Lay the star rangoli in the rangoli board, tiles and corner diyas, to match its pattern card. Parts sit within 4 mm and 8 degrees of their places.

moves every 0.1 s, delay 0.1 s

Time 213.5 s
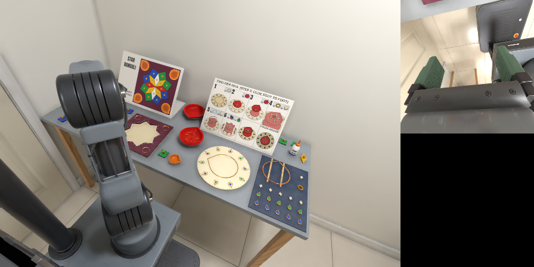C544 R417635398500600500592500460094e454557327

hold
R500497500
R500491500e500491500
R500482500e500482500
R500476500e500477500
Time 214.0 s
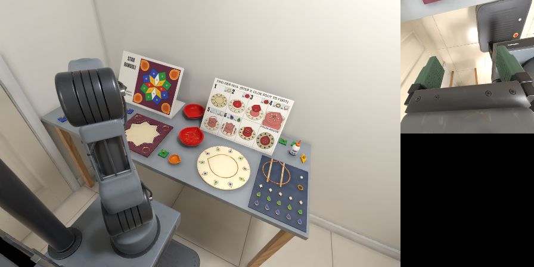C544 R417632398500600500592500460094e454556326

R500474500e501477499
R500475500e501478499
R500477500e500479500
R500479500e500479500
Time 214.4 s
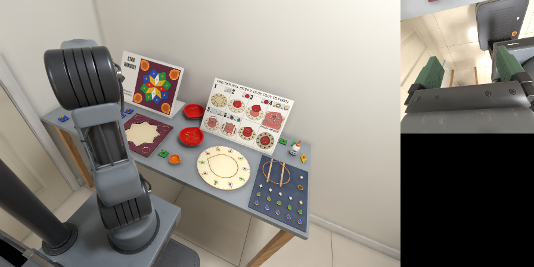C544 R417622398500600500592500460094e454547326

R500484500e499479501
R500492500e498485501
R500498500
hold
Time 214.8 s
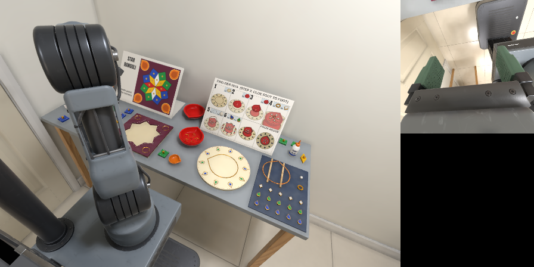C544 R417616398500600500592500460094e454538327

hold
hold
hold
B504500499
B513500495
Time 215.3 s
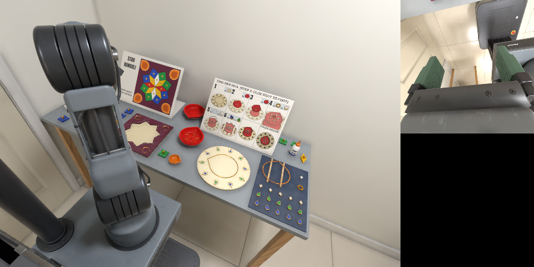C544 R417616398500600500592500460094e454538327

B524500491
B535500487
B545499483
B553499480
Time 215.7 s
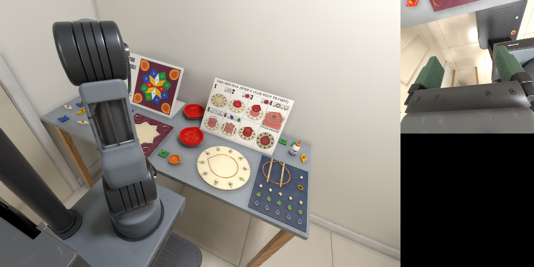C544 R423616406500600500591500458094e458538335

R501500502 B560499478
B565499478
B568498475
B570498475
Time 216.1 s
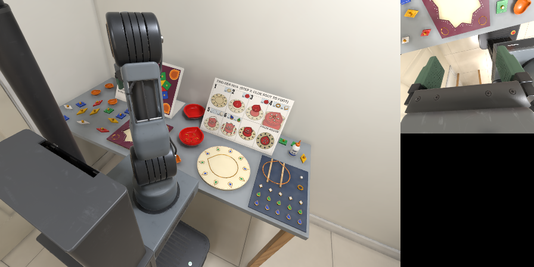C544 R440616430500600500588500453094e471538356

B569498476
B566499478
B562499478
B556499480
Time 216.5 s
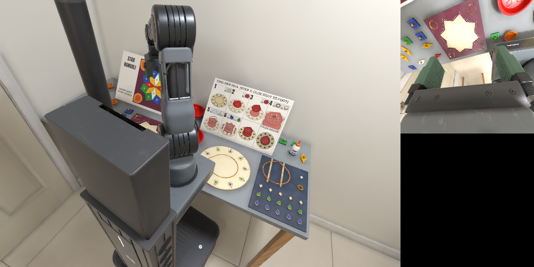C544 R462616457500600500585500447094e488538381

B549499482
B539499487
B528500491
R500499498 B517500495
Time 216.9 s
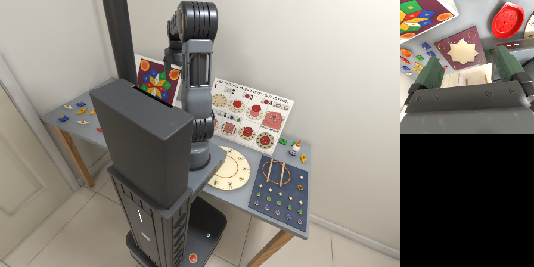C544 R479616475500600500582500442094e501538398

hold
R500500499
hold
hold
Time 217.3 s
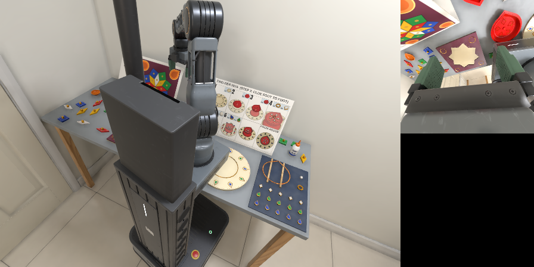C544 R483616479500600500581500442094e503538401

hold
hold
hold
hold
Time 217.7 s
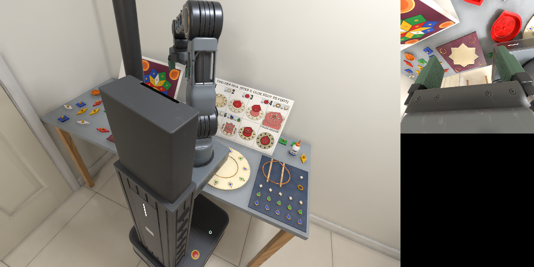C544 R483616479500600500581500442094e503538401

E504503
E524515
E555534
E584552
E597560
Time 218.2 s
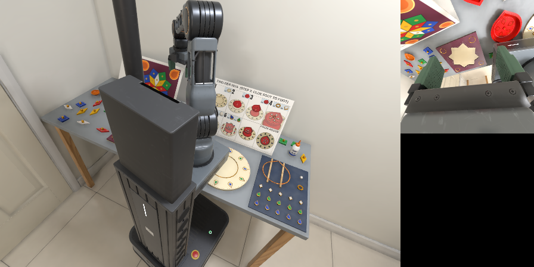C544 R483616479500600500581500442094e503538401

E587555
E559537
hold
hold
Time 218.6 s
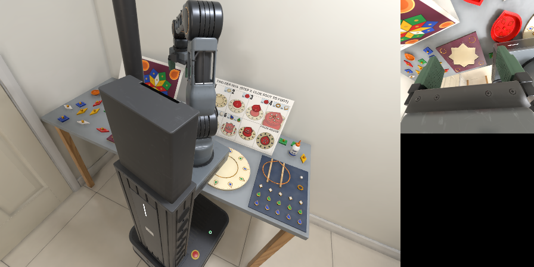C544 R483616479500600500581500442094e503538401

hold
hold
hold
hold
R511500499500501500460
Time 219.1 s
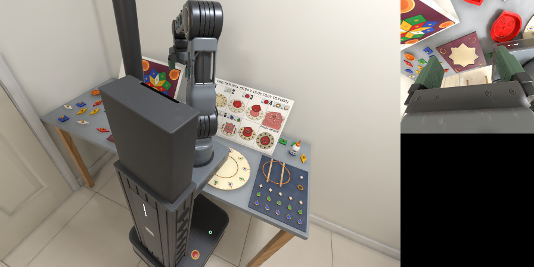C544 R483616479500600500581500442094e503538401

R524500497500501500460
R542500495500502500460
R556500493500503500500
R564500492500504500460
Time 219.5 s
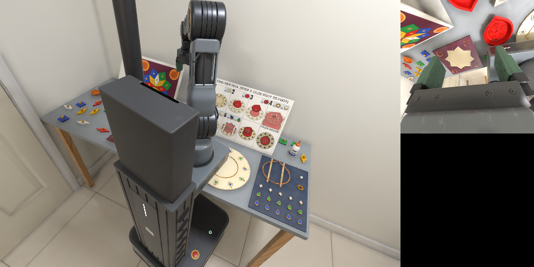C544 R495616476500600500580500440084e505538398

R566500492500504499460
R566500492500503499460
R567500492500503499463
R567499492500504499500
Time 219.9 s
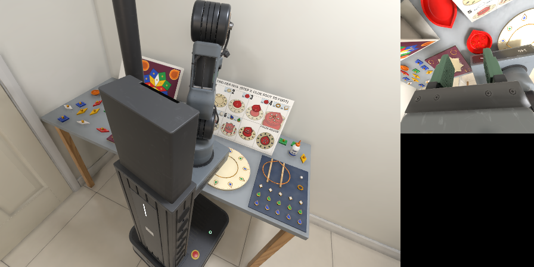C544 R521616469499600500577501436048e509537391

R566500492499504499500
R566500492499503499500
R567500492500503499500
R567500492500504499500
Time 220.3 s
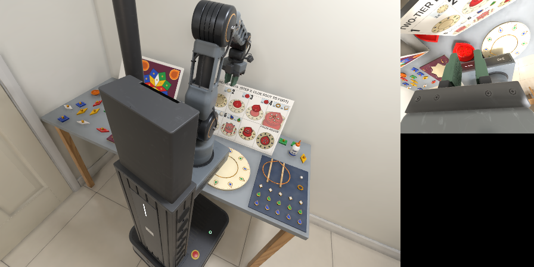C544 R548616462499600500573501432025e511537391

R567501493500504499500
R567501493500504499500
R567500492500504499500
R567500492500503499500
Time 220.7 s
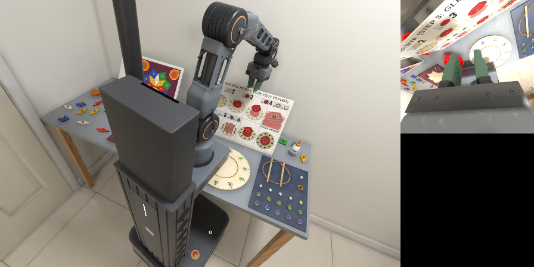C544 R575616455499600500569501428025e518538396

R567500493500503499500
R567500493500504499500
R566500492500504499500
R566502492500504499500
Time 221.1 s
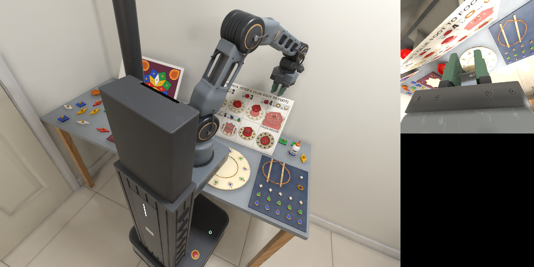C544 R602616448499600501565501424025e532542402

R566505493499503499500
R563517493499503499500
R557531494500503500500
R547545495500503500500
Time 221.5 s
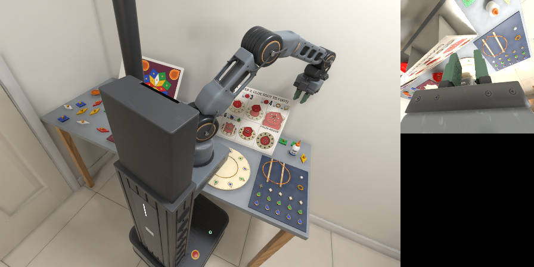C544 R627621442499600500562500422025e550552405

R538554496500502499500
R528560497
R521562498501501499500
R513558500
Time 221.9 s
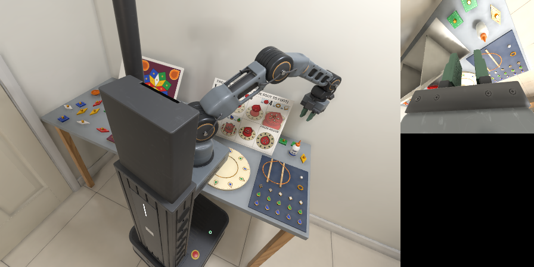C544 R641643438499600500560500420025e565567407

R508551500500501499500
R503536500
R501523500
R500510501
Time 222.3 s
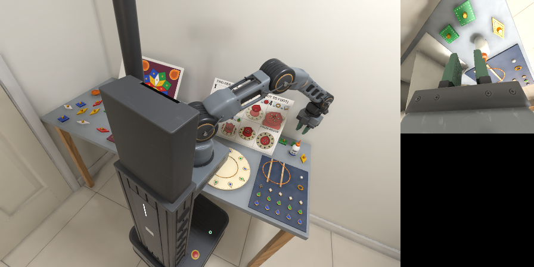C544 R644661437500600500559500419025e572577409

hold
hold
R500500500
R501500501
R505500505
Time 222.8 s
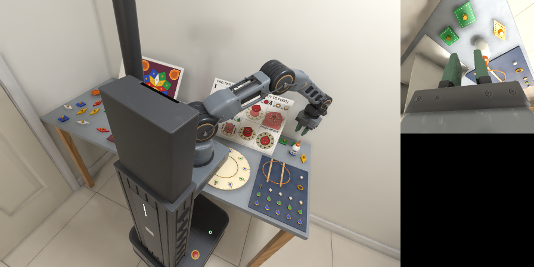C544 R644663438500600500559500419025e572578409

R511502509
R515513513
R516526513
R511533510
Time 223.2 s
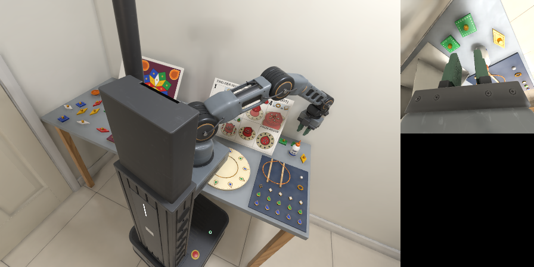C544 R649666441500600500559500419025e575585411

R506532506
R502523502
R501515501
hold
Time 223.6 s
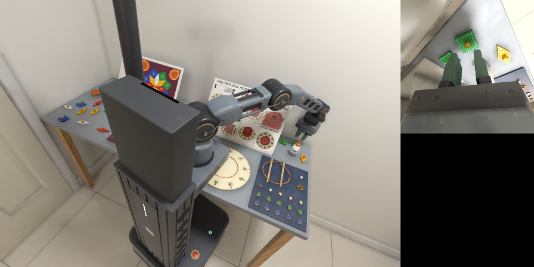C544 R652678443500600500559500419025e579597413

R500502500
hold
hold
R500506500
R499512500
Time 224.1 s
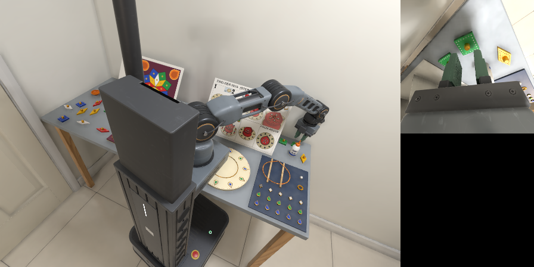C544 R652679443500600500559500419025e579598413

R499516500
R500515500
R500515500
R500514500
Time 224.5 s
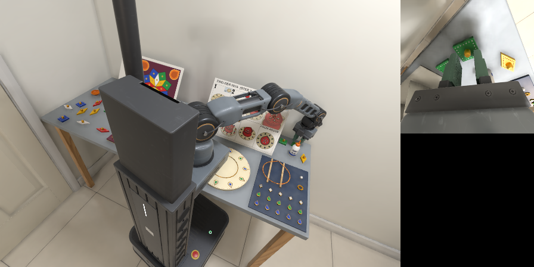C544 R652685443500600500559500419025e580602413

R500511500
R500508500
hold
hold
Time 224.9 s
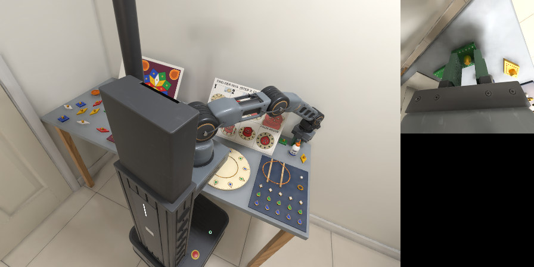C544 R652689443500600500559500419025e580605413

R500500500500500500475
hold
hold
hold
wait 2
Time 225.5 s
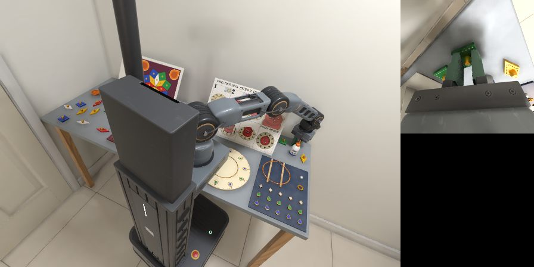C544 R652689443500600500559500419013e580606413

hold
hold
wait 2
R500489500
R499475499
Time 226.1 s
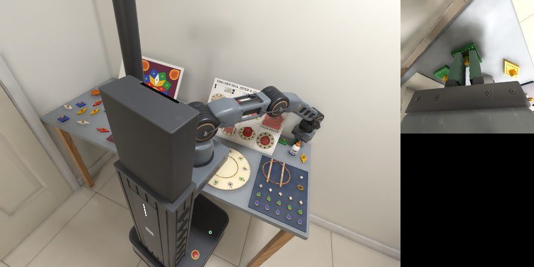C544 R652689443500600500559500419011e580606413

R498455498
R496442497500499500500
R491434493
R485435489500498501500
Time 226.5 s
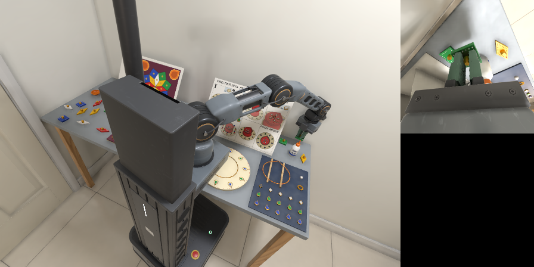C544 R651670442501600500560500420011e578593412

R474441482500497501500
R464452477500496501500
R451471473499495500500
R442489472499494500500
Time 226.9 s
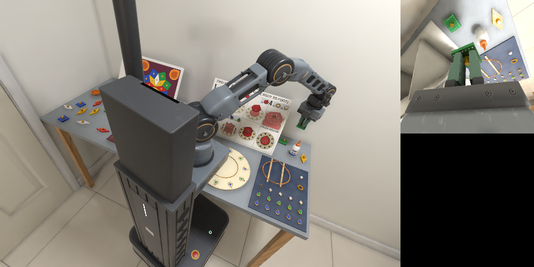C544 R638648436501600501563500423011e567568407

R435498475499493501500
R434499479500493501500
R432500485500494501500
R431500489500494501500
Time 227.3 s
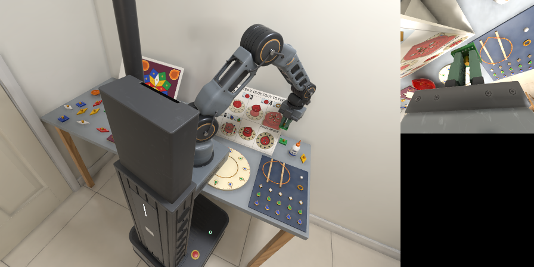C544 R610646430501600500570500429011e548550402

R431500494499493501500
R431500498500493501500
R431501502500494501500
R431500505500494501500
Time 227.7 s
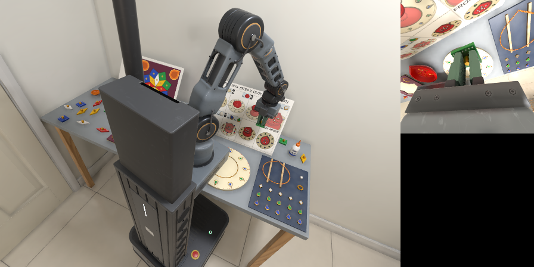C544 R582646431501600500577500436011e530541398

R432500507500494501500
R431500509500494501500
R432500511500494501500
R432500512500493501500
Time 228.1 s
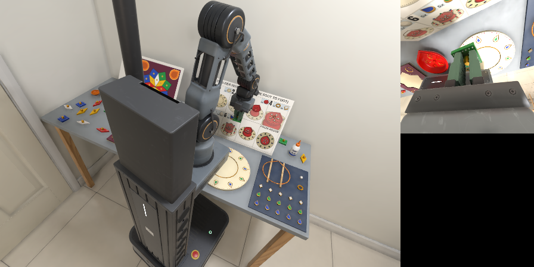C544 R554646438501600500582499442011e516537393

R432500512500493501500
R432500512500494501500
R431500512500494501500
R431501511500494501500
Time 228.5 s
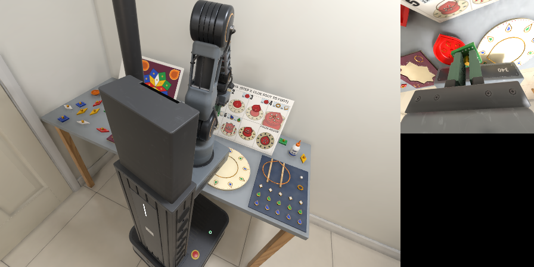C544 R527646447501600500587499450011e509537389

R431500509500494502500
R431500508500494502500
R430500505500494501500
R430501503500494501500
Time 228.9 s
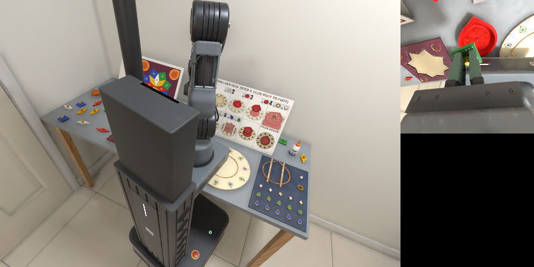C544 R499646454501600500591499458011e507537393

R431501499500494501500
R431504495500494502500
R435514491500494501500
R439527489500495501500
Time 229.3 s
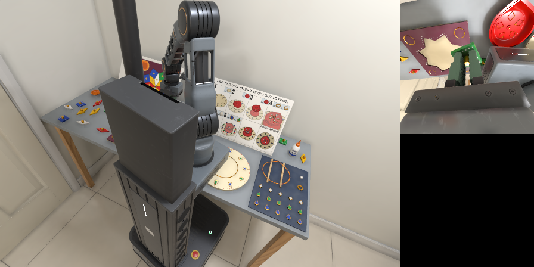C544 R471648456501600500594499466011e500539401

R449542488500496501500
R460551488500496501500
R473553490
R483549494500498501500
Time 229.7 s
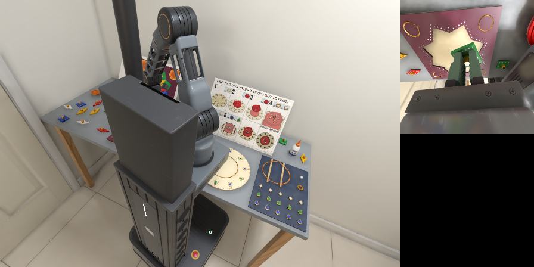C544 R452665454501600500596499471011e485546414

R492537497
R497523499
R499510499
R500503500
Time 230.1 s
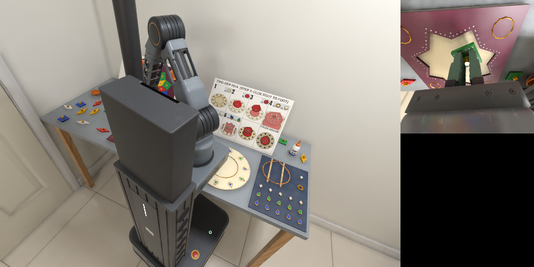C544 R448679453500600500596500472011e475554422

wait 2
R500505501
R500511501
R499513502500501500500
R499512502
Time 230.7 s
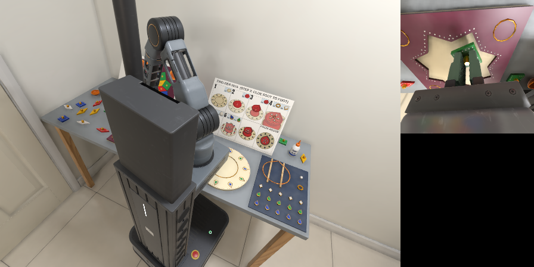C544 R448681454500600500596500472011e474556424

R500510501
R500508501
R500506500
R500505500
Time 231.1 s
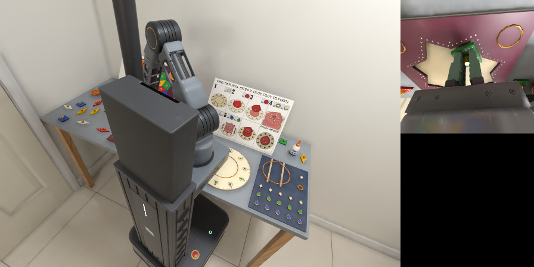C544 R448686454500600500596500472011e472559427

R501505500
R501503501
R501502502
R501501502
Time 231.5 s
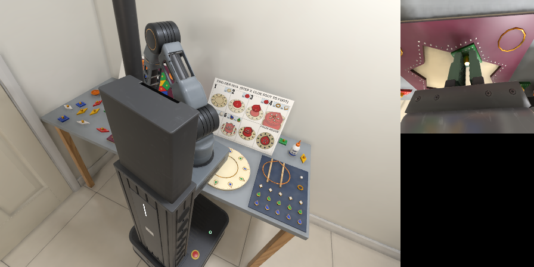C544 R448688454500600500596500472011e471560428

hold
hold
R500500500
hold
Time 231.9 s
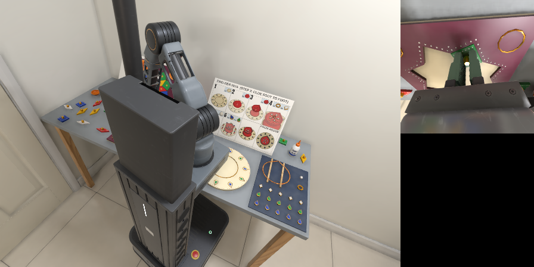C544 R449688455500600500596500472011e472561428

hold
hold
R500500500500500500514
R500500500500500500507
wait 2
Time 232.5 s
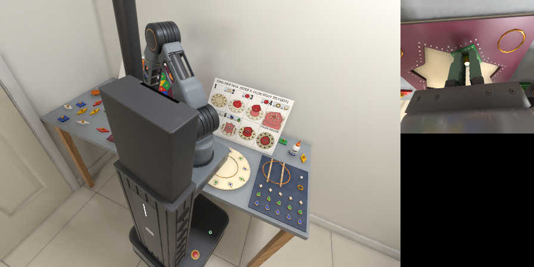C544 R448688455500600500596500472014e471561428

hold
hold
hold
hold
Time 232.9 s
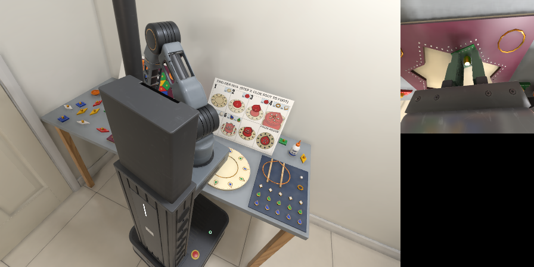C544 R448688455500600500596500472018e471561428

hold
R501489501
R502476501500500500507
R505459503500499500500
R508446506500498500500
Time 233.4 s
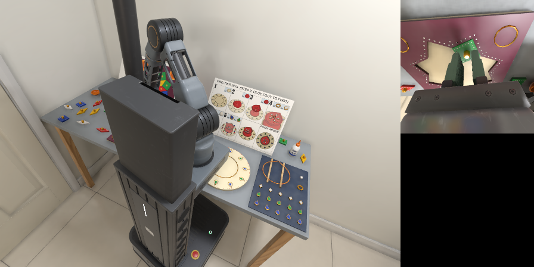C544 R449681455500600500596500472018e474557426

R516441512500497500500
R525442516500496500500
R534449519500494500500
R542455520501492499500
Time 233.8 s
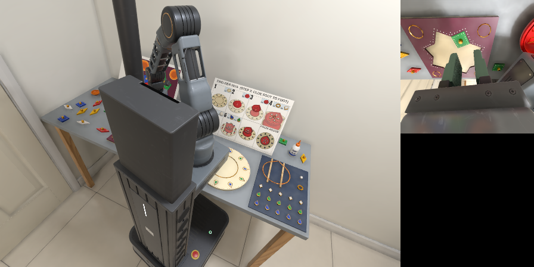C544 R457657459499600501597501477025e488545414

R551464518501491499500
R557473515501491499500
R562485510500490499500
R565493504501490499500
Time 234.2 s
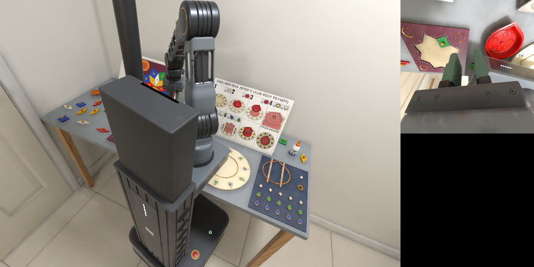C544 R480643463499600502599501489025e501539402

R567498497501490499500
R567499492501489499500
R566500489501489499500
R565501486501490499500
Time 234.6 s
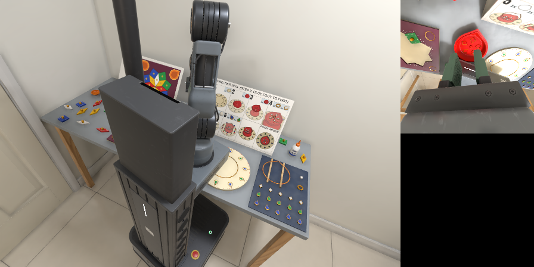C544 R507642458499600503600501505025e507537393

R564501482500490499500
R564500480500489499500
R563500480501489499500
R563501479501490499500
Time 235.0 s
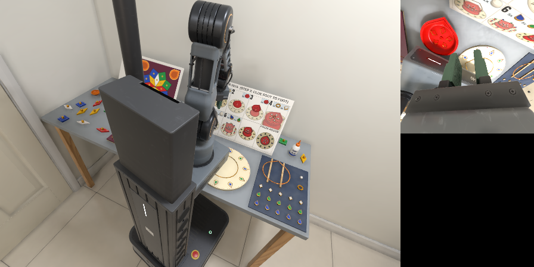C544 R532642447498600504598501519025e508537387

R564501479500490499500
R565500480500490499500
R565500482500489499500
R565500484500489499500
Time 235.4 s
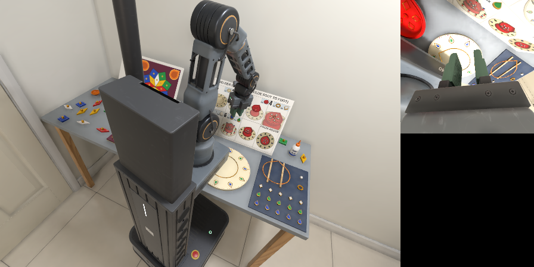C544 R557642436498600505594501533025e511537388

R567501488500490500500
R567501492500490500500
R567501497501490499500
R566500503501490499500
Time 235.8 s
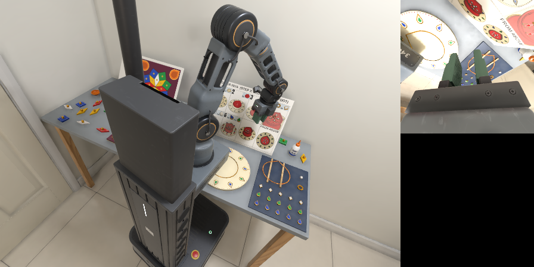C544 R583642428496600506588501547025e524539394

R566501510500490500500
R565501517500490500500
R562501525501490500500
R559501532501490500500
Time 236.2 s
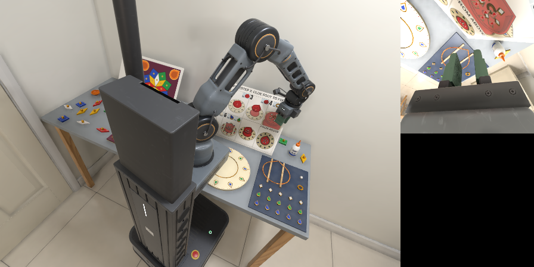C544 R610642429495600506581501559025e543546399

R555502539500490500500
R550506541500490500500
R535526532501492499500
R520549520
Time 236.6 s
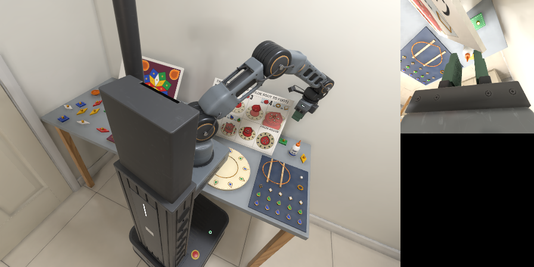C544 R633643442493600506571501570025e561562407

R510564511501498500500
R505566507
R502561503
R501552502500500499500
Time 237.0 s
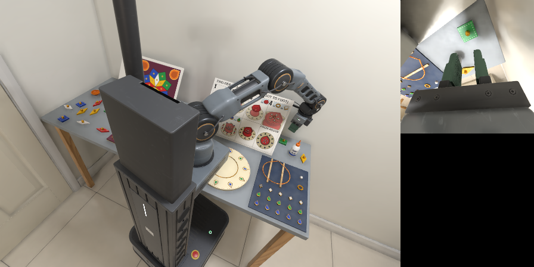C544 R638668446493600506569501572025e571578412

R501538501
R500523501
R500510500
hold
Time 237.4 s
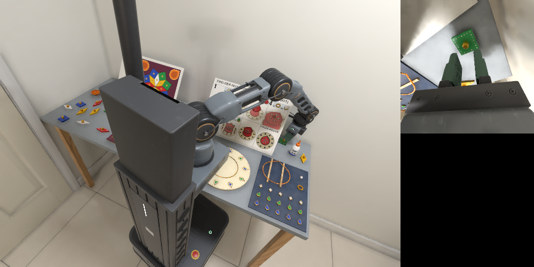C544 R638682446493600506569500572025e575587413

hold
hold
R499505500
R499511499
R499515499
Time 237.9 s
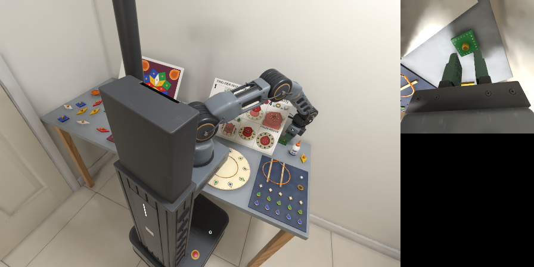C544 R638684446494600506569500572025e576588414

R500514500
R500511500
R500507500
R500503500
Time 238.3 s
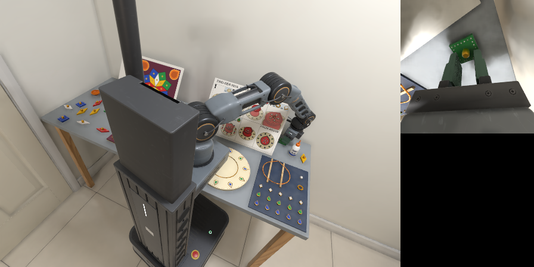C544 R638689446493600506569500572025e577592414

hold
hold
R500500500500500500475
hold
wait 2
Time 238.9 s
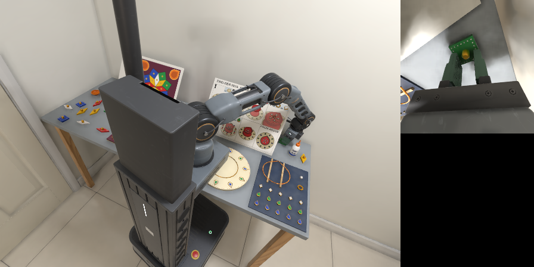C544 R638689446493600506569500572020e577592414

hold
hold
hold
hold
R500489500
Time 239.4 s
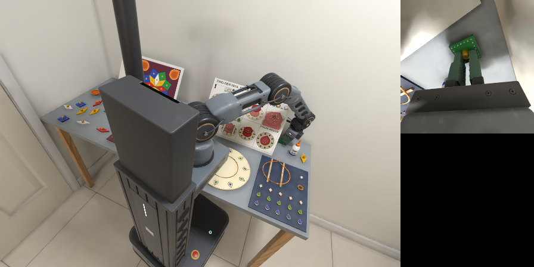C544 R638689446493600506569500572011e577592414

R500476500
R500457500
R500444500
R500435500
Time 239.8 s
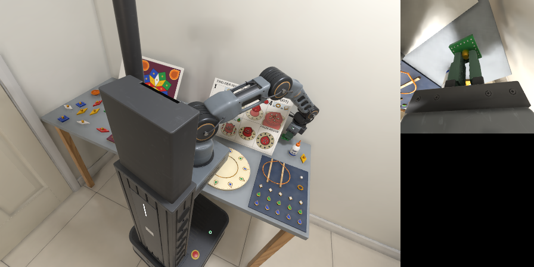C544 R638677446494600506569500572011e575586413

R499434500
R498434500500499500500
R498434500
R497433499
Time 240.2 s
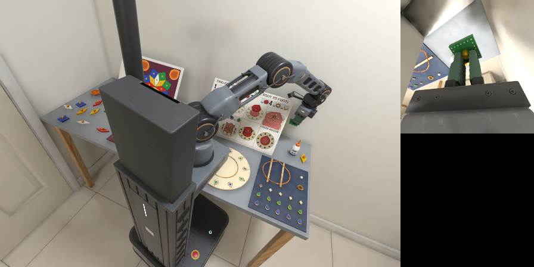C544 R637649446494600506569499573011e568572410

R496434499500499501500
R491437498500498501500
R483445497500496501500
R464466493500493500500
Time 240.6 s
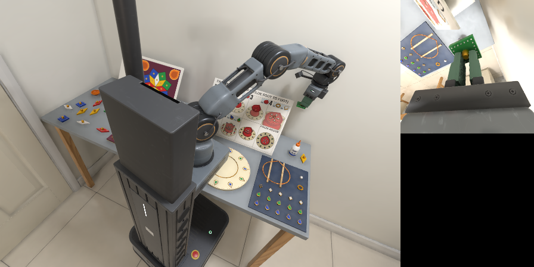C544 R634623445494600507567500574011e562563408

R445487490499489500500
R435498489499487500500
R434500491500486500500
R434501493500487501500
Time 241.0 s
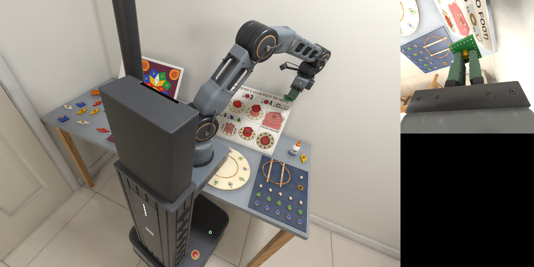C544 R612617445493600505555500584011e545549404

R433500494500487501500
R433500495499486501500
R434500495500486501500
R434501496500487501500
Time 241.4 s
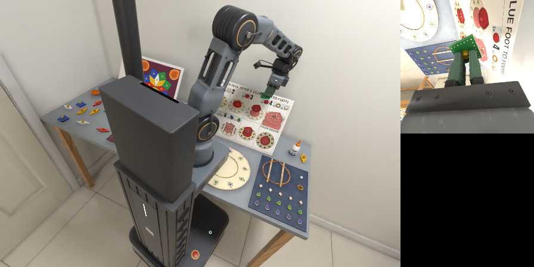C544 R584617446492600503538500593011e526540397

R433500497500487501500
R434500498500487500500
R434500498500487500500
R434500497500487501500
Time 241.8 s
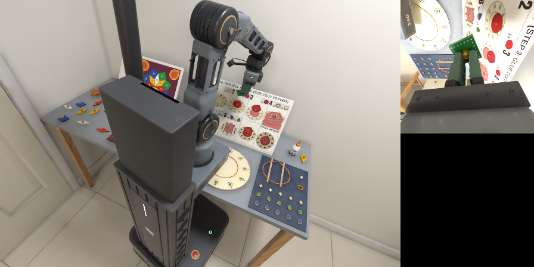C544 R556617448492600502520500598011e511537388

R434500497500486501500
R433500496500486501500
R433500495500487501500
R434500494500487501500
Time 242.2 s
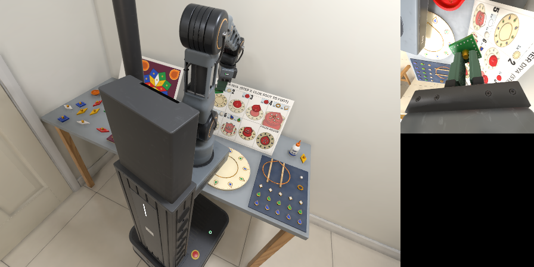C544 R529617450492600500500500600011e504537377

R434500494500487501500
R434500492499487501500
R434501490499487502500
R436508488500488502500
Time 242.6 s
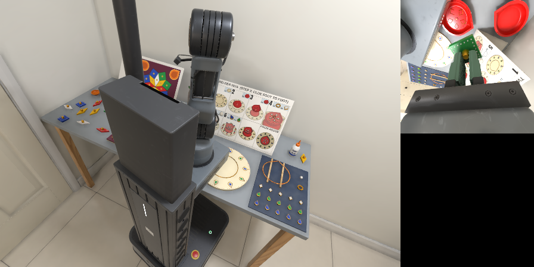C544 R501617450493600498482501598011e507538371

R438516487500488501500
R443528487500489501500
R449539487500490501500
R457548487500491501500
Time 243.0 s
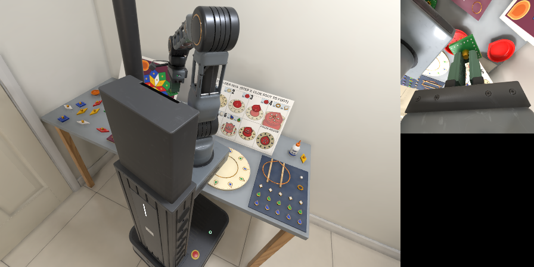C544 R476625448493600497465500594011e510537378

R463554488500493501500
R470558490500495501500
R476561491500495501500
R481563493500496501500
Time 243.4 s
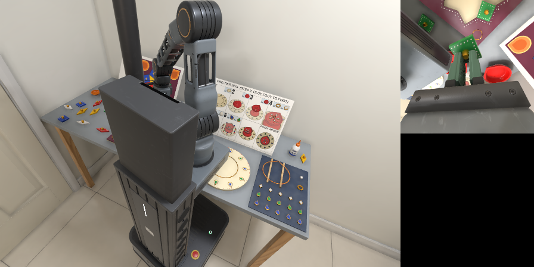C544 R462648445493600496456501590011e501538395

R486564494500497501500
R491559496
R495551498
R497536500
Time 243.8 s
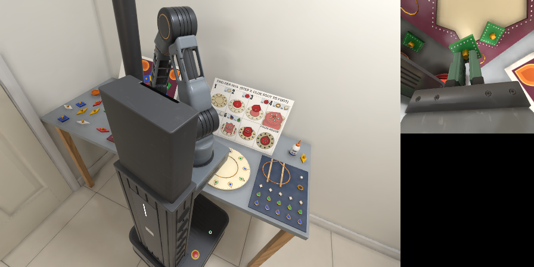C544 R456673443493600495453501588011e485546414

R499523501
R500511500
hold
R500500500500499500500
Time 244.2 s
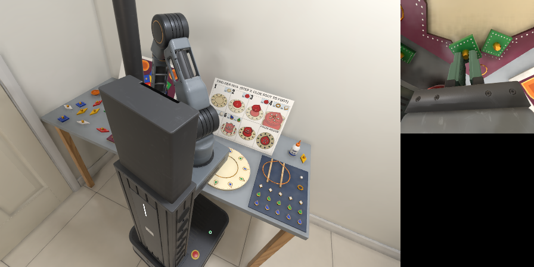C544 R456682443492600496453500588011e478552422

hold
hold
R500505500
R500510501500499500500
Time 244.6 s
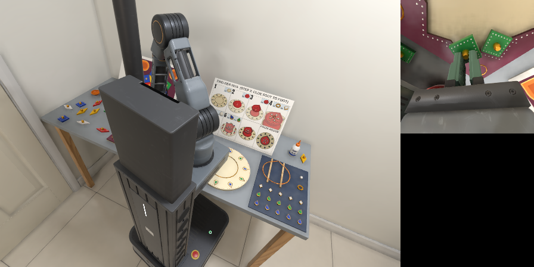C544 R456682443492600496452500588011e478552422

R500511501
R500508500
R500506500
R500506500
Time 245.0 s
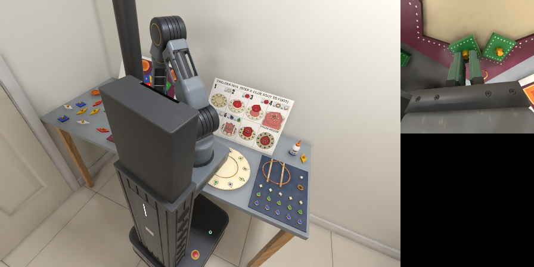C544 R456686443492600495452500588011e476555425

R501504500
R502503500
R503502501
hold
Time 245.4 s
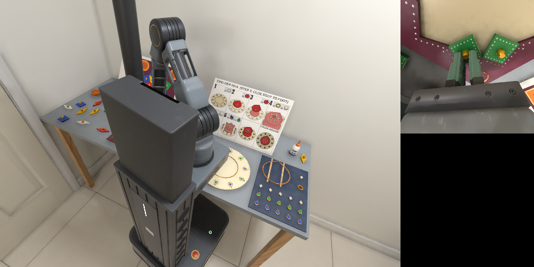C544 R456687443492600495452500588011e476557426

R502500500
hold
hold
hold
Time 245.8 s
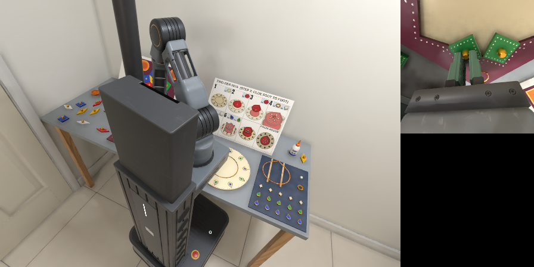C544 R456687443492600495452500587011e476557426

R501500501501500500514
R501501501501500500507
hold
hold
R501500500
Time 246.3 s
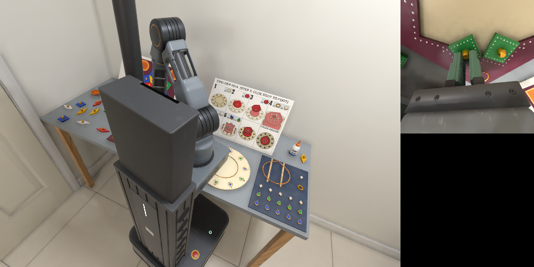C544 R456688443492600496452500587016e476557426

hold
hold
hold
R500489500
R501477501500500500507
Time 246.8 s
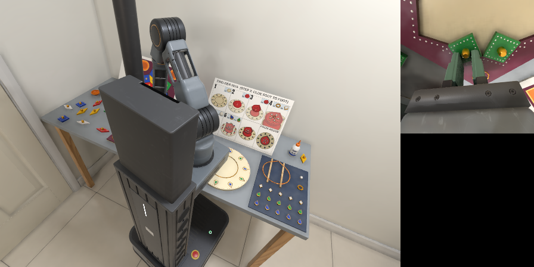C544 R457688443492600496452500588018e476557426

R510461506500501500500
R522453512499503500500
R535456520500505500500
R546464523500507500500
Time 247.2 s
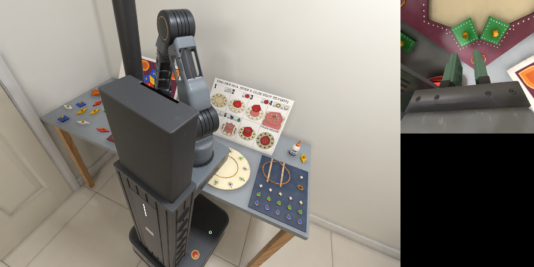C544 R461673445492600496453500588025e486547417

R555475523500508499500
R560483521499508499500
R563490516500509499500
R565495512500509499500
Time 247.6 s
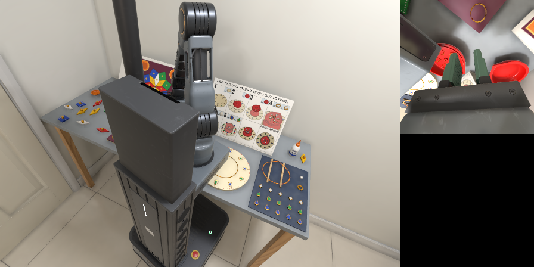C544 R483661452491600497463500593025e501541409

R566499506500509499500
R566500502500509499500
R567501497500509499500
R567501494500509499500
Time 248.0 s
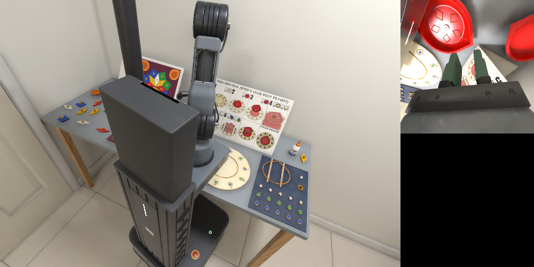C544 R511660451491600498475500597025e510540406

R566501491500508499500
R565500488500508499500
R565500485500509499500
R565501484500509499500
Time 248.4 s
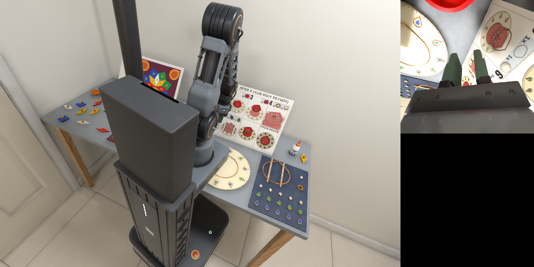C544 R537660444490600499487500599025e519540404

R565501483500509499500
R564501482499509499500
R565500482499509499500
R565501483500509499500
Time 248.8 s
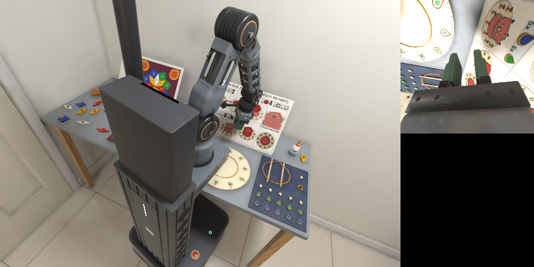C544 R563660434491600501500499600025e529542402

R565501483500509499500
R565501484500509500500
R565501486499509500500
R566501487499509499500
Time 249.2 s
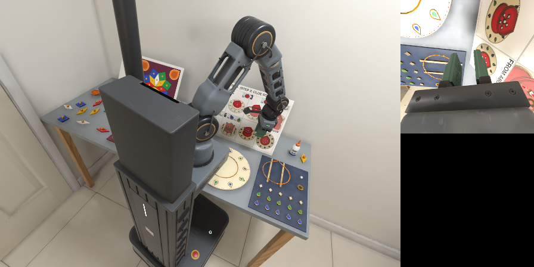C544 R588660424491600502513499599025e542546400

R567501490500509499500
R568501493500509499500
R568501497500509500500
R567501502500509500500
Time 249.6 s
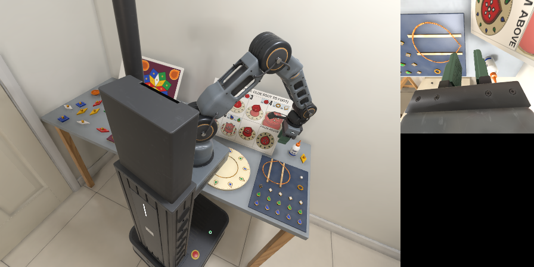C544 R615660416491600502526500597025e557555397

R566501507500509499500
R564504511500509499500
R555519512500508499500
R542536511501506499500
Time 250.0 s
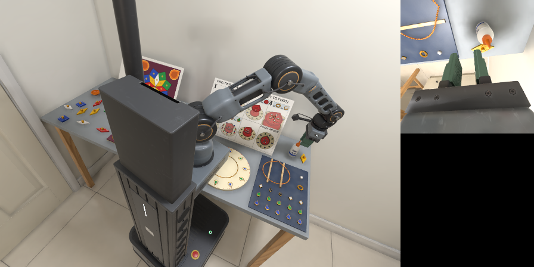C544 R642660414491600503538500593025e572572397

R525546509501504499500
R512547505
R504537503
R501524501500500500500
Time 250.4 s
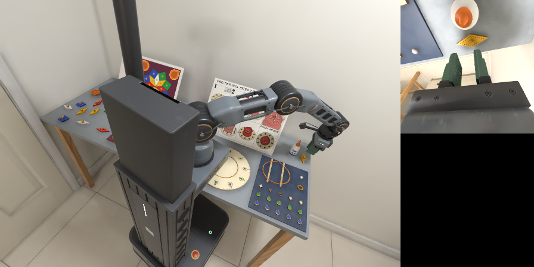C544 R654676416492600504544500590025e582593399

R501510501
hold
hold
hold
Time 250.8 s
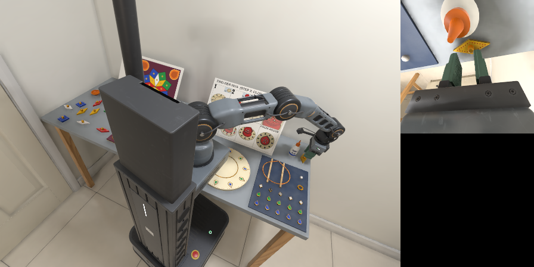C544 R654682416492600504544500590025e583598399

R502503501500499500500
R504506502500498500500
R506508503500497500500
R506507503
R503510502
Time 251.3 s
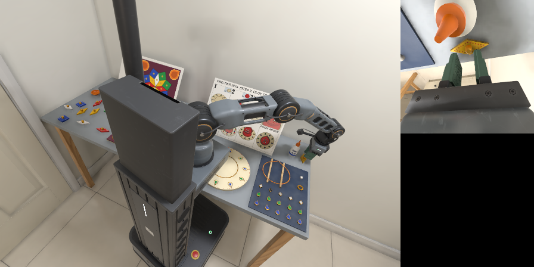C544 R656684417492600504541500591025e584602399

R501512501500499500500
R501511501
R500508500
hold
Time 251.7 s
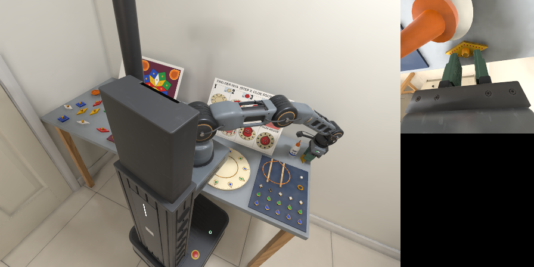C544 R657689417491600503540500592025e584607399

hold
R500500500
R500500500500500500475
hold
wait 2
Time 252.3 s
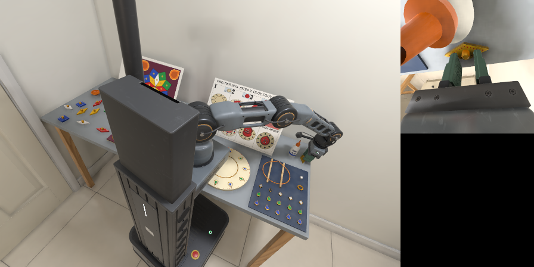C544 R657689417492600503540500592025e584608399

hold
hold
hold
hold
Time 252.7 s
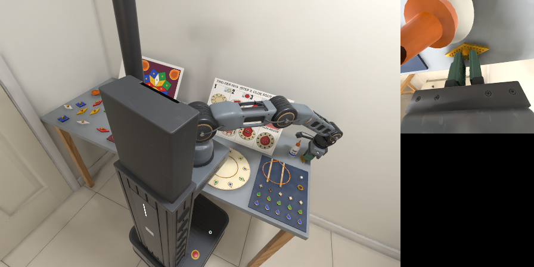C544 R657689417492600503540500592011e584608399

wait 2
R500489500
R500476500
R498457500
R493444499500501500500
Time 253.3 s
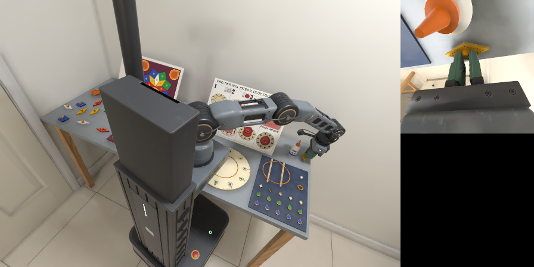C544 R657683417492600504540500592011e584604399

R485437499500502500500
R477438498500503500500
R466444498500503501500
R456451498500504501500
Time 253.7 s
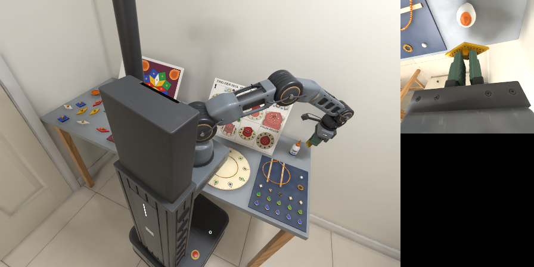C544 R650658418493600504543500590011e577582399

R446467500500505501500
R439482503500506501500
R434493505500507501500
R433497507500507501500
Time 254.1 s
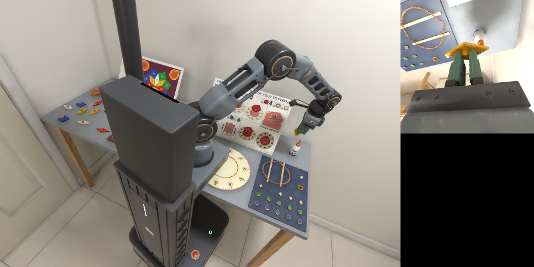C544 R627646421493600505550499587011e561559398

R433500509500507501500
R433501511500507501500
R433500512500507501500
R433500513500507500500
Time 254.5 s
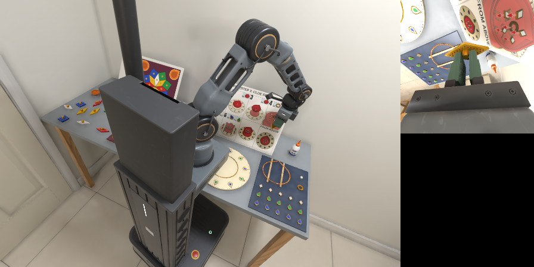C544 R600646428493600506558499581011e543547399

R434500513500507500500
R434500514500507501500
R434500514500507501500
R434501514500507501500
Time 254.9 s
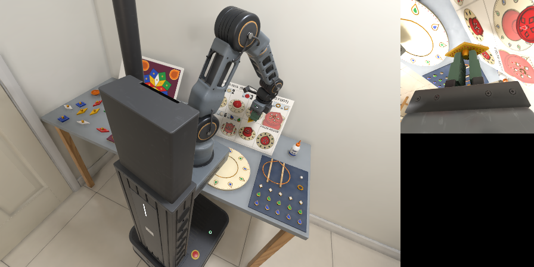C544 R574645437494600506566500575011e527540398

R434500513500507501500
R434500513500507501500
R433500512500507501500
R433500510501507501500
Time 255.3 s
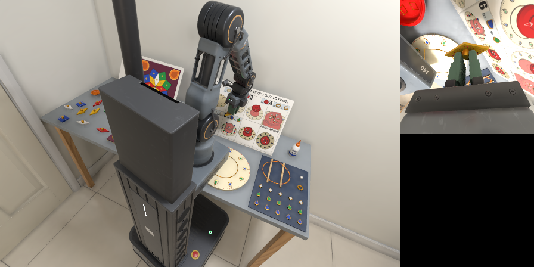C544 R548646446495600506573500568011e515537394

R433500508501507501500
R433500506500507501500
R432500504500507501500
R433500501500507502500
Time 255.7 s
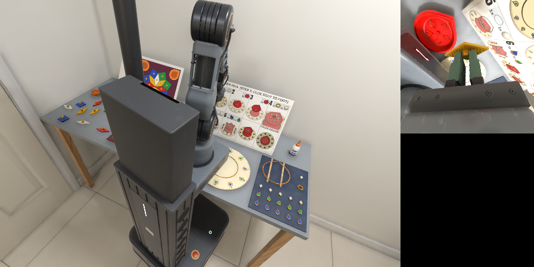C544 R521646453496600507580499560011e509537390

R433500497500507502500
R433500494500507501500
R433501490500506501500
R433502487500506501500
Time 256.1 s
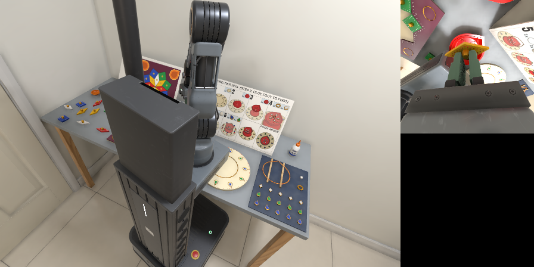C544 R493646455497600508586499552011e507537391

R435507483500507501500
R438514480500507501500
R443524477500507502500
R448533476500506502500
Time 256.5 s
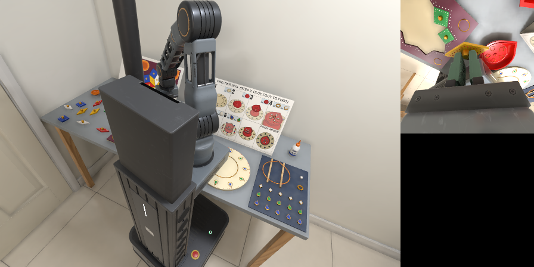C544 R467650451497600509590499543011e501538397

R455544477500505501500
R463550480499504501500
R474551485499503501500
R485547490500502501500
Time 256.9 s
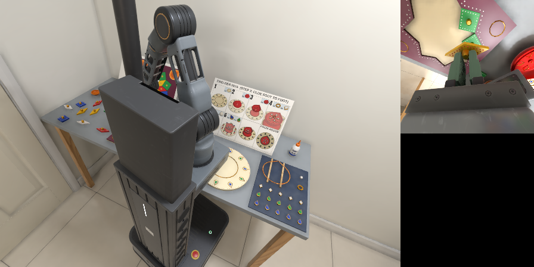C544 R448668444497600508593499537011e484544409

R493536494
R497522498
R499510499
hold
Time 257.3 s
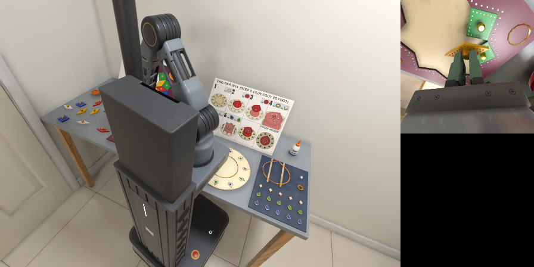C544 R445681443497600509593500536011e472553416

R500501500
hold
R500501500
R501506499
R501510499500501500500
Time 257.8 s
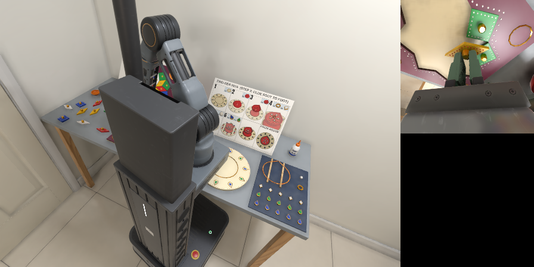C544 R445681443497600509593500536011e472553417

R500510500
R500508500
R500507500
R500506500
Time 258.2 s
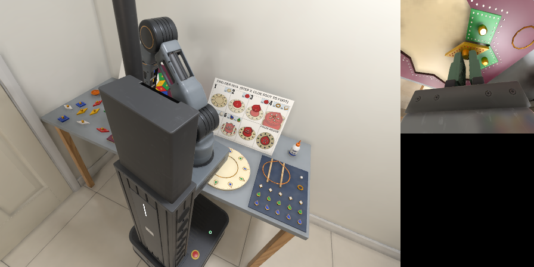C544 R445685443497600509594500535011e469556419

R501504500
R502503501
R502502501
hold
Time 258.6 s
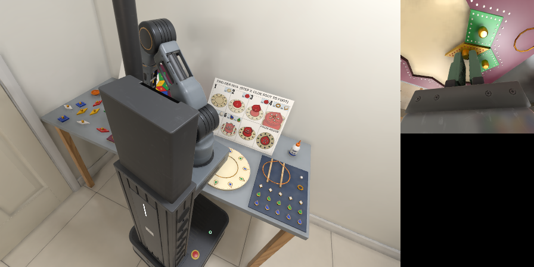C544 R446687443497600509594500535011e468557420

R501500501
hold
hold
R500500500500500500514
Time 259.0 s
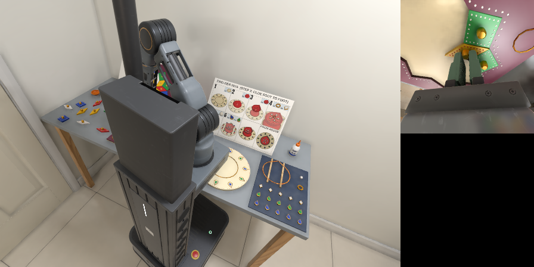C544 R446687443497600509594500535011e468557421

R500500500500500500507
hold
hold
hold
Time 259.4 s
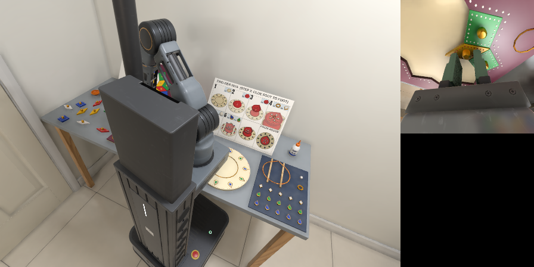C544 R446688443497600509594500535024e468558421

hold
hold
hold
R501489500
R502476502
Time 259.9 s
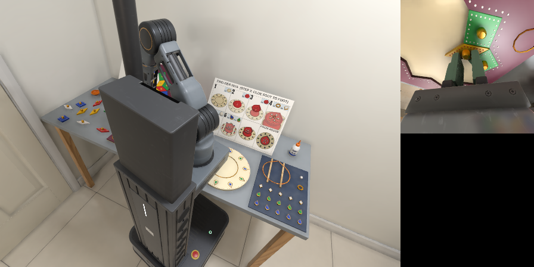C544 R446687443497600509594500535018e468558421

R508464514498505499500
R516462528496510498500
R521473538495514498500
R523489540495515498500
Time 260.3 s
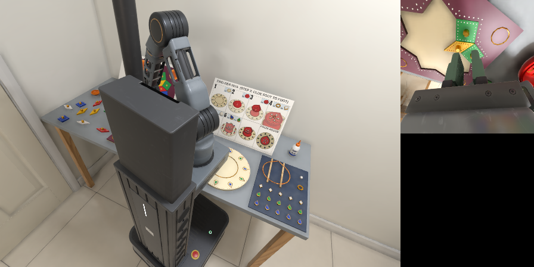C544 R451673450498600505597500526018e478550417

R517499532496512498500
R511501521497508499500
R505500509
hold
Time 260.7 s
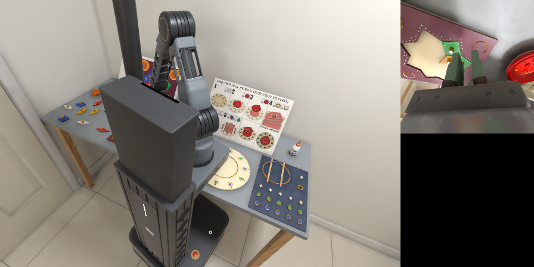C544 R459672460499600500599501511018e484550422

R501500500
hold
hold
B498500496
B493500490
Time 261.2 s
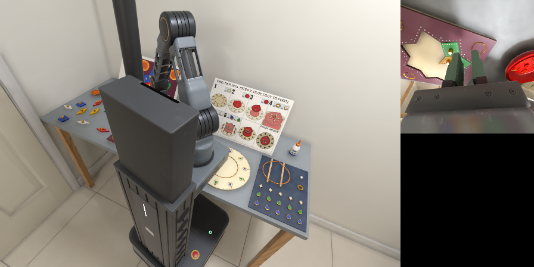C544 R459672461500600500599500511018e484550422

B487500481
B482500474
R500500500 B478501466
B473501459
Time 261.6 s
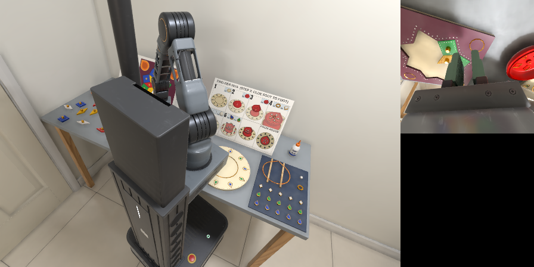C544 R461672458500600500600500505018e484550419

B468501452
R500500500 B464502448
B460502440
B456503434
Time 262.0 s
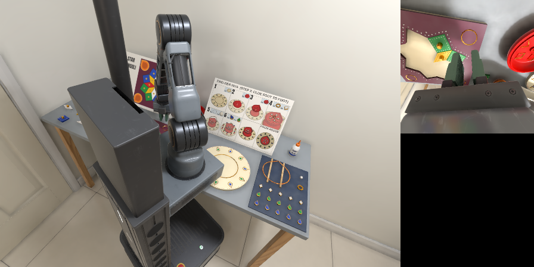C544 R466672452500600500600500490018e482550411

B453503430
R501500500 B450503425
R501500500 B448504422
R500500500500501499500 B446504417
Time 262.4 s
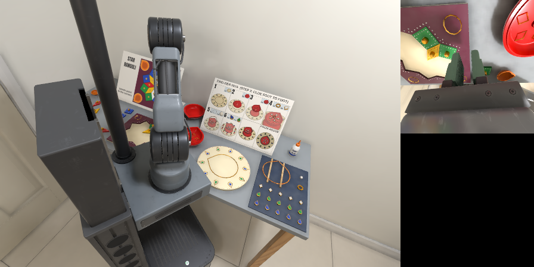C544 R470672443500600500595500470018e477550399

R500500500 B445505416
R500500500500500500500 B444505416
B443505414
B442505415
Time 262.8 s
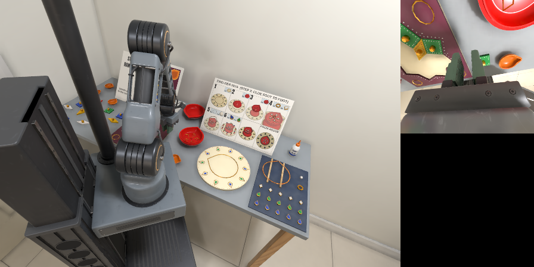C544 R472672430500600500585500447018e469550387

B442505414
B444505416
B446505419
B447504421
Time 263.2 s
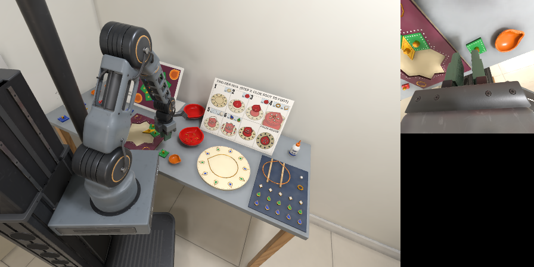C544 R471672418500600500569500427018e457550376

B449504425
B452504428
R500500500 B455504431
B458503438
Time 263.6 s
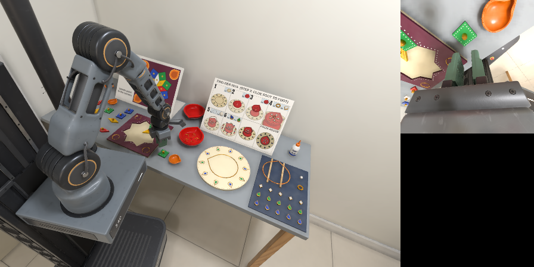C544 R468672407500600500551500414018e445550370

B462503446
R499500500 B466502451
B471502458
B476502466
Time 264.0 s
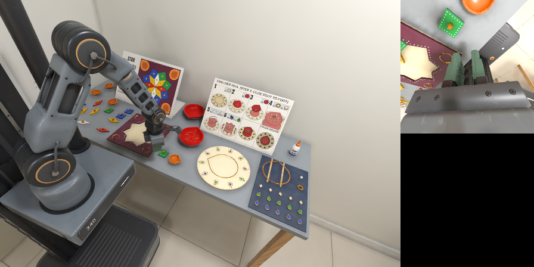C544 R463672400500600500536500407018e434550366

B480501473
B485501481
B491501488
R500500500 B496501493
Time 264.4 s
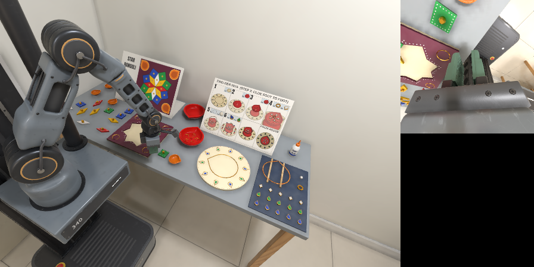C544 R461672397500600500529500404018e428550366

B499501499
B500501506
B501501514
B501501522
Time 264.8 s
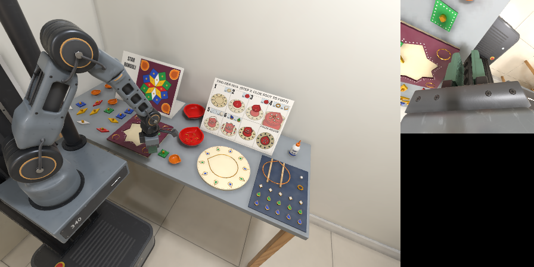C544 R460672398500600500530500405018e427550366

R499500500 B500501528
B500501535
B500501544
R500500500500499500500 B500501550
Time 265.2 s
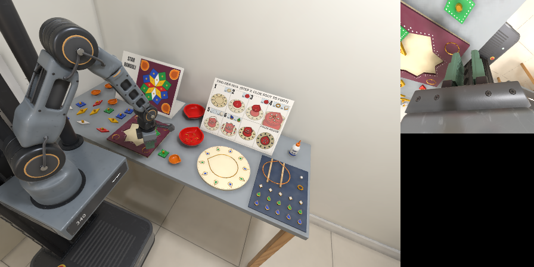C544 R454672405500600500538500408018e425550370

B499501555
B499501561
B500501567
B500501571
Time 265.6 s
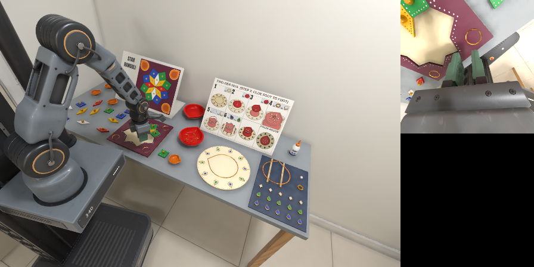C544 R443672417500600500554500416018e420550377

B499501574
B499501578
R499500499 B499501583
B499501584
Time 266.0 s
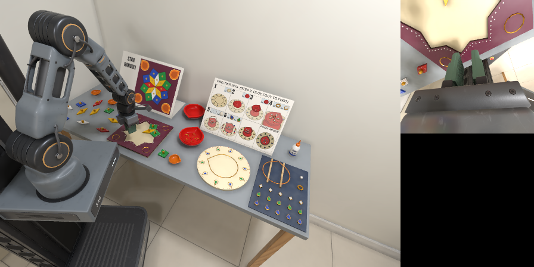C544 R425672428500600500571500429018e412550384

B499501586
B499501588
B499501589
B499501589
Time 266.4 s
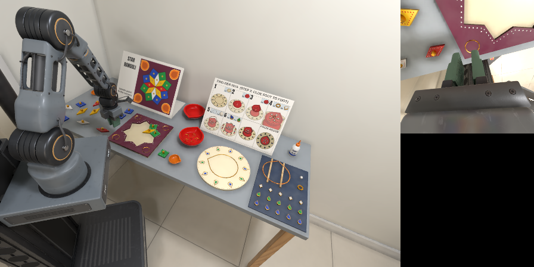C544 R403672437500600500586500449018e401550391

B499501588
B499501587
B499502586
B499502584
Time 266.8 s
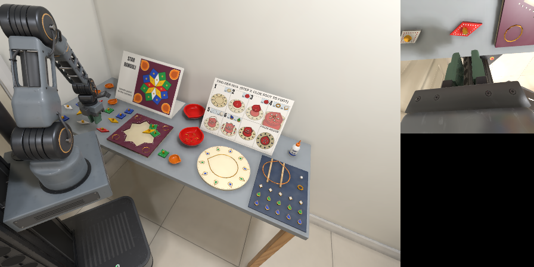C544 R378672439500600500596500472018e388550394

B499502581
B499502577
B498502573
B498502568
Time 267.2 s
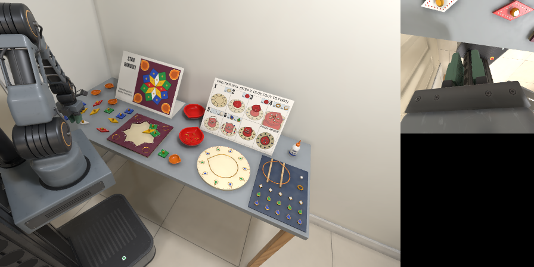C544 R356672436500600500600500495018e376550395

B498502564
B498502559
R501500500 B498502553
B498502548
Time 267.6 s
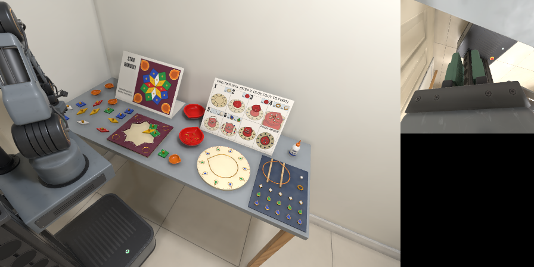C544 R340672430500600500599500513018e367550393

B499502541
B499502534
B499502526
R501499501 B498502519
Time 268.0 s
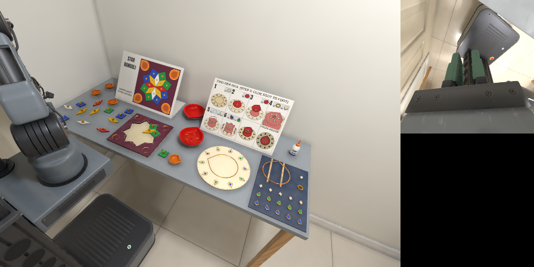C544 R331672425500600500597500525018e361550390

B499502513
hold
hold
hold
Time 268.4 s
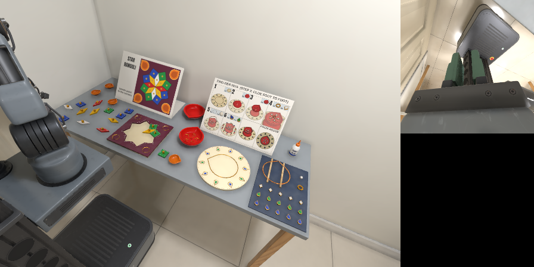C544 R328672423500600500596500528018e359550389

hold
hold
R501500510500500500507 B500500500
R502500521500501500500
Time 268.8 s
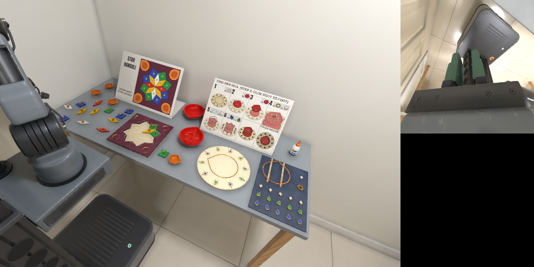C544 R328672423500600500596500528018e359550389

R503500537500502500500
R503500550500502500500
R504500557500502500500
R504500558500502500500
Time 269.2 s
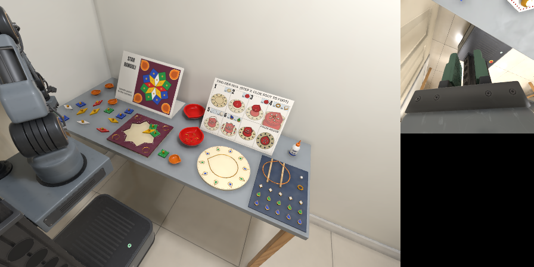C544 R329672440500600499597500525025e359554396

R504500558501502500500
R504500558501502500500
R504501559500503500500
R504502559
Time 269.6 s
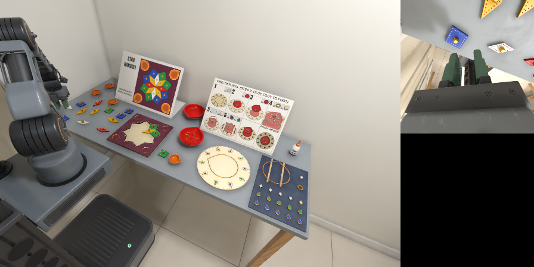C544 R330672464500600500597500523025e360563408

R504507558501502500500
R504511555501502500500
R504517548501502500500
R503521539501502500500
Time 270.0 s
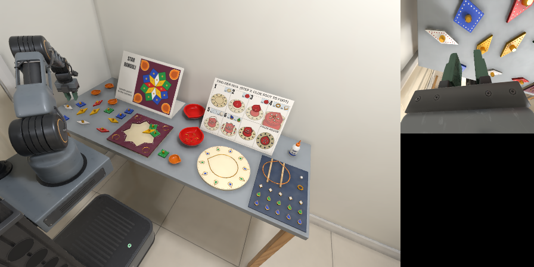C544 R331675488500600499598500519025e360580420

R501520523
R500515510
R499508503
hold
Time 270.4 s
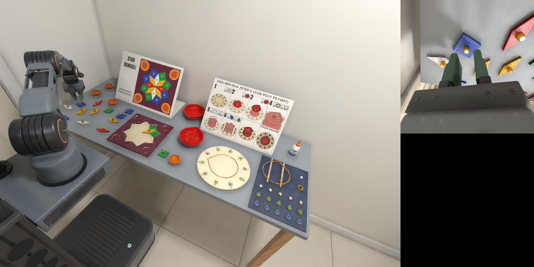C544 R331682497500600500598500518025e360594426

hold
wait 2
R500505500
R500511500
R500514500
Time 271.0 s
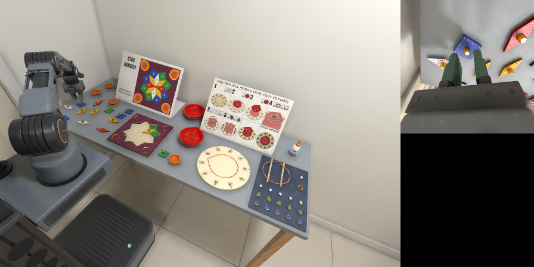C544 R331683497500600500598500518025e360596427

R500514500
R500510500
R500508500
hold
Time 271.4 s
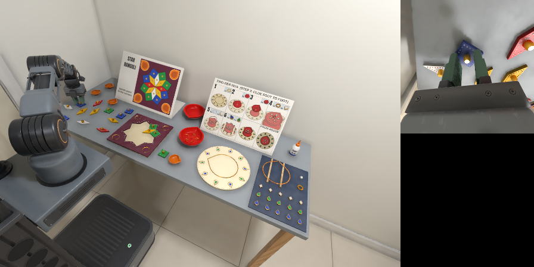C544 R331689497500600500598500518025e360599427

R500501500
hold
R500500500500500500475
hold
hold
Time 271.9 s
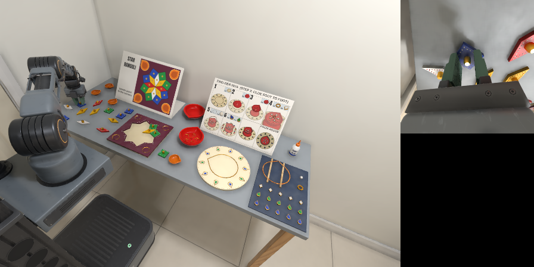C544 R331690497500600500598500518024e360600428

hold
hold
hold
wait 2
R500490499
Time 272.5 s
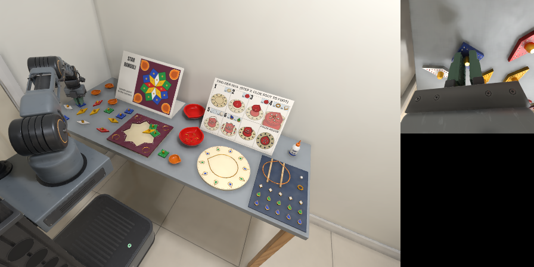C544 R331690497500600500598500518011e360600428

R503478499
R515467494500501500500
R531465488499502500500
R545471483499503500500
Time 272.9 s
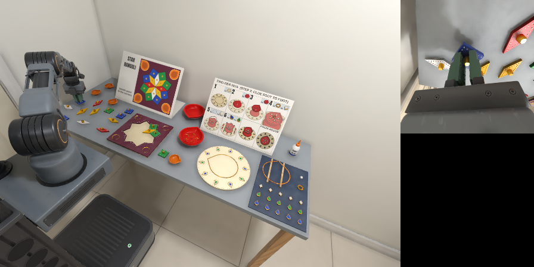C544 R333682496500600500598500518011e361593426

R554481479499503500500
R558491477500503499500
R559496477500503499500
R559499477499504499500
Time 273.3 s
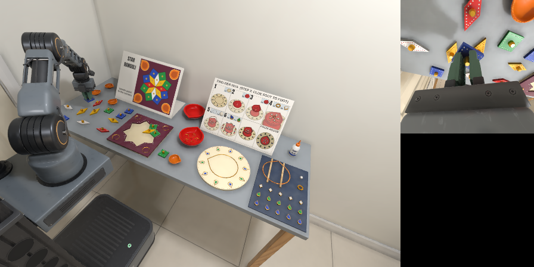C544 R354673489500600500599500514011e372575421

R559500477499504500500
R559500477500504500500
R559499477500503500500
R559499477500503499500
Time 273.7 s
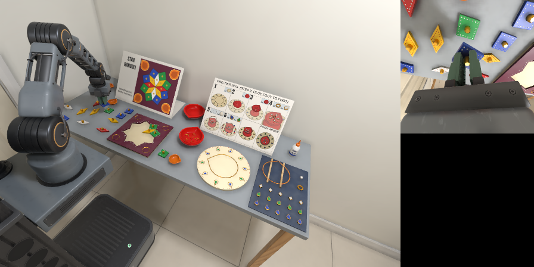C544 R379673480500600500600500508011e384566417

R559500477500504499500
R558500477499504499500
R559500478499503500500
R559502478500503500500
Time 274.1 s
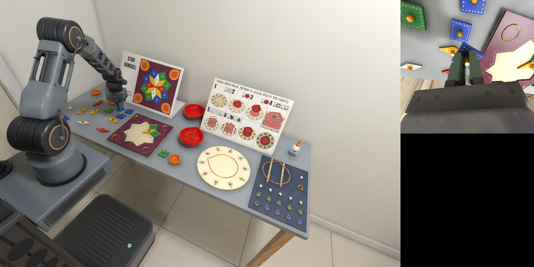C544 R403673471500600500600500503011e396562413

R557505478500504500500
R551509480500503499500
R543512484500502499500
R528513489500502499500
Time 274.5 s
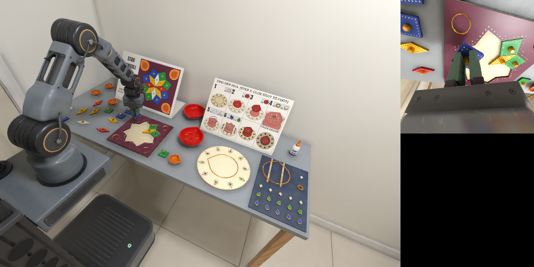C544 R427675463500600500600500498011e408562410

R515511495
R505506498
hold
R500500500
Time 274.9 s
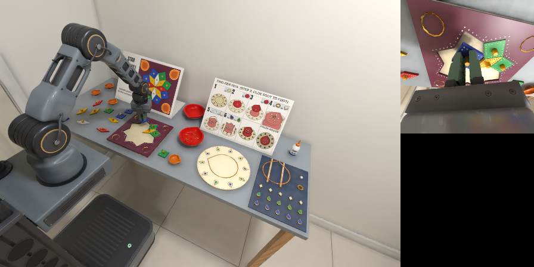C544 R435679460500600500600500497011e413564410

hold
hold
hold
R501510500
R502518500
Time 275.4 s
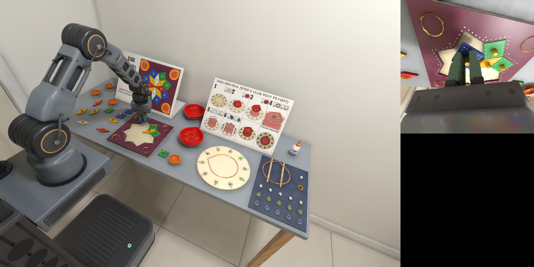C544 R435679460500600500600500497011e413564410

R502518500
R501510500
R500507500500501500500
R500506500
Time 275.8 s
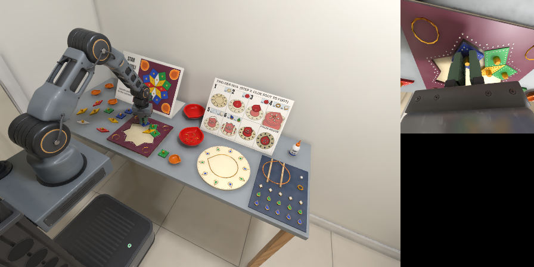C544 R436686460500600500600500496011e415568413

R500505501
R501503502
hold
R500501502
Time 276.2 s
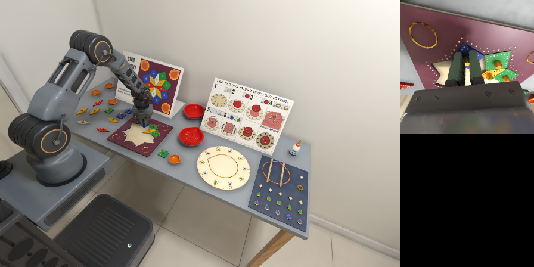C544 R436688461500600500600500496011e415570414

hold
R500500501
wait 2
R501500501500500500514
R501500501500500500507
hold
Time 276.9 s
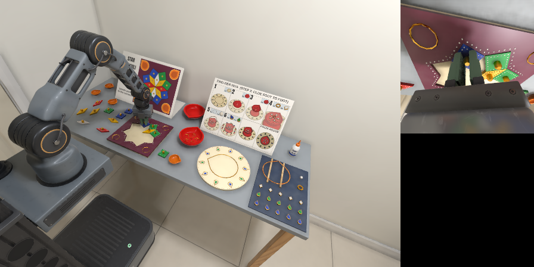C544 R436688461500600500600500496011e415570415

R500500500
hold
hold
hold
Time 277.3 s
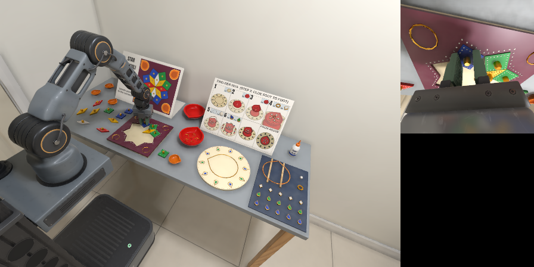C544 R436688461500600500600500496018e415570415

hold
hold
R500490500
R498480502500500500507
R489470512500499500500
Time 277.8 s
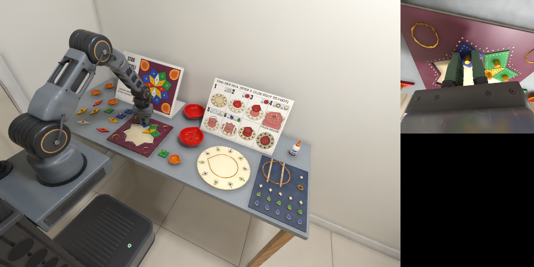C544 R436685461500600500600500496018e415569414

R477468523
R467475534500499500500
R461487539500499500500
R459499541500498501500
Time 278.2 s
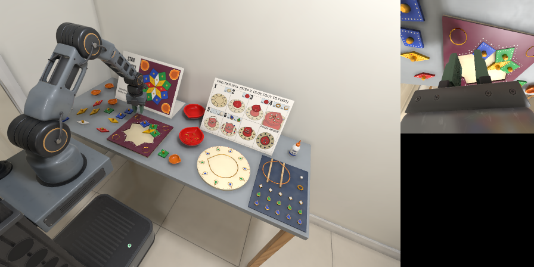C544 R425674471501600500600499497025e408565413

R459506541
R465514535500499500500
R472520528500499500500
R483520517
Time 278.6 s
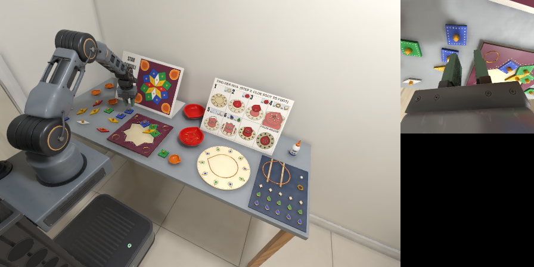C544 R409677487500600499600500499025e400572421

R493515508
R499508502
R500503500
hold
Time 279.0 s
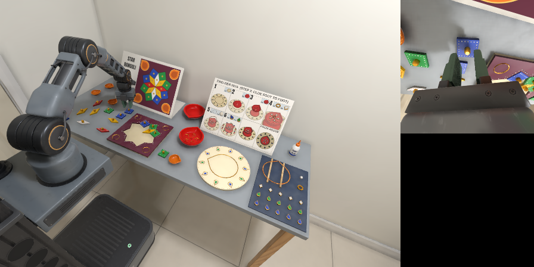C544 R405683490500600499600500500025e398579425

hold
R501505500
R501511499
R500514499
R500514500
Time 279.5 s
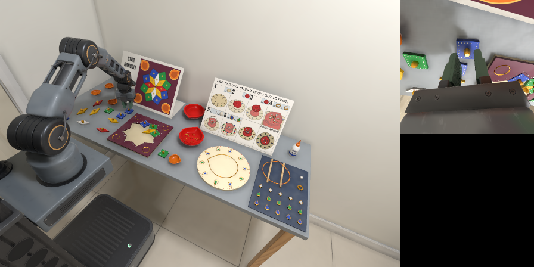C544 R406685490500600499600500500025e398580426

R500511500
R500508500
hold
hold
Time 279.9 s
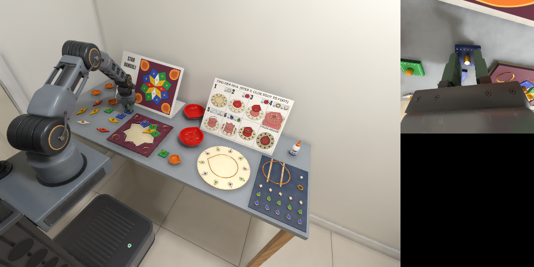C544 R406689490500600499600500500025e398583427

R500499500501500500475
hold
hold
hold
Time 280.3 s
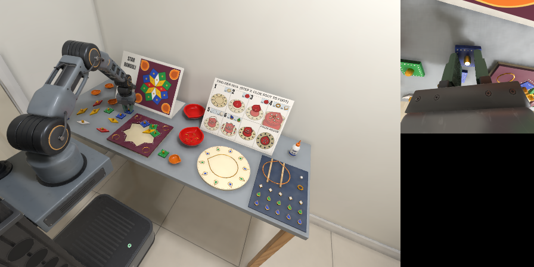C544 R405689490500600500600500500023e398583427

hold
hold
hold
hold
R500491500
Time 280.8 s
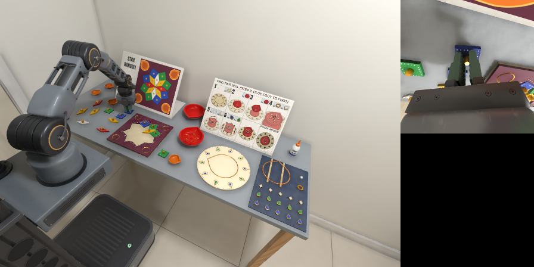C544 R406689490500600500600500500011e398583427

R501480498
R506468489500498500500
R511463477499495500500
R518469463499493500500
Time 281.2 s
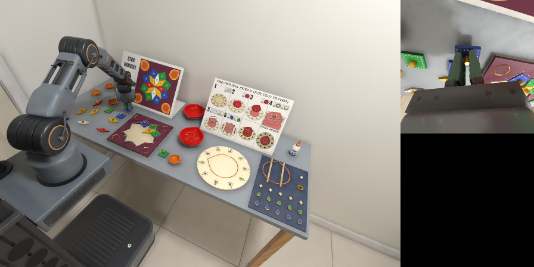C544 R406682488500600500600500501011e398577424

R522482454499491500500
R524495449500490500500
R524503449500490500500
R521512455499492500500
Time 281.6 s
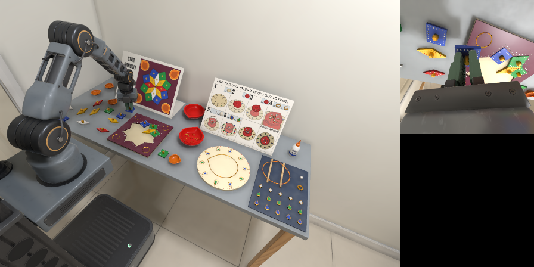C544 R415674471500600500599500513011e402563413

R517517465499494500500
R511518478500496500500
R505514489500498500500
R501508497
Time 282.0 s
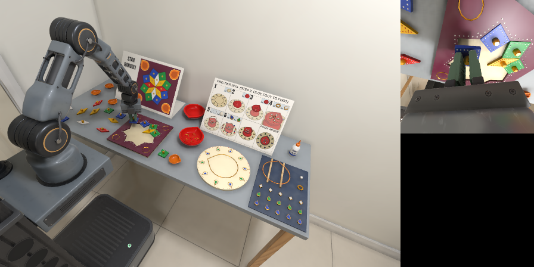C544 R423679456500600500598500522011e407561409

hold
R500500500
hold
hold
R500505500
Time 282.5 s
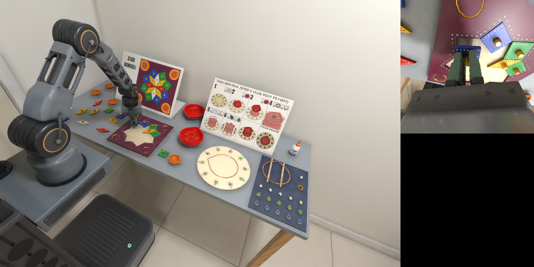C544 R423681455500600500597500523011e408562410

R500510500
R500511500
R500507501
R500506500
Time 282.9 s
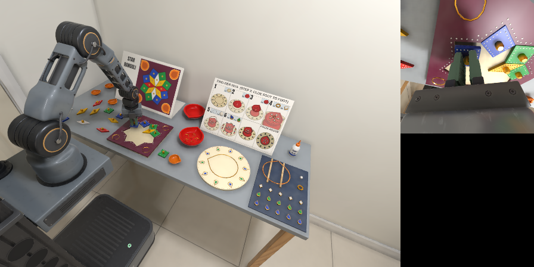C544 R423685455500600500597500523011e409563412

R500506500
R500505501
R499503502
R499502502
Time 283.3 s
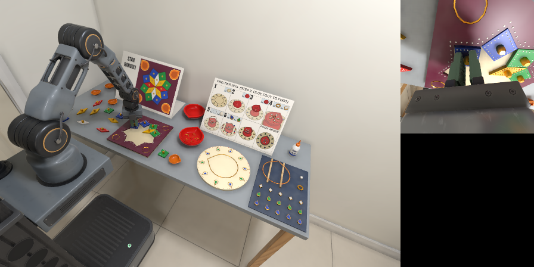C544 R423687456500600500597500522011e409565413

R499501501
hold
hold
R500500501500500500514
R500500501500500500507
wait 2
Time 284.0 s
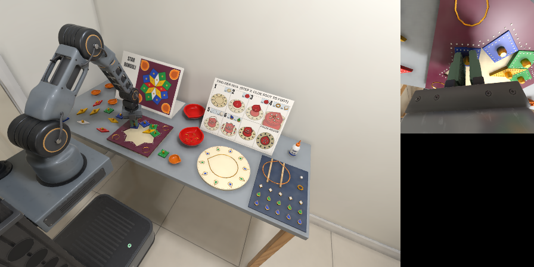C544 R423688456500600500597500522011e409566414

hold
hold
hold
hold
R500490500
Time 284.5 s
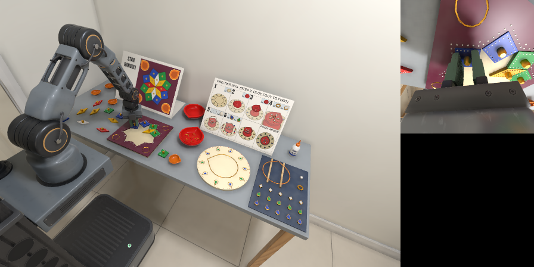C544 R423688456500600500597500522018e409566414

R497479501500500500507
R482471505500503500500
R464470511500507500500
R450476517500509500500
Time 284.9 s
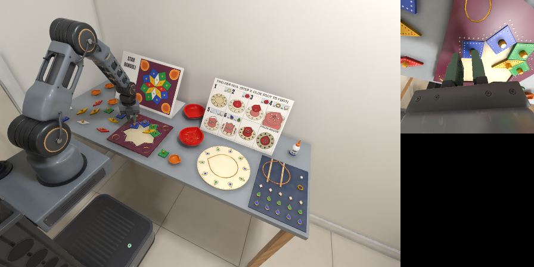C544 R418679457500600500598500520018e406561410

R444486519500510500500
R442494520500511500500
R441498520500511500500
R441500520500511501500
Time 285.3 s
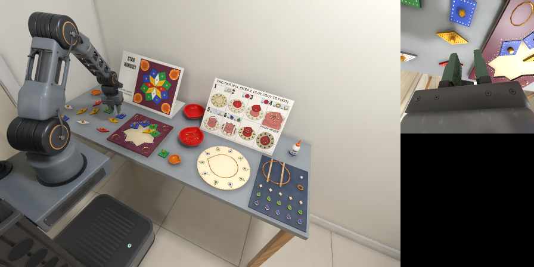C544 R395673464501600500600499505025e393558410

R441500520500511501500
R441500520500511501500
R440501520500511500500
R440501520500511500500
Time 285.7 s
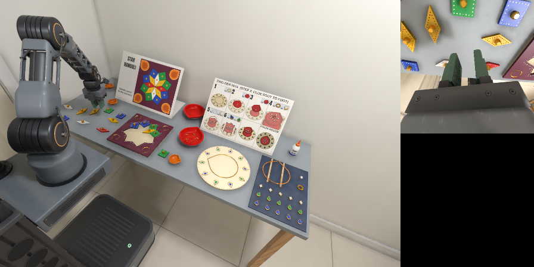C544 R370673472500600500599500489025e381561413

R440501520500511501500
R441501520500511501500
R441502520500511501500
R441505520501511500500
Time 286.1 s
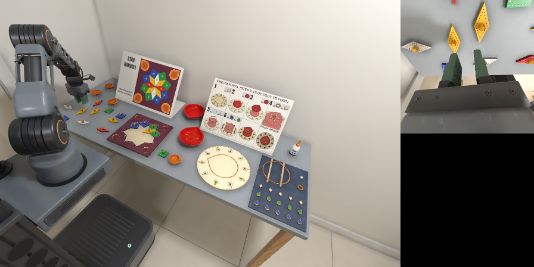C544 R345673479500600499596499473025e369569417

R443509519501510500500
R450515517500509500500
R460519514500507501500
R475519509500504501500
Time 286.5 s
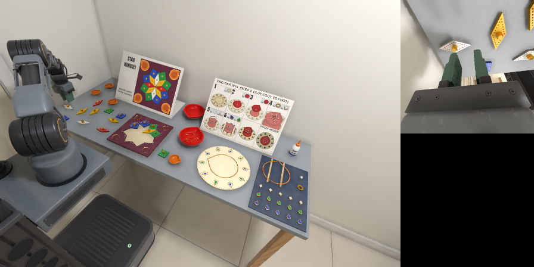C544 R322677486501600499592499460025e357583420

R488515505501502501500
R497509502
hold
hold
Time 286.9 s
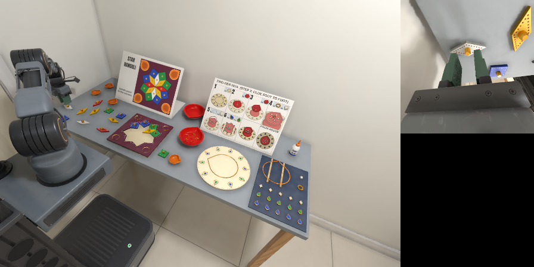C544 R317683487500600500590500457025e353592422

hold
R500505500500502500500
R500510499500503500500
R499513499
R500513499
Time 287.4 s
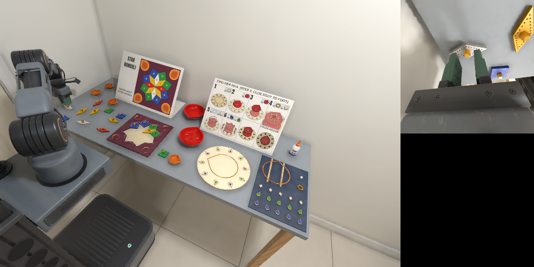C544 R317685487500600500589500455025e353593422

R500511499
R500508500
hold
hold
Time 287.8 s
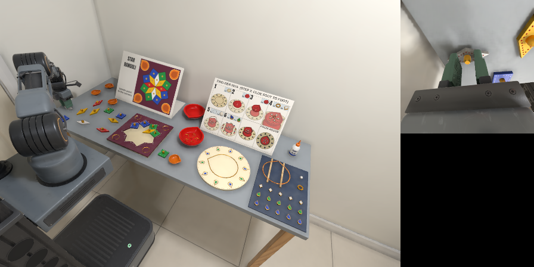C544 R317689487500600500589500455025e352596423

hold
R501500500500500500475
hold
hold
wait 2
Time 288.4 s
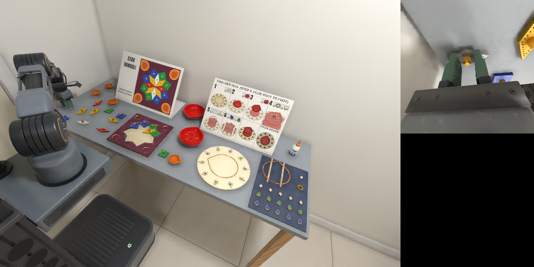C544 R317690487500600500589500455023e352596423

hold
hold
hold
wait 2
R500489500
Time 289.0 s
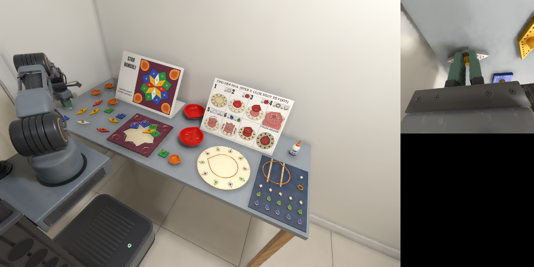C544 R317690487500600500589500455011e352596423

R502477499500501500500
R516467494500506500500
R534465489500512500500
R549471484500517500500
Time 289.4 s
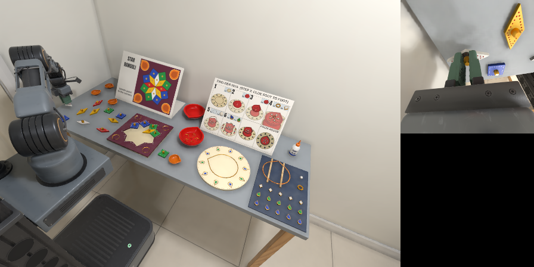C544 R321680486500600500587500450011e354589422

R557482481499520500500
R561492480499522500500
R562496480499523500500
R562499479499523499500
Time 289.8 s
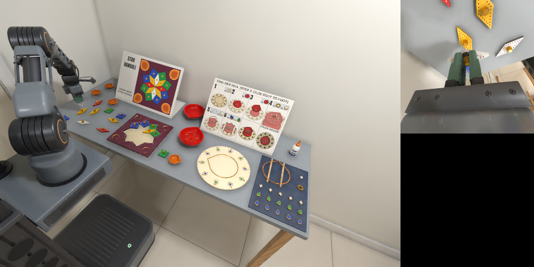C544 R345673479499600500569501427011e366571417

R562500479500522499500
R562500480500522499500
R563500480500522500500
R563500480499523500500
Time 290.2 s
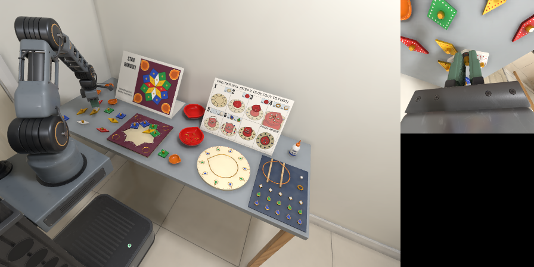C544 R371673471500600500542500409011e379563414

R562501479499523499500
R561500479500522499500
R562500480500522499500
R562500480500522500500
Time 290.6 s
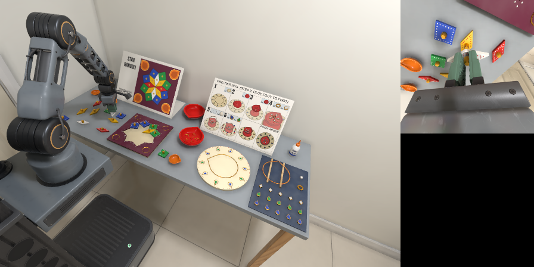C544 R397673464499600500511500401011e391558410

R562501480500522500500
R562504480500522499500
R561507480499522499500
R554513483499519499500
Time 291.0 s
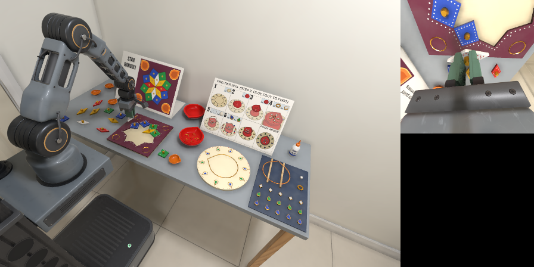C544 R423674456499600500479500402011e405557407

R544516486500516499500
R528517492500510499500
R514514496500505500500
R505508499
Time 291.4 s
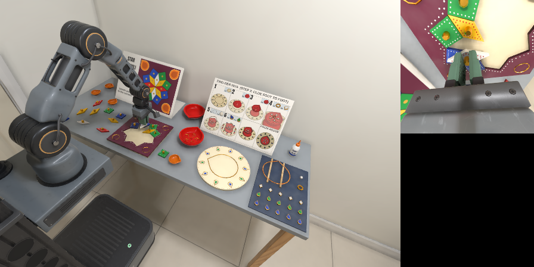C544 R439680452500600500460500408011e415561407

R502503500
hold
hold
R500505500
R500510500
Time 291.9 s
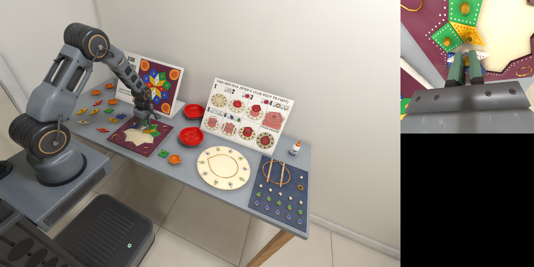C544 R439682452500600500459500409011e417563408

R500511500
R500508500
R500506500
R500506500
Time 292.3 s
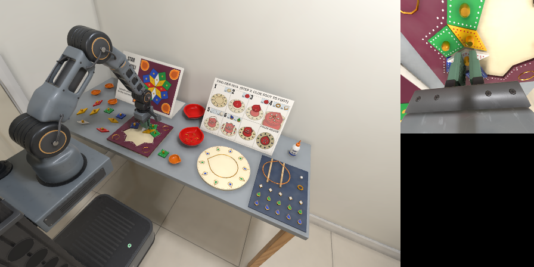C544 R439685452500600500460500409011e417565409

R500505501
R501503501
hold
R502501501
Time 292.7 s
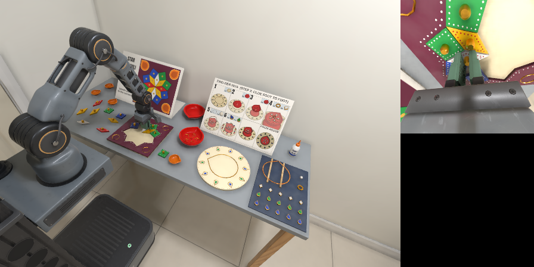C544 R439687452500600500460500409011e418567410

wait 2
R500500500
hold
R500500500500500500515
R500500500500500500507
hold
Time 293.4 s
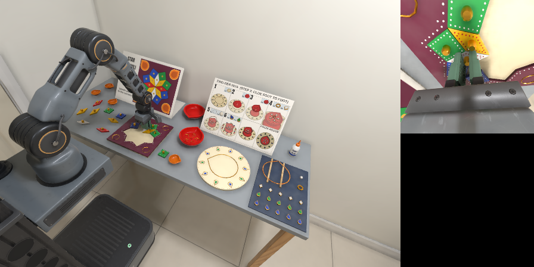C544 R440688452500600500460500409011e418567411

hold
hold
hold
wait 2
R500489500
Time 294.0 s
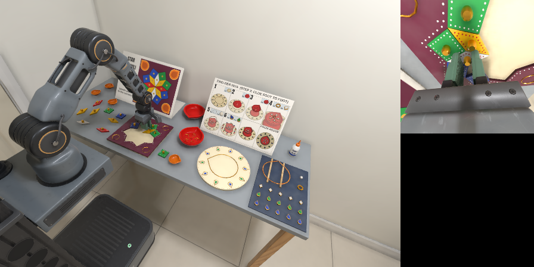C544 R440688452500600500460500409018e418567411

R497478501500500500507
R481470508
R463470515
R450477520
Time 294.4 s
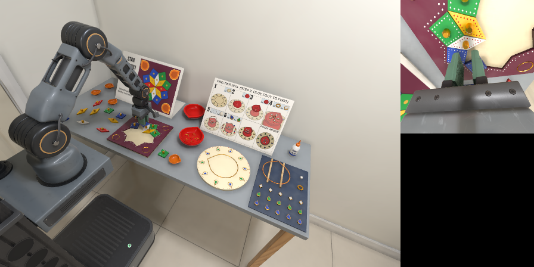C544 R435678454500600500460500409018e415562408

R444486522
R441494523
R440498524
R440500524
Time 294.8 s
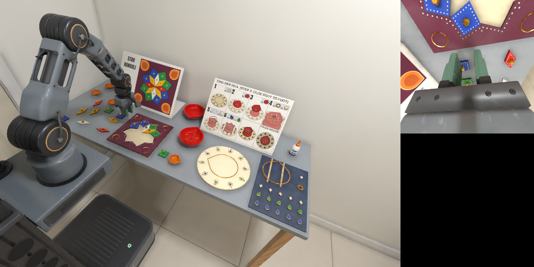C544 R411673462500600500460500409025e402558408

R440500524
R440501524
R440502524
R440505524
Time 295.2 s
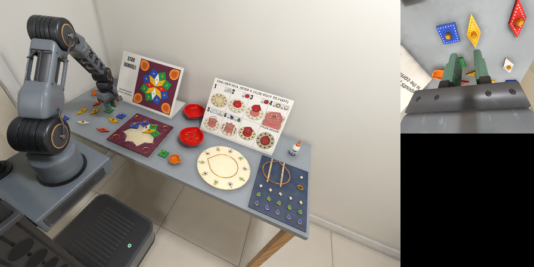C544 R386673471500600500460500409025e389561413

R441509523
R448515521
R459519517
R475519511
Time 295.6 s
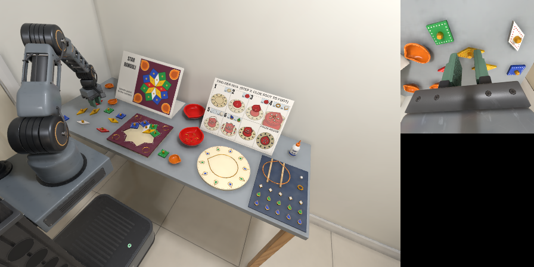C544 R363677479500600500460500409025e377568418

R488515505
R496509502
hold
hold
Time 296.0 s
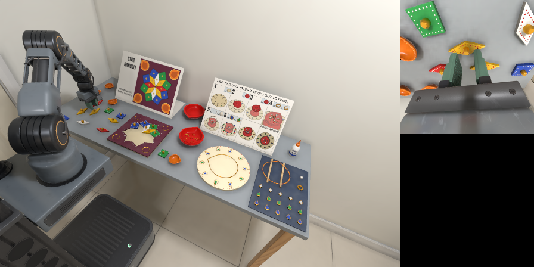C544 R357682481500600500460500409025e373575421

hold
R501505501500501500500
R500511502500503500500
R500515501
R500514500
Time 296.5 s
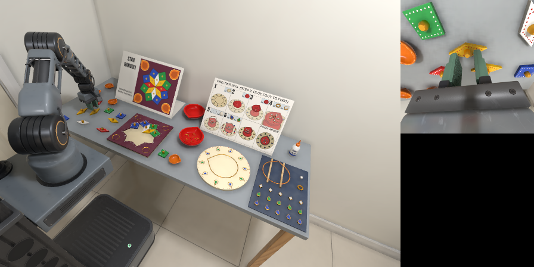C544 R357685482500600500457500410025e373576422

R500510500
R500507500
hold
R500501500
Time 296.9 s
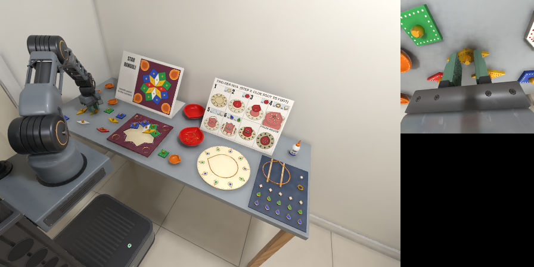C544 R357689482500600500457500410025e372579424

R500500500500500500475
hold
hold
hold
hold
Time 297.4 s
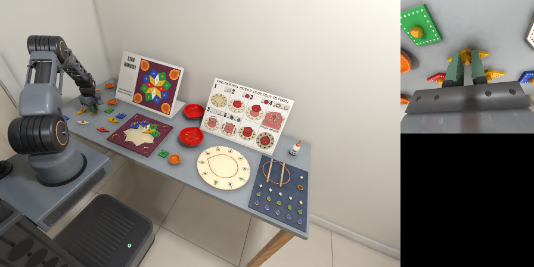C544 R357690482500600500457500410012e372579424

hold
hold
hold
R500490500
R503479499
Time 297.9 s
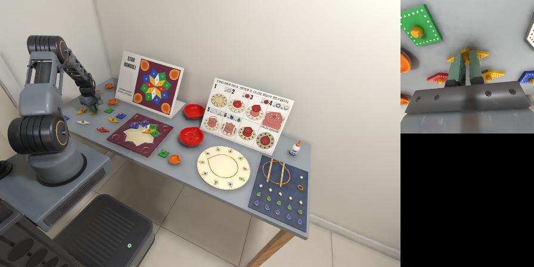C544 R357689482500600500457500410011e372579424

R514468494500496500500
R528466487500491500500
R542471481500486500500
R551481477500484500500
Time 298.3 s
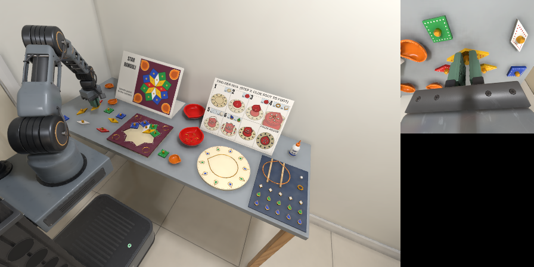C544 R365677479499600500465500406011e376570419

R554491476499483499500
R556496475499482499500
R555499475500482499500
R556500475500482500500
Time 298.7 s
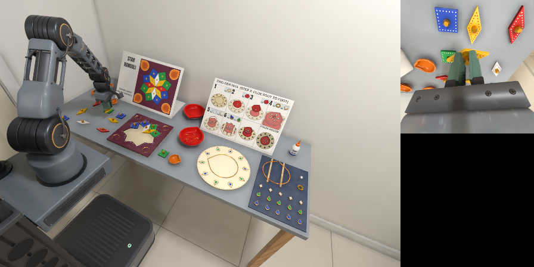C544 R388673469500600500490500401011e387561413

R555501475499483500500
R555501475499483500500
R556504475500482499500
R554508476500483499500
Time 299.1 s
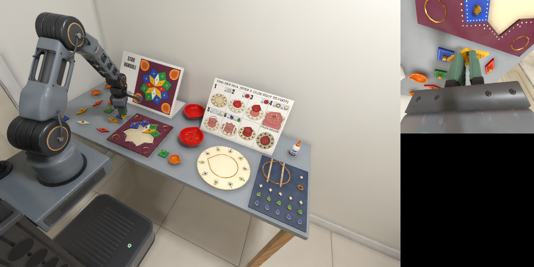C544 R411673460499600500515500401011e399557408

R548513479500485499500
R539516483500487500500
R525516489500492500500
R513513495500496499500
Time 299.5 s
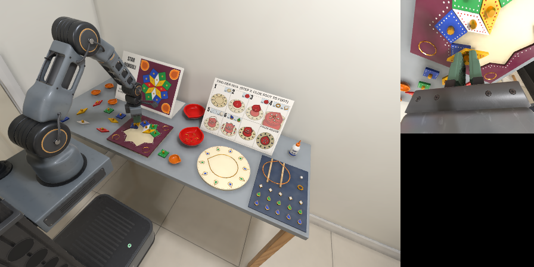C544 R430679452499600500535500406011e410559407

R504508498
hold
hold
hold
R500505500
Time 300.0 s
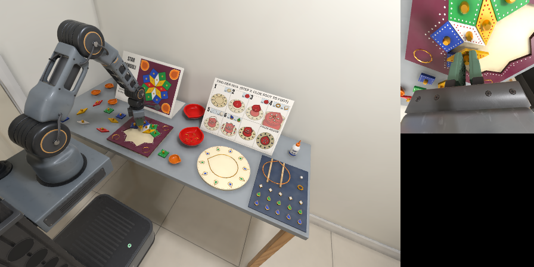C544 R432681451500600500537500407011e413561408

R499510500
R499511500500501500500
R500508500
R500506500
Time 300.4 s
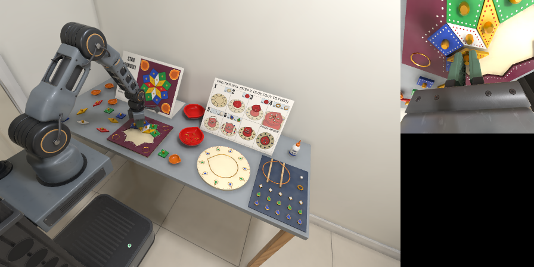C544 R432685451500600500536500407011e413563409

R500506501
R500505501
R500503501
R501501502
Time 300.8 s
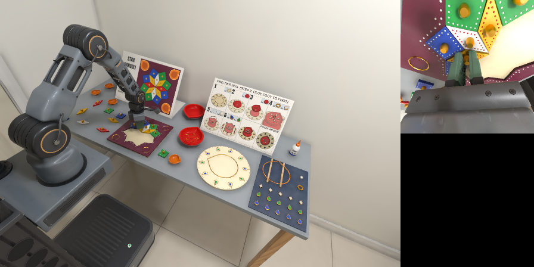C544 R432687452500600500536500407011e414565411

R500501502
R500501501
R500500500500499500500
hold
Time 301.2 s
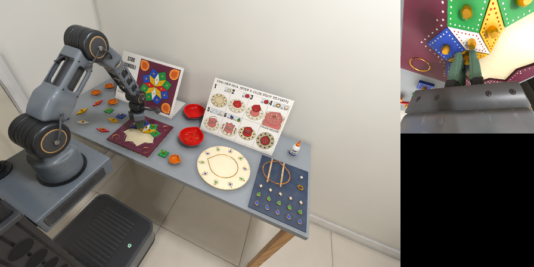C544 R432688452500600500536500407011e414565411

R500500500
R500500500500500500514
R500500500500500500507
hold
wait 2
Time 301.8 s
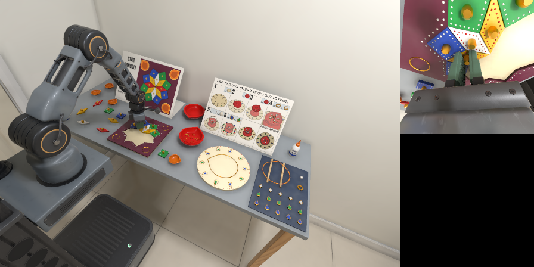C544 R432687452500600500537500407015e414565411

hold
hold
hold
R500490500
R498480502500500500507
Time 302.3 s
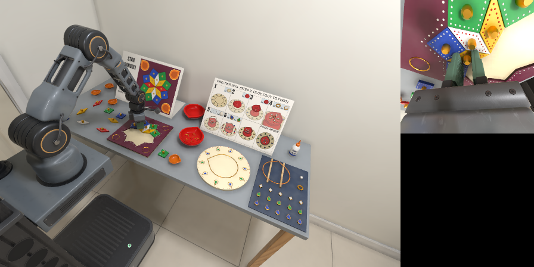C544 R432687452500600500537500407018e414565411

R486470510
R473468521
R461475530
R456487534
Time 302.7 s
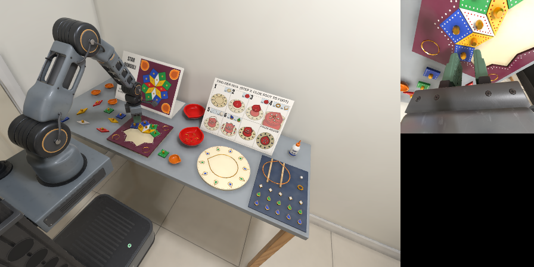C544 R426677456500600500537500407025e408559408

R453498536
R454507536
R459515531
R468520524
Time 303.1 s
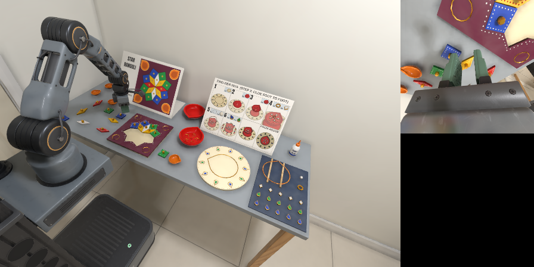C544 R407674470501600500537500407025e398562413

R481519514
R491516507
R498509502
hold
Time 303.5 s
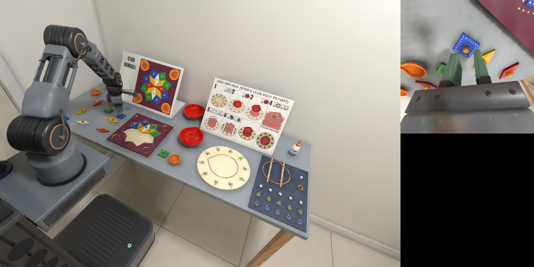C544 R397682477500600500537500407025e393569420

R501500500
hold
R500501500
R500505500
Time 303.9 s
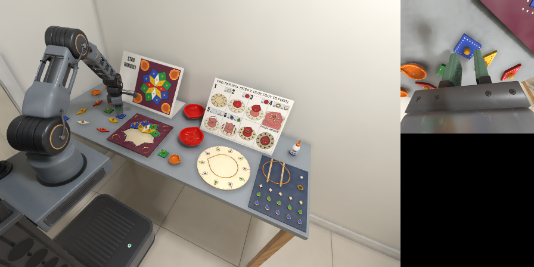C544 R397683477500600500537500407025e393570420

R500510500
R500513500
R500514500
R500511500
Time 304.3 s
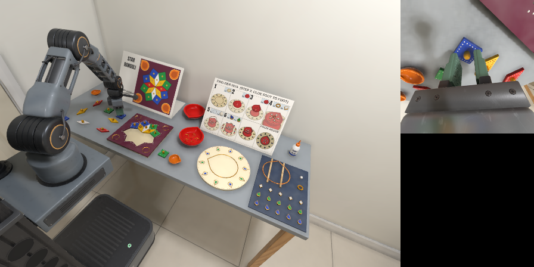C544 R397687477500600500537500407025e394572422

R501507500
R501503500
hold
hold
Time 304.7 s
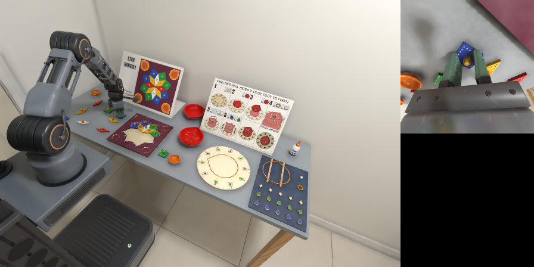C544 R397689477500600500537500407025e394574423

R500500500500501500475
hold
hold
hold
hold
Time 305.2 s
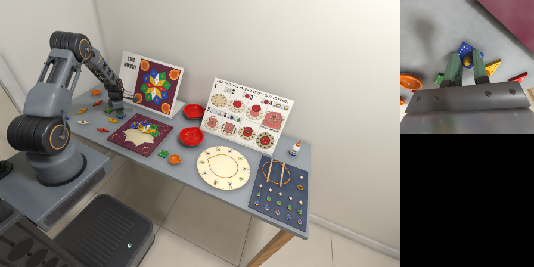C544 R397690477500600500536500407017e394574423

hold
hold
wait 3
R500490500
R501479498500499500500
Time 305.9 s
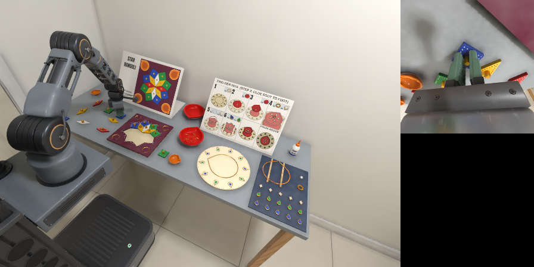C544 R397690477500600500536500407011e394574423

R511468489500497500500
R523465478500495500500
R533471468500493500500
R539482461499491500500
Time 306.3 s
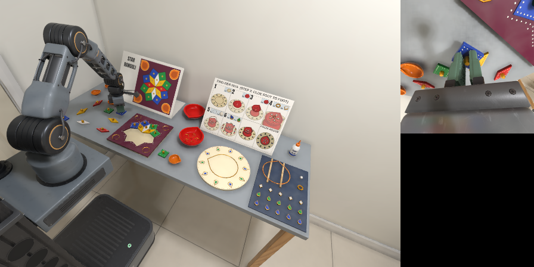C544 R402678473500600501540501408011e396565416

R543492457499490500500
R544497456499490500500
R544499457500490500500
R544501457500490500500
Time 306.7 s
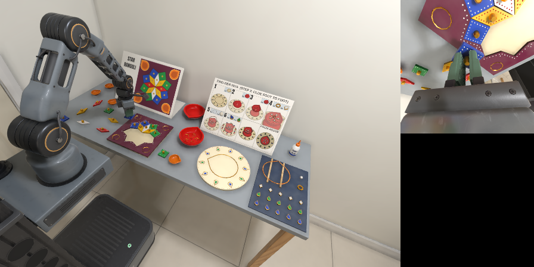C544 R419673457500600500552501414011e404557406

R544504456499490500500
R543508457499490499500
R538513463500492499500
R531517469500493499500
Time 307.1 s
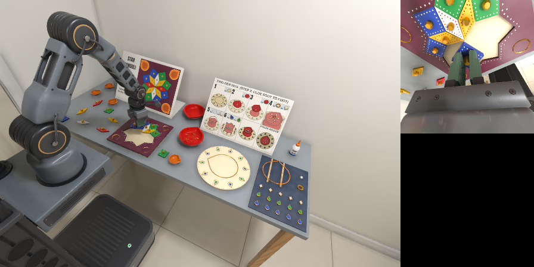C544 R438674439499600500563501423011e414554398

R520517480499495500500
R510514490
R503508497
hold
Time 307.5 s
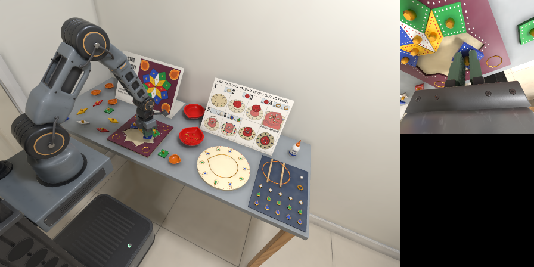C544 R447681431499600500568500427011e422557397

hold
R500500500
R500501500
R501505500
R501510500
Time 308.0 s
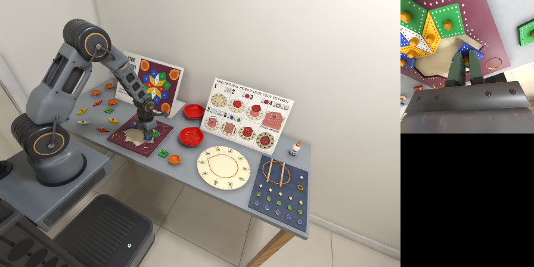C544 R448682430500600500569500427011e422558398

R501511500
R500508500
R500506500
R500506500
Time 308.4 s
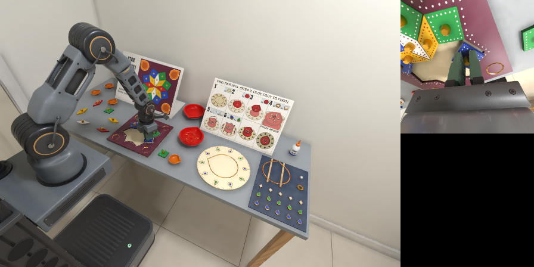C544 R448686430500600500568500427011e424560400

R501505500
R501503499
R502501498
hold
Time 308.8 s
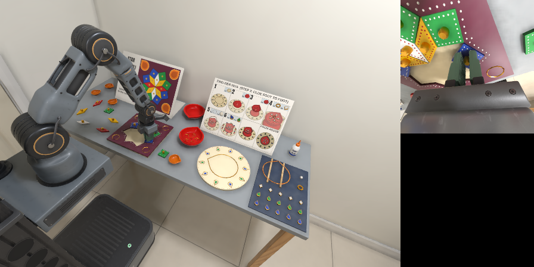C544 R448687430500600500569500427011e425562401

R501501499
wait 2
R501500500500500500515
R501500500500500499507
hold
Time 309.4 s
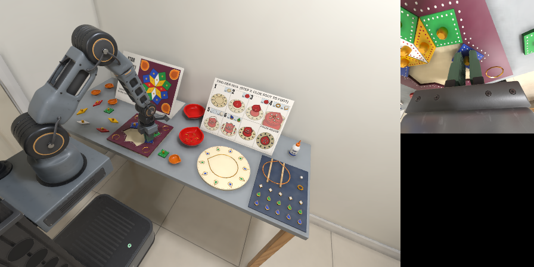C544 R448688430499600500569500427011e425562400

hold
hold
hold
hold
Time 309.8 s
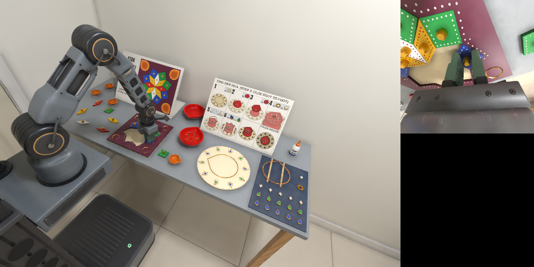C544 R449688430500600500569500427018e425562400

hold
R499491500
R497480500500499500507
R483471504500496500500
R467470508500491501500
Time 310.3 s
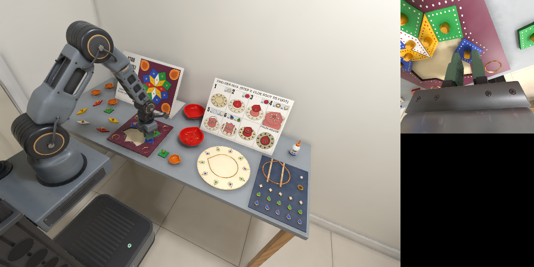C544 R448682430500600500569500428018e423559399

R453476512500487500500
R447485514500486500500
R443493515500485500500
R442497515500484501500
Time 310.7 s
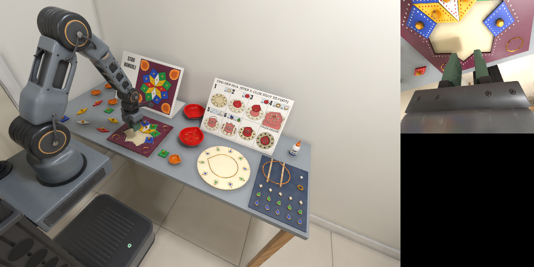C544 R428673434501600500581500441025e410551396

R442500515500484501500
R443502515500485501500
R443505515500485501500
R444509514500485501500
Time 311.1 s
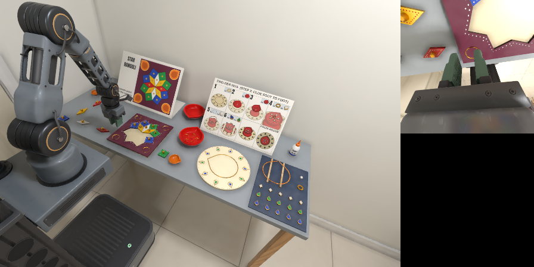C544 R404673440500600500592500461025e398550398

R451515513500486501500
R460519511500489500500
R475518507500493500500
R488514503
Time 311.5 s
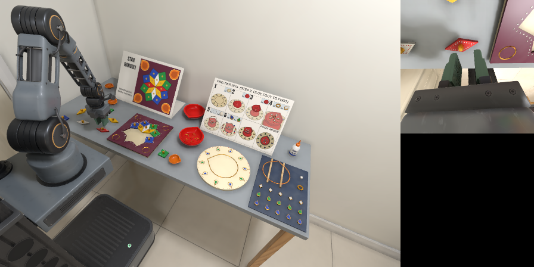C544 R385680444501600500598499478025e387553405

R496508501
hold
hold
hold
R501506499500499501500
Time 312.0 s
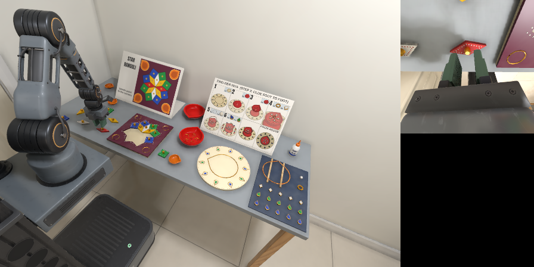C544 R383682444500600500598500479025e385556408

R500511499500498501500
R500514500
R500513500
R500511500
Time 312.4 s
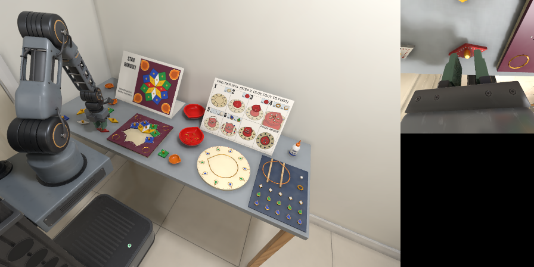C544 R383686444499600500598500481025e386558410

R500507500
R500504500
hold
hold
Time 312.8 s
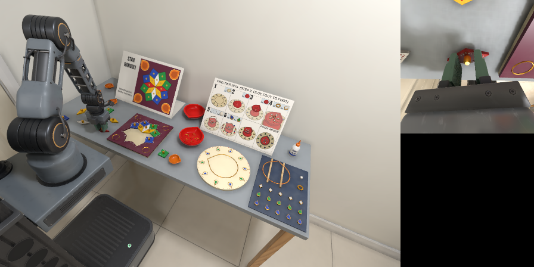C544 R383690444499600500598500481025e385561413

R500499500500500500475
hold
hold
hold
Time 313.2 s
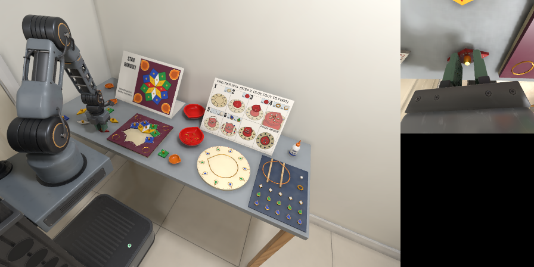C544 R383689444499600500598500481018e385561413

hold
hold
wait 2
R500490500
R503478499
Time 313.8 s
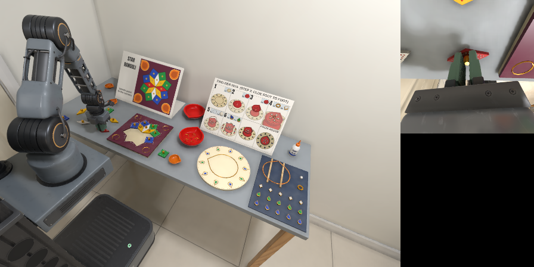C544 R383689444499600500598500481011e385561413

R518467498500502500500
R537465496500504500500
R553472494500506500500
R561483493500506499500
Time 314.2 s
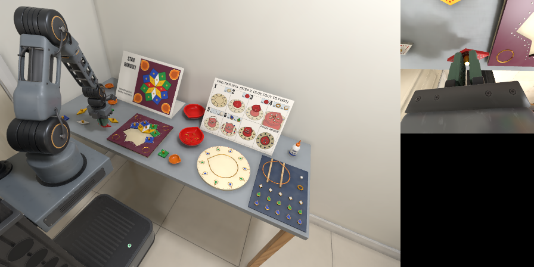C544 R390678444499600500598501479011e390553404

R564493492499507499500
R566499492499507499500
R566504492500507499500
R565507493500507499500
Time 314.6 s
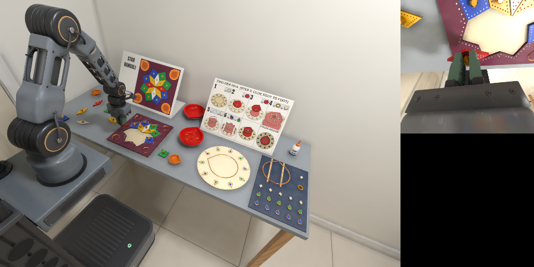C544 R416673441499600500595501469011e403551399

R558512493500506499500
R548517494500505499500
R530518497
R515515499500502500500
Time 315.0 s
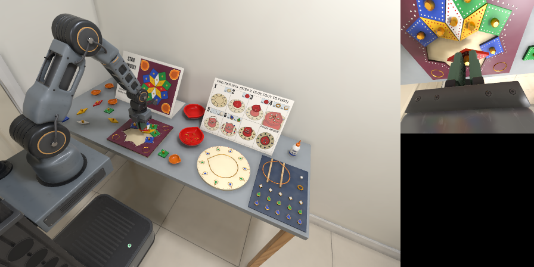C544 R440677439500600500592501461011e416556400

R505509500
R502503500
hold
hold
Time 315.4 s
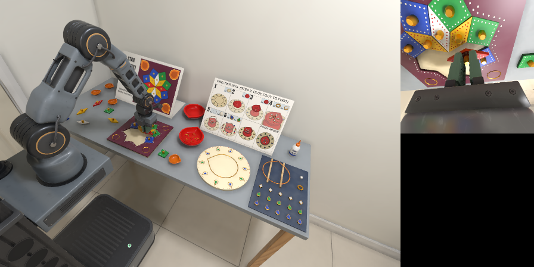C544 R444681439500600500591501460011e420560402

R500505500
R500510500
R500511500
R500508500
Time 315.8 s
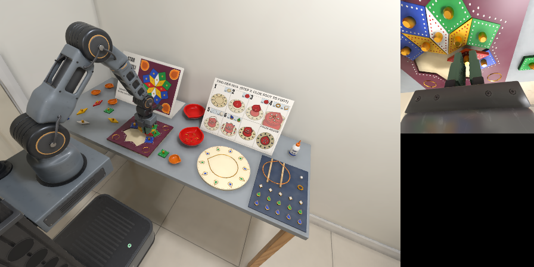C544 R444684439499600500591501460011e421561403

R500506500
R500506500
R500505500
R501503500
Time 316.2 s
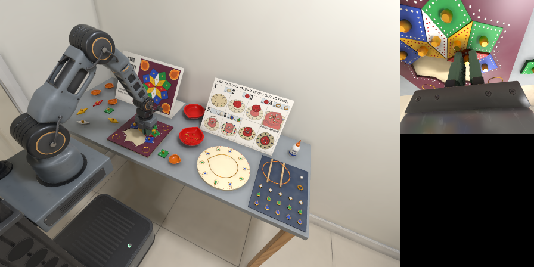C544 R444687439500600500591501460011e422563404

R501502500
R501501500
hold
hold
R501500500500500500514
R501500500500500500507
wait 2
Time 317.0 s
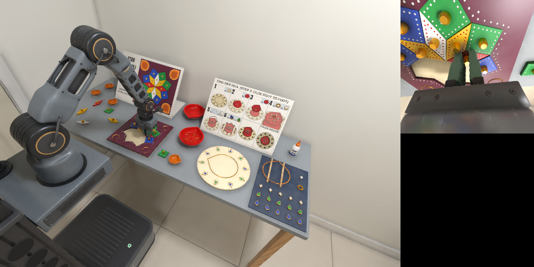C544 R445687439500600500591501460011e422564405

hold
hold
hold
hold
R499489500
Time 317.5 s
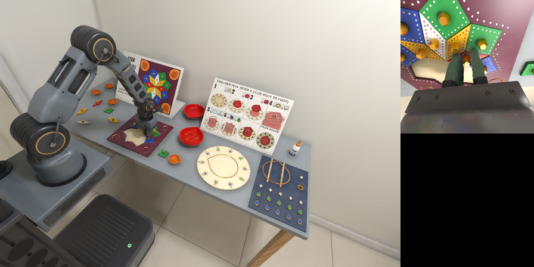C544 R445687439500600500591500460018e422564405

R495477501500499500507
R478469505500496500500
R457470509500493500500
R442478513500491500500
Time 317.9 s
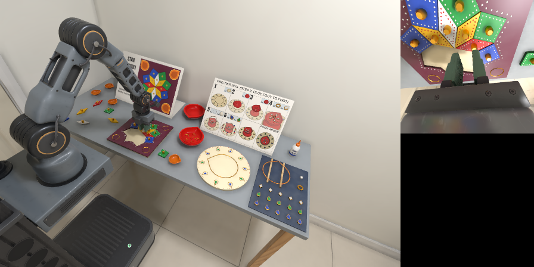C544 R439678440500600500593500463024e418558401

R435487514500490500500
R432495514499490500500
R432499514500490500500
R432500514500489501500
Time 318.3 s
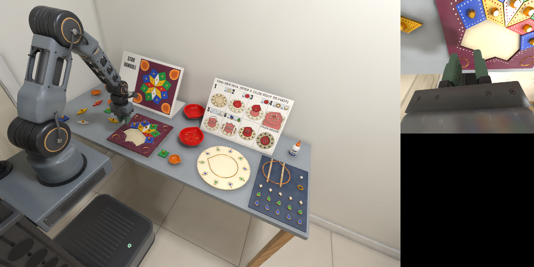C544 R412673445501600500597499476025e402552401

R431500514500489501500
R431501515500489501500
R431501515500489501500
R432501515500489501500
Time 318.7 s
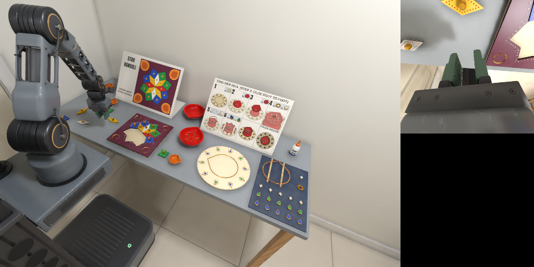C544 R384673450501600500600499492025e388552403

R431500515500489501500
R431501514500490501500
R431501515500490501500
R432504515500489501500
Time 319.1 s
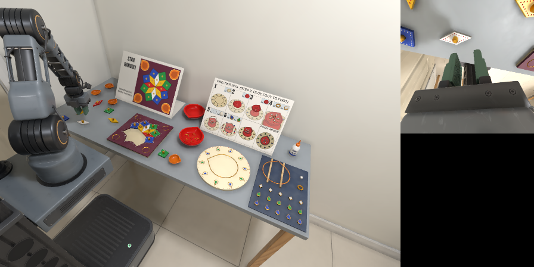C544 R355673455500600500600500507025e374556405

R434509514500489500500
R441515513500491500500
R452519510500493501500
R469519507500495501500
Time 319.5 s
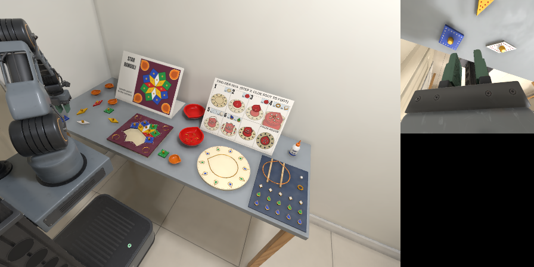C544 R329677460501600500598499520025e360564409

R485516504
R495510502501499501500
hold
hold
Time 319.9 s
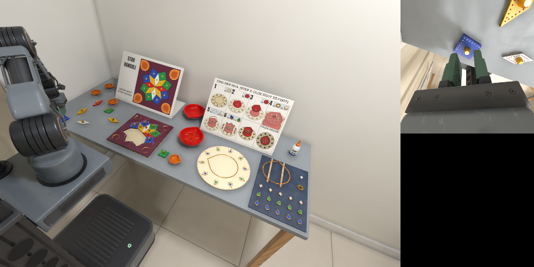C544 R323683461500600500597500524025e354571411

R500500500
R500501500
R500505500
R500511500
R500514500
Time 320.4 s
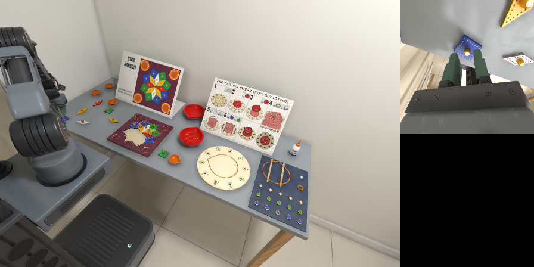C544 R323684461500600500597500524025e354572412

R500513500
R500510500
R500507500
R500504500
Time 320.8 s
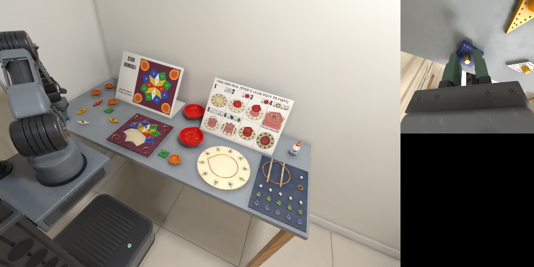C544 R323689461500600500597500524025e353575414

hold
hold
R501500500500500500475
hold
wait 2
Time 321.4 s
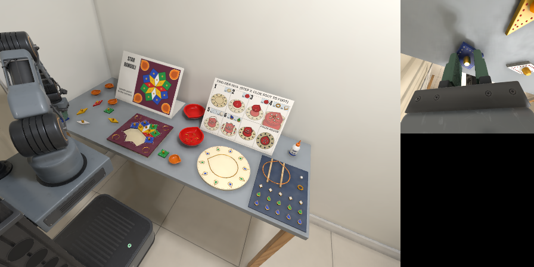C544 R323690461500600500597500524025e353576414

hold
hold
hold
hold
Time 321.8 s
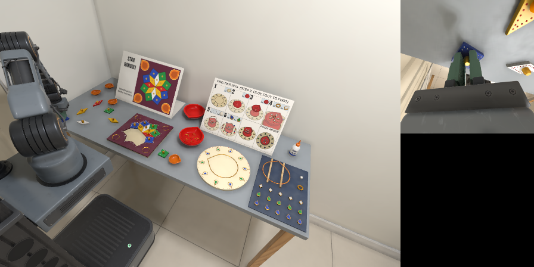C544 R323690461500600500597500524011e353576414

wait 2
R500489500
R503477499
R517466494500501500500
R535464488500503500500
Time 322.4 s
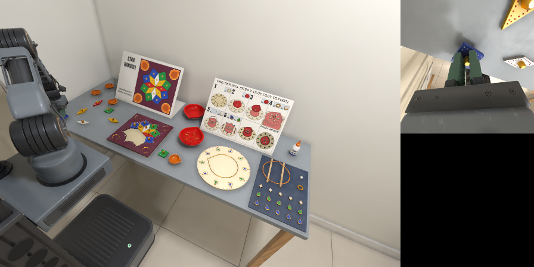C544 R324684460500600501597500524011e354572412

R550472482499504500500
R558483479499504500500
R562492478500504499500
R563497478500504499500
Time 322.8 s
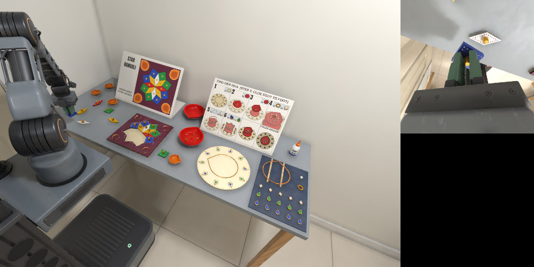C544 R345673454499600500598501519011e366559406

R564500477499504499500
R564500477499504500500
R564500477500505500500
R564500477500505499500
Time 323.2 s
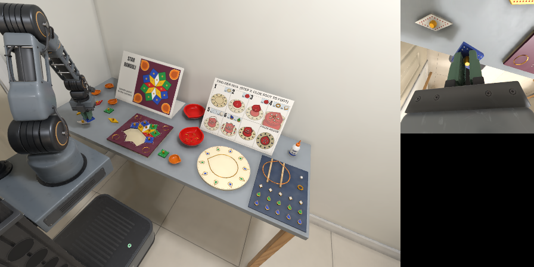C544 R372673445499600500599501513011e379552402

R563501478500504499500
R564501478500504499500
R564500477500504499500
R564501477499504499500
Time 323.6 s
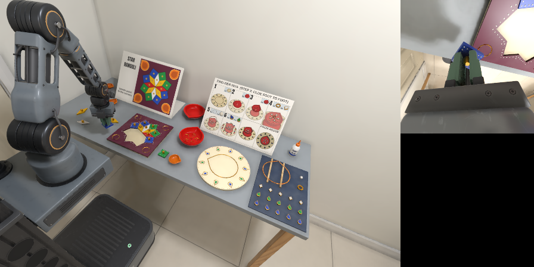C544 R398673437499600500600501506011e392549398

R563503478499504499500
R562507478500505499500
R556513480500504499500
R546517484500503499500
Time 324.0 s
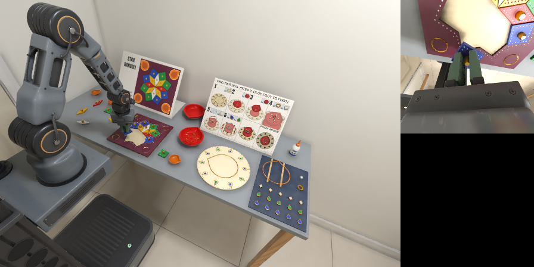C544 R424675429499600501600501500011e406549394

R530517491
R515514495
R506509498
hold
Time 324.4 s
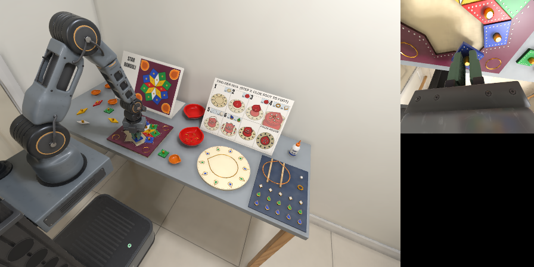C544 R435681426500600500600500498011e416553396

R501500500500501500500
hold
R500501500
R500506500
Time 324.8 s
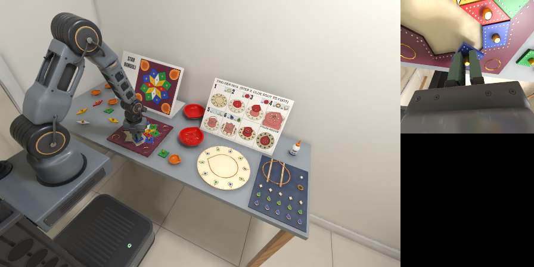C544 R435682426500600500600500498011e416554397

R500510499
R500510500
R500508500
R500507500
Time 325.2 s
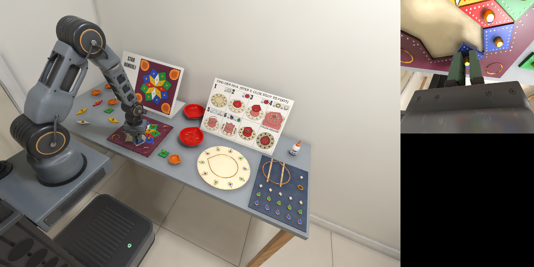C544 R435685426500600500600500497011e418556399

R500506500
R500504499
R500503498
R501502498
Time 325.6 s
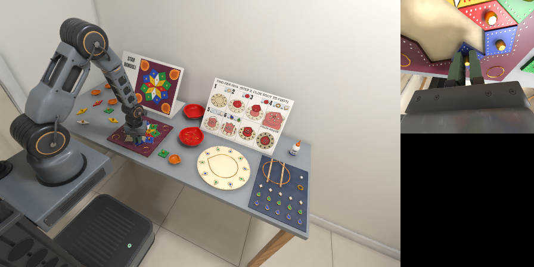C544 R435687425500600500600500497011e419558400

R501501498
hold
hold
hold
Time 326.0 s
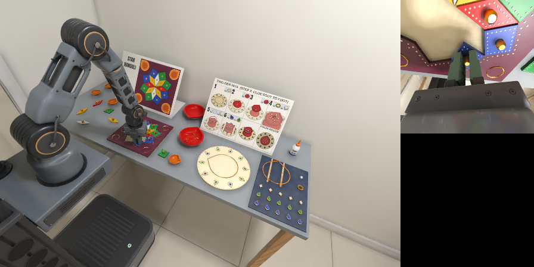C544 R436688425500600500600500498011e419558400

R500500499499501500515
R500500499499501500507
hold
R500500499500500500500
R500500500
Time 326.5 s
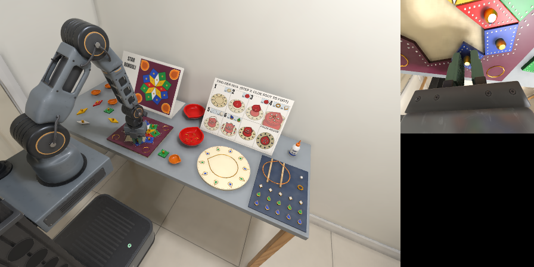C544 R436688425500600500600500497020e419558401

hold
hold
hold
R500490500
R498478503500500500507
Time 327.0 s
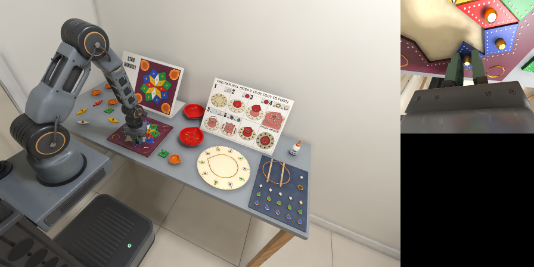C544 R436688425500600500600500497018e419558400

R485470514500504500500
R471469527500507500500
R460476538500510500500
R456486543500511500500
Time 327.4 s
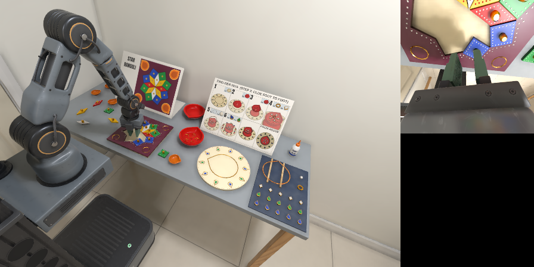C544 R430677430500600500600500492025e411551396

R453494545500512501500
R452499545500512501500
R453504545500512501500
R453509545500511500500
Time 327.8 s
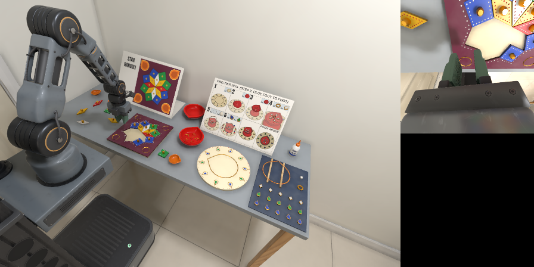C544 R410673447500600500597500476025e400552402

R459516539500510500500
R466520532501508501500
R479519520501505501500
R490515510
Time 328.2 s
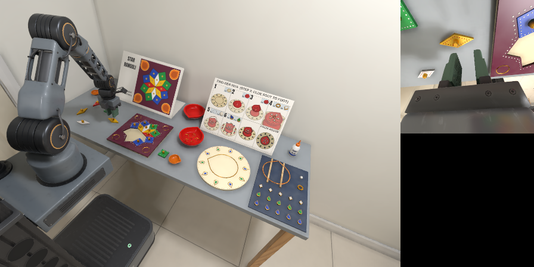C544 R393679463500600499592499462025e391561412

R497509503
R499504501500501500500
hold
hold
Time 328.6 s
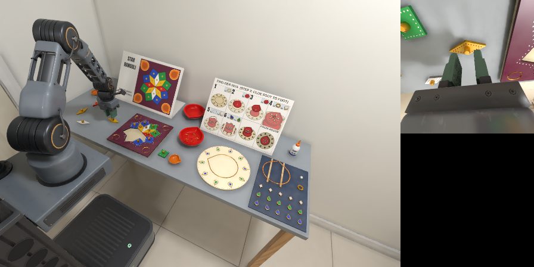C544 R390683465500600500592500460025e389564416

R501505500
R501511501
R500514501
R500514500
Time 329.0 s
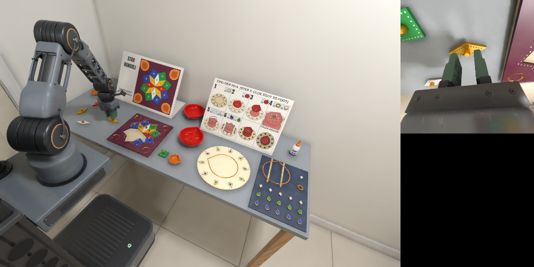C544 R390685465500600499591499460025e390565417

R500511499
R500508500
R500503500501501500500
hold
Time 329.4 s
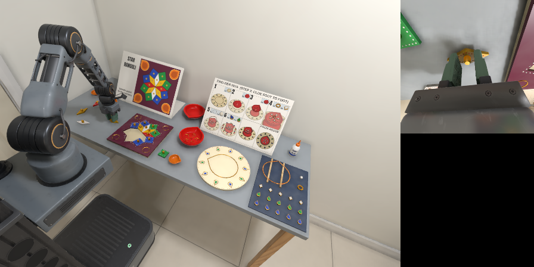C544 R390690465500600499591499460025e390569419

hold
R500500500500500500475
hold
hold
hold
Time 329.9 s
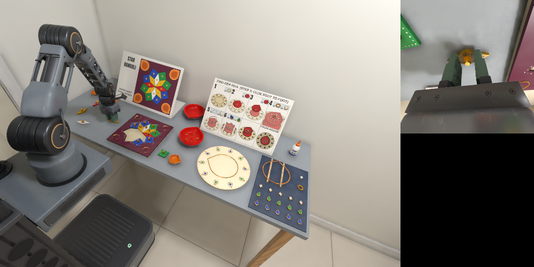C544 R390690465500600500591500459025e390569419

hold
hold
hold
hold
R500490500
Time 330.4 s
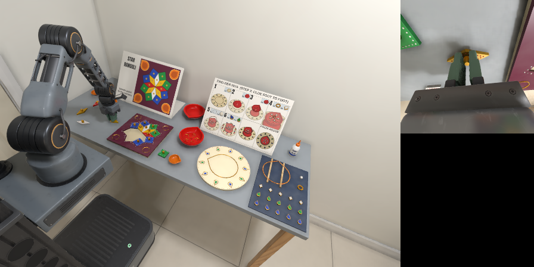C544 R390690465500600500591500459011e390569419

R503478499500501500500
R514467491500506500500
R528465481500513501500
R540472472499519501500
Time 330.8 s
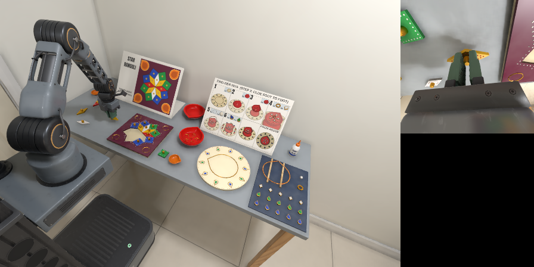C544 R392682464500600500590500456011e391563415

R548482467499522500500
R552492465499524499500
R553498464500524499500
R552503464500524500500
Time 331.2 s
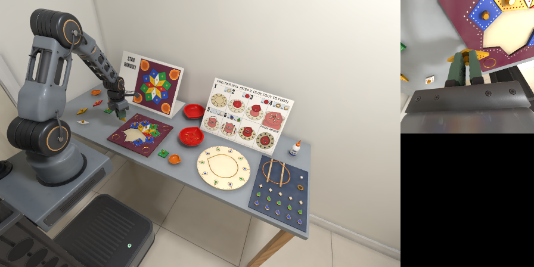C544 R411673452500600500573500431011e400554404

R550507465499524500500
R546513468499522499500
R538517474499518499500
R524517483500511499500
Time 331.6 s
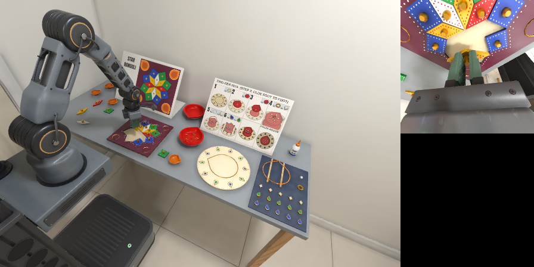C544 R432676438499600500546500411011e412554399

R512514492500505500500
R504509497
hold
R500500500500500499500
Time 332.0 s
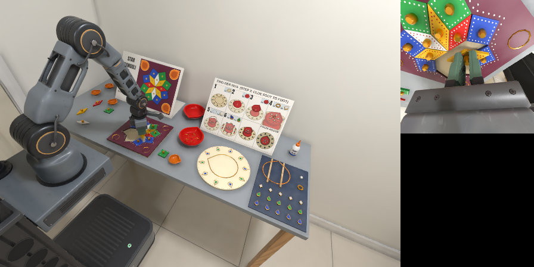C544 R439682434499600500536500407011e418557400

hold
R500500501
R500501500
R500505500
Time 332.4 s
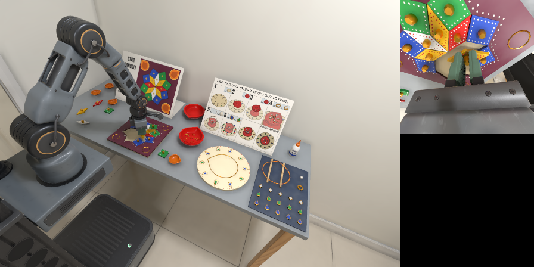C544 R439682434500600500536500407011e417557400

R500509500
R500510501
R500508500
R500507500
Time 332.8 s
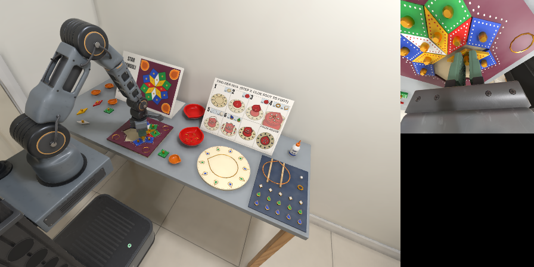C544 R439685434500600500536500407011e418559402

R501506500
R501505500
R501503499
hold
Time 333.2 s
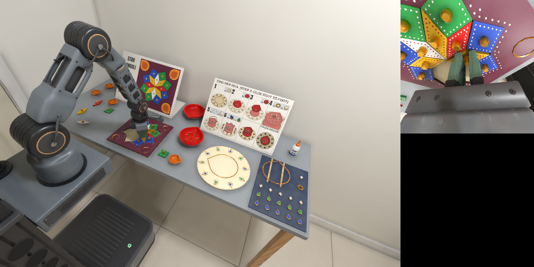C544 R439687434500600500536500407011e420561403

R501501499500501500500
hold
hold
hold
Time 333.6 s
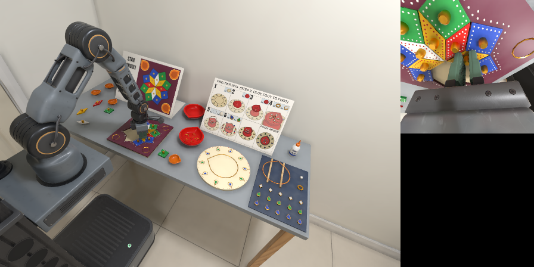C544 R440688434500600500535500406011e420561403

R500500500500500500515
R500500500500500500507
hold
hold
hold
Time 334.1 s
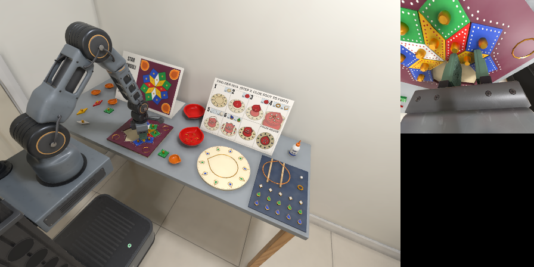C544 R440688434500600500535500406021e420561403

hold
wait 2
R500491500
R502481498500500500507
R511471491
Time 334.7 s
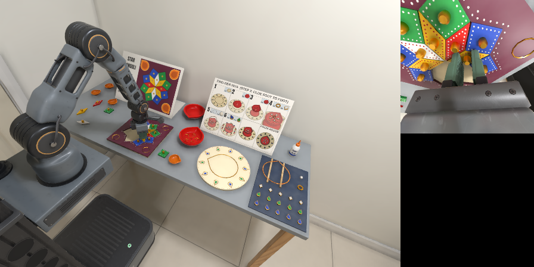C544 R440687434500600500535500406018e420560403

R521469482
R532475474500501501500
R538486469
R541498467500502500500
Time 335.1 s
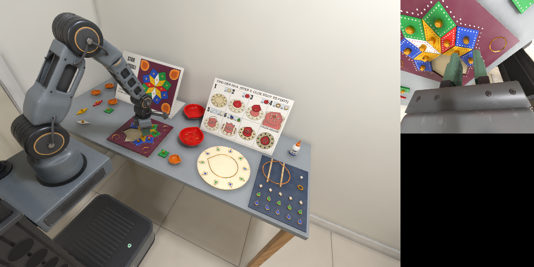C544 R448675427500600500535500406025e419553393

R540506466
R534515471
R527520477499501500500
R517520486
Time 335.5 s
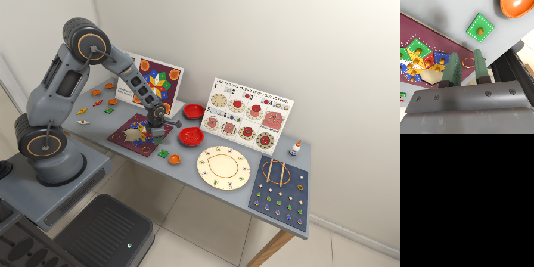C544 R464676415499600501533501406025e429555386

R508514494
R502508499
hold
R500500500500500499500
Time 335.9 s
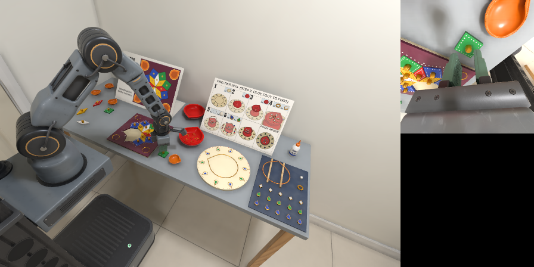C544 R469683411499600500533500405025e434559387

hold
hold
R502505499
R503510498
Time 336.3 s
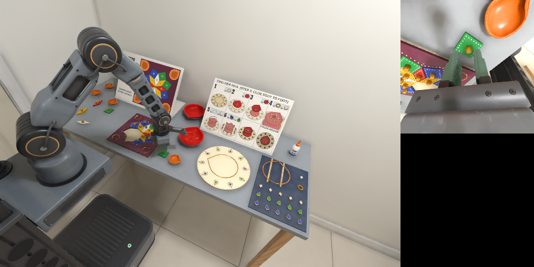C544 R469683411500600500533500405025e434559387

R502514498
R500513499
R500511500
R500507500
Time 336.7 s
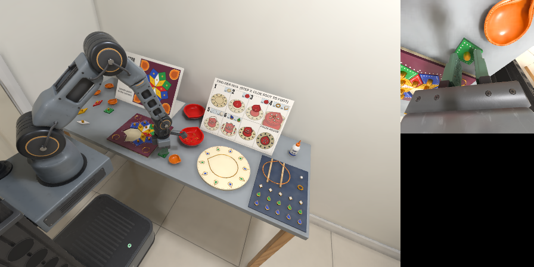C544 R469688410500600500533500405025e437562388

R500504500
hold
hold
R500499500500500500475
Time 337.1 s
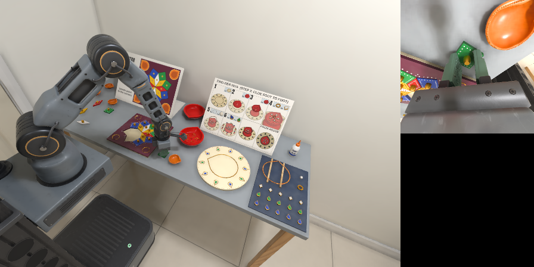C544 R470690410500600500533500405025e438564389

hold
R500500500
hold
hold
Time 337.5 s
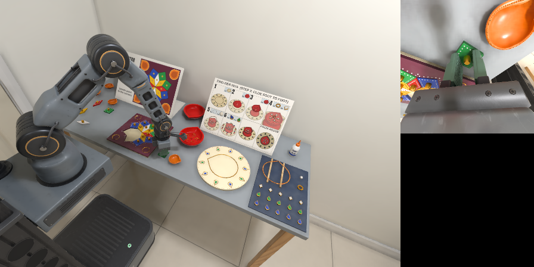C544 R470690410500600500533500405017e438564389

hold
hold
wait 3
R500491500
R498480501500499500500
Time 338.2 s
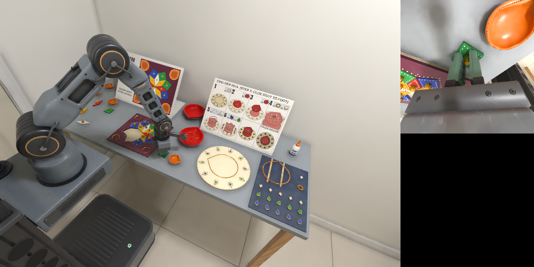C544 R470690410500600500533500405011e438564389

R488470506500497500500
R476466512500493500500
R463471518500490500500
R455481521500487501500
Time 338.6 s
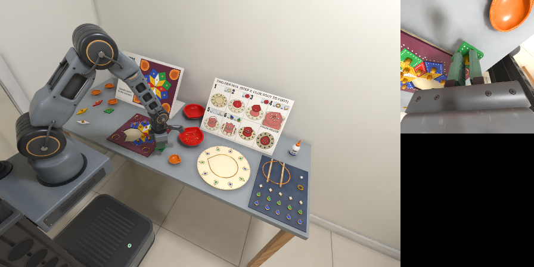C544 R465679413500600500537500407011e430556387

R450491523500486501500
R449497525500485501500
R449503525500486501500
R451508524500486501500
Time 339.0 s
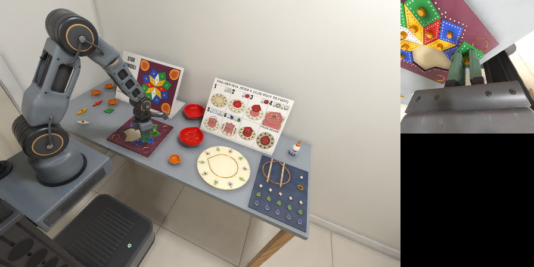C544 R445673421500600500554500416011e417550389

R456513521500488500500
R464517517501490500500
R477517510501493501500
R489513505
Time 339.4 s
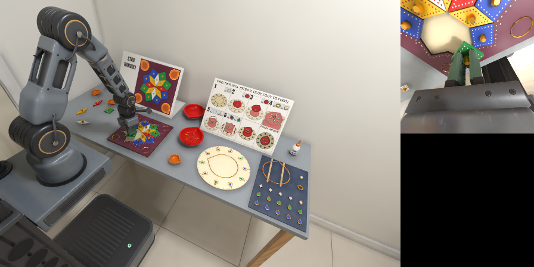C544 R426678430501600500568499427011e410551397

R497508502500499500500
hold
hold
hold
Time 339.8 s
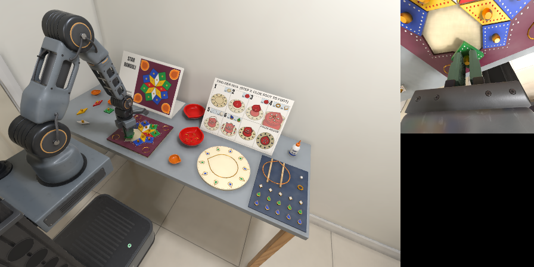C544 R423682431500600500570500429011e409554400

R500505500
R500510500
R500510501
R500508500
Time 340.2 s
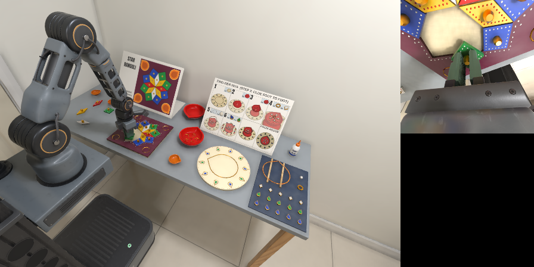C544 R423684431500600500570500429011e410555402

R500506500
R500506500
R499505499
R499503498
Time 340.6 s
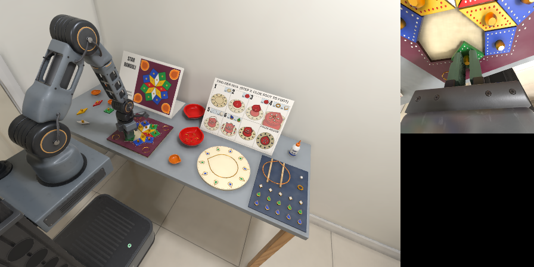C544 R423687431500600500570500429011e411557404

R498502498
R499501498
hold
hold
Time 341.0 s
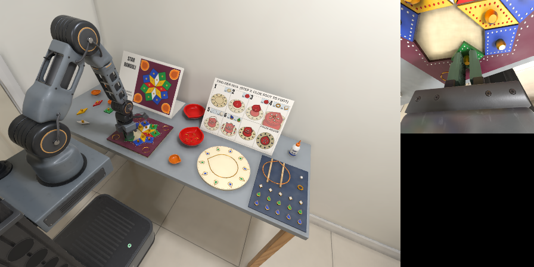C544 R423688430500600500570500429011e411558405

R500500500500500500515
R500500500500500500507
hold
hold
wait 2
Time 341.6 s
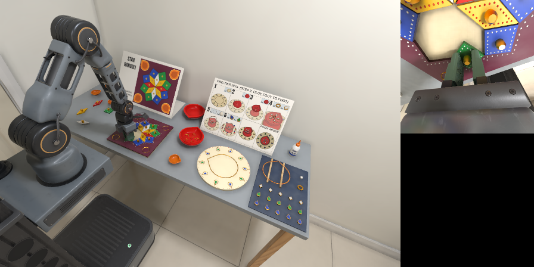C544 R423688430500600500570500429018e411558404

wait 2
R500489500
R496478501500499500507
R481470508500495500500
R463470515500490500500
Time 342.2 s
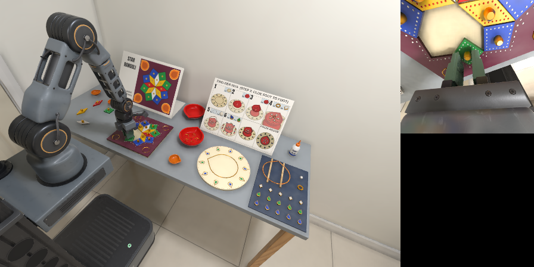C544 R422683430500600500571500429018e409554401

R449477521500486500500
R443486523500483501500
R440494526500482501500
R439498526500483501500
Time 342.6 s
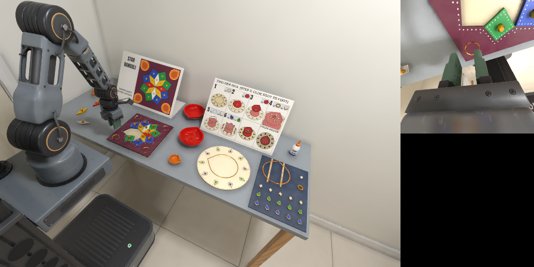C544 R403673437500600500582500443025e396549398

R438500525500483500500
R439502525500482500500
R439505525500482501500
R441509525500483501500
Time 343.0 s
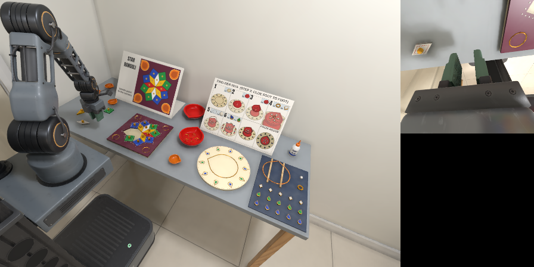C544 R378673447501600500594499466025e383551402

R448515521500485501500
R457519517500488501500
R473519511500492501500
R487515506
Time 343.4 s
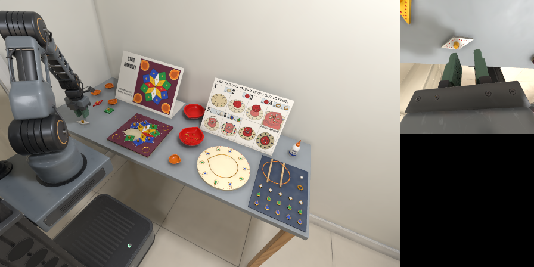C544 R356678455500600500599500486025e371559409

R496509502
hold
hold
hold
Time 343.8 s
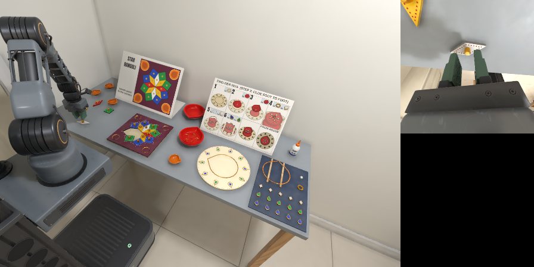C544 R352682456500600500599500489025e369563411

R500506499500498500500
R500512499500497500500
R500515499
R500513500
R500510500
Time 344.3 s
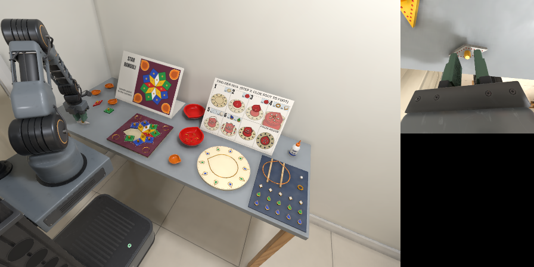C544 R352686456500600500600500492025e368565413

R500507500
R500504500
hold
hold
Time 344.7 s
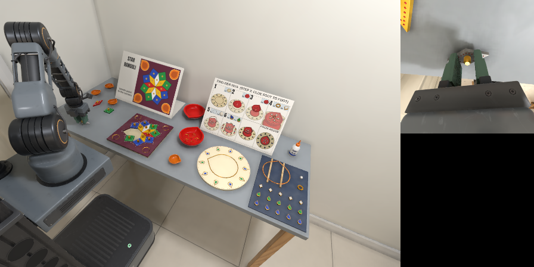C544 R352690456500600500600500492025e368567415

R500499500500500500475
hold
hold
hold
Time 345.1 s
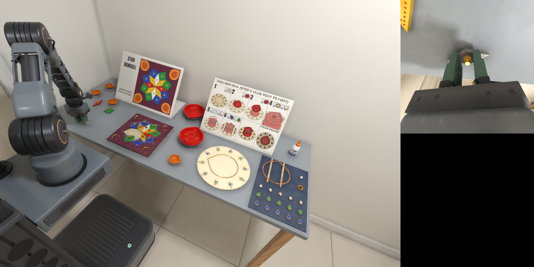C544 R352689456500600500600500492018e368567415

hold
hold
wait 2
R500490500
R503478499500499500500
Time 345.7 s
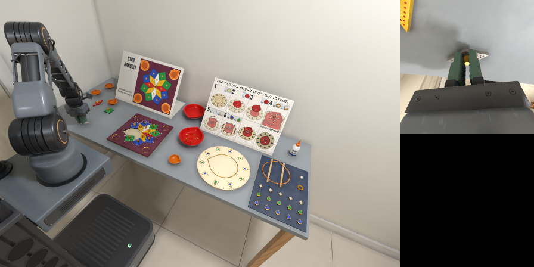C544 R352689456500600500600500492011e368567415

R517467495500492500500
R534465490500485500500
R548472486500479500500
R555483483500476500500
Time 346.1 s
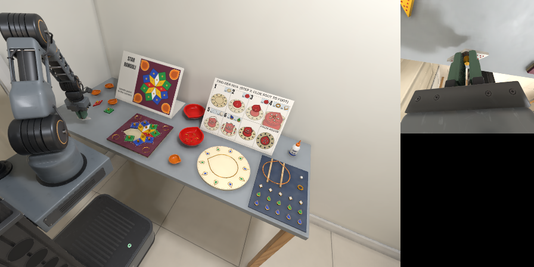C544 R359678454499600500600501503011e373558408

R557493482499474499500
R558497482499474499500
R558499482500474499500
R559500481500474499500
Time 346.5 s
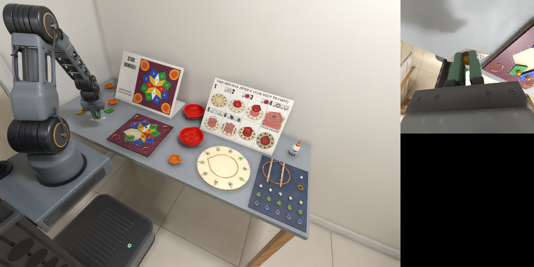C544 R382673448499600500593501538011e386552402

R558501482500474499500
R558502482500474500500
R558504482500474500500
R557507482500474499500
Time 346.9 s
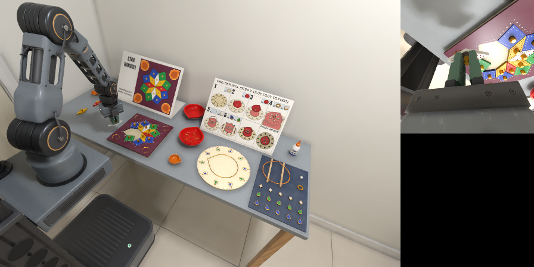C544 R407673441499600500572501569011e398550399

R551512484500477499500
R544516486500480499500
R529517491500487499500
R515514496500493499500
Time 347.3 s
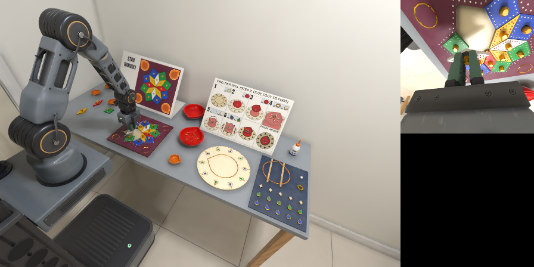C544 R428677435499600500546500589011e410553399

R505508499
R502503500
hold
hold
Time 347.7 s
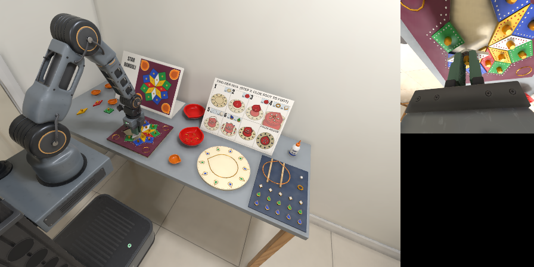C544 R432681434500600500540500592011e414556401

R500506500
R501511500
R501511500
R500508500
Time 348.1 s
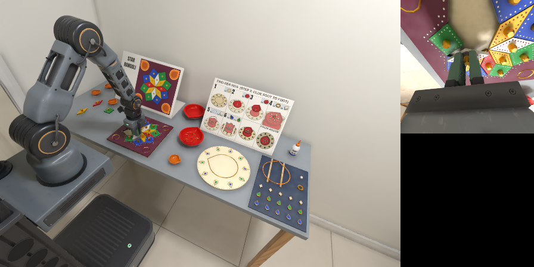C544 R432684434500600500540500591011e415557402

R500506500
R500506500
R500505499
hold
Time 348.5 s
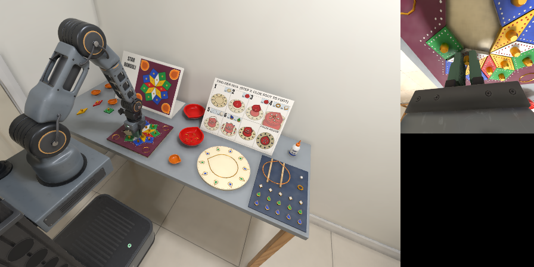C544 R432687434500600500540500591011e416559404

R500502498
hold
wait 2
R500500499500499500514
R500500499500499500507
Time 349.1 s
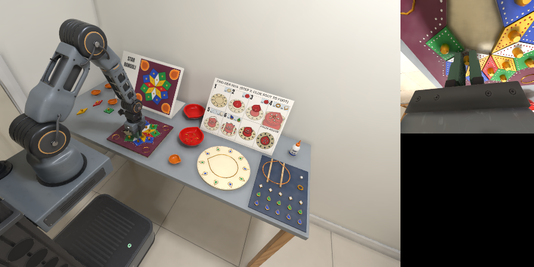C544 R432688434500600500540500591011e416560404

hold
hold
hold
hold
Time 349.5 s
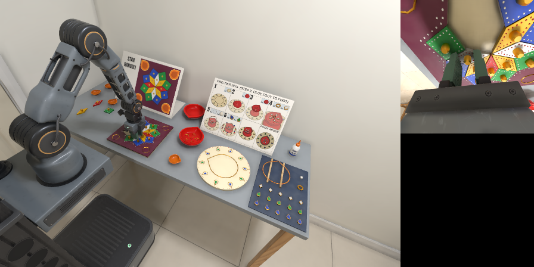C544 R432688434500600500540500592025e416560404

hold
hold
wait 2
R500489501
R497478503500501500507
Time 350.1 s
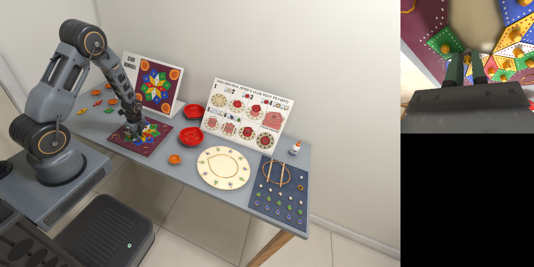C544 R432687434500600500540500592018e416560404

R484470515
R470470529
R459477540
R454487543499501500500
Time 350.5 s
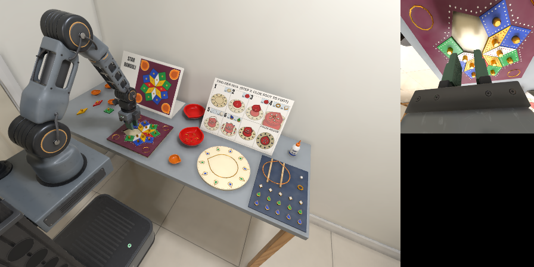C544 R424675441500600500540500591025e409553400

R452495546
R452499546500502501500
R451500546
R451501546
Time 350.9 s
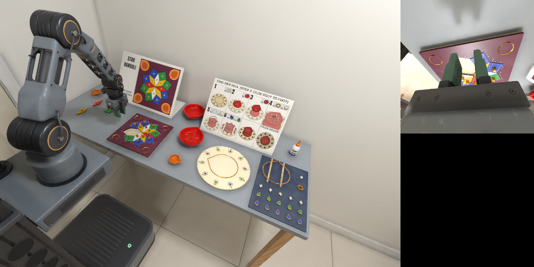C544 R403673459500600499542500591025e397556407

R451501547500501500500
R451501547
R451501546501501500500
R451502546501501501500
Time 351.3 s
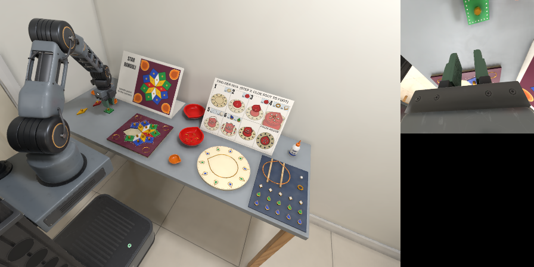C544 R382673478501600499543501590025e387564415

R452505547
R453510545500501501500
R459516539500502500500
R466520532
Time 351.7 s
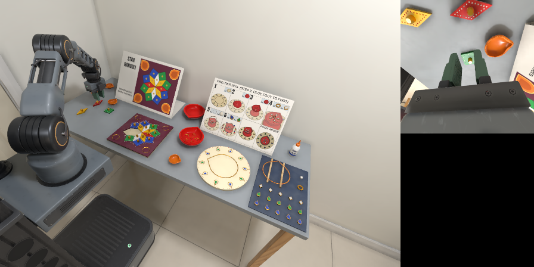C544 R362675496500600499545501589025e377578424

R479520521
R490516510
R497510504
hold
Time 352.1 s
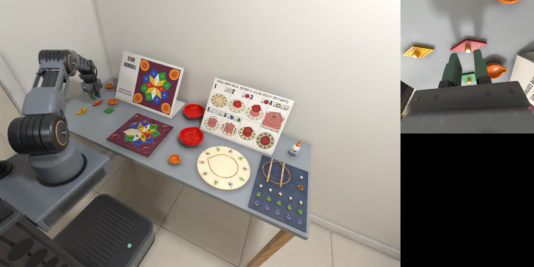C544 R354682503500600499546501589025e371594430

hold
hold
R501505500501499500500
R500510501501498500500
R500514500500498500500
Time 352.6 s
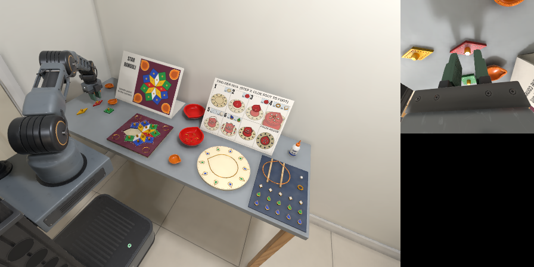C544 R354683503500600500545500589025e371595430

R500513500
R500511500
R500507501
R500504500
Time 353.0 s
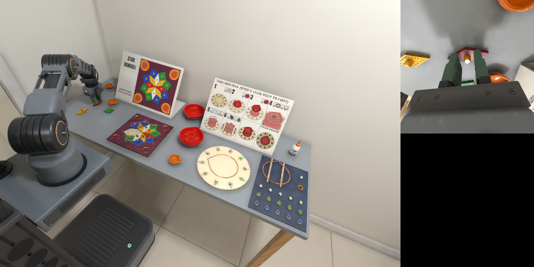C544 R353689503500600500544500590025e371598431

hold
hold
R500500500500500500475
R500500500
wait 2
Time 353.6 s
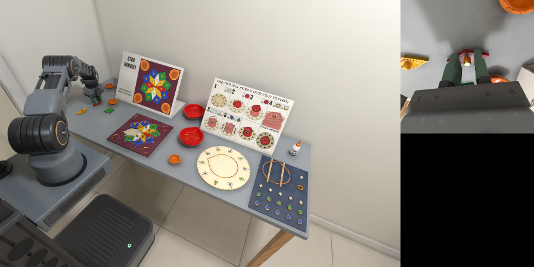C544 R353690503500600500544500590025e371599431

hold
hold
hold
hold
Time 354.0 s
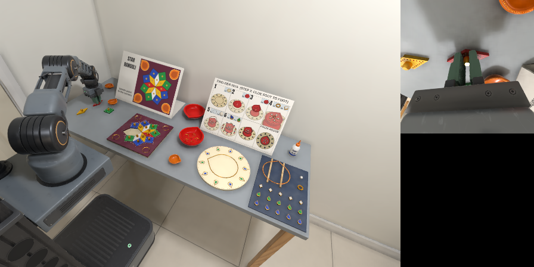C544 R353690503500600500544500590011e371599431

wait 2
R500489500
R502478498500501500500
R512468490500507500500
R524466480500514500500
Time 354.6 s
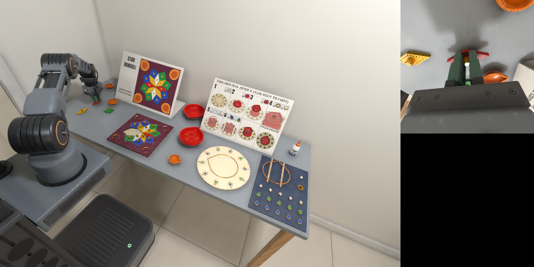C544 R354685503500600500544500590011e371596430

R533472473500520500500
R538482468500523500500
R540491467499525500500
R541495466499525500500
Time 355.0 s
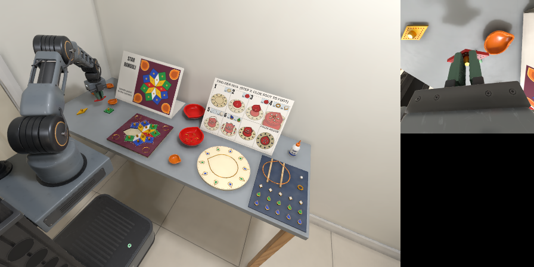C544 R366674493500600501565499576011e378577424

R540498467499525500500
R540500467500525500500
R540500467500525500500
R540500466500524500500
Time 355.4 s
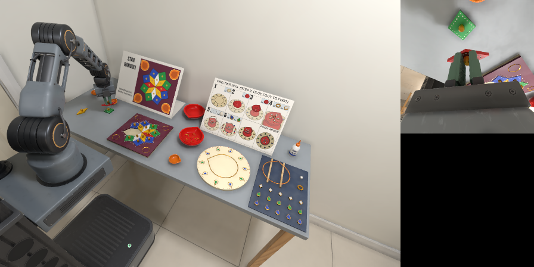C544 R383673480500600500588500547011e386566417

R540500467499524500500
R540500467499524500500
R540501467499525500500
R539502467500525499500
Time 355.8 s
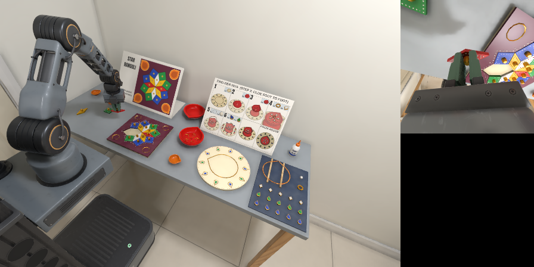C544 R401673467499600500599501514011e395560411

R539504467500524499500
R539507468500524500500
R535512471499522500500
R530516475499518500500
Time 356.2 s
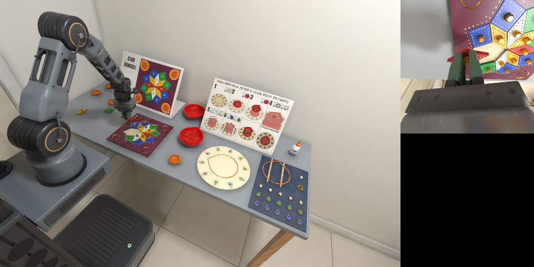C544 R417675454499600501598501478011e404556406

R519516484500512499500
R510512492500506499500
R503507497
hold
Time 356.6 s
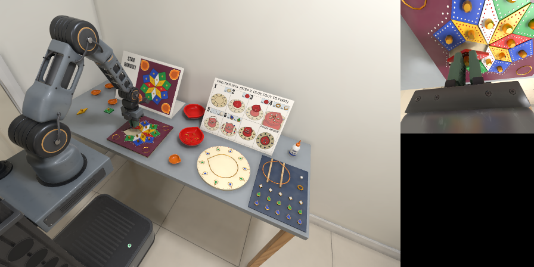C544 R427681447500600500592500460011e410558406

hold
hold
hold
R500505500
R500510500500499500500
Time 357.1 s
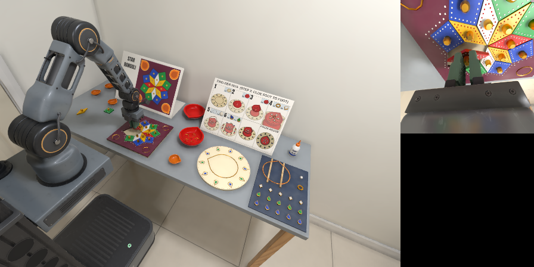C544 R427682446500600500592500460011e410559406

R500511500
R500508500
R500506500
R500506500
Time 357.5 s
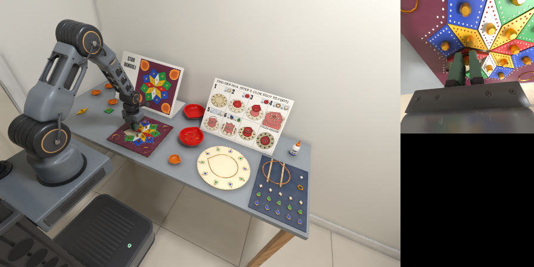C544 R427686446500600500592500461011e411561409

R500505501
R501503501500501500500
R501501502
R501501502500501500500
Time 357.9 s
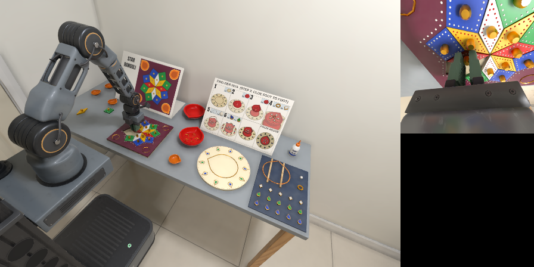C544 R427688447500600500592500460011e412563410

hold
hold
R500500500501501500514
R500500500500501500507
R500500500500500500500
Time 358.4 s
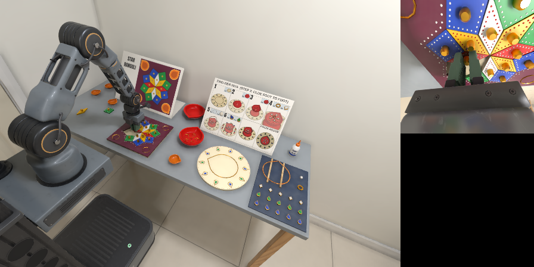C544 R427688447500600500591500459011e412563410

hold
hold
hold
hold
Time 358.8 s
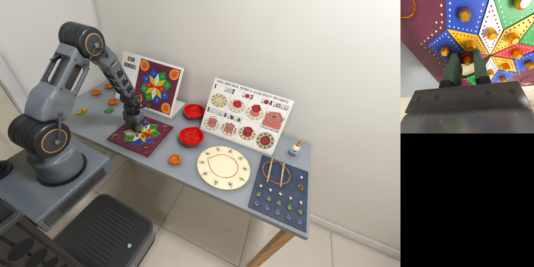C544 R427688447500600500591500459019e412563410

hold
R500489500
R497477501500498500507
R481469508500490500500
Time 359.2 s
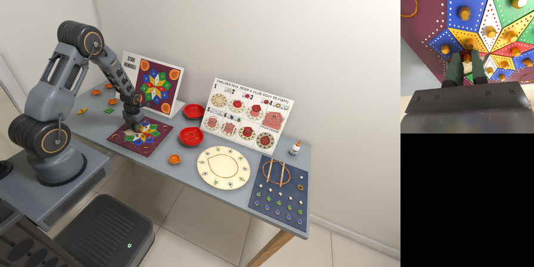C544 R427685447500600500591500459018e411562409

R463471515500482500500
R451478520500476500500
R448487522500473500500
R447494523500473500500
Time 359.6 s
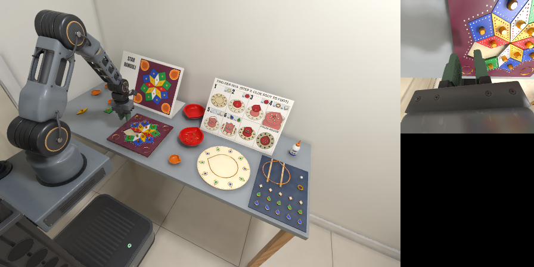C544 R411674453500600500599500485025e402555405

R447498522500473500500
R446500522500472501500
R447500522499472501500
R446501523500473500500
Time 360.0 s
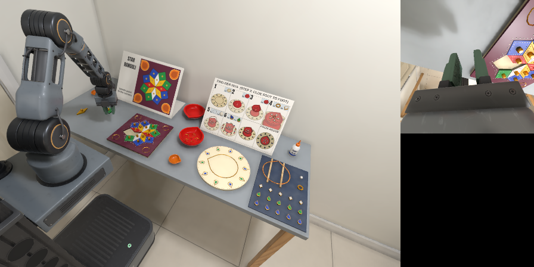C544 R389673461500600500597500524025e390556408

R446501523500473500500
R447501522500473501500
R447501522500473501500
R447505522500473501500
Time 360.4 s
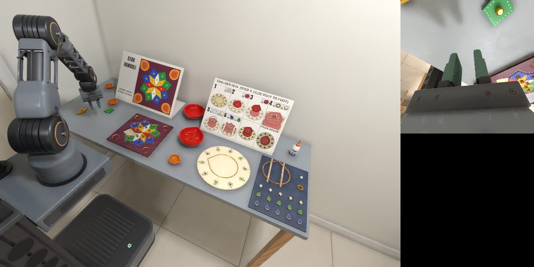C544 R366673470500600500580500560025e379561412

R448509522500473500500
R453514520500476500500
R460518517501480501500
R475519511501487501500
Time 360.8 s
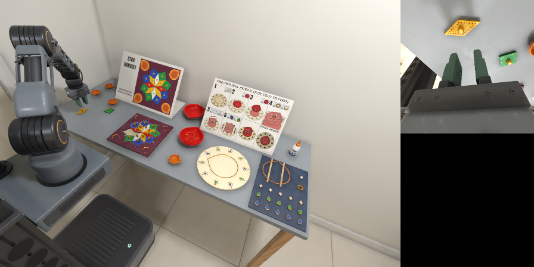C544 R345677478501600500554500584025e368570417

R488515505500494500500
R496509502500498500500
hold
hold
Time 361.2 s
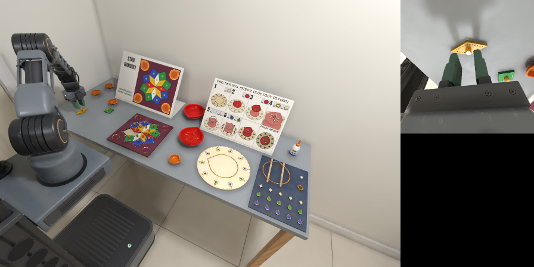C544 R340683480501600500546500589025e364577420

hold
hold
R501505501
R501510501
R501514501
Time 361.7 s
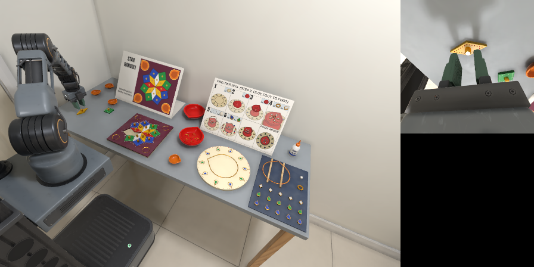C544 R340683480500600500546500589025e364578421

R501513501
R500511500
R500508500
hold
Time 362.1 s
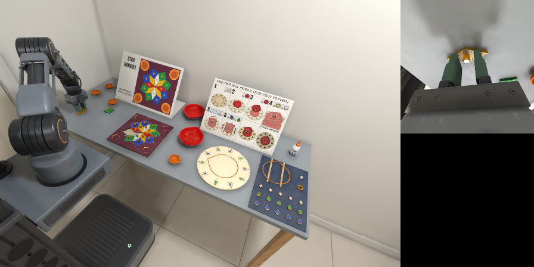C544 R340689480500600500546500589025e363581422

hold
hold
R500500500500500500475
hold
hold
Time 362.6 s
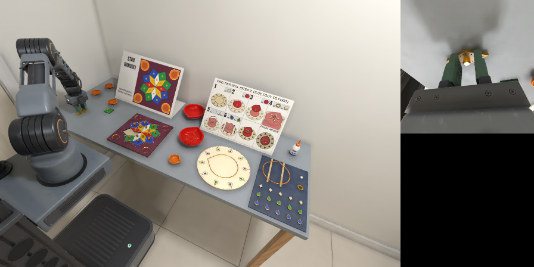C544 R340690480500600500546500589025e363582423

hold
hold
hold
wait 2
R500490500
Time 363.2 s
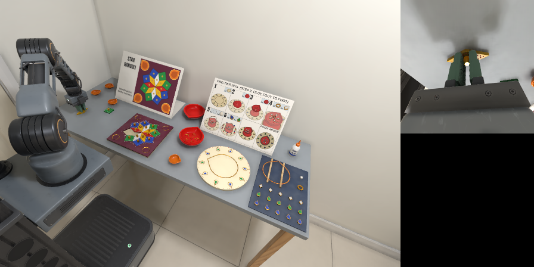C544 R340690480500600500546500589011e363582423

R503478498
R515468492500503500500
R529465485500507500500
R542471479500511500500
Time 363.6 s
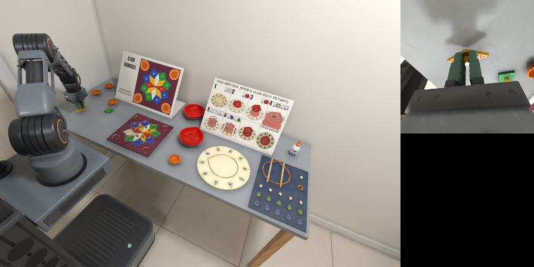C544 R342682479500600500547500588011e365576420

R550481474500513500500
R554492472499513500500
R556497471499513500500
R556499471499514500500
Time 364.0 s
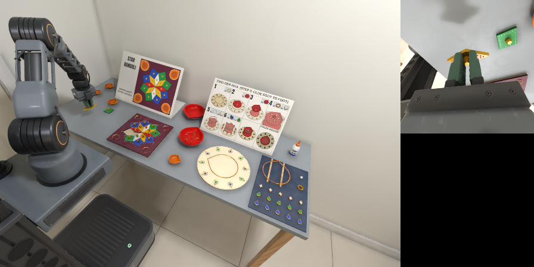C544 R362673470500600501561500579011e376562413

R555499471500514500500
R556500471500514499500
R556501471500513499500
R556501472500513499500
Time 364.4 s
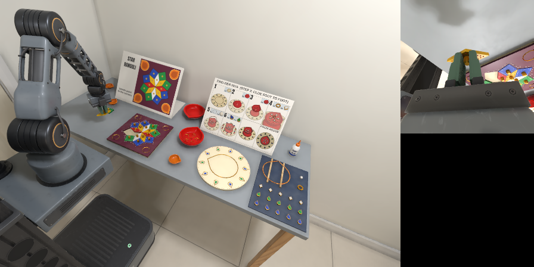C544 R386673459499600500576500565011e388555407

R556501472499514500500
R556504471499514500500
R554508472500513499500
R548512476500512499500
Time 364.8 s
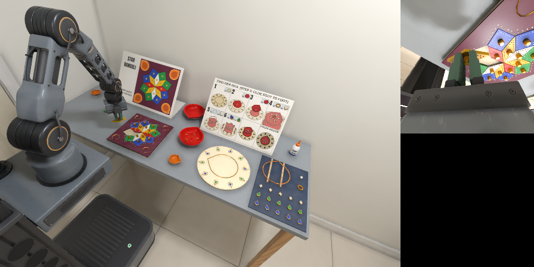C544 R409674448499600500587501549011e400553402

R539516480500510499500
R525517487499506500500
R513514493500503500500
R505508498500501499500
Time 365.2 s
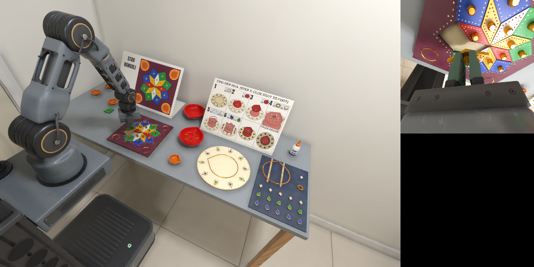C544 R426679440499600500593501537011e409555402

hold
hold
hold
R500505500
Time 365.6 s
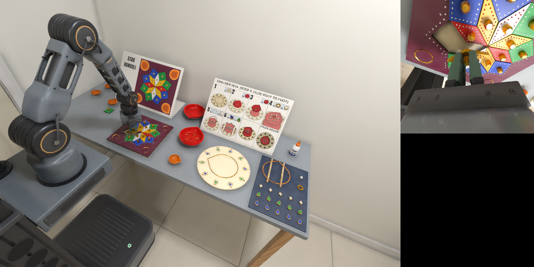C544 R427682439500600500593500536011e411556403

R500510500
R500510501
R501507501
R500506500
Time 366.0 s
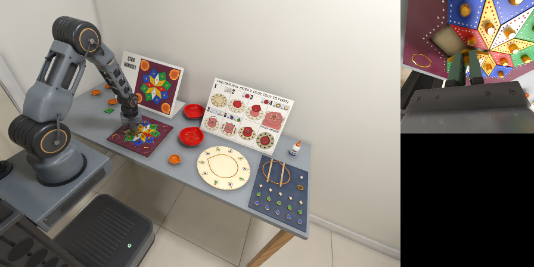C544 R427685439500600500593500536011e412558405

R500506499
R500505500
R501503500
R501502499
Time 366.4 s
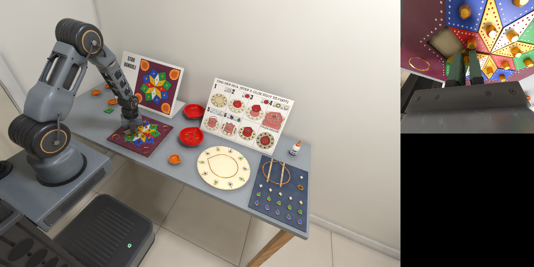C544 R427687439500600500593500536011e412560407

R501501499
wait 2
R500500500500500500515
R500500500500500500507
hold
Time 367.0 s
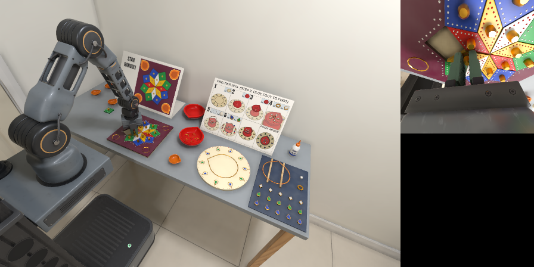C544 R427688439500600500593500536011e413560407

hold
hold
hold
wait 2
R500490500
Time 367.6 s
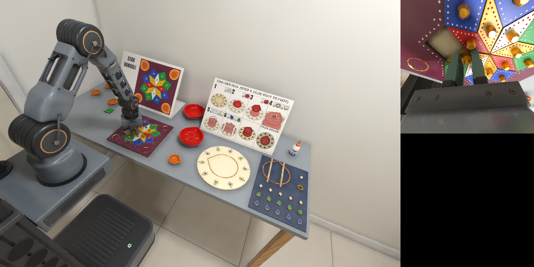C544 R427688439500600500593500536018e413560407

R498479502500500500507
R487471513500499500500
R474470526
R464477537500498500500
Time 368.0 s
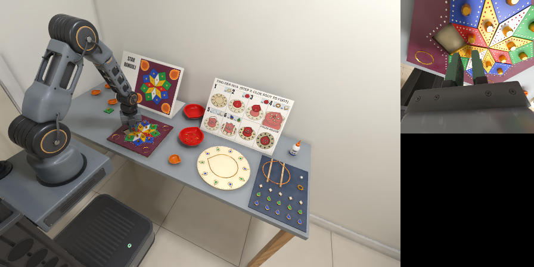C544 R425680441500600500593500536018e409556403

R460486541
R458494543500498501500
R457498544500498501500
R456500544500498500500
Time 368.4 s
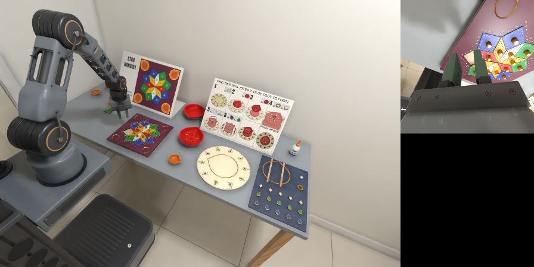C544 R409673457500600500592500538025e399556406

R456502544500498500500
R457506544
R458510543500498501500
R463515538
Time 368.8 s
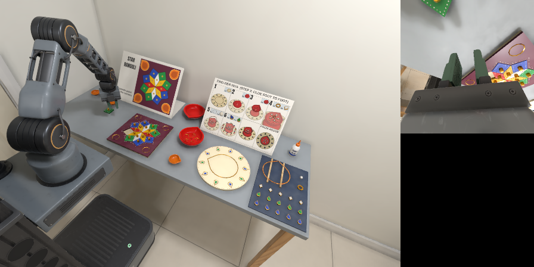C544 R390674474501600500591500541025e389563415

R470519531
R482519519501499500500
R491515509
R498508503
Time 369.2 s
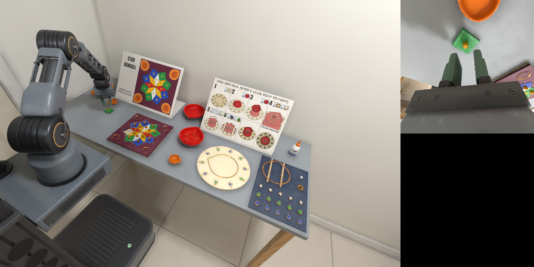C544 R377680487500600499590500543025e383575423

hold
R501501500
hold
R500501500
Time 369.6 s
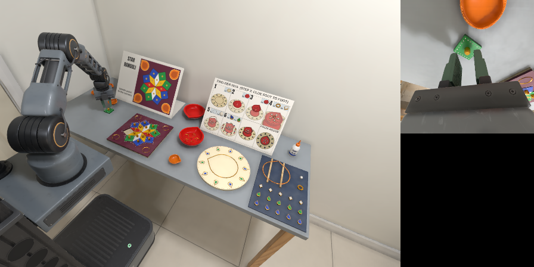C544 R376682487500600500590500543025e382576424

R500505500
R501510499
R501514499
R501514500
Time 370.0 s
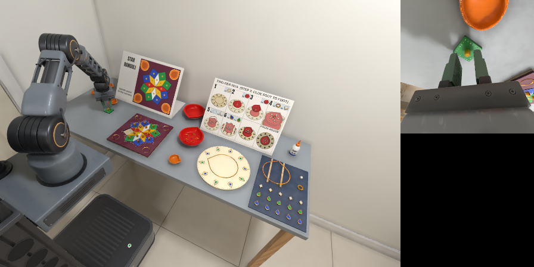C544 R376685487500600500590500543025e382578425

R500511500
R500507500
R500503500
R500501500
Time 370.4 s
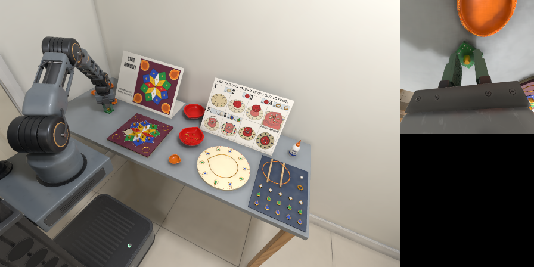C544 R376689487500600500590500543025e382581426

R500500500500500500475
hold
hold
hold
hold
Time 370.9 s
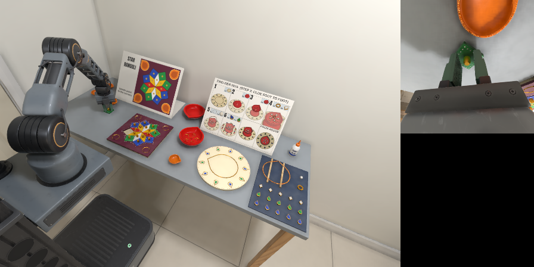C544 R376690487500600500590500543020e382581426

hold
hold
hold
R500489500
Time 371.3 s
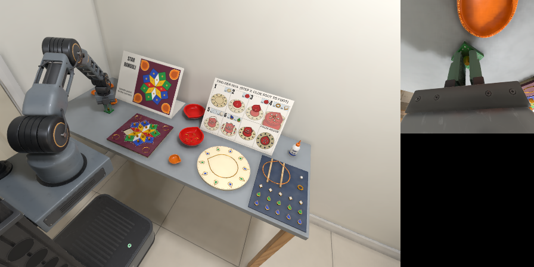C544 R376690487500600500590500543011e382581426

R502477498500501500500
R512467486500504500500
R524465473500507500500
R535472461500510500500
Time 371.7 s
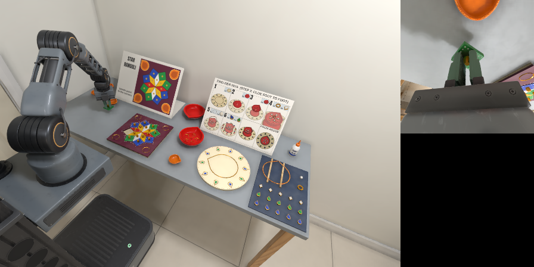C544 R380680484500600500592500539011e383574423

R540483455499512500500
R543493451499513500500
R544498451499513500500
R544503450499513500500
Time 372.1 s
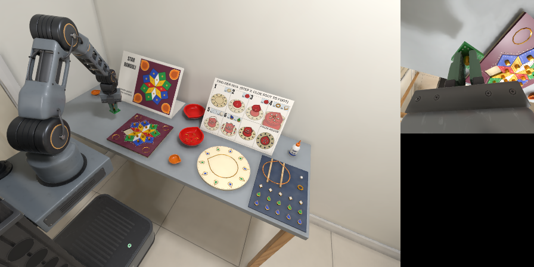C544 R397673466500600500597500523011e392560412

R543507451500512500500
R538512457500511500500
R531516465499509499500
R520517477499506499500
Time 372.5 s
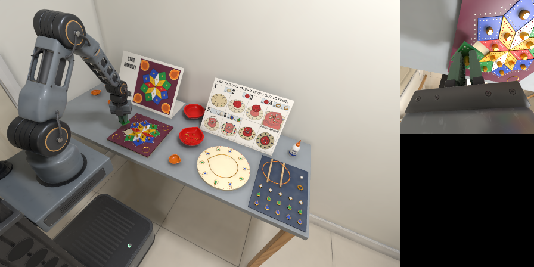C544 R414677448499600501600501507011e401555404

R510514488500503500500
R504508496
R501503499
hold
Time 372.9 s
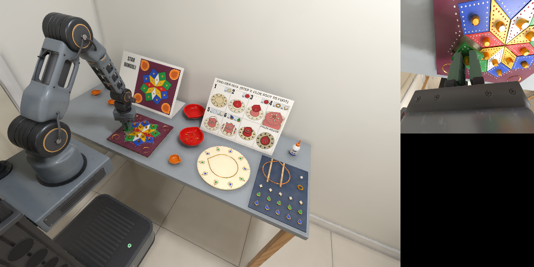C544 R418681443500600500600500503011e406556405

hold
R500505500
R499510500
R499511500
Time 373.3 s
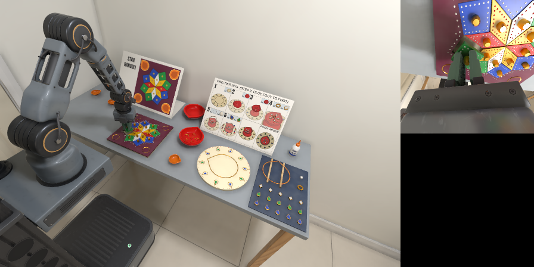C544 R418683443500600500600500503011e406557406

R500508500
R500506500
R500506500
R500505500
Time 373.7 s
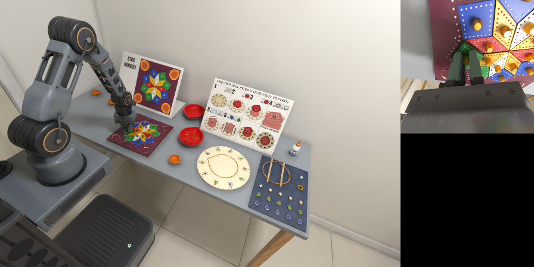C544 R418686443500600500600500503011e407559408

R500504500
hold
hold
hold
R500500500500500500514
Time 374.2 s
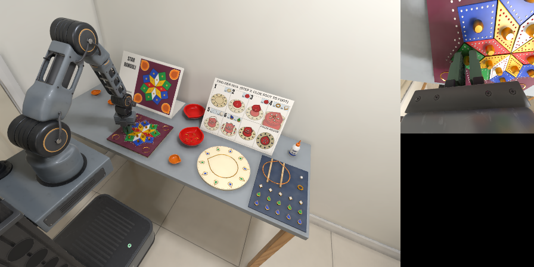C544 R418688443500600500600500503011e407561409

R500500500500500500507
hold
hold
hold
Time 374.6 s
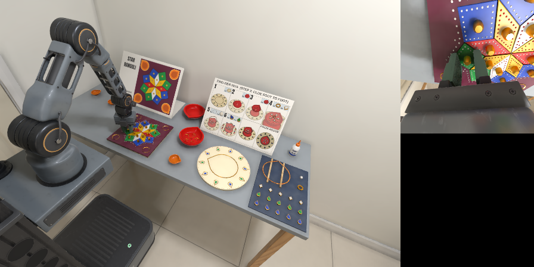C544 R418688443500600500600500503020e407561409

hold
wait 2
R500489500
R499478503500501500540
R490470517500503500540
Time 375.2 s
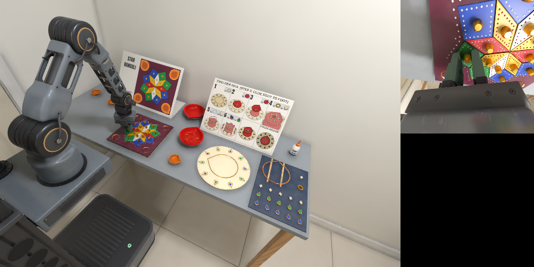C544 R418685443500600500600500503018e407560408

R479470534499506500540
R470477548499508500540
R467486553500510500540
R466495555500510500540
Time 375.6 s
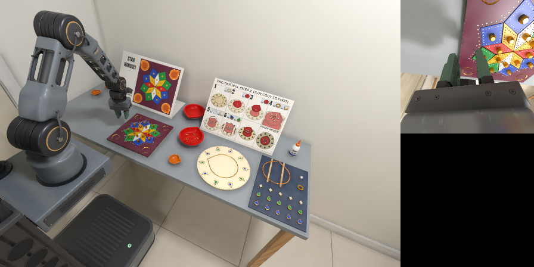C544 R408674458500600500600500493034e400556407

R466499556500510500535
R466501556501510500500
R465501555501510500500
R465504555501510501500
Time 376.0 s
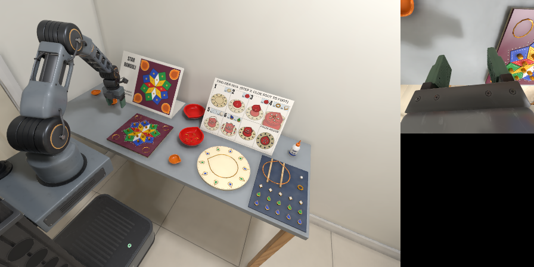C544 R393673480501600500598499479070e392565416

R467509555500510501500
R471515548500509500500
R476519539501507500500
R485519525
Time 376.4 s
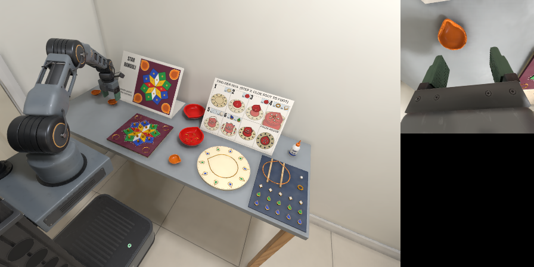C544 R379677501500600499594499466074e385582427

R493516512501502501500
R498509504
hold
hold
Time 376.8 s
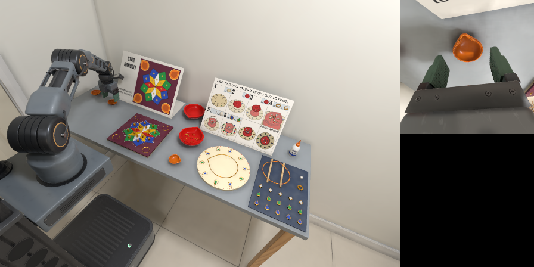C544 R376682506500600500593500463074e383593431

R501500500
R501501500
R501506500
R501513500
R501517500
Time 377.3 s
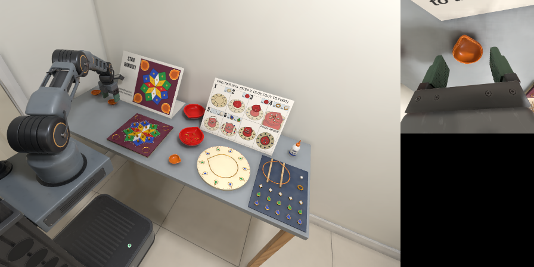C544 R376684506500600500593500463074e383593431

R501518500
R500513500
R500509500
hold
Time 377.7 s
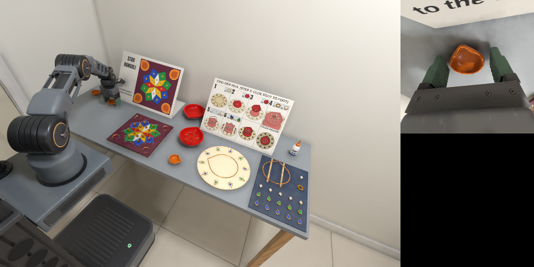C544 R376690506500600500593500463074e383598432

hold
R500500500
R500500500500500500477
hold
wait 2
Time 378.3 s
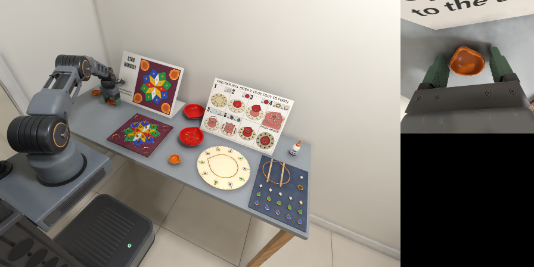C544 R376691506500600500593500463068e383599433

hold
hold
hold
R500500500500500500494
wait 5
R500489500
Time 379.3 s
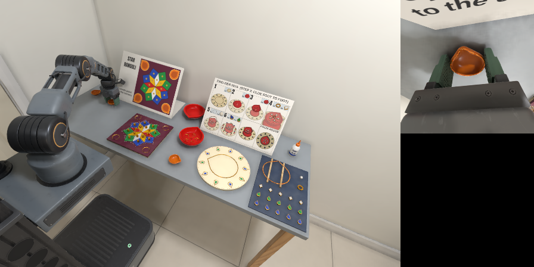C544 R376691506500600500593500463056e383599433

R501477498500498500500
R504468489500491500500
R508468479500482500500
R510474472500477500500
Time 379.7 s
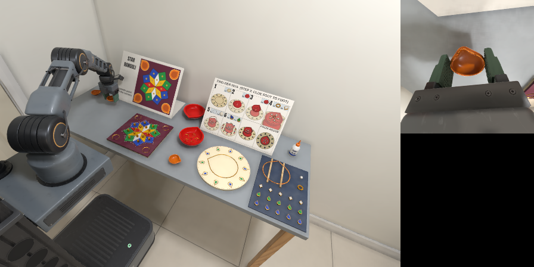C544 R377681503500600500596500472056e383591431

R510482470499474500500
R511489469499473499500
R511492469499473499500
R511495469500474500500
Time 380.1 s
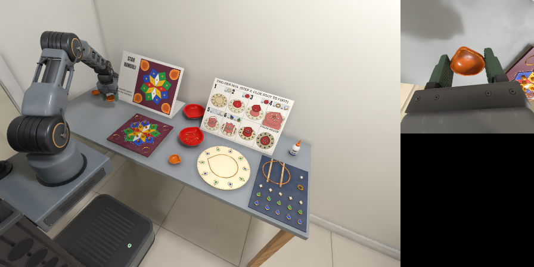C544 R382674491500600500600500509056e385575424

R511497469500474500500
R511499469499474500500
R511499469499473500500
R511500469500473500500
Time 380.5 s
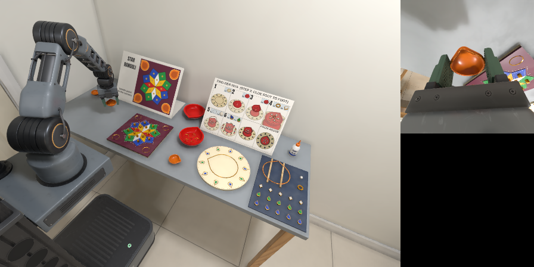C544 R387673478500600500589500545056e388566417

R510500469500474500500
R511500469499474500500
R511499469499473500500
R511499469500473500500
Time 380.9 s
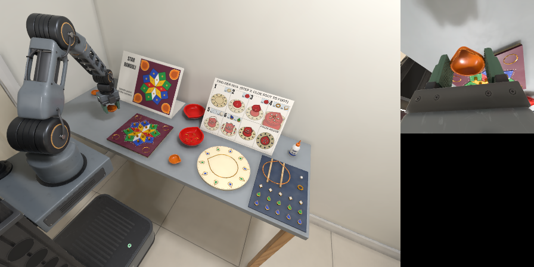C544 R392673465500600500565500576056e390559411

R510500469500473500500
R510501469500474500500
R511501470500474500500
R511502469500474500500
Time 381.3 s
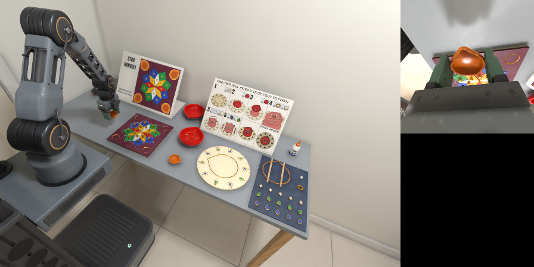C544 R397673452500600500532500595056e393554405

R511503469499473499500
R511505469499473499500
R510507470500474500500
R509509473500477500500
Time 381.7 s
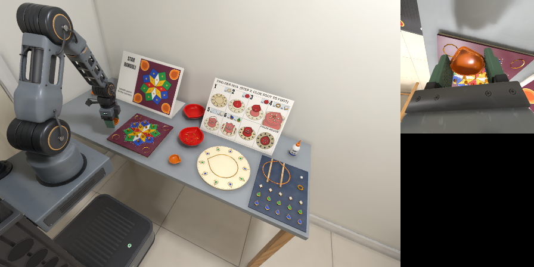C544 R402675440500600500494500600056e395551400

R508511476500480500500
R506512484500486500500
R503511490500492500500
R501507496499496500500
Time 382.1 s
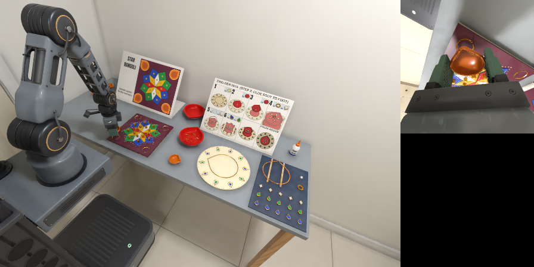C544 R405680431500600500469500595056e398551400

hold
R501500500500500500500
R500499500
R500500500
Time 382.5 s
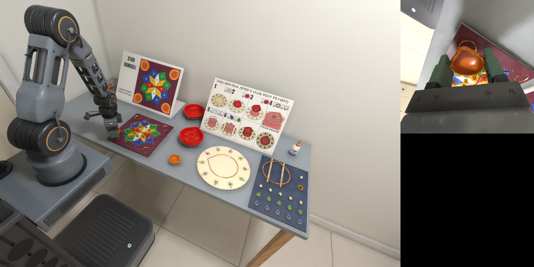C544 R405681431500600500467500594056e399552401

R500506500
R500512500
R500513500
R500511500
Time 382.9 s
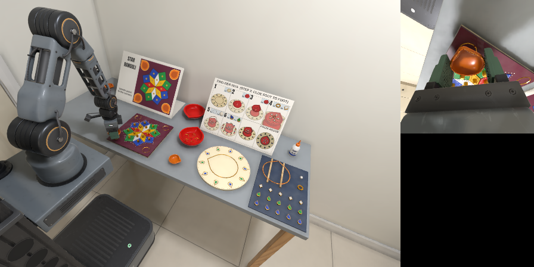C544 R405684431500600500467500594056e399553403

R500508500
R500505500500499500500
R500502500
hold
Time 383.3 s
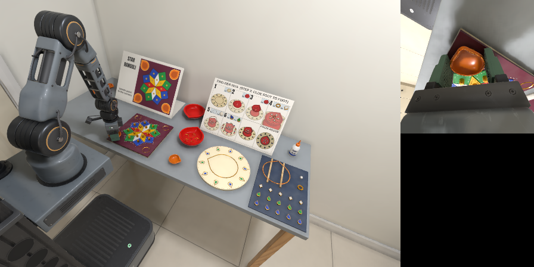C544 R405687431500600500466500594056e400556406

hold
R500500500500500500514
R500500500500500500510
hold
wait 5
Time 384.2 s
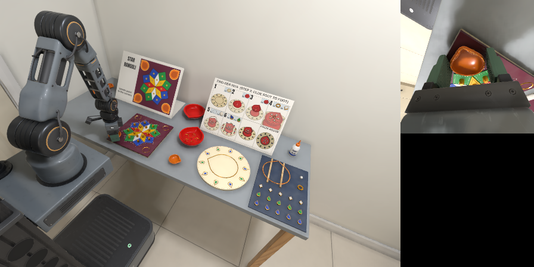C544 R405687431500600500466500594066e400556407

hold
hold
R500490500
R503479499500502500507
R517471493500507500500
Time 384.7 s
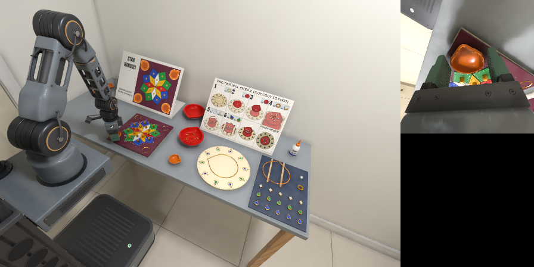C544 R405685431500600500466500594066e400555406

R534471485500512500500
R548478480500517500500
R554486477500520500500
R557494476500521500500
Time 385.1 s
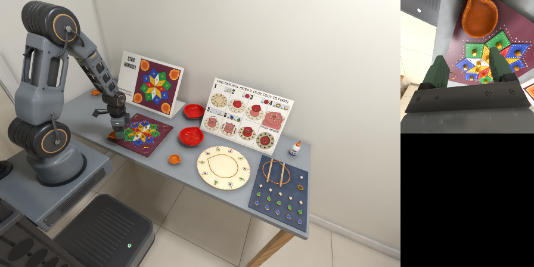C544 R420674425500600500485500599073e404548393

R557498475499520499500
R557500475499520499500
R558500476499521499500
R559501475500521500500
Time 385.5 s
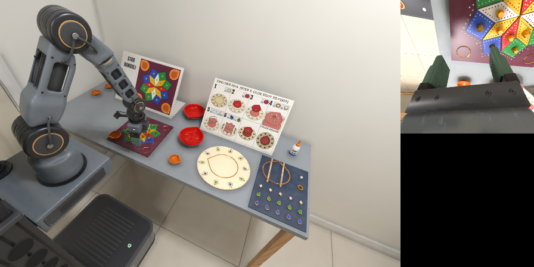C544 R444673416500600500514500599073e416548387

R558502476500521499500
R557505476500521499500
R556509476499520499500
R550514478499518500500
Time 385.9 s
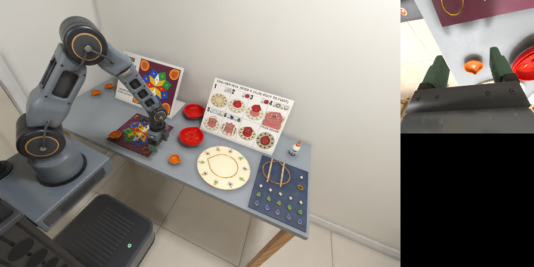C544 R468674406500600501543499590073e428552382

R541518483499515500500
R526518489500509499500
R512515495500504499500
R504508499
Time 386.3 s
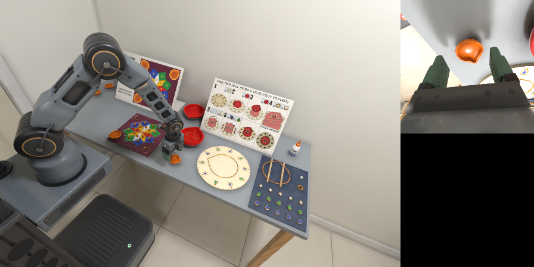C544 R483681401500600500559500581073e439560380

hold
hold
hold
R502507499
R503514498
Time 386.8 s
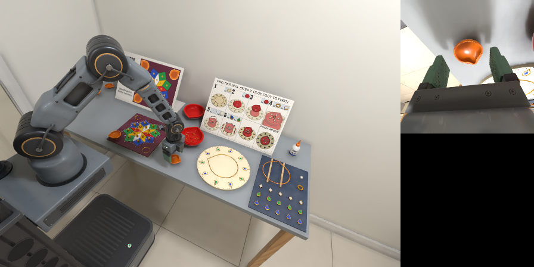C544 R484682401500600500559500581073e441562380

R503518499
R501517500
R500513500
R500508500
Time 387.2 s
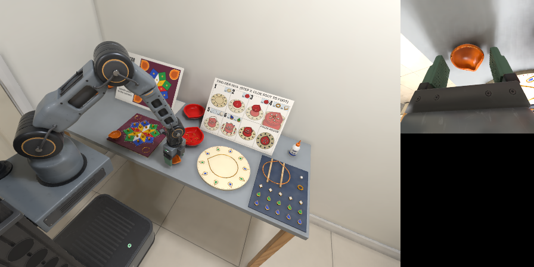C544 R485688400500600500559500581073e444566381

R500504500
hold
hold
R500499500500500500477
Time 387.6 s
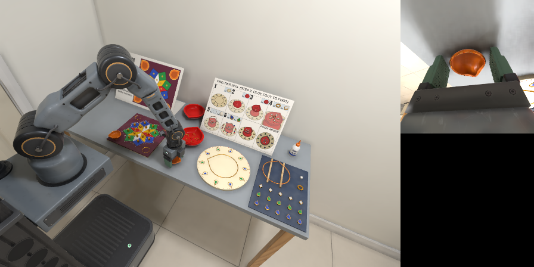C544 R484691400500600500559500581073e446568382

hold
hold
hold
hold
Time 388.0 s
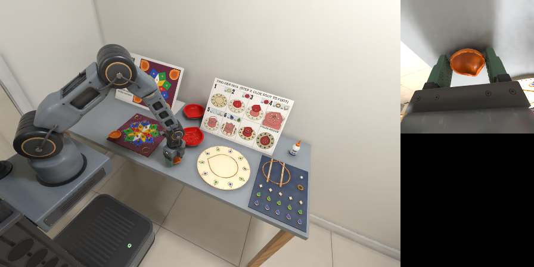C544 R484691400500600500559500581057e445568382

hold
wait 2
R500490500
R498478501500502500500
R488466504500508500500
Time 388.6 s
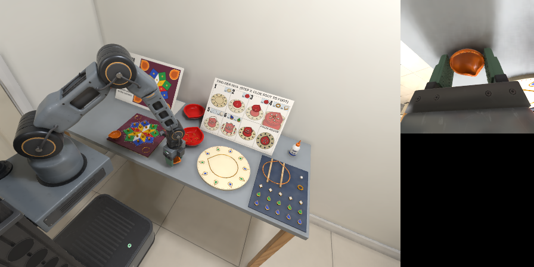C544 R485689400500600500559500581055e445567381

R477463508500516500500
R469470511500522500500
R464481513500524501500
R462492514500525501500
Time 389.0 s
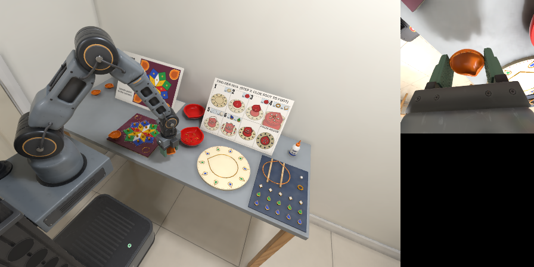C544 R476675403501600500574499567055e434556380

R462497514500526501500
R463503514500526500500
R464507513500526500500
R467511512500523500500
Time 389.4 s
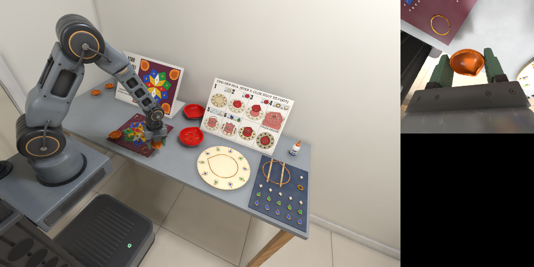C544 R460674408500600500593500536055e425551382

R471514510500520501500
R481515506500513501500
R490513503501507500500
R496508501
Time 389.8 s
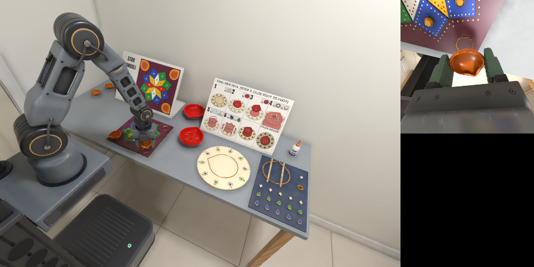C544 R449679412500600499600500508055e423552388

R499503501500501500500
hold
hold
R501505500500501500500
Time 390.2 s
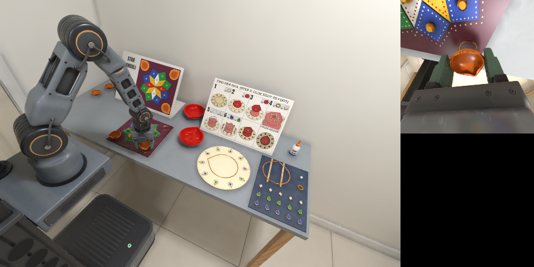C544 R448681412500600500600500506055e424553389

R501511501
R501513501500501500500
R501510500
R501507500
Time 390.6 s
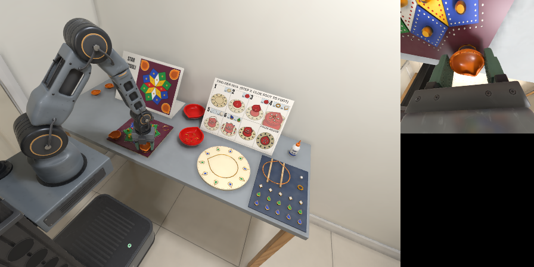C544 R448685412500600500600500504055e426556391

R500505500
hold
hold
R500500500500500500514
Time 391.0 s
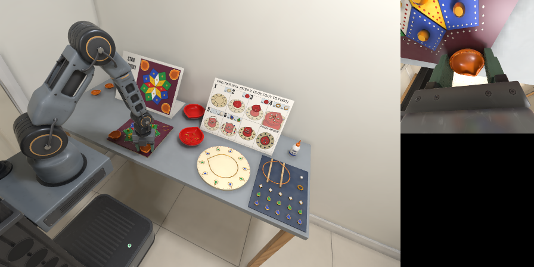C544 R448687412500600500600500504055e427557392

R500500500500500500511
hold
hold
hold
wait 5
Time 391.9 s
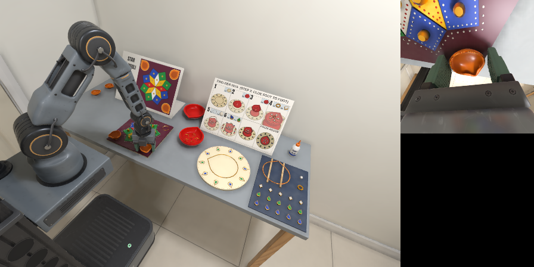C544 R448687412500600500600500504066e427557392

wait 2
R500489500
R499477503500499500500
R492466515500495500500
R484463529500489500500
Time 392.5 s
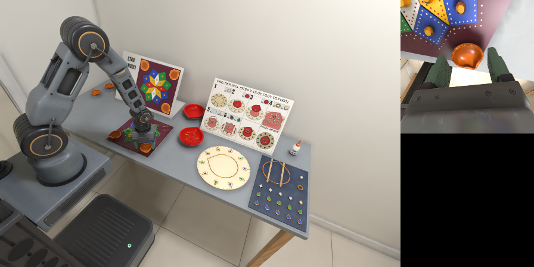C544 R448681413500600500600500505066e425554390

R478474539500486500500
R477489541500485501500
R483499533500488501500
R489501521500493500500
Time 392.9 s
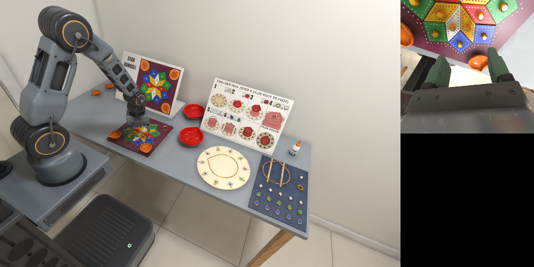C544 R438672429500600500597500525066e414549391

R495501509500497500500
hold
hold
R500500500
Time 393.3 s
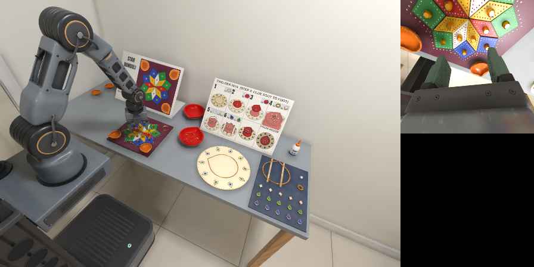C544 R436672432500600500596500529066e412550394

B501500501
B505500508
B513500521
R500500501 B523501537
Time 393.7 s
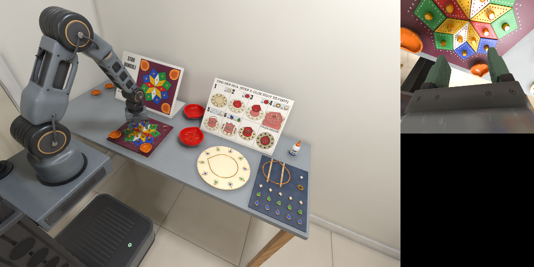C544 R436672434500600500595500530066e412550394

B532501551
B538502561
R499500501500499500500 B544503569
B548503576
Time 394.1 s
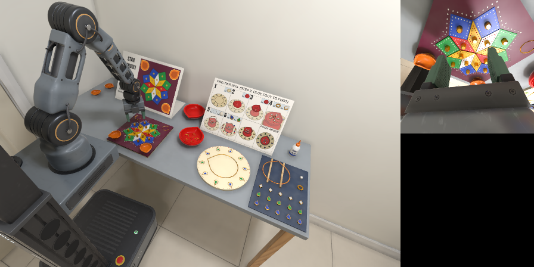C544 R427672454500600500590500544066e410550409

B549503575
B547503574
B545503570
B540503562
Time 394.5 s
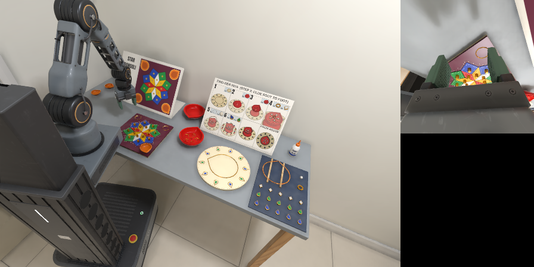C544 R408672480500600500578500563066e402550432

B533502550
R500500499 B524501536
B515501520
R501500499
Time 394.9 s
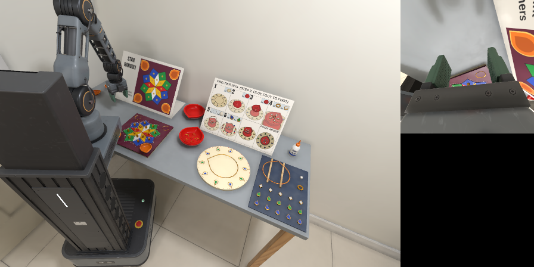C544 R394672494500600500568500573066e393550447

hold
hold
R501500500500501500500
hold
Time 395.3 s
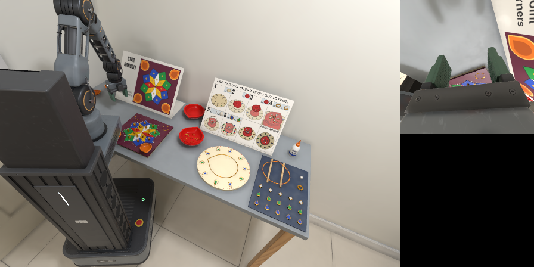C544 R394672494500600500568500573066e392550449

hold
hold
R497500507500504500507
R493500516500510500500
R487500528500517500500
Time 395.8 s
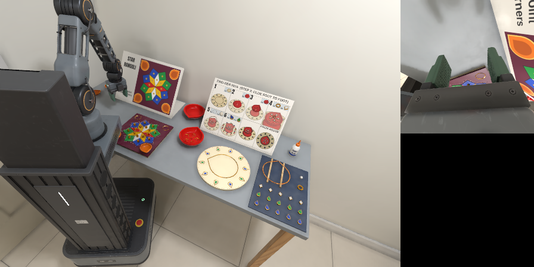C544 R393672495500600500570500571066e392551449

R483500536500522500500
R480500541500525500500
R480500543500526500500
R480500543500526500500
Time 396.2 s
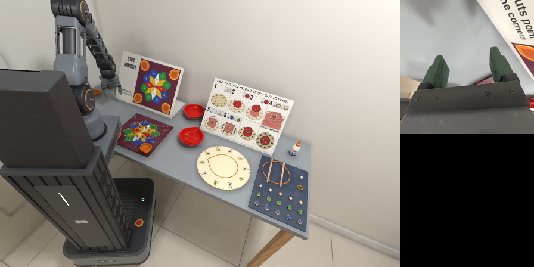C544 R380672503500600500588500548073e385554453

R480501543501526500500
R480501543501527500500
R480503543501527500500
R480506543500526500500
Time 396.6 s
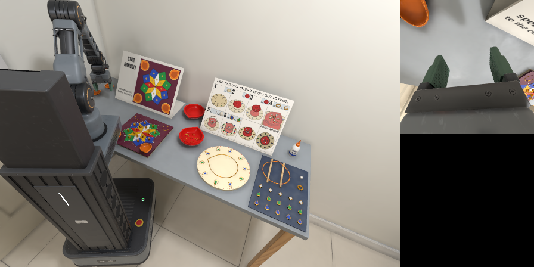C544 R363672514501600500599499512073e377560459

R480510542500526500500
R482515538501524500500
R485518532501520500500
R491518521501513500500
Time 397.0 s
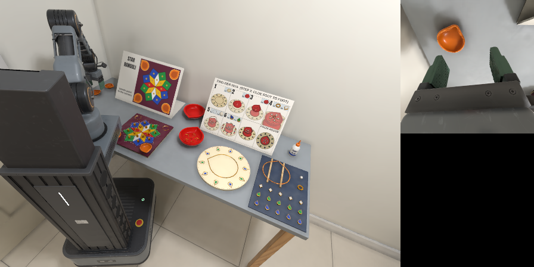C544 R347676524501600500597499475073e369570465

R495515511501506500500
R499508503501502500500
R500503500
hold
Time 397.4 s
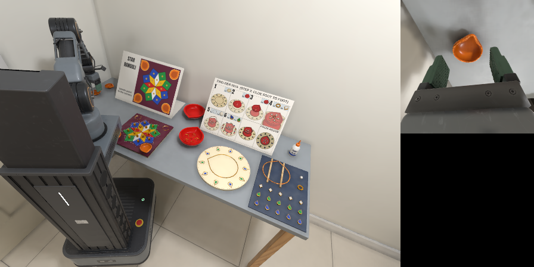C544 R342682528501600500593499463073e365577468

R500500500
R500501500
R501506500500500501500
R502512500
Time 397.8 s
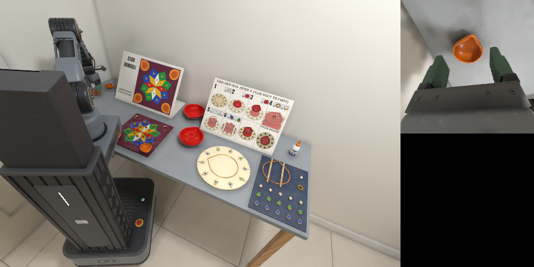C544 R342683528500600500593500463073e365577468

R502516500
R500517500
R500513500
R500509500
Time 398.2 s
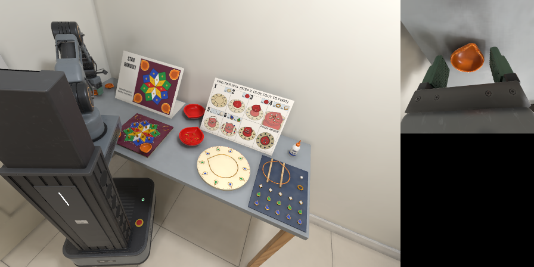C544 R342689528500600500593500463073e365581470

hold
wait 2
R500500499500500500477
hold
R500500500
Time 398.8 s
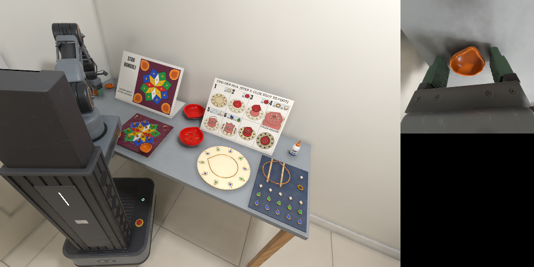C544 R342691528500600500593500463073e365582471

hold
hold
hold
hold
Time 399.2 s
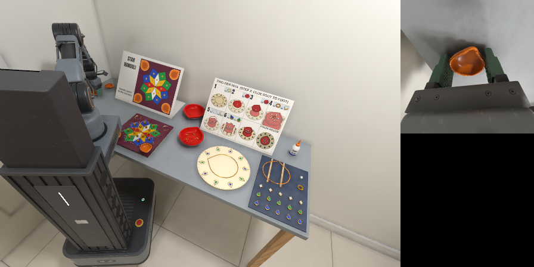C544 R342691528500600500593500463056e365582471

hold
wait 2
R500490500
R501478498500499500500
R507466486500495500500
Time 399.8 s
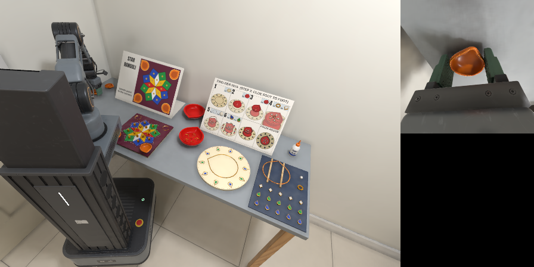C544 R342688528500600500593500463055e365581471

R514462471500490500500
R520469457500485500500
R524480447499481500500
R526490443499479500500
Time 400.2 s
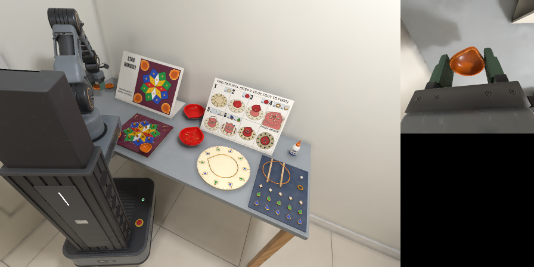C544 R354675520499600500598501479055e371567464

R527495442499479500500
R527499441499479500500
R527500441499479500500
R526500441500479500500
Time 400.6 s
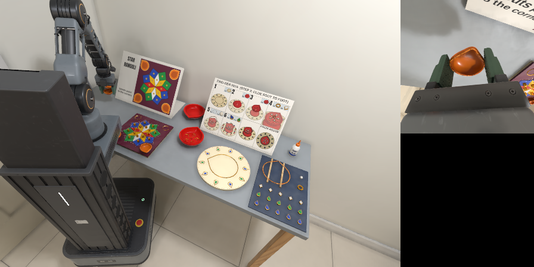C544 R376673505499600500600501509055e382556456

R526500442500479500500
R527500442499479499500
R527501442499479499500
R527502441500479500500
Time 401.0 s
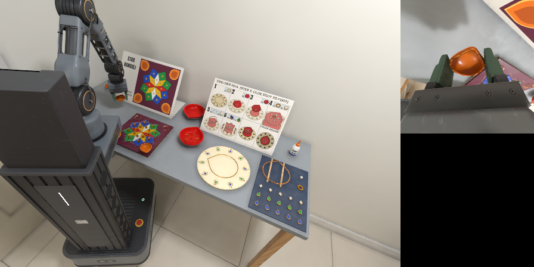C544 R399673491500600500592500538055e394550449

R526504443500479500500
R524508449499481499500
R520511457499484499500
R513512471499489500500
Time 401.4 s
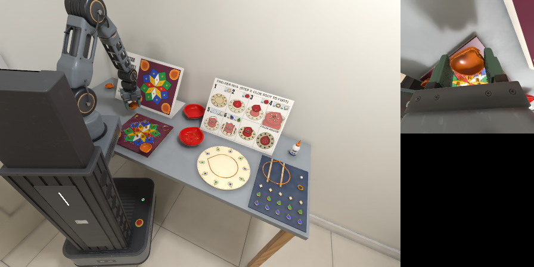C544 R419675478500600500578500562055e405549444

R507511483499494500500
R503506494
R501502498
hold
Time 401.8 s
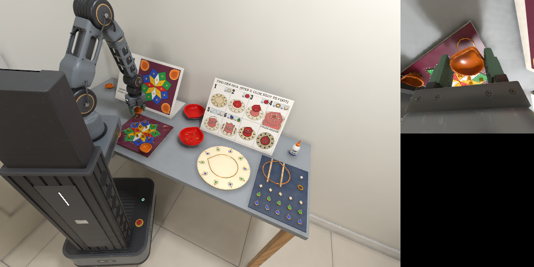C544 R425679474500600499573500568055e410551444

hold
R500506500
R499511500
R498513500
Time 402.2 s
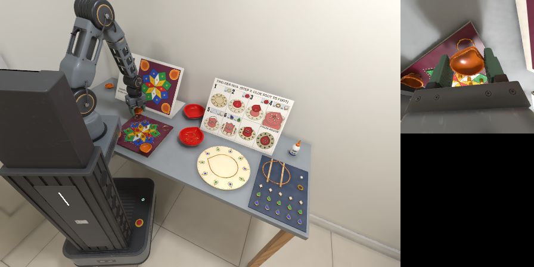C544 R425680474500600499573500568055e411551445

R498512500
R499512500501500500500
R500511500
R500507500
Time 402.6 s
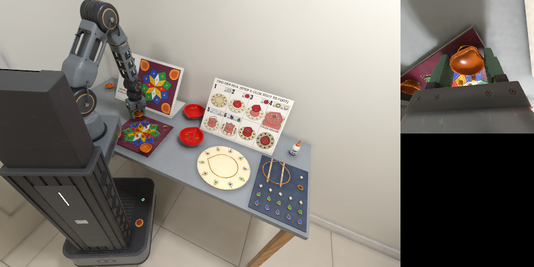C544 R424686473500600500573500568055e413555449

R500504500
R500502501
hold
hold
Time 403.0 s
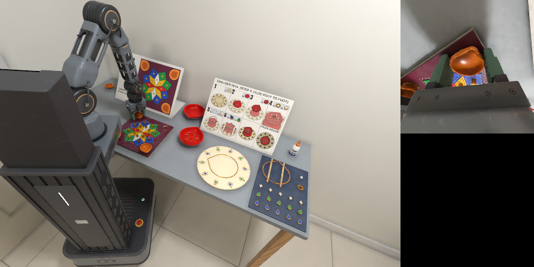C544 R424687473500600500573500568055e414556451

hold
R500500500500500500514
R500500500500500500511
hold
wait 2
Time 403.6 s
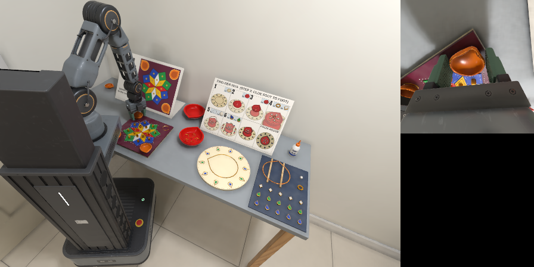C544 R424687473500600500573500568064e414556451

hold
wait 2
R500490500
R497479502500500500507
R486471514500499500500
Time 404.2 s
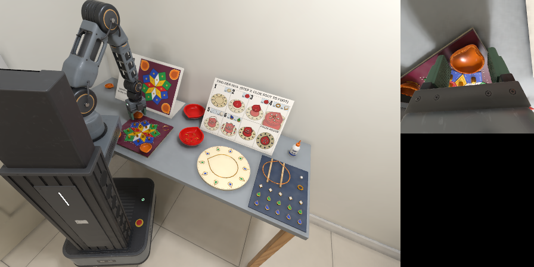C544 R424685474500600500573500568066e413555450

R473471528500498500500
R465478540500498500500
R462487547500498500500
R463494552500497500500
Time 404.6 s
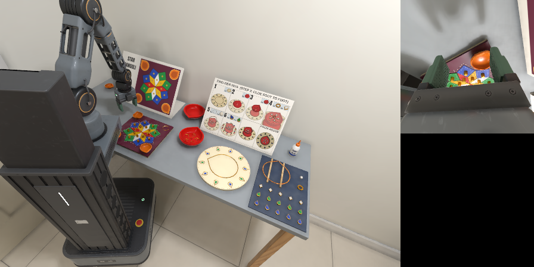C544 R408674478500600500572500570073e401548443

R467498555500497501500
R472500557500497501500
R476501560
R482501562501497500500
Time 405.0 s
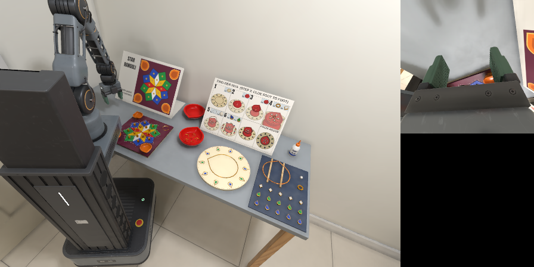C544 R385673490501600500569500573073e389549447

R488500563501497501500
R495500564501497501500
R500501565500497500500
R506501565500497500500
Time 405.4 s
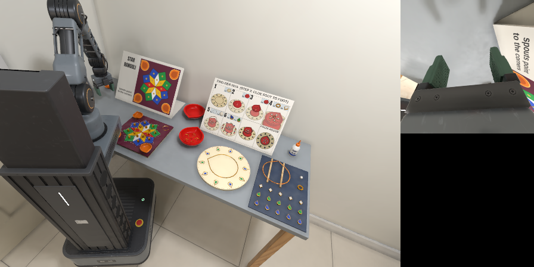C544 R367673510500600500566500575073e380557456

R512502564501498500500
R517505562501498500500
R520509559501497500500
R521515552
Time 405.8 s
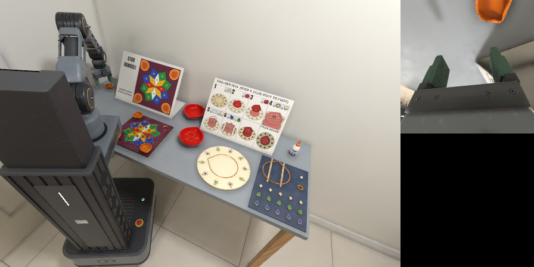C544 R358674535500600499563500578073e375571468

R520519541501498500500
R513519525
R507515512
R503509505
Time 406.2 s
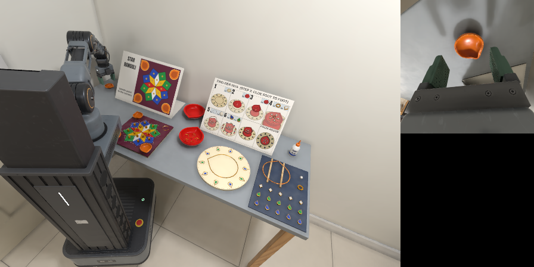C544 R355681550500600500561500579073e373591477

hold
hold
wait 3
R501500500
hold
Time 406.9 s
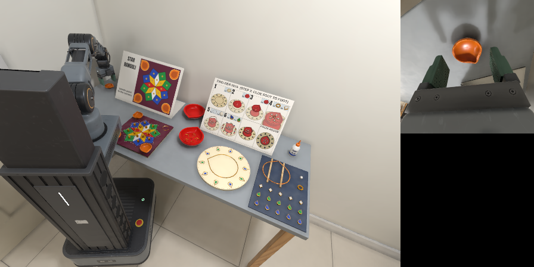C544 R355682551500600500561500579073e373593478

R501500500
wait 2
R500506500
R500513500
R500518500
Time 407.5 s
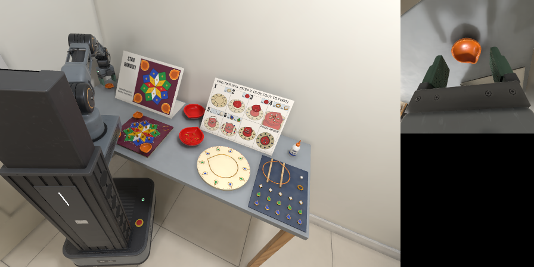C544 R356683552500600500561500579073e373594478

R500517500
R500513500
R500508500
R500504500
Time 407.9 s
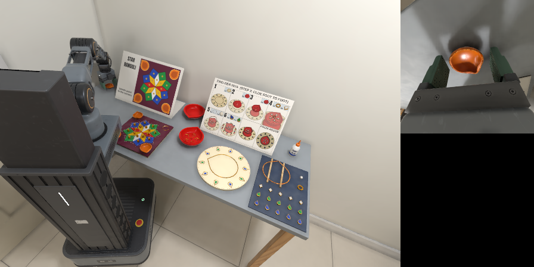C544 R356690552500600500561500579073e373599479

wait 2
R500499500500500500477
hold
R500500500
hold
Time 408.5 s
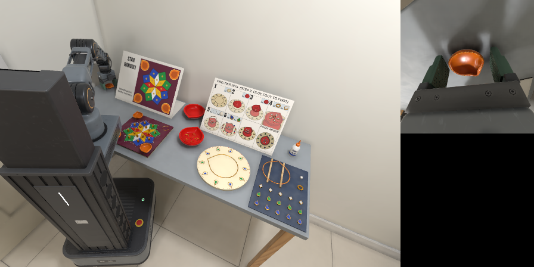C544 R356691552500600500561500579073e373599479

hold
hold
hold
hold
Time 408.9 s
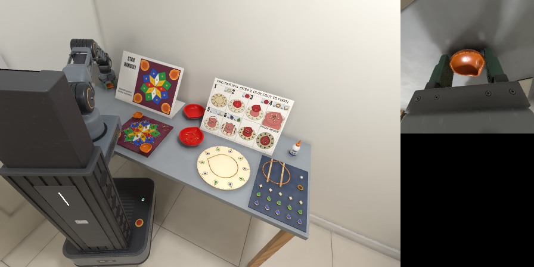C544 R356691552500600500561500579055e373600479

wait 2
R500489500
R500477497
R497466484500498500500
R494463467500496500500
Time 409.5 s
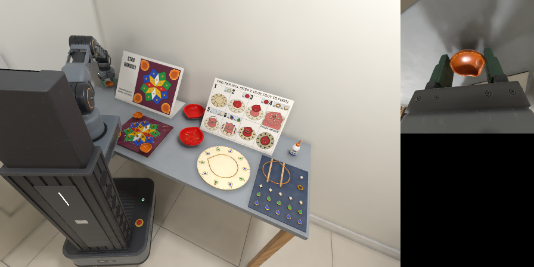C544 R356685551500600500561500579055e373596479

R493469451500495500500
R492480441499494501500
R494491436499493501500
R496496434499493500500
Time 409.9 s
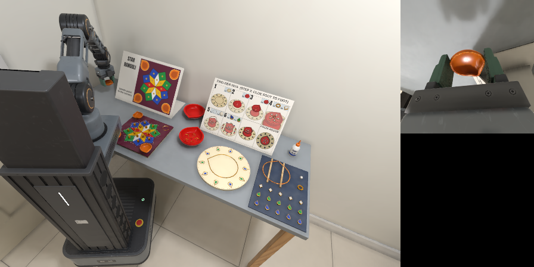C544 R364674532499600501554500584055e377572469

R499499433499493500500
R502500434499494500500
R505500435499494500500
R508500435499493500500
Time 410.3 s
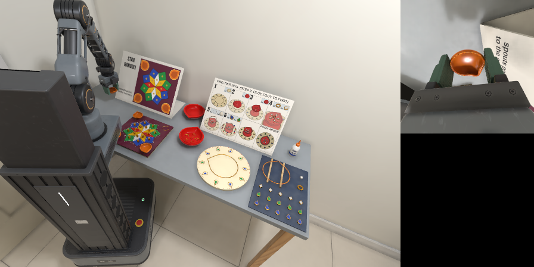C544 R379673509499600501546500589055e384558458

R511500436499493500500
R514501436499493500500
R518501436499493500500
R521500437499493500500
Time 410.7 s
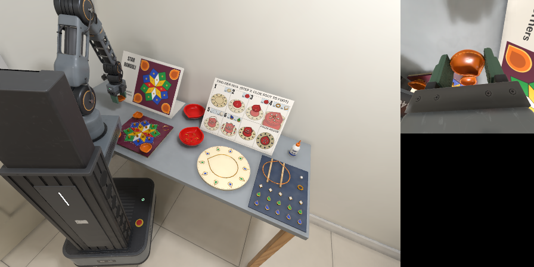C544 R397673489499600500537500593055e393550448

R524500439499493500500
R526500440499493500500
R529501442499493500500
R532500443499493499500
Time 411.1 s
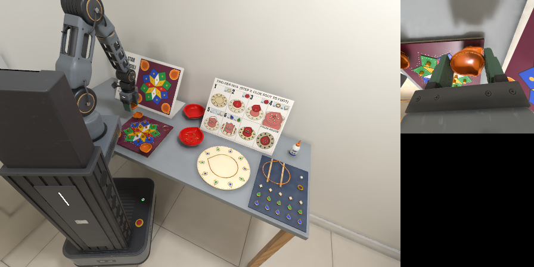C544 R419673473499600500528500596055e404547441

R535500445499494499500
R538501445500494500500
R540504447499493500500
R541507450499493500500
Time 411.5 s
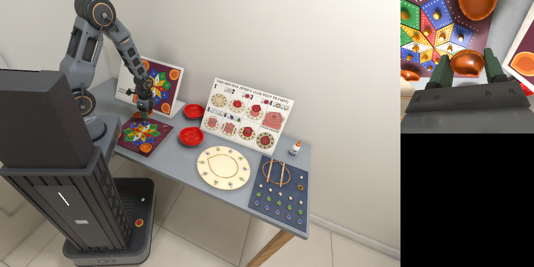C544 R443673462499600501519500598055e417547434

R538512456499494500500
R532516464499495499500
R521517477499497499500
R511514489
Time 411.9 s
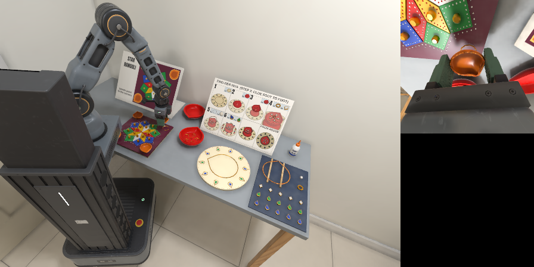C544 R464678455500600500511500599055e430553432

R505508496500499500500
hold
hold
hold
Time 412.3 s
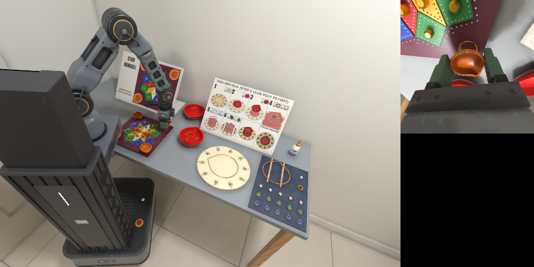C544 R467681455500600500510500600055e434556433

R501506501
R501511501
R501513500
R500511500
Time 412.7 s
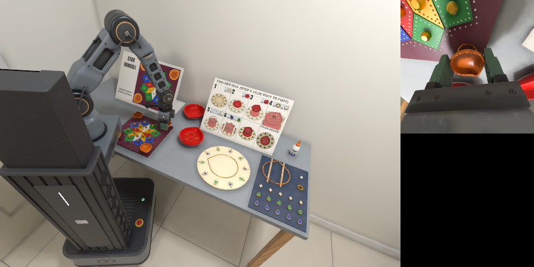C544 R467684455499600500510500600055e436558434

R500508500
R500505500
hold
hold
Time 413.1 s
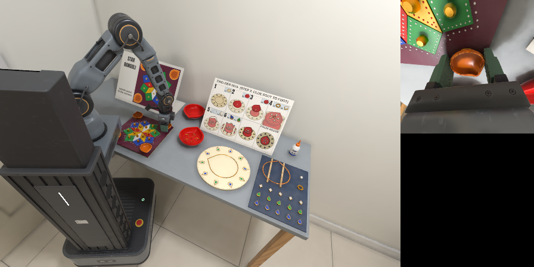C544 R467687455499600500510500600055e438560435

R500500500500500500515
R500500500500500500511
hold
hold
hold
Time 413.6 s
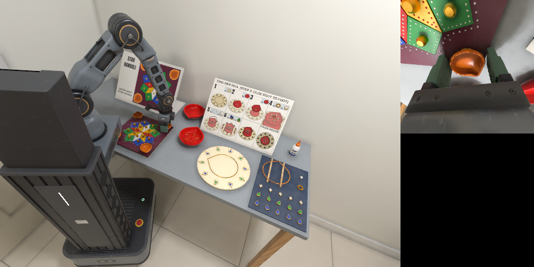C544 R467687455500600500510500600068e438560435

hold
hold
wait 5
R499489500
R499476500
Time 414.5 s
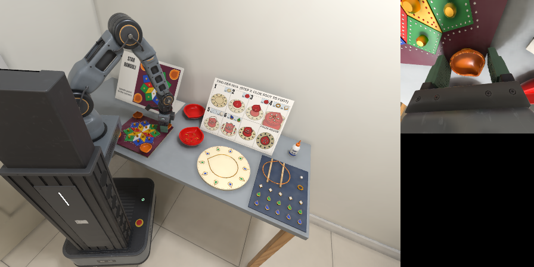C544 R467687455499600500510500600066e438560435

R499457499
R498443498500500500528
R495435497
R490437496
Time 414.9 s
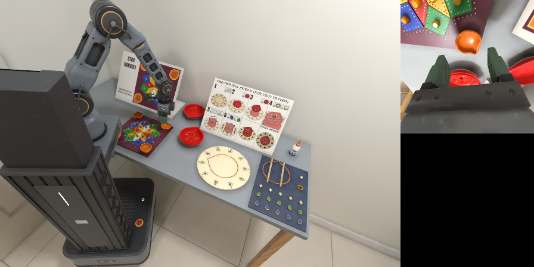C544 R467668454500600500510500600066e428550428

R482449492
R475465488
R477483488
R484494491
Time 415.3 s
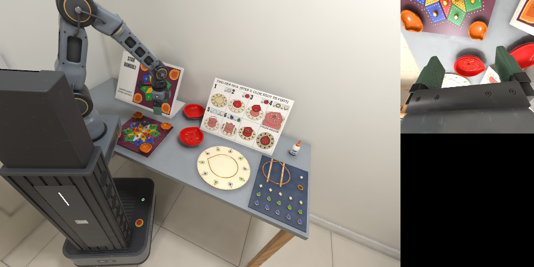C544 R462649447500600501510499600094e411540417

R491500496
hold
hold
hold
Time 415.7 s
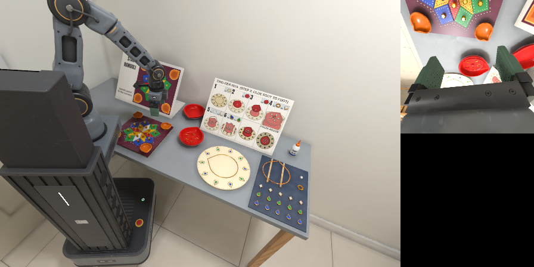C544 R460648444500600500510500600094e407539414

hold
hold
hold
hold
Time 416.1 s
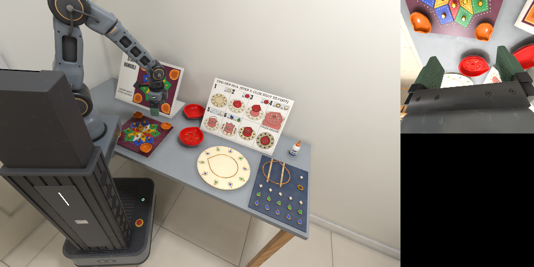C544 R460648444500600500510500600094e408539414

hold
hold
hold
hold
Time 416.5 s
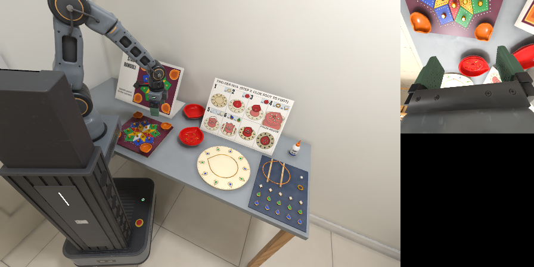C544 R460648444500600500510500600094e408539414

done
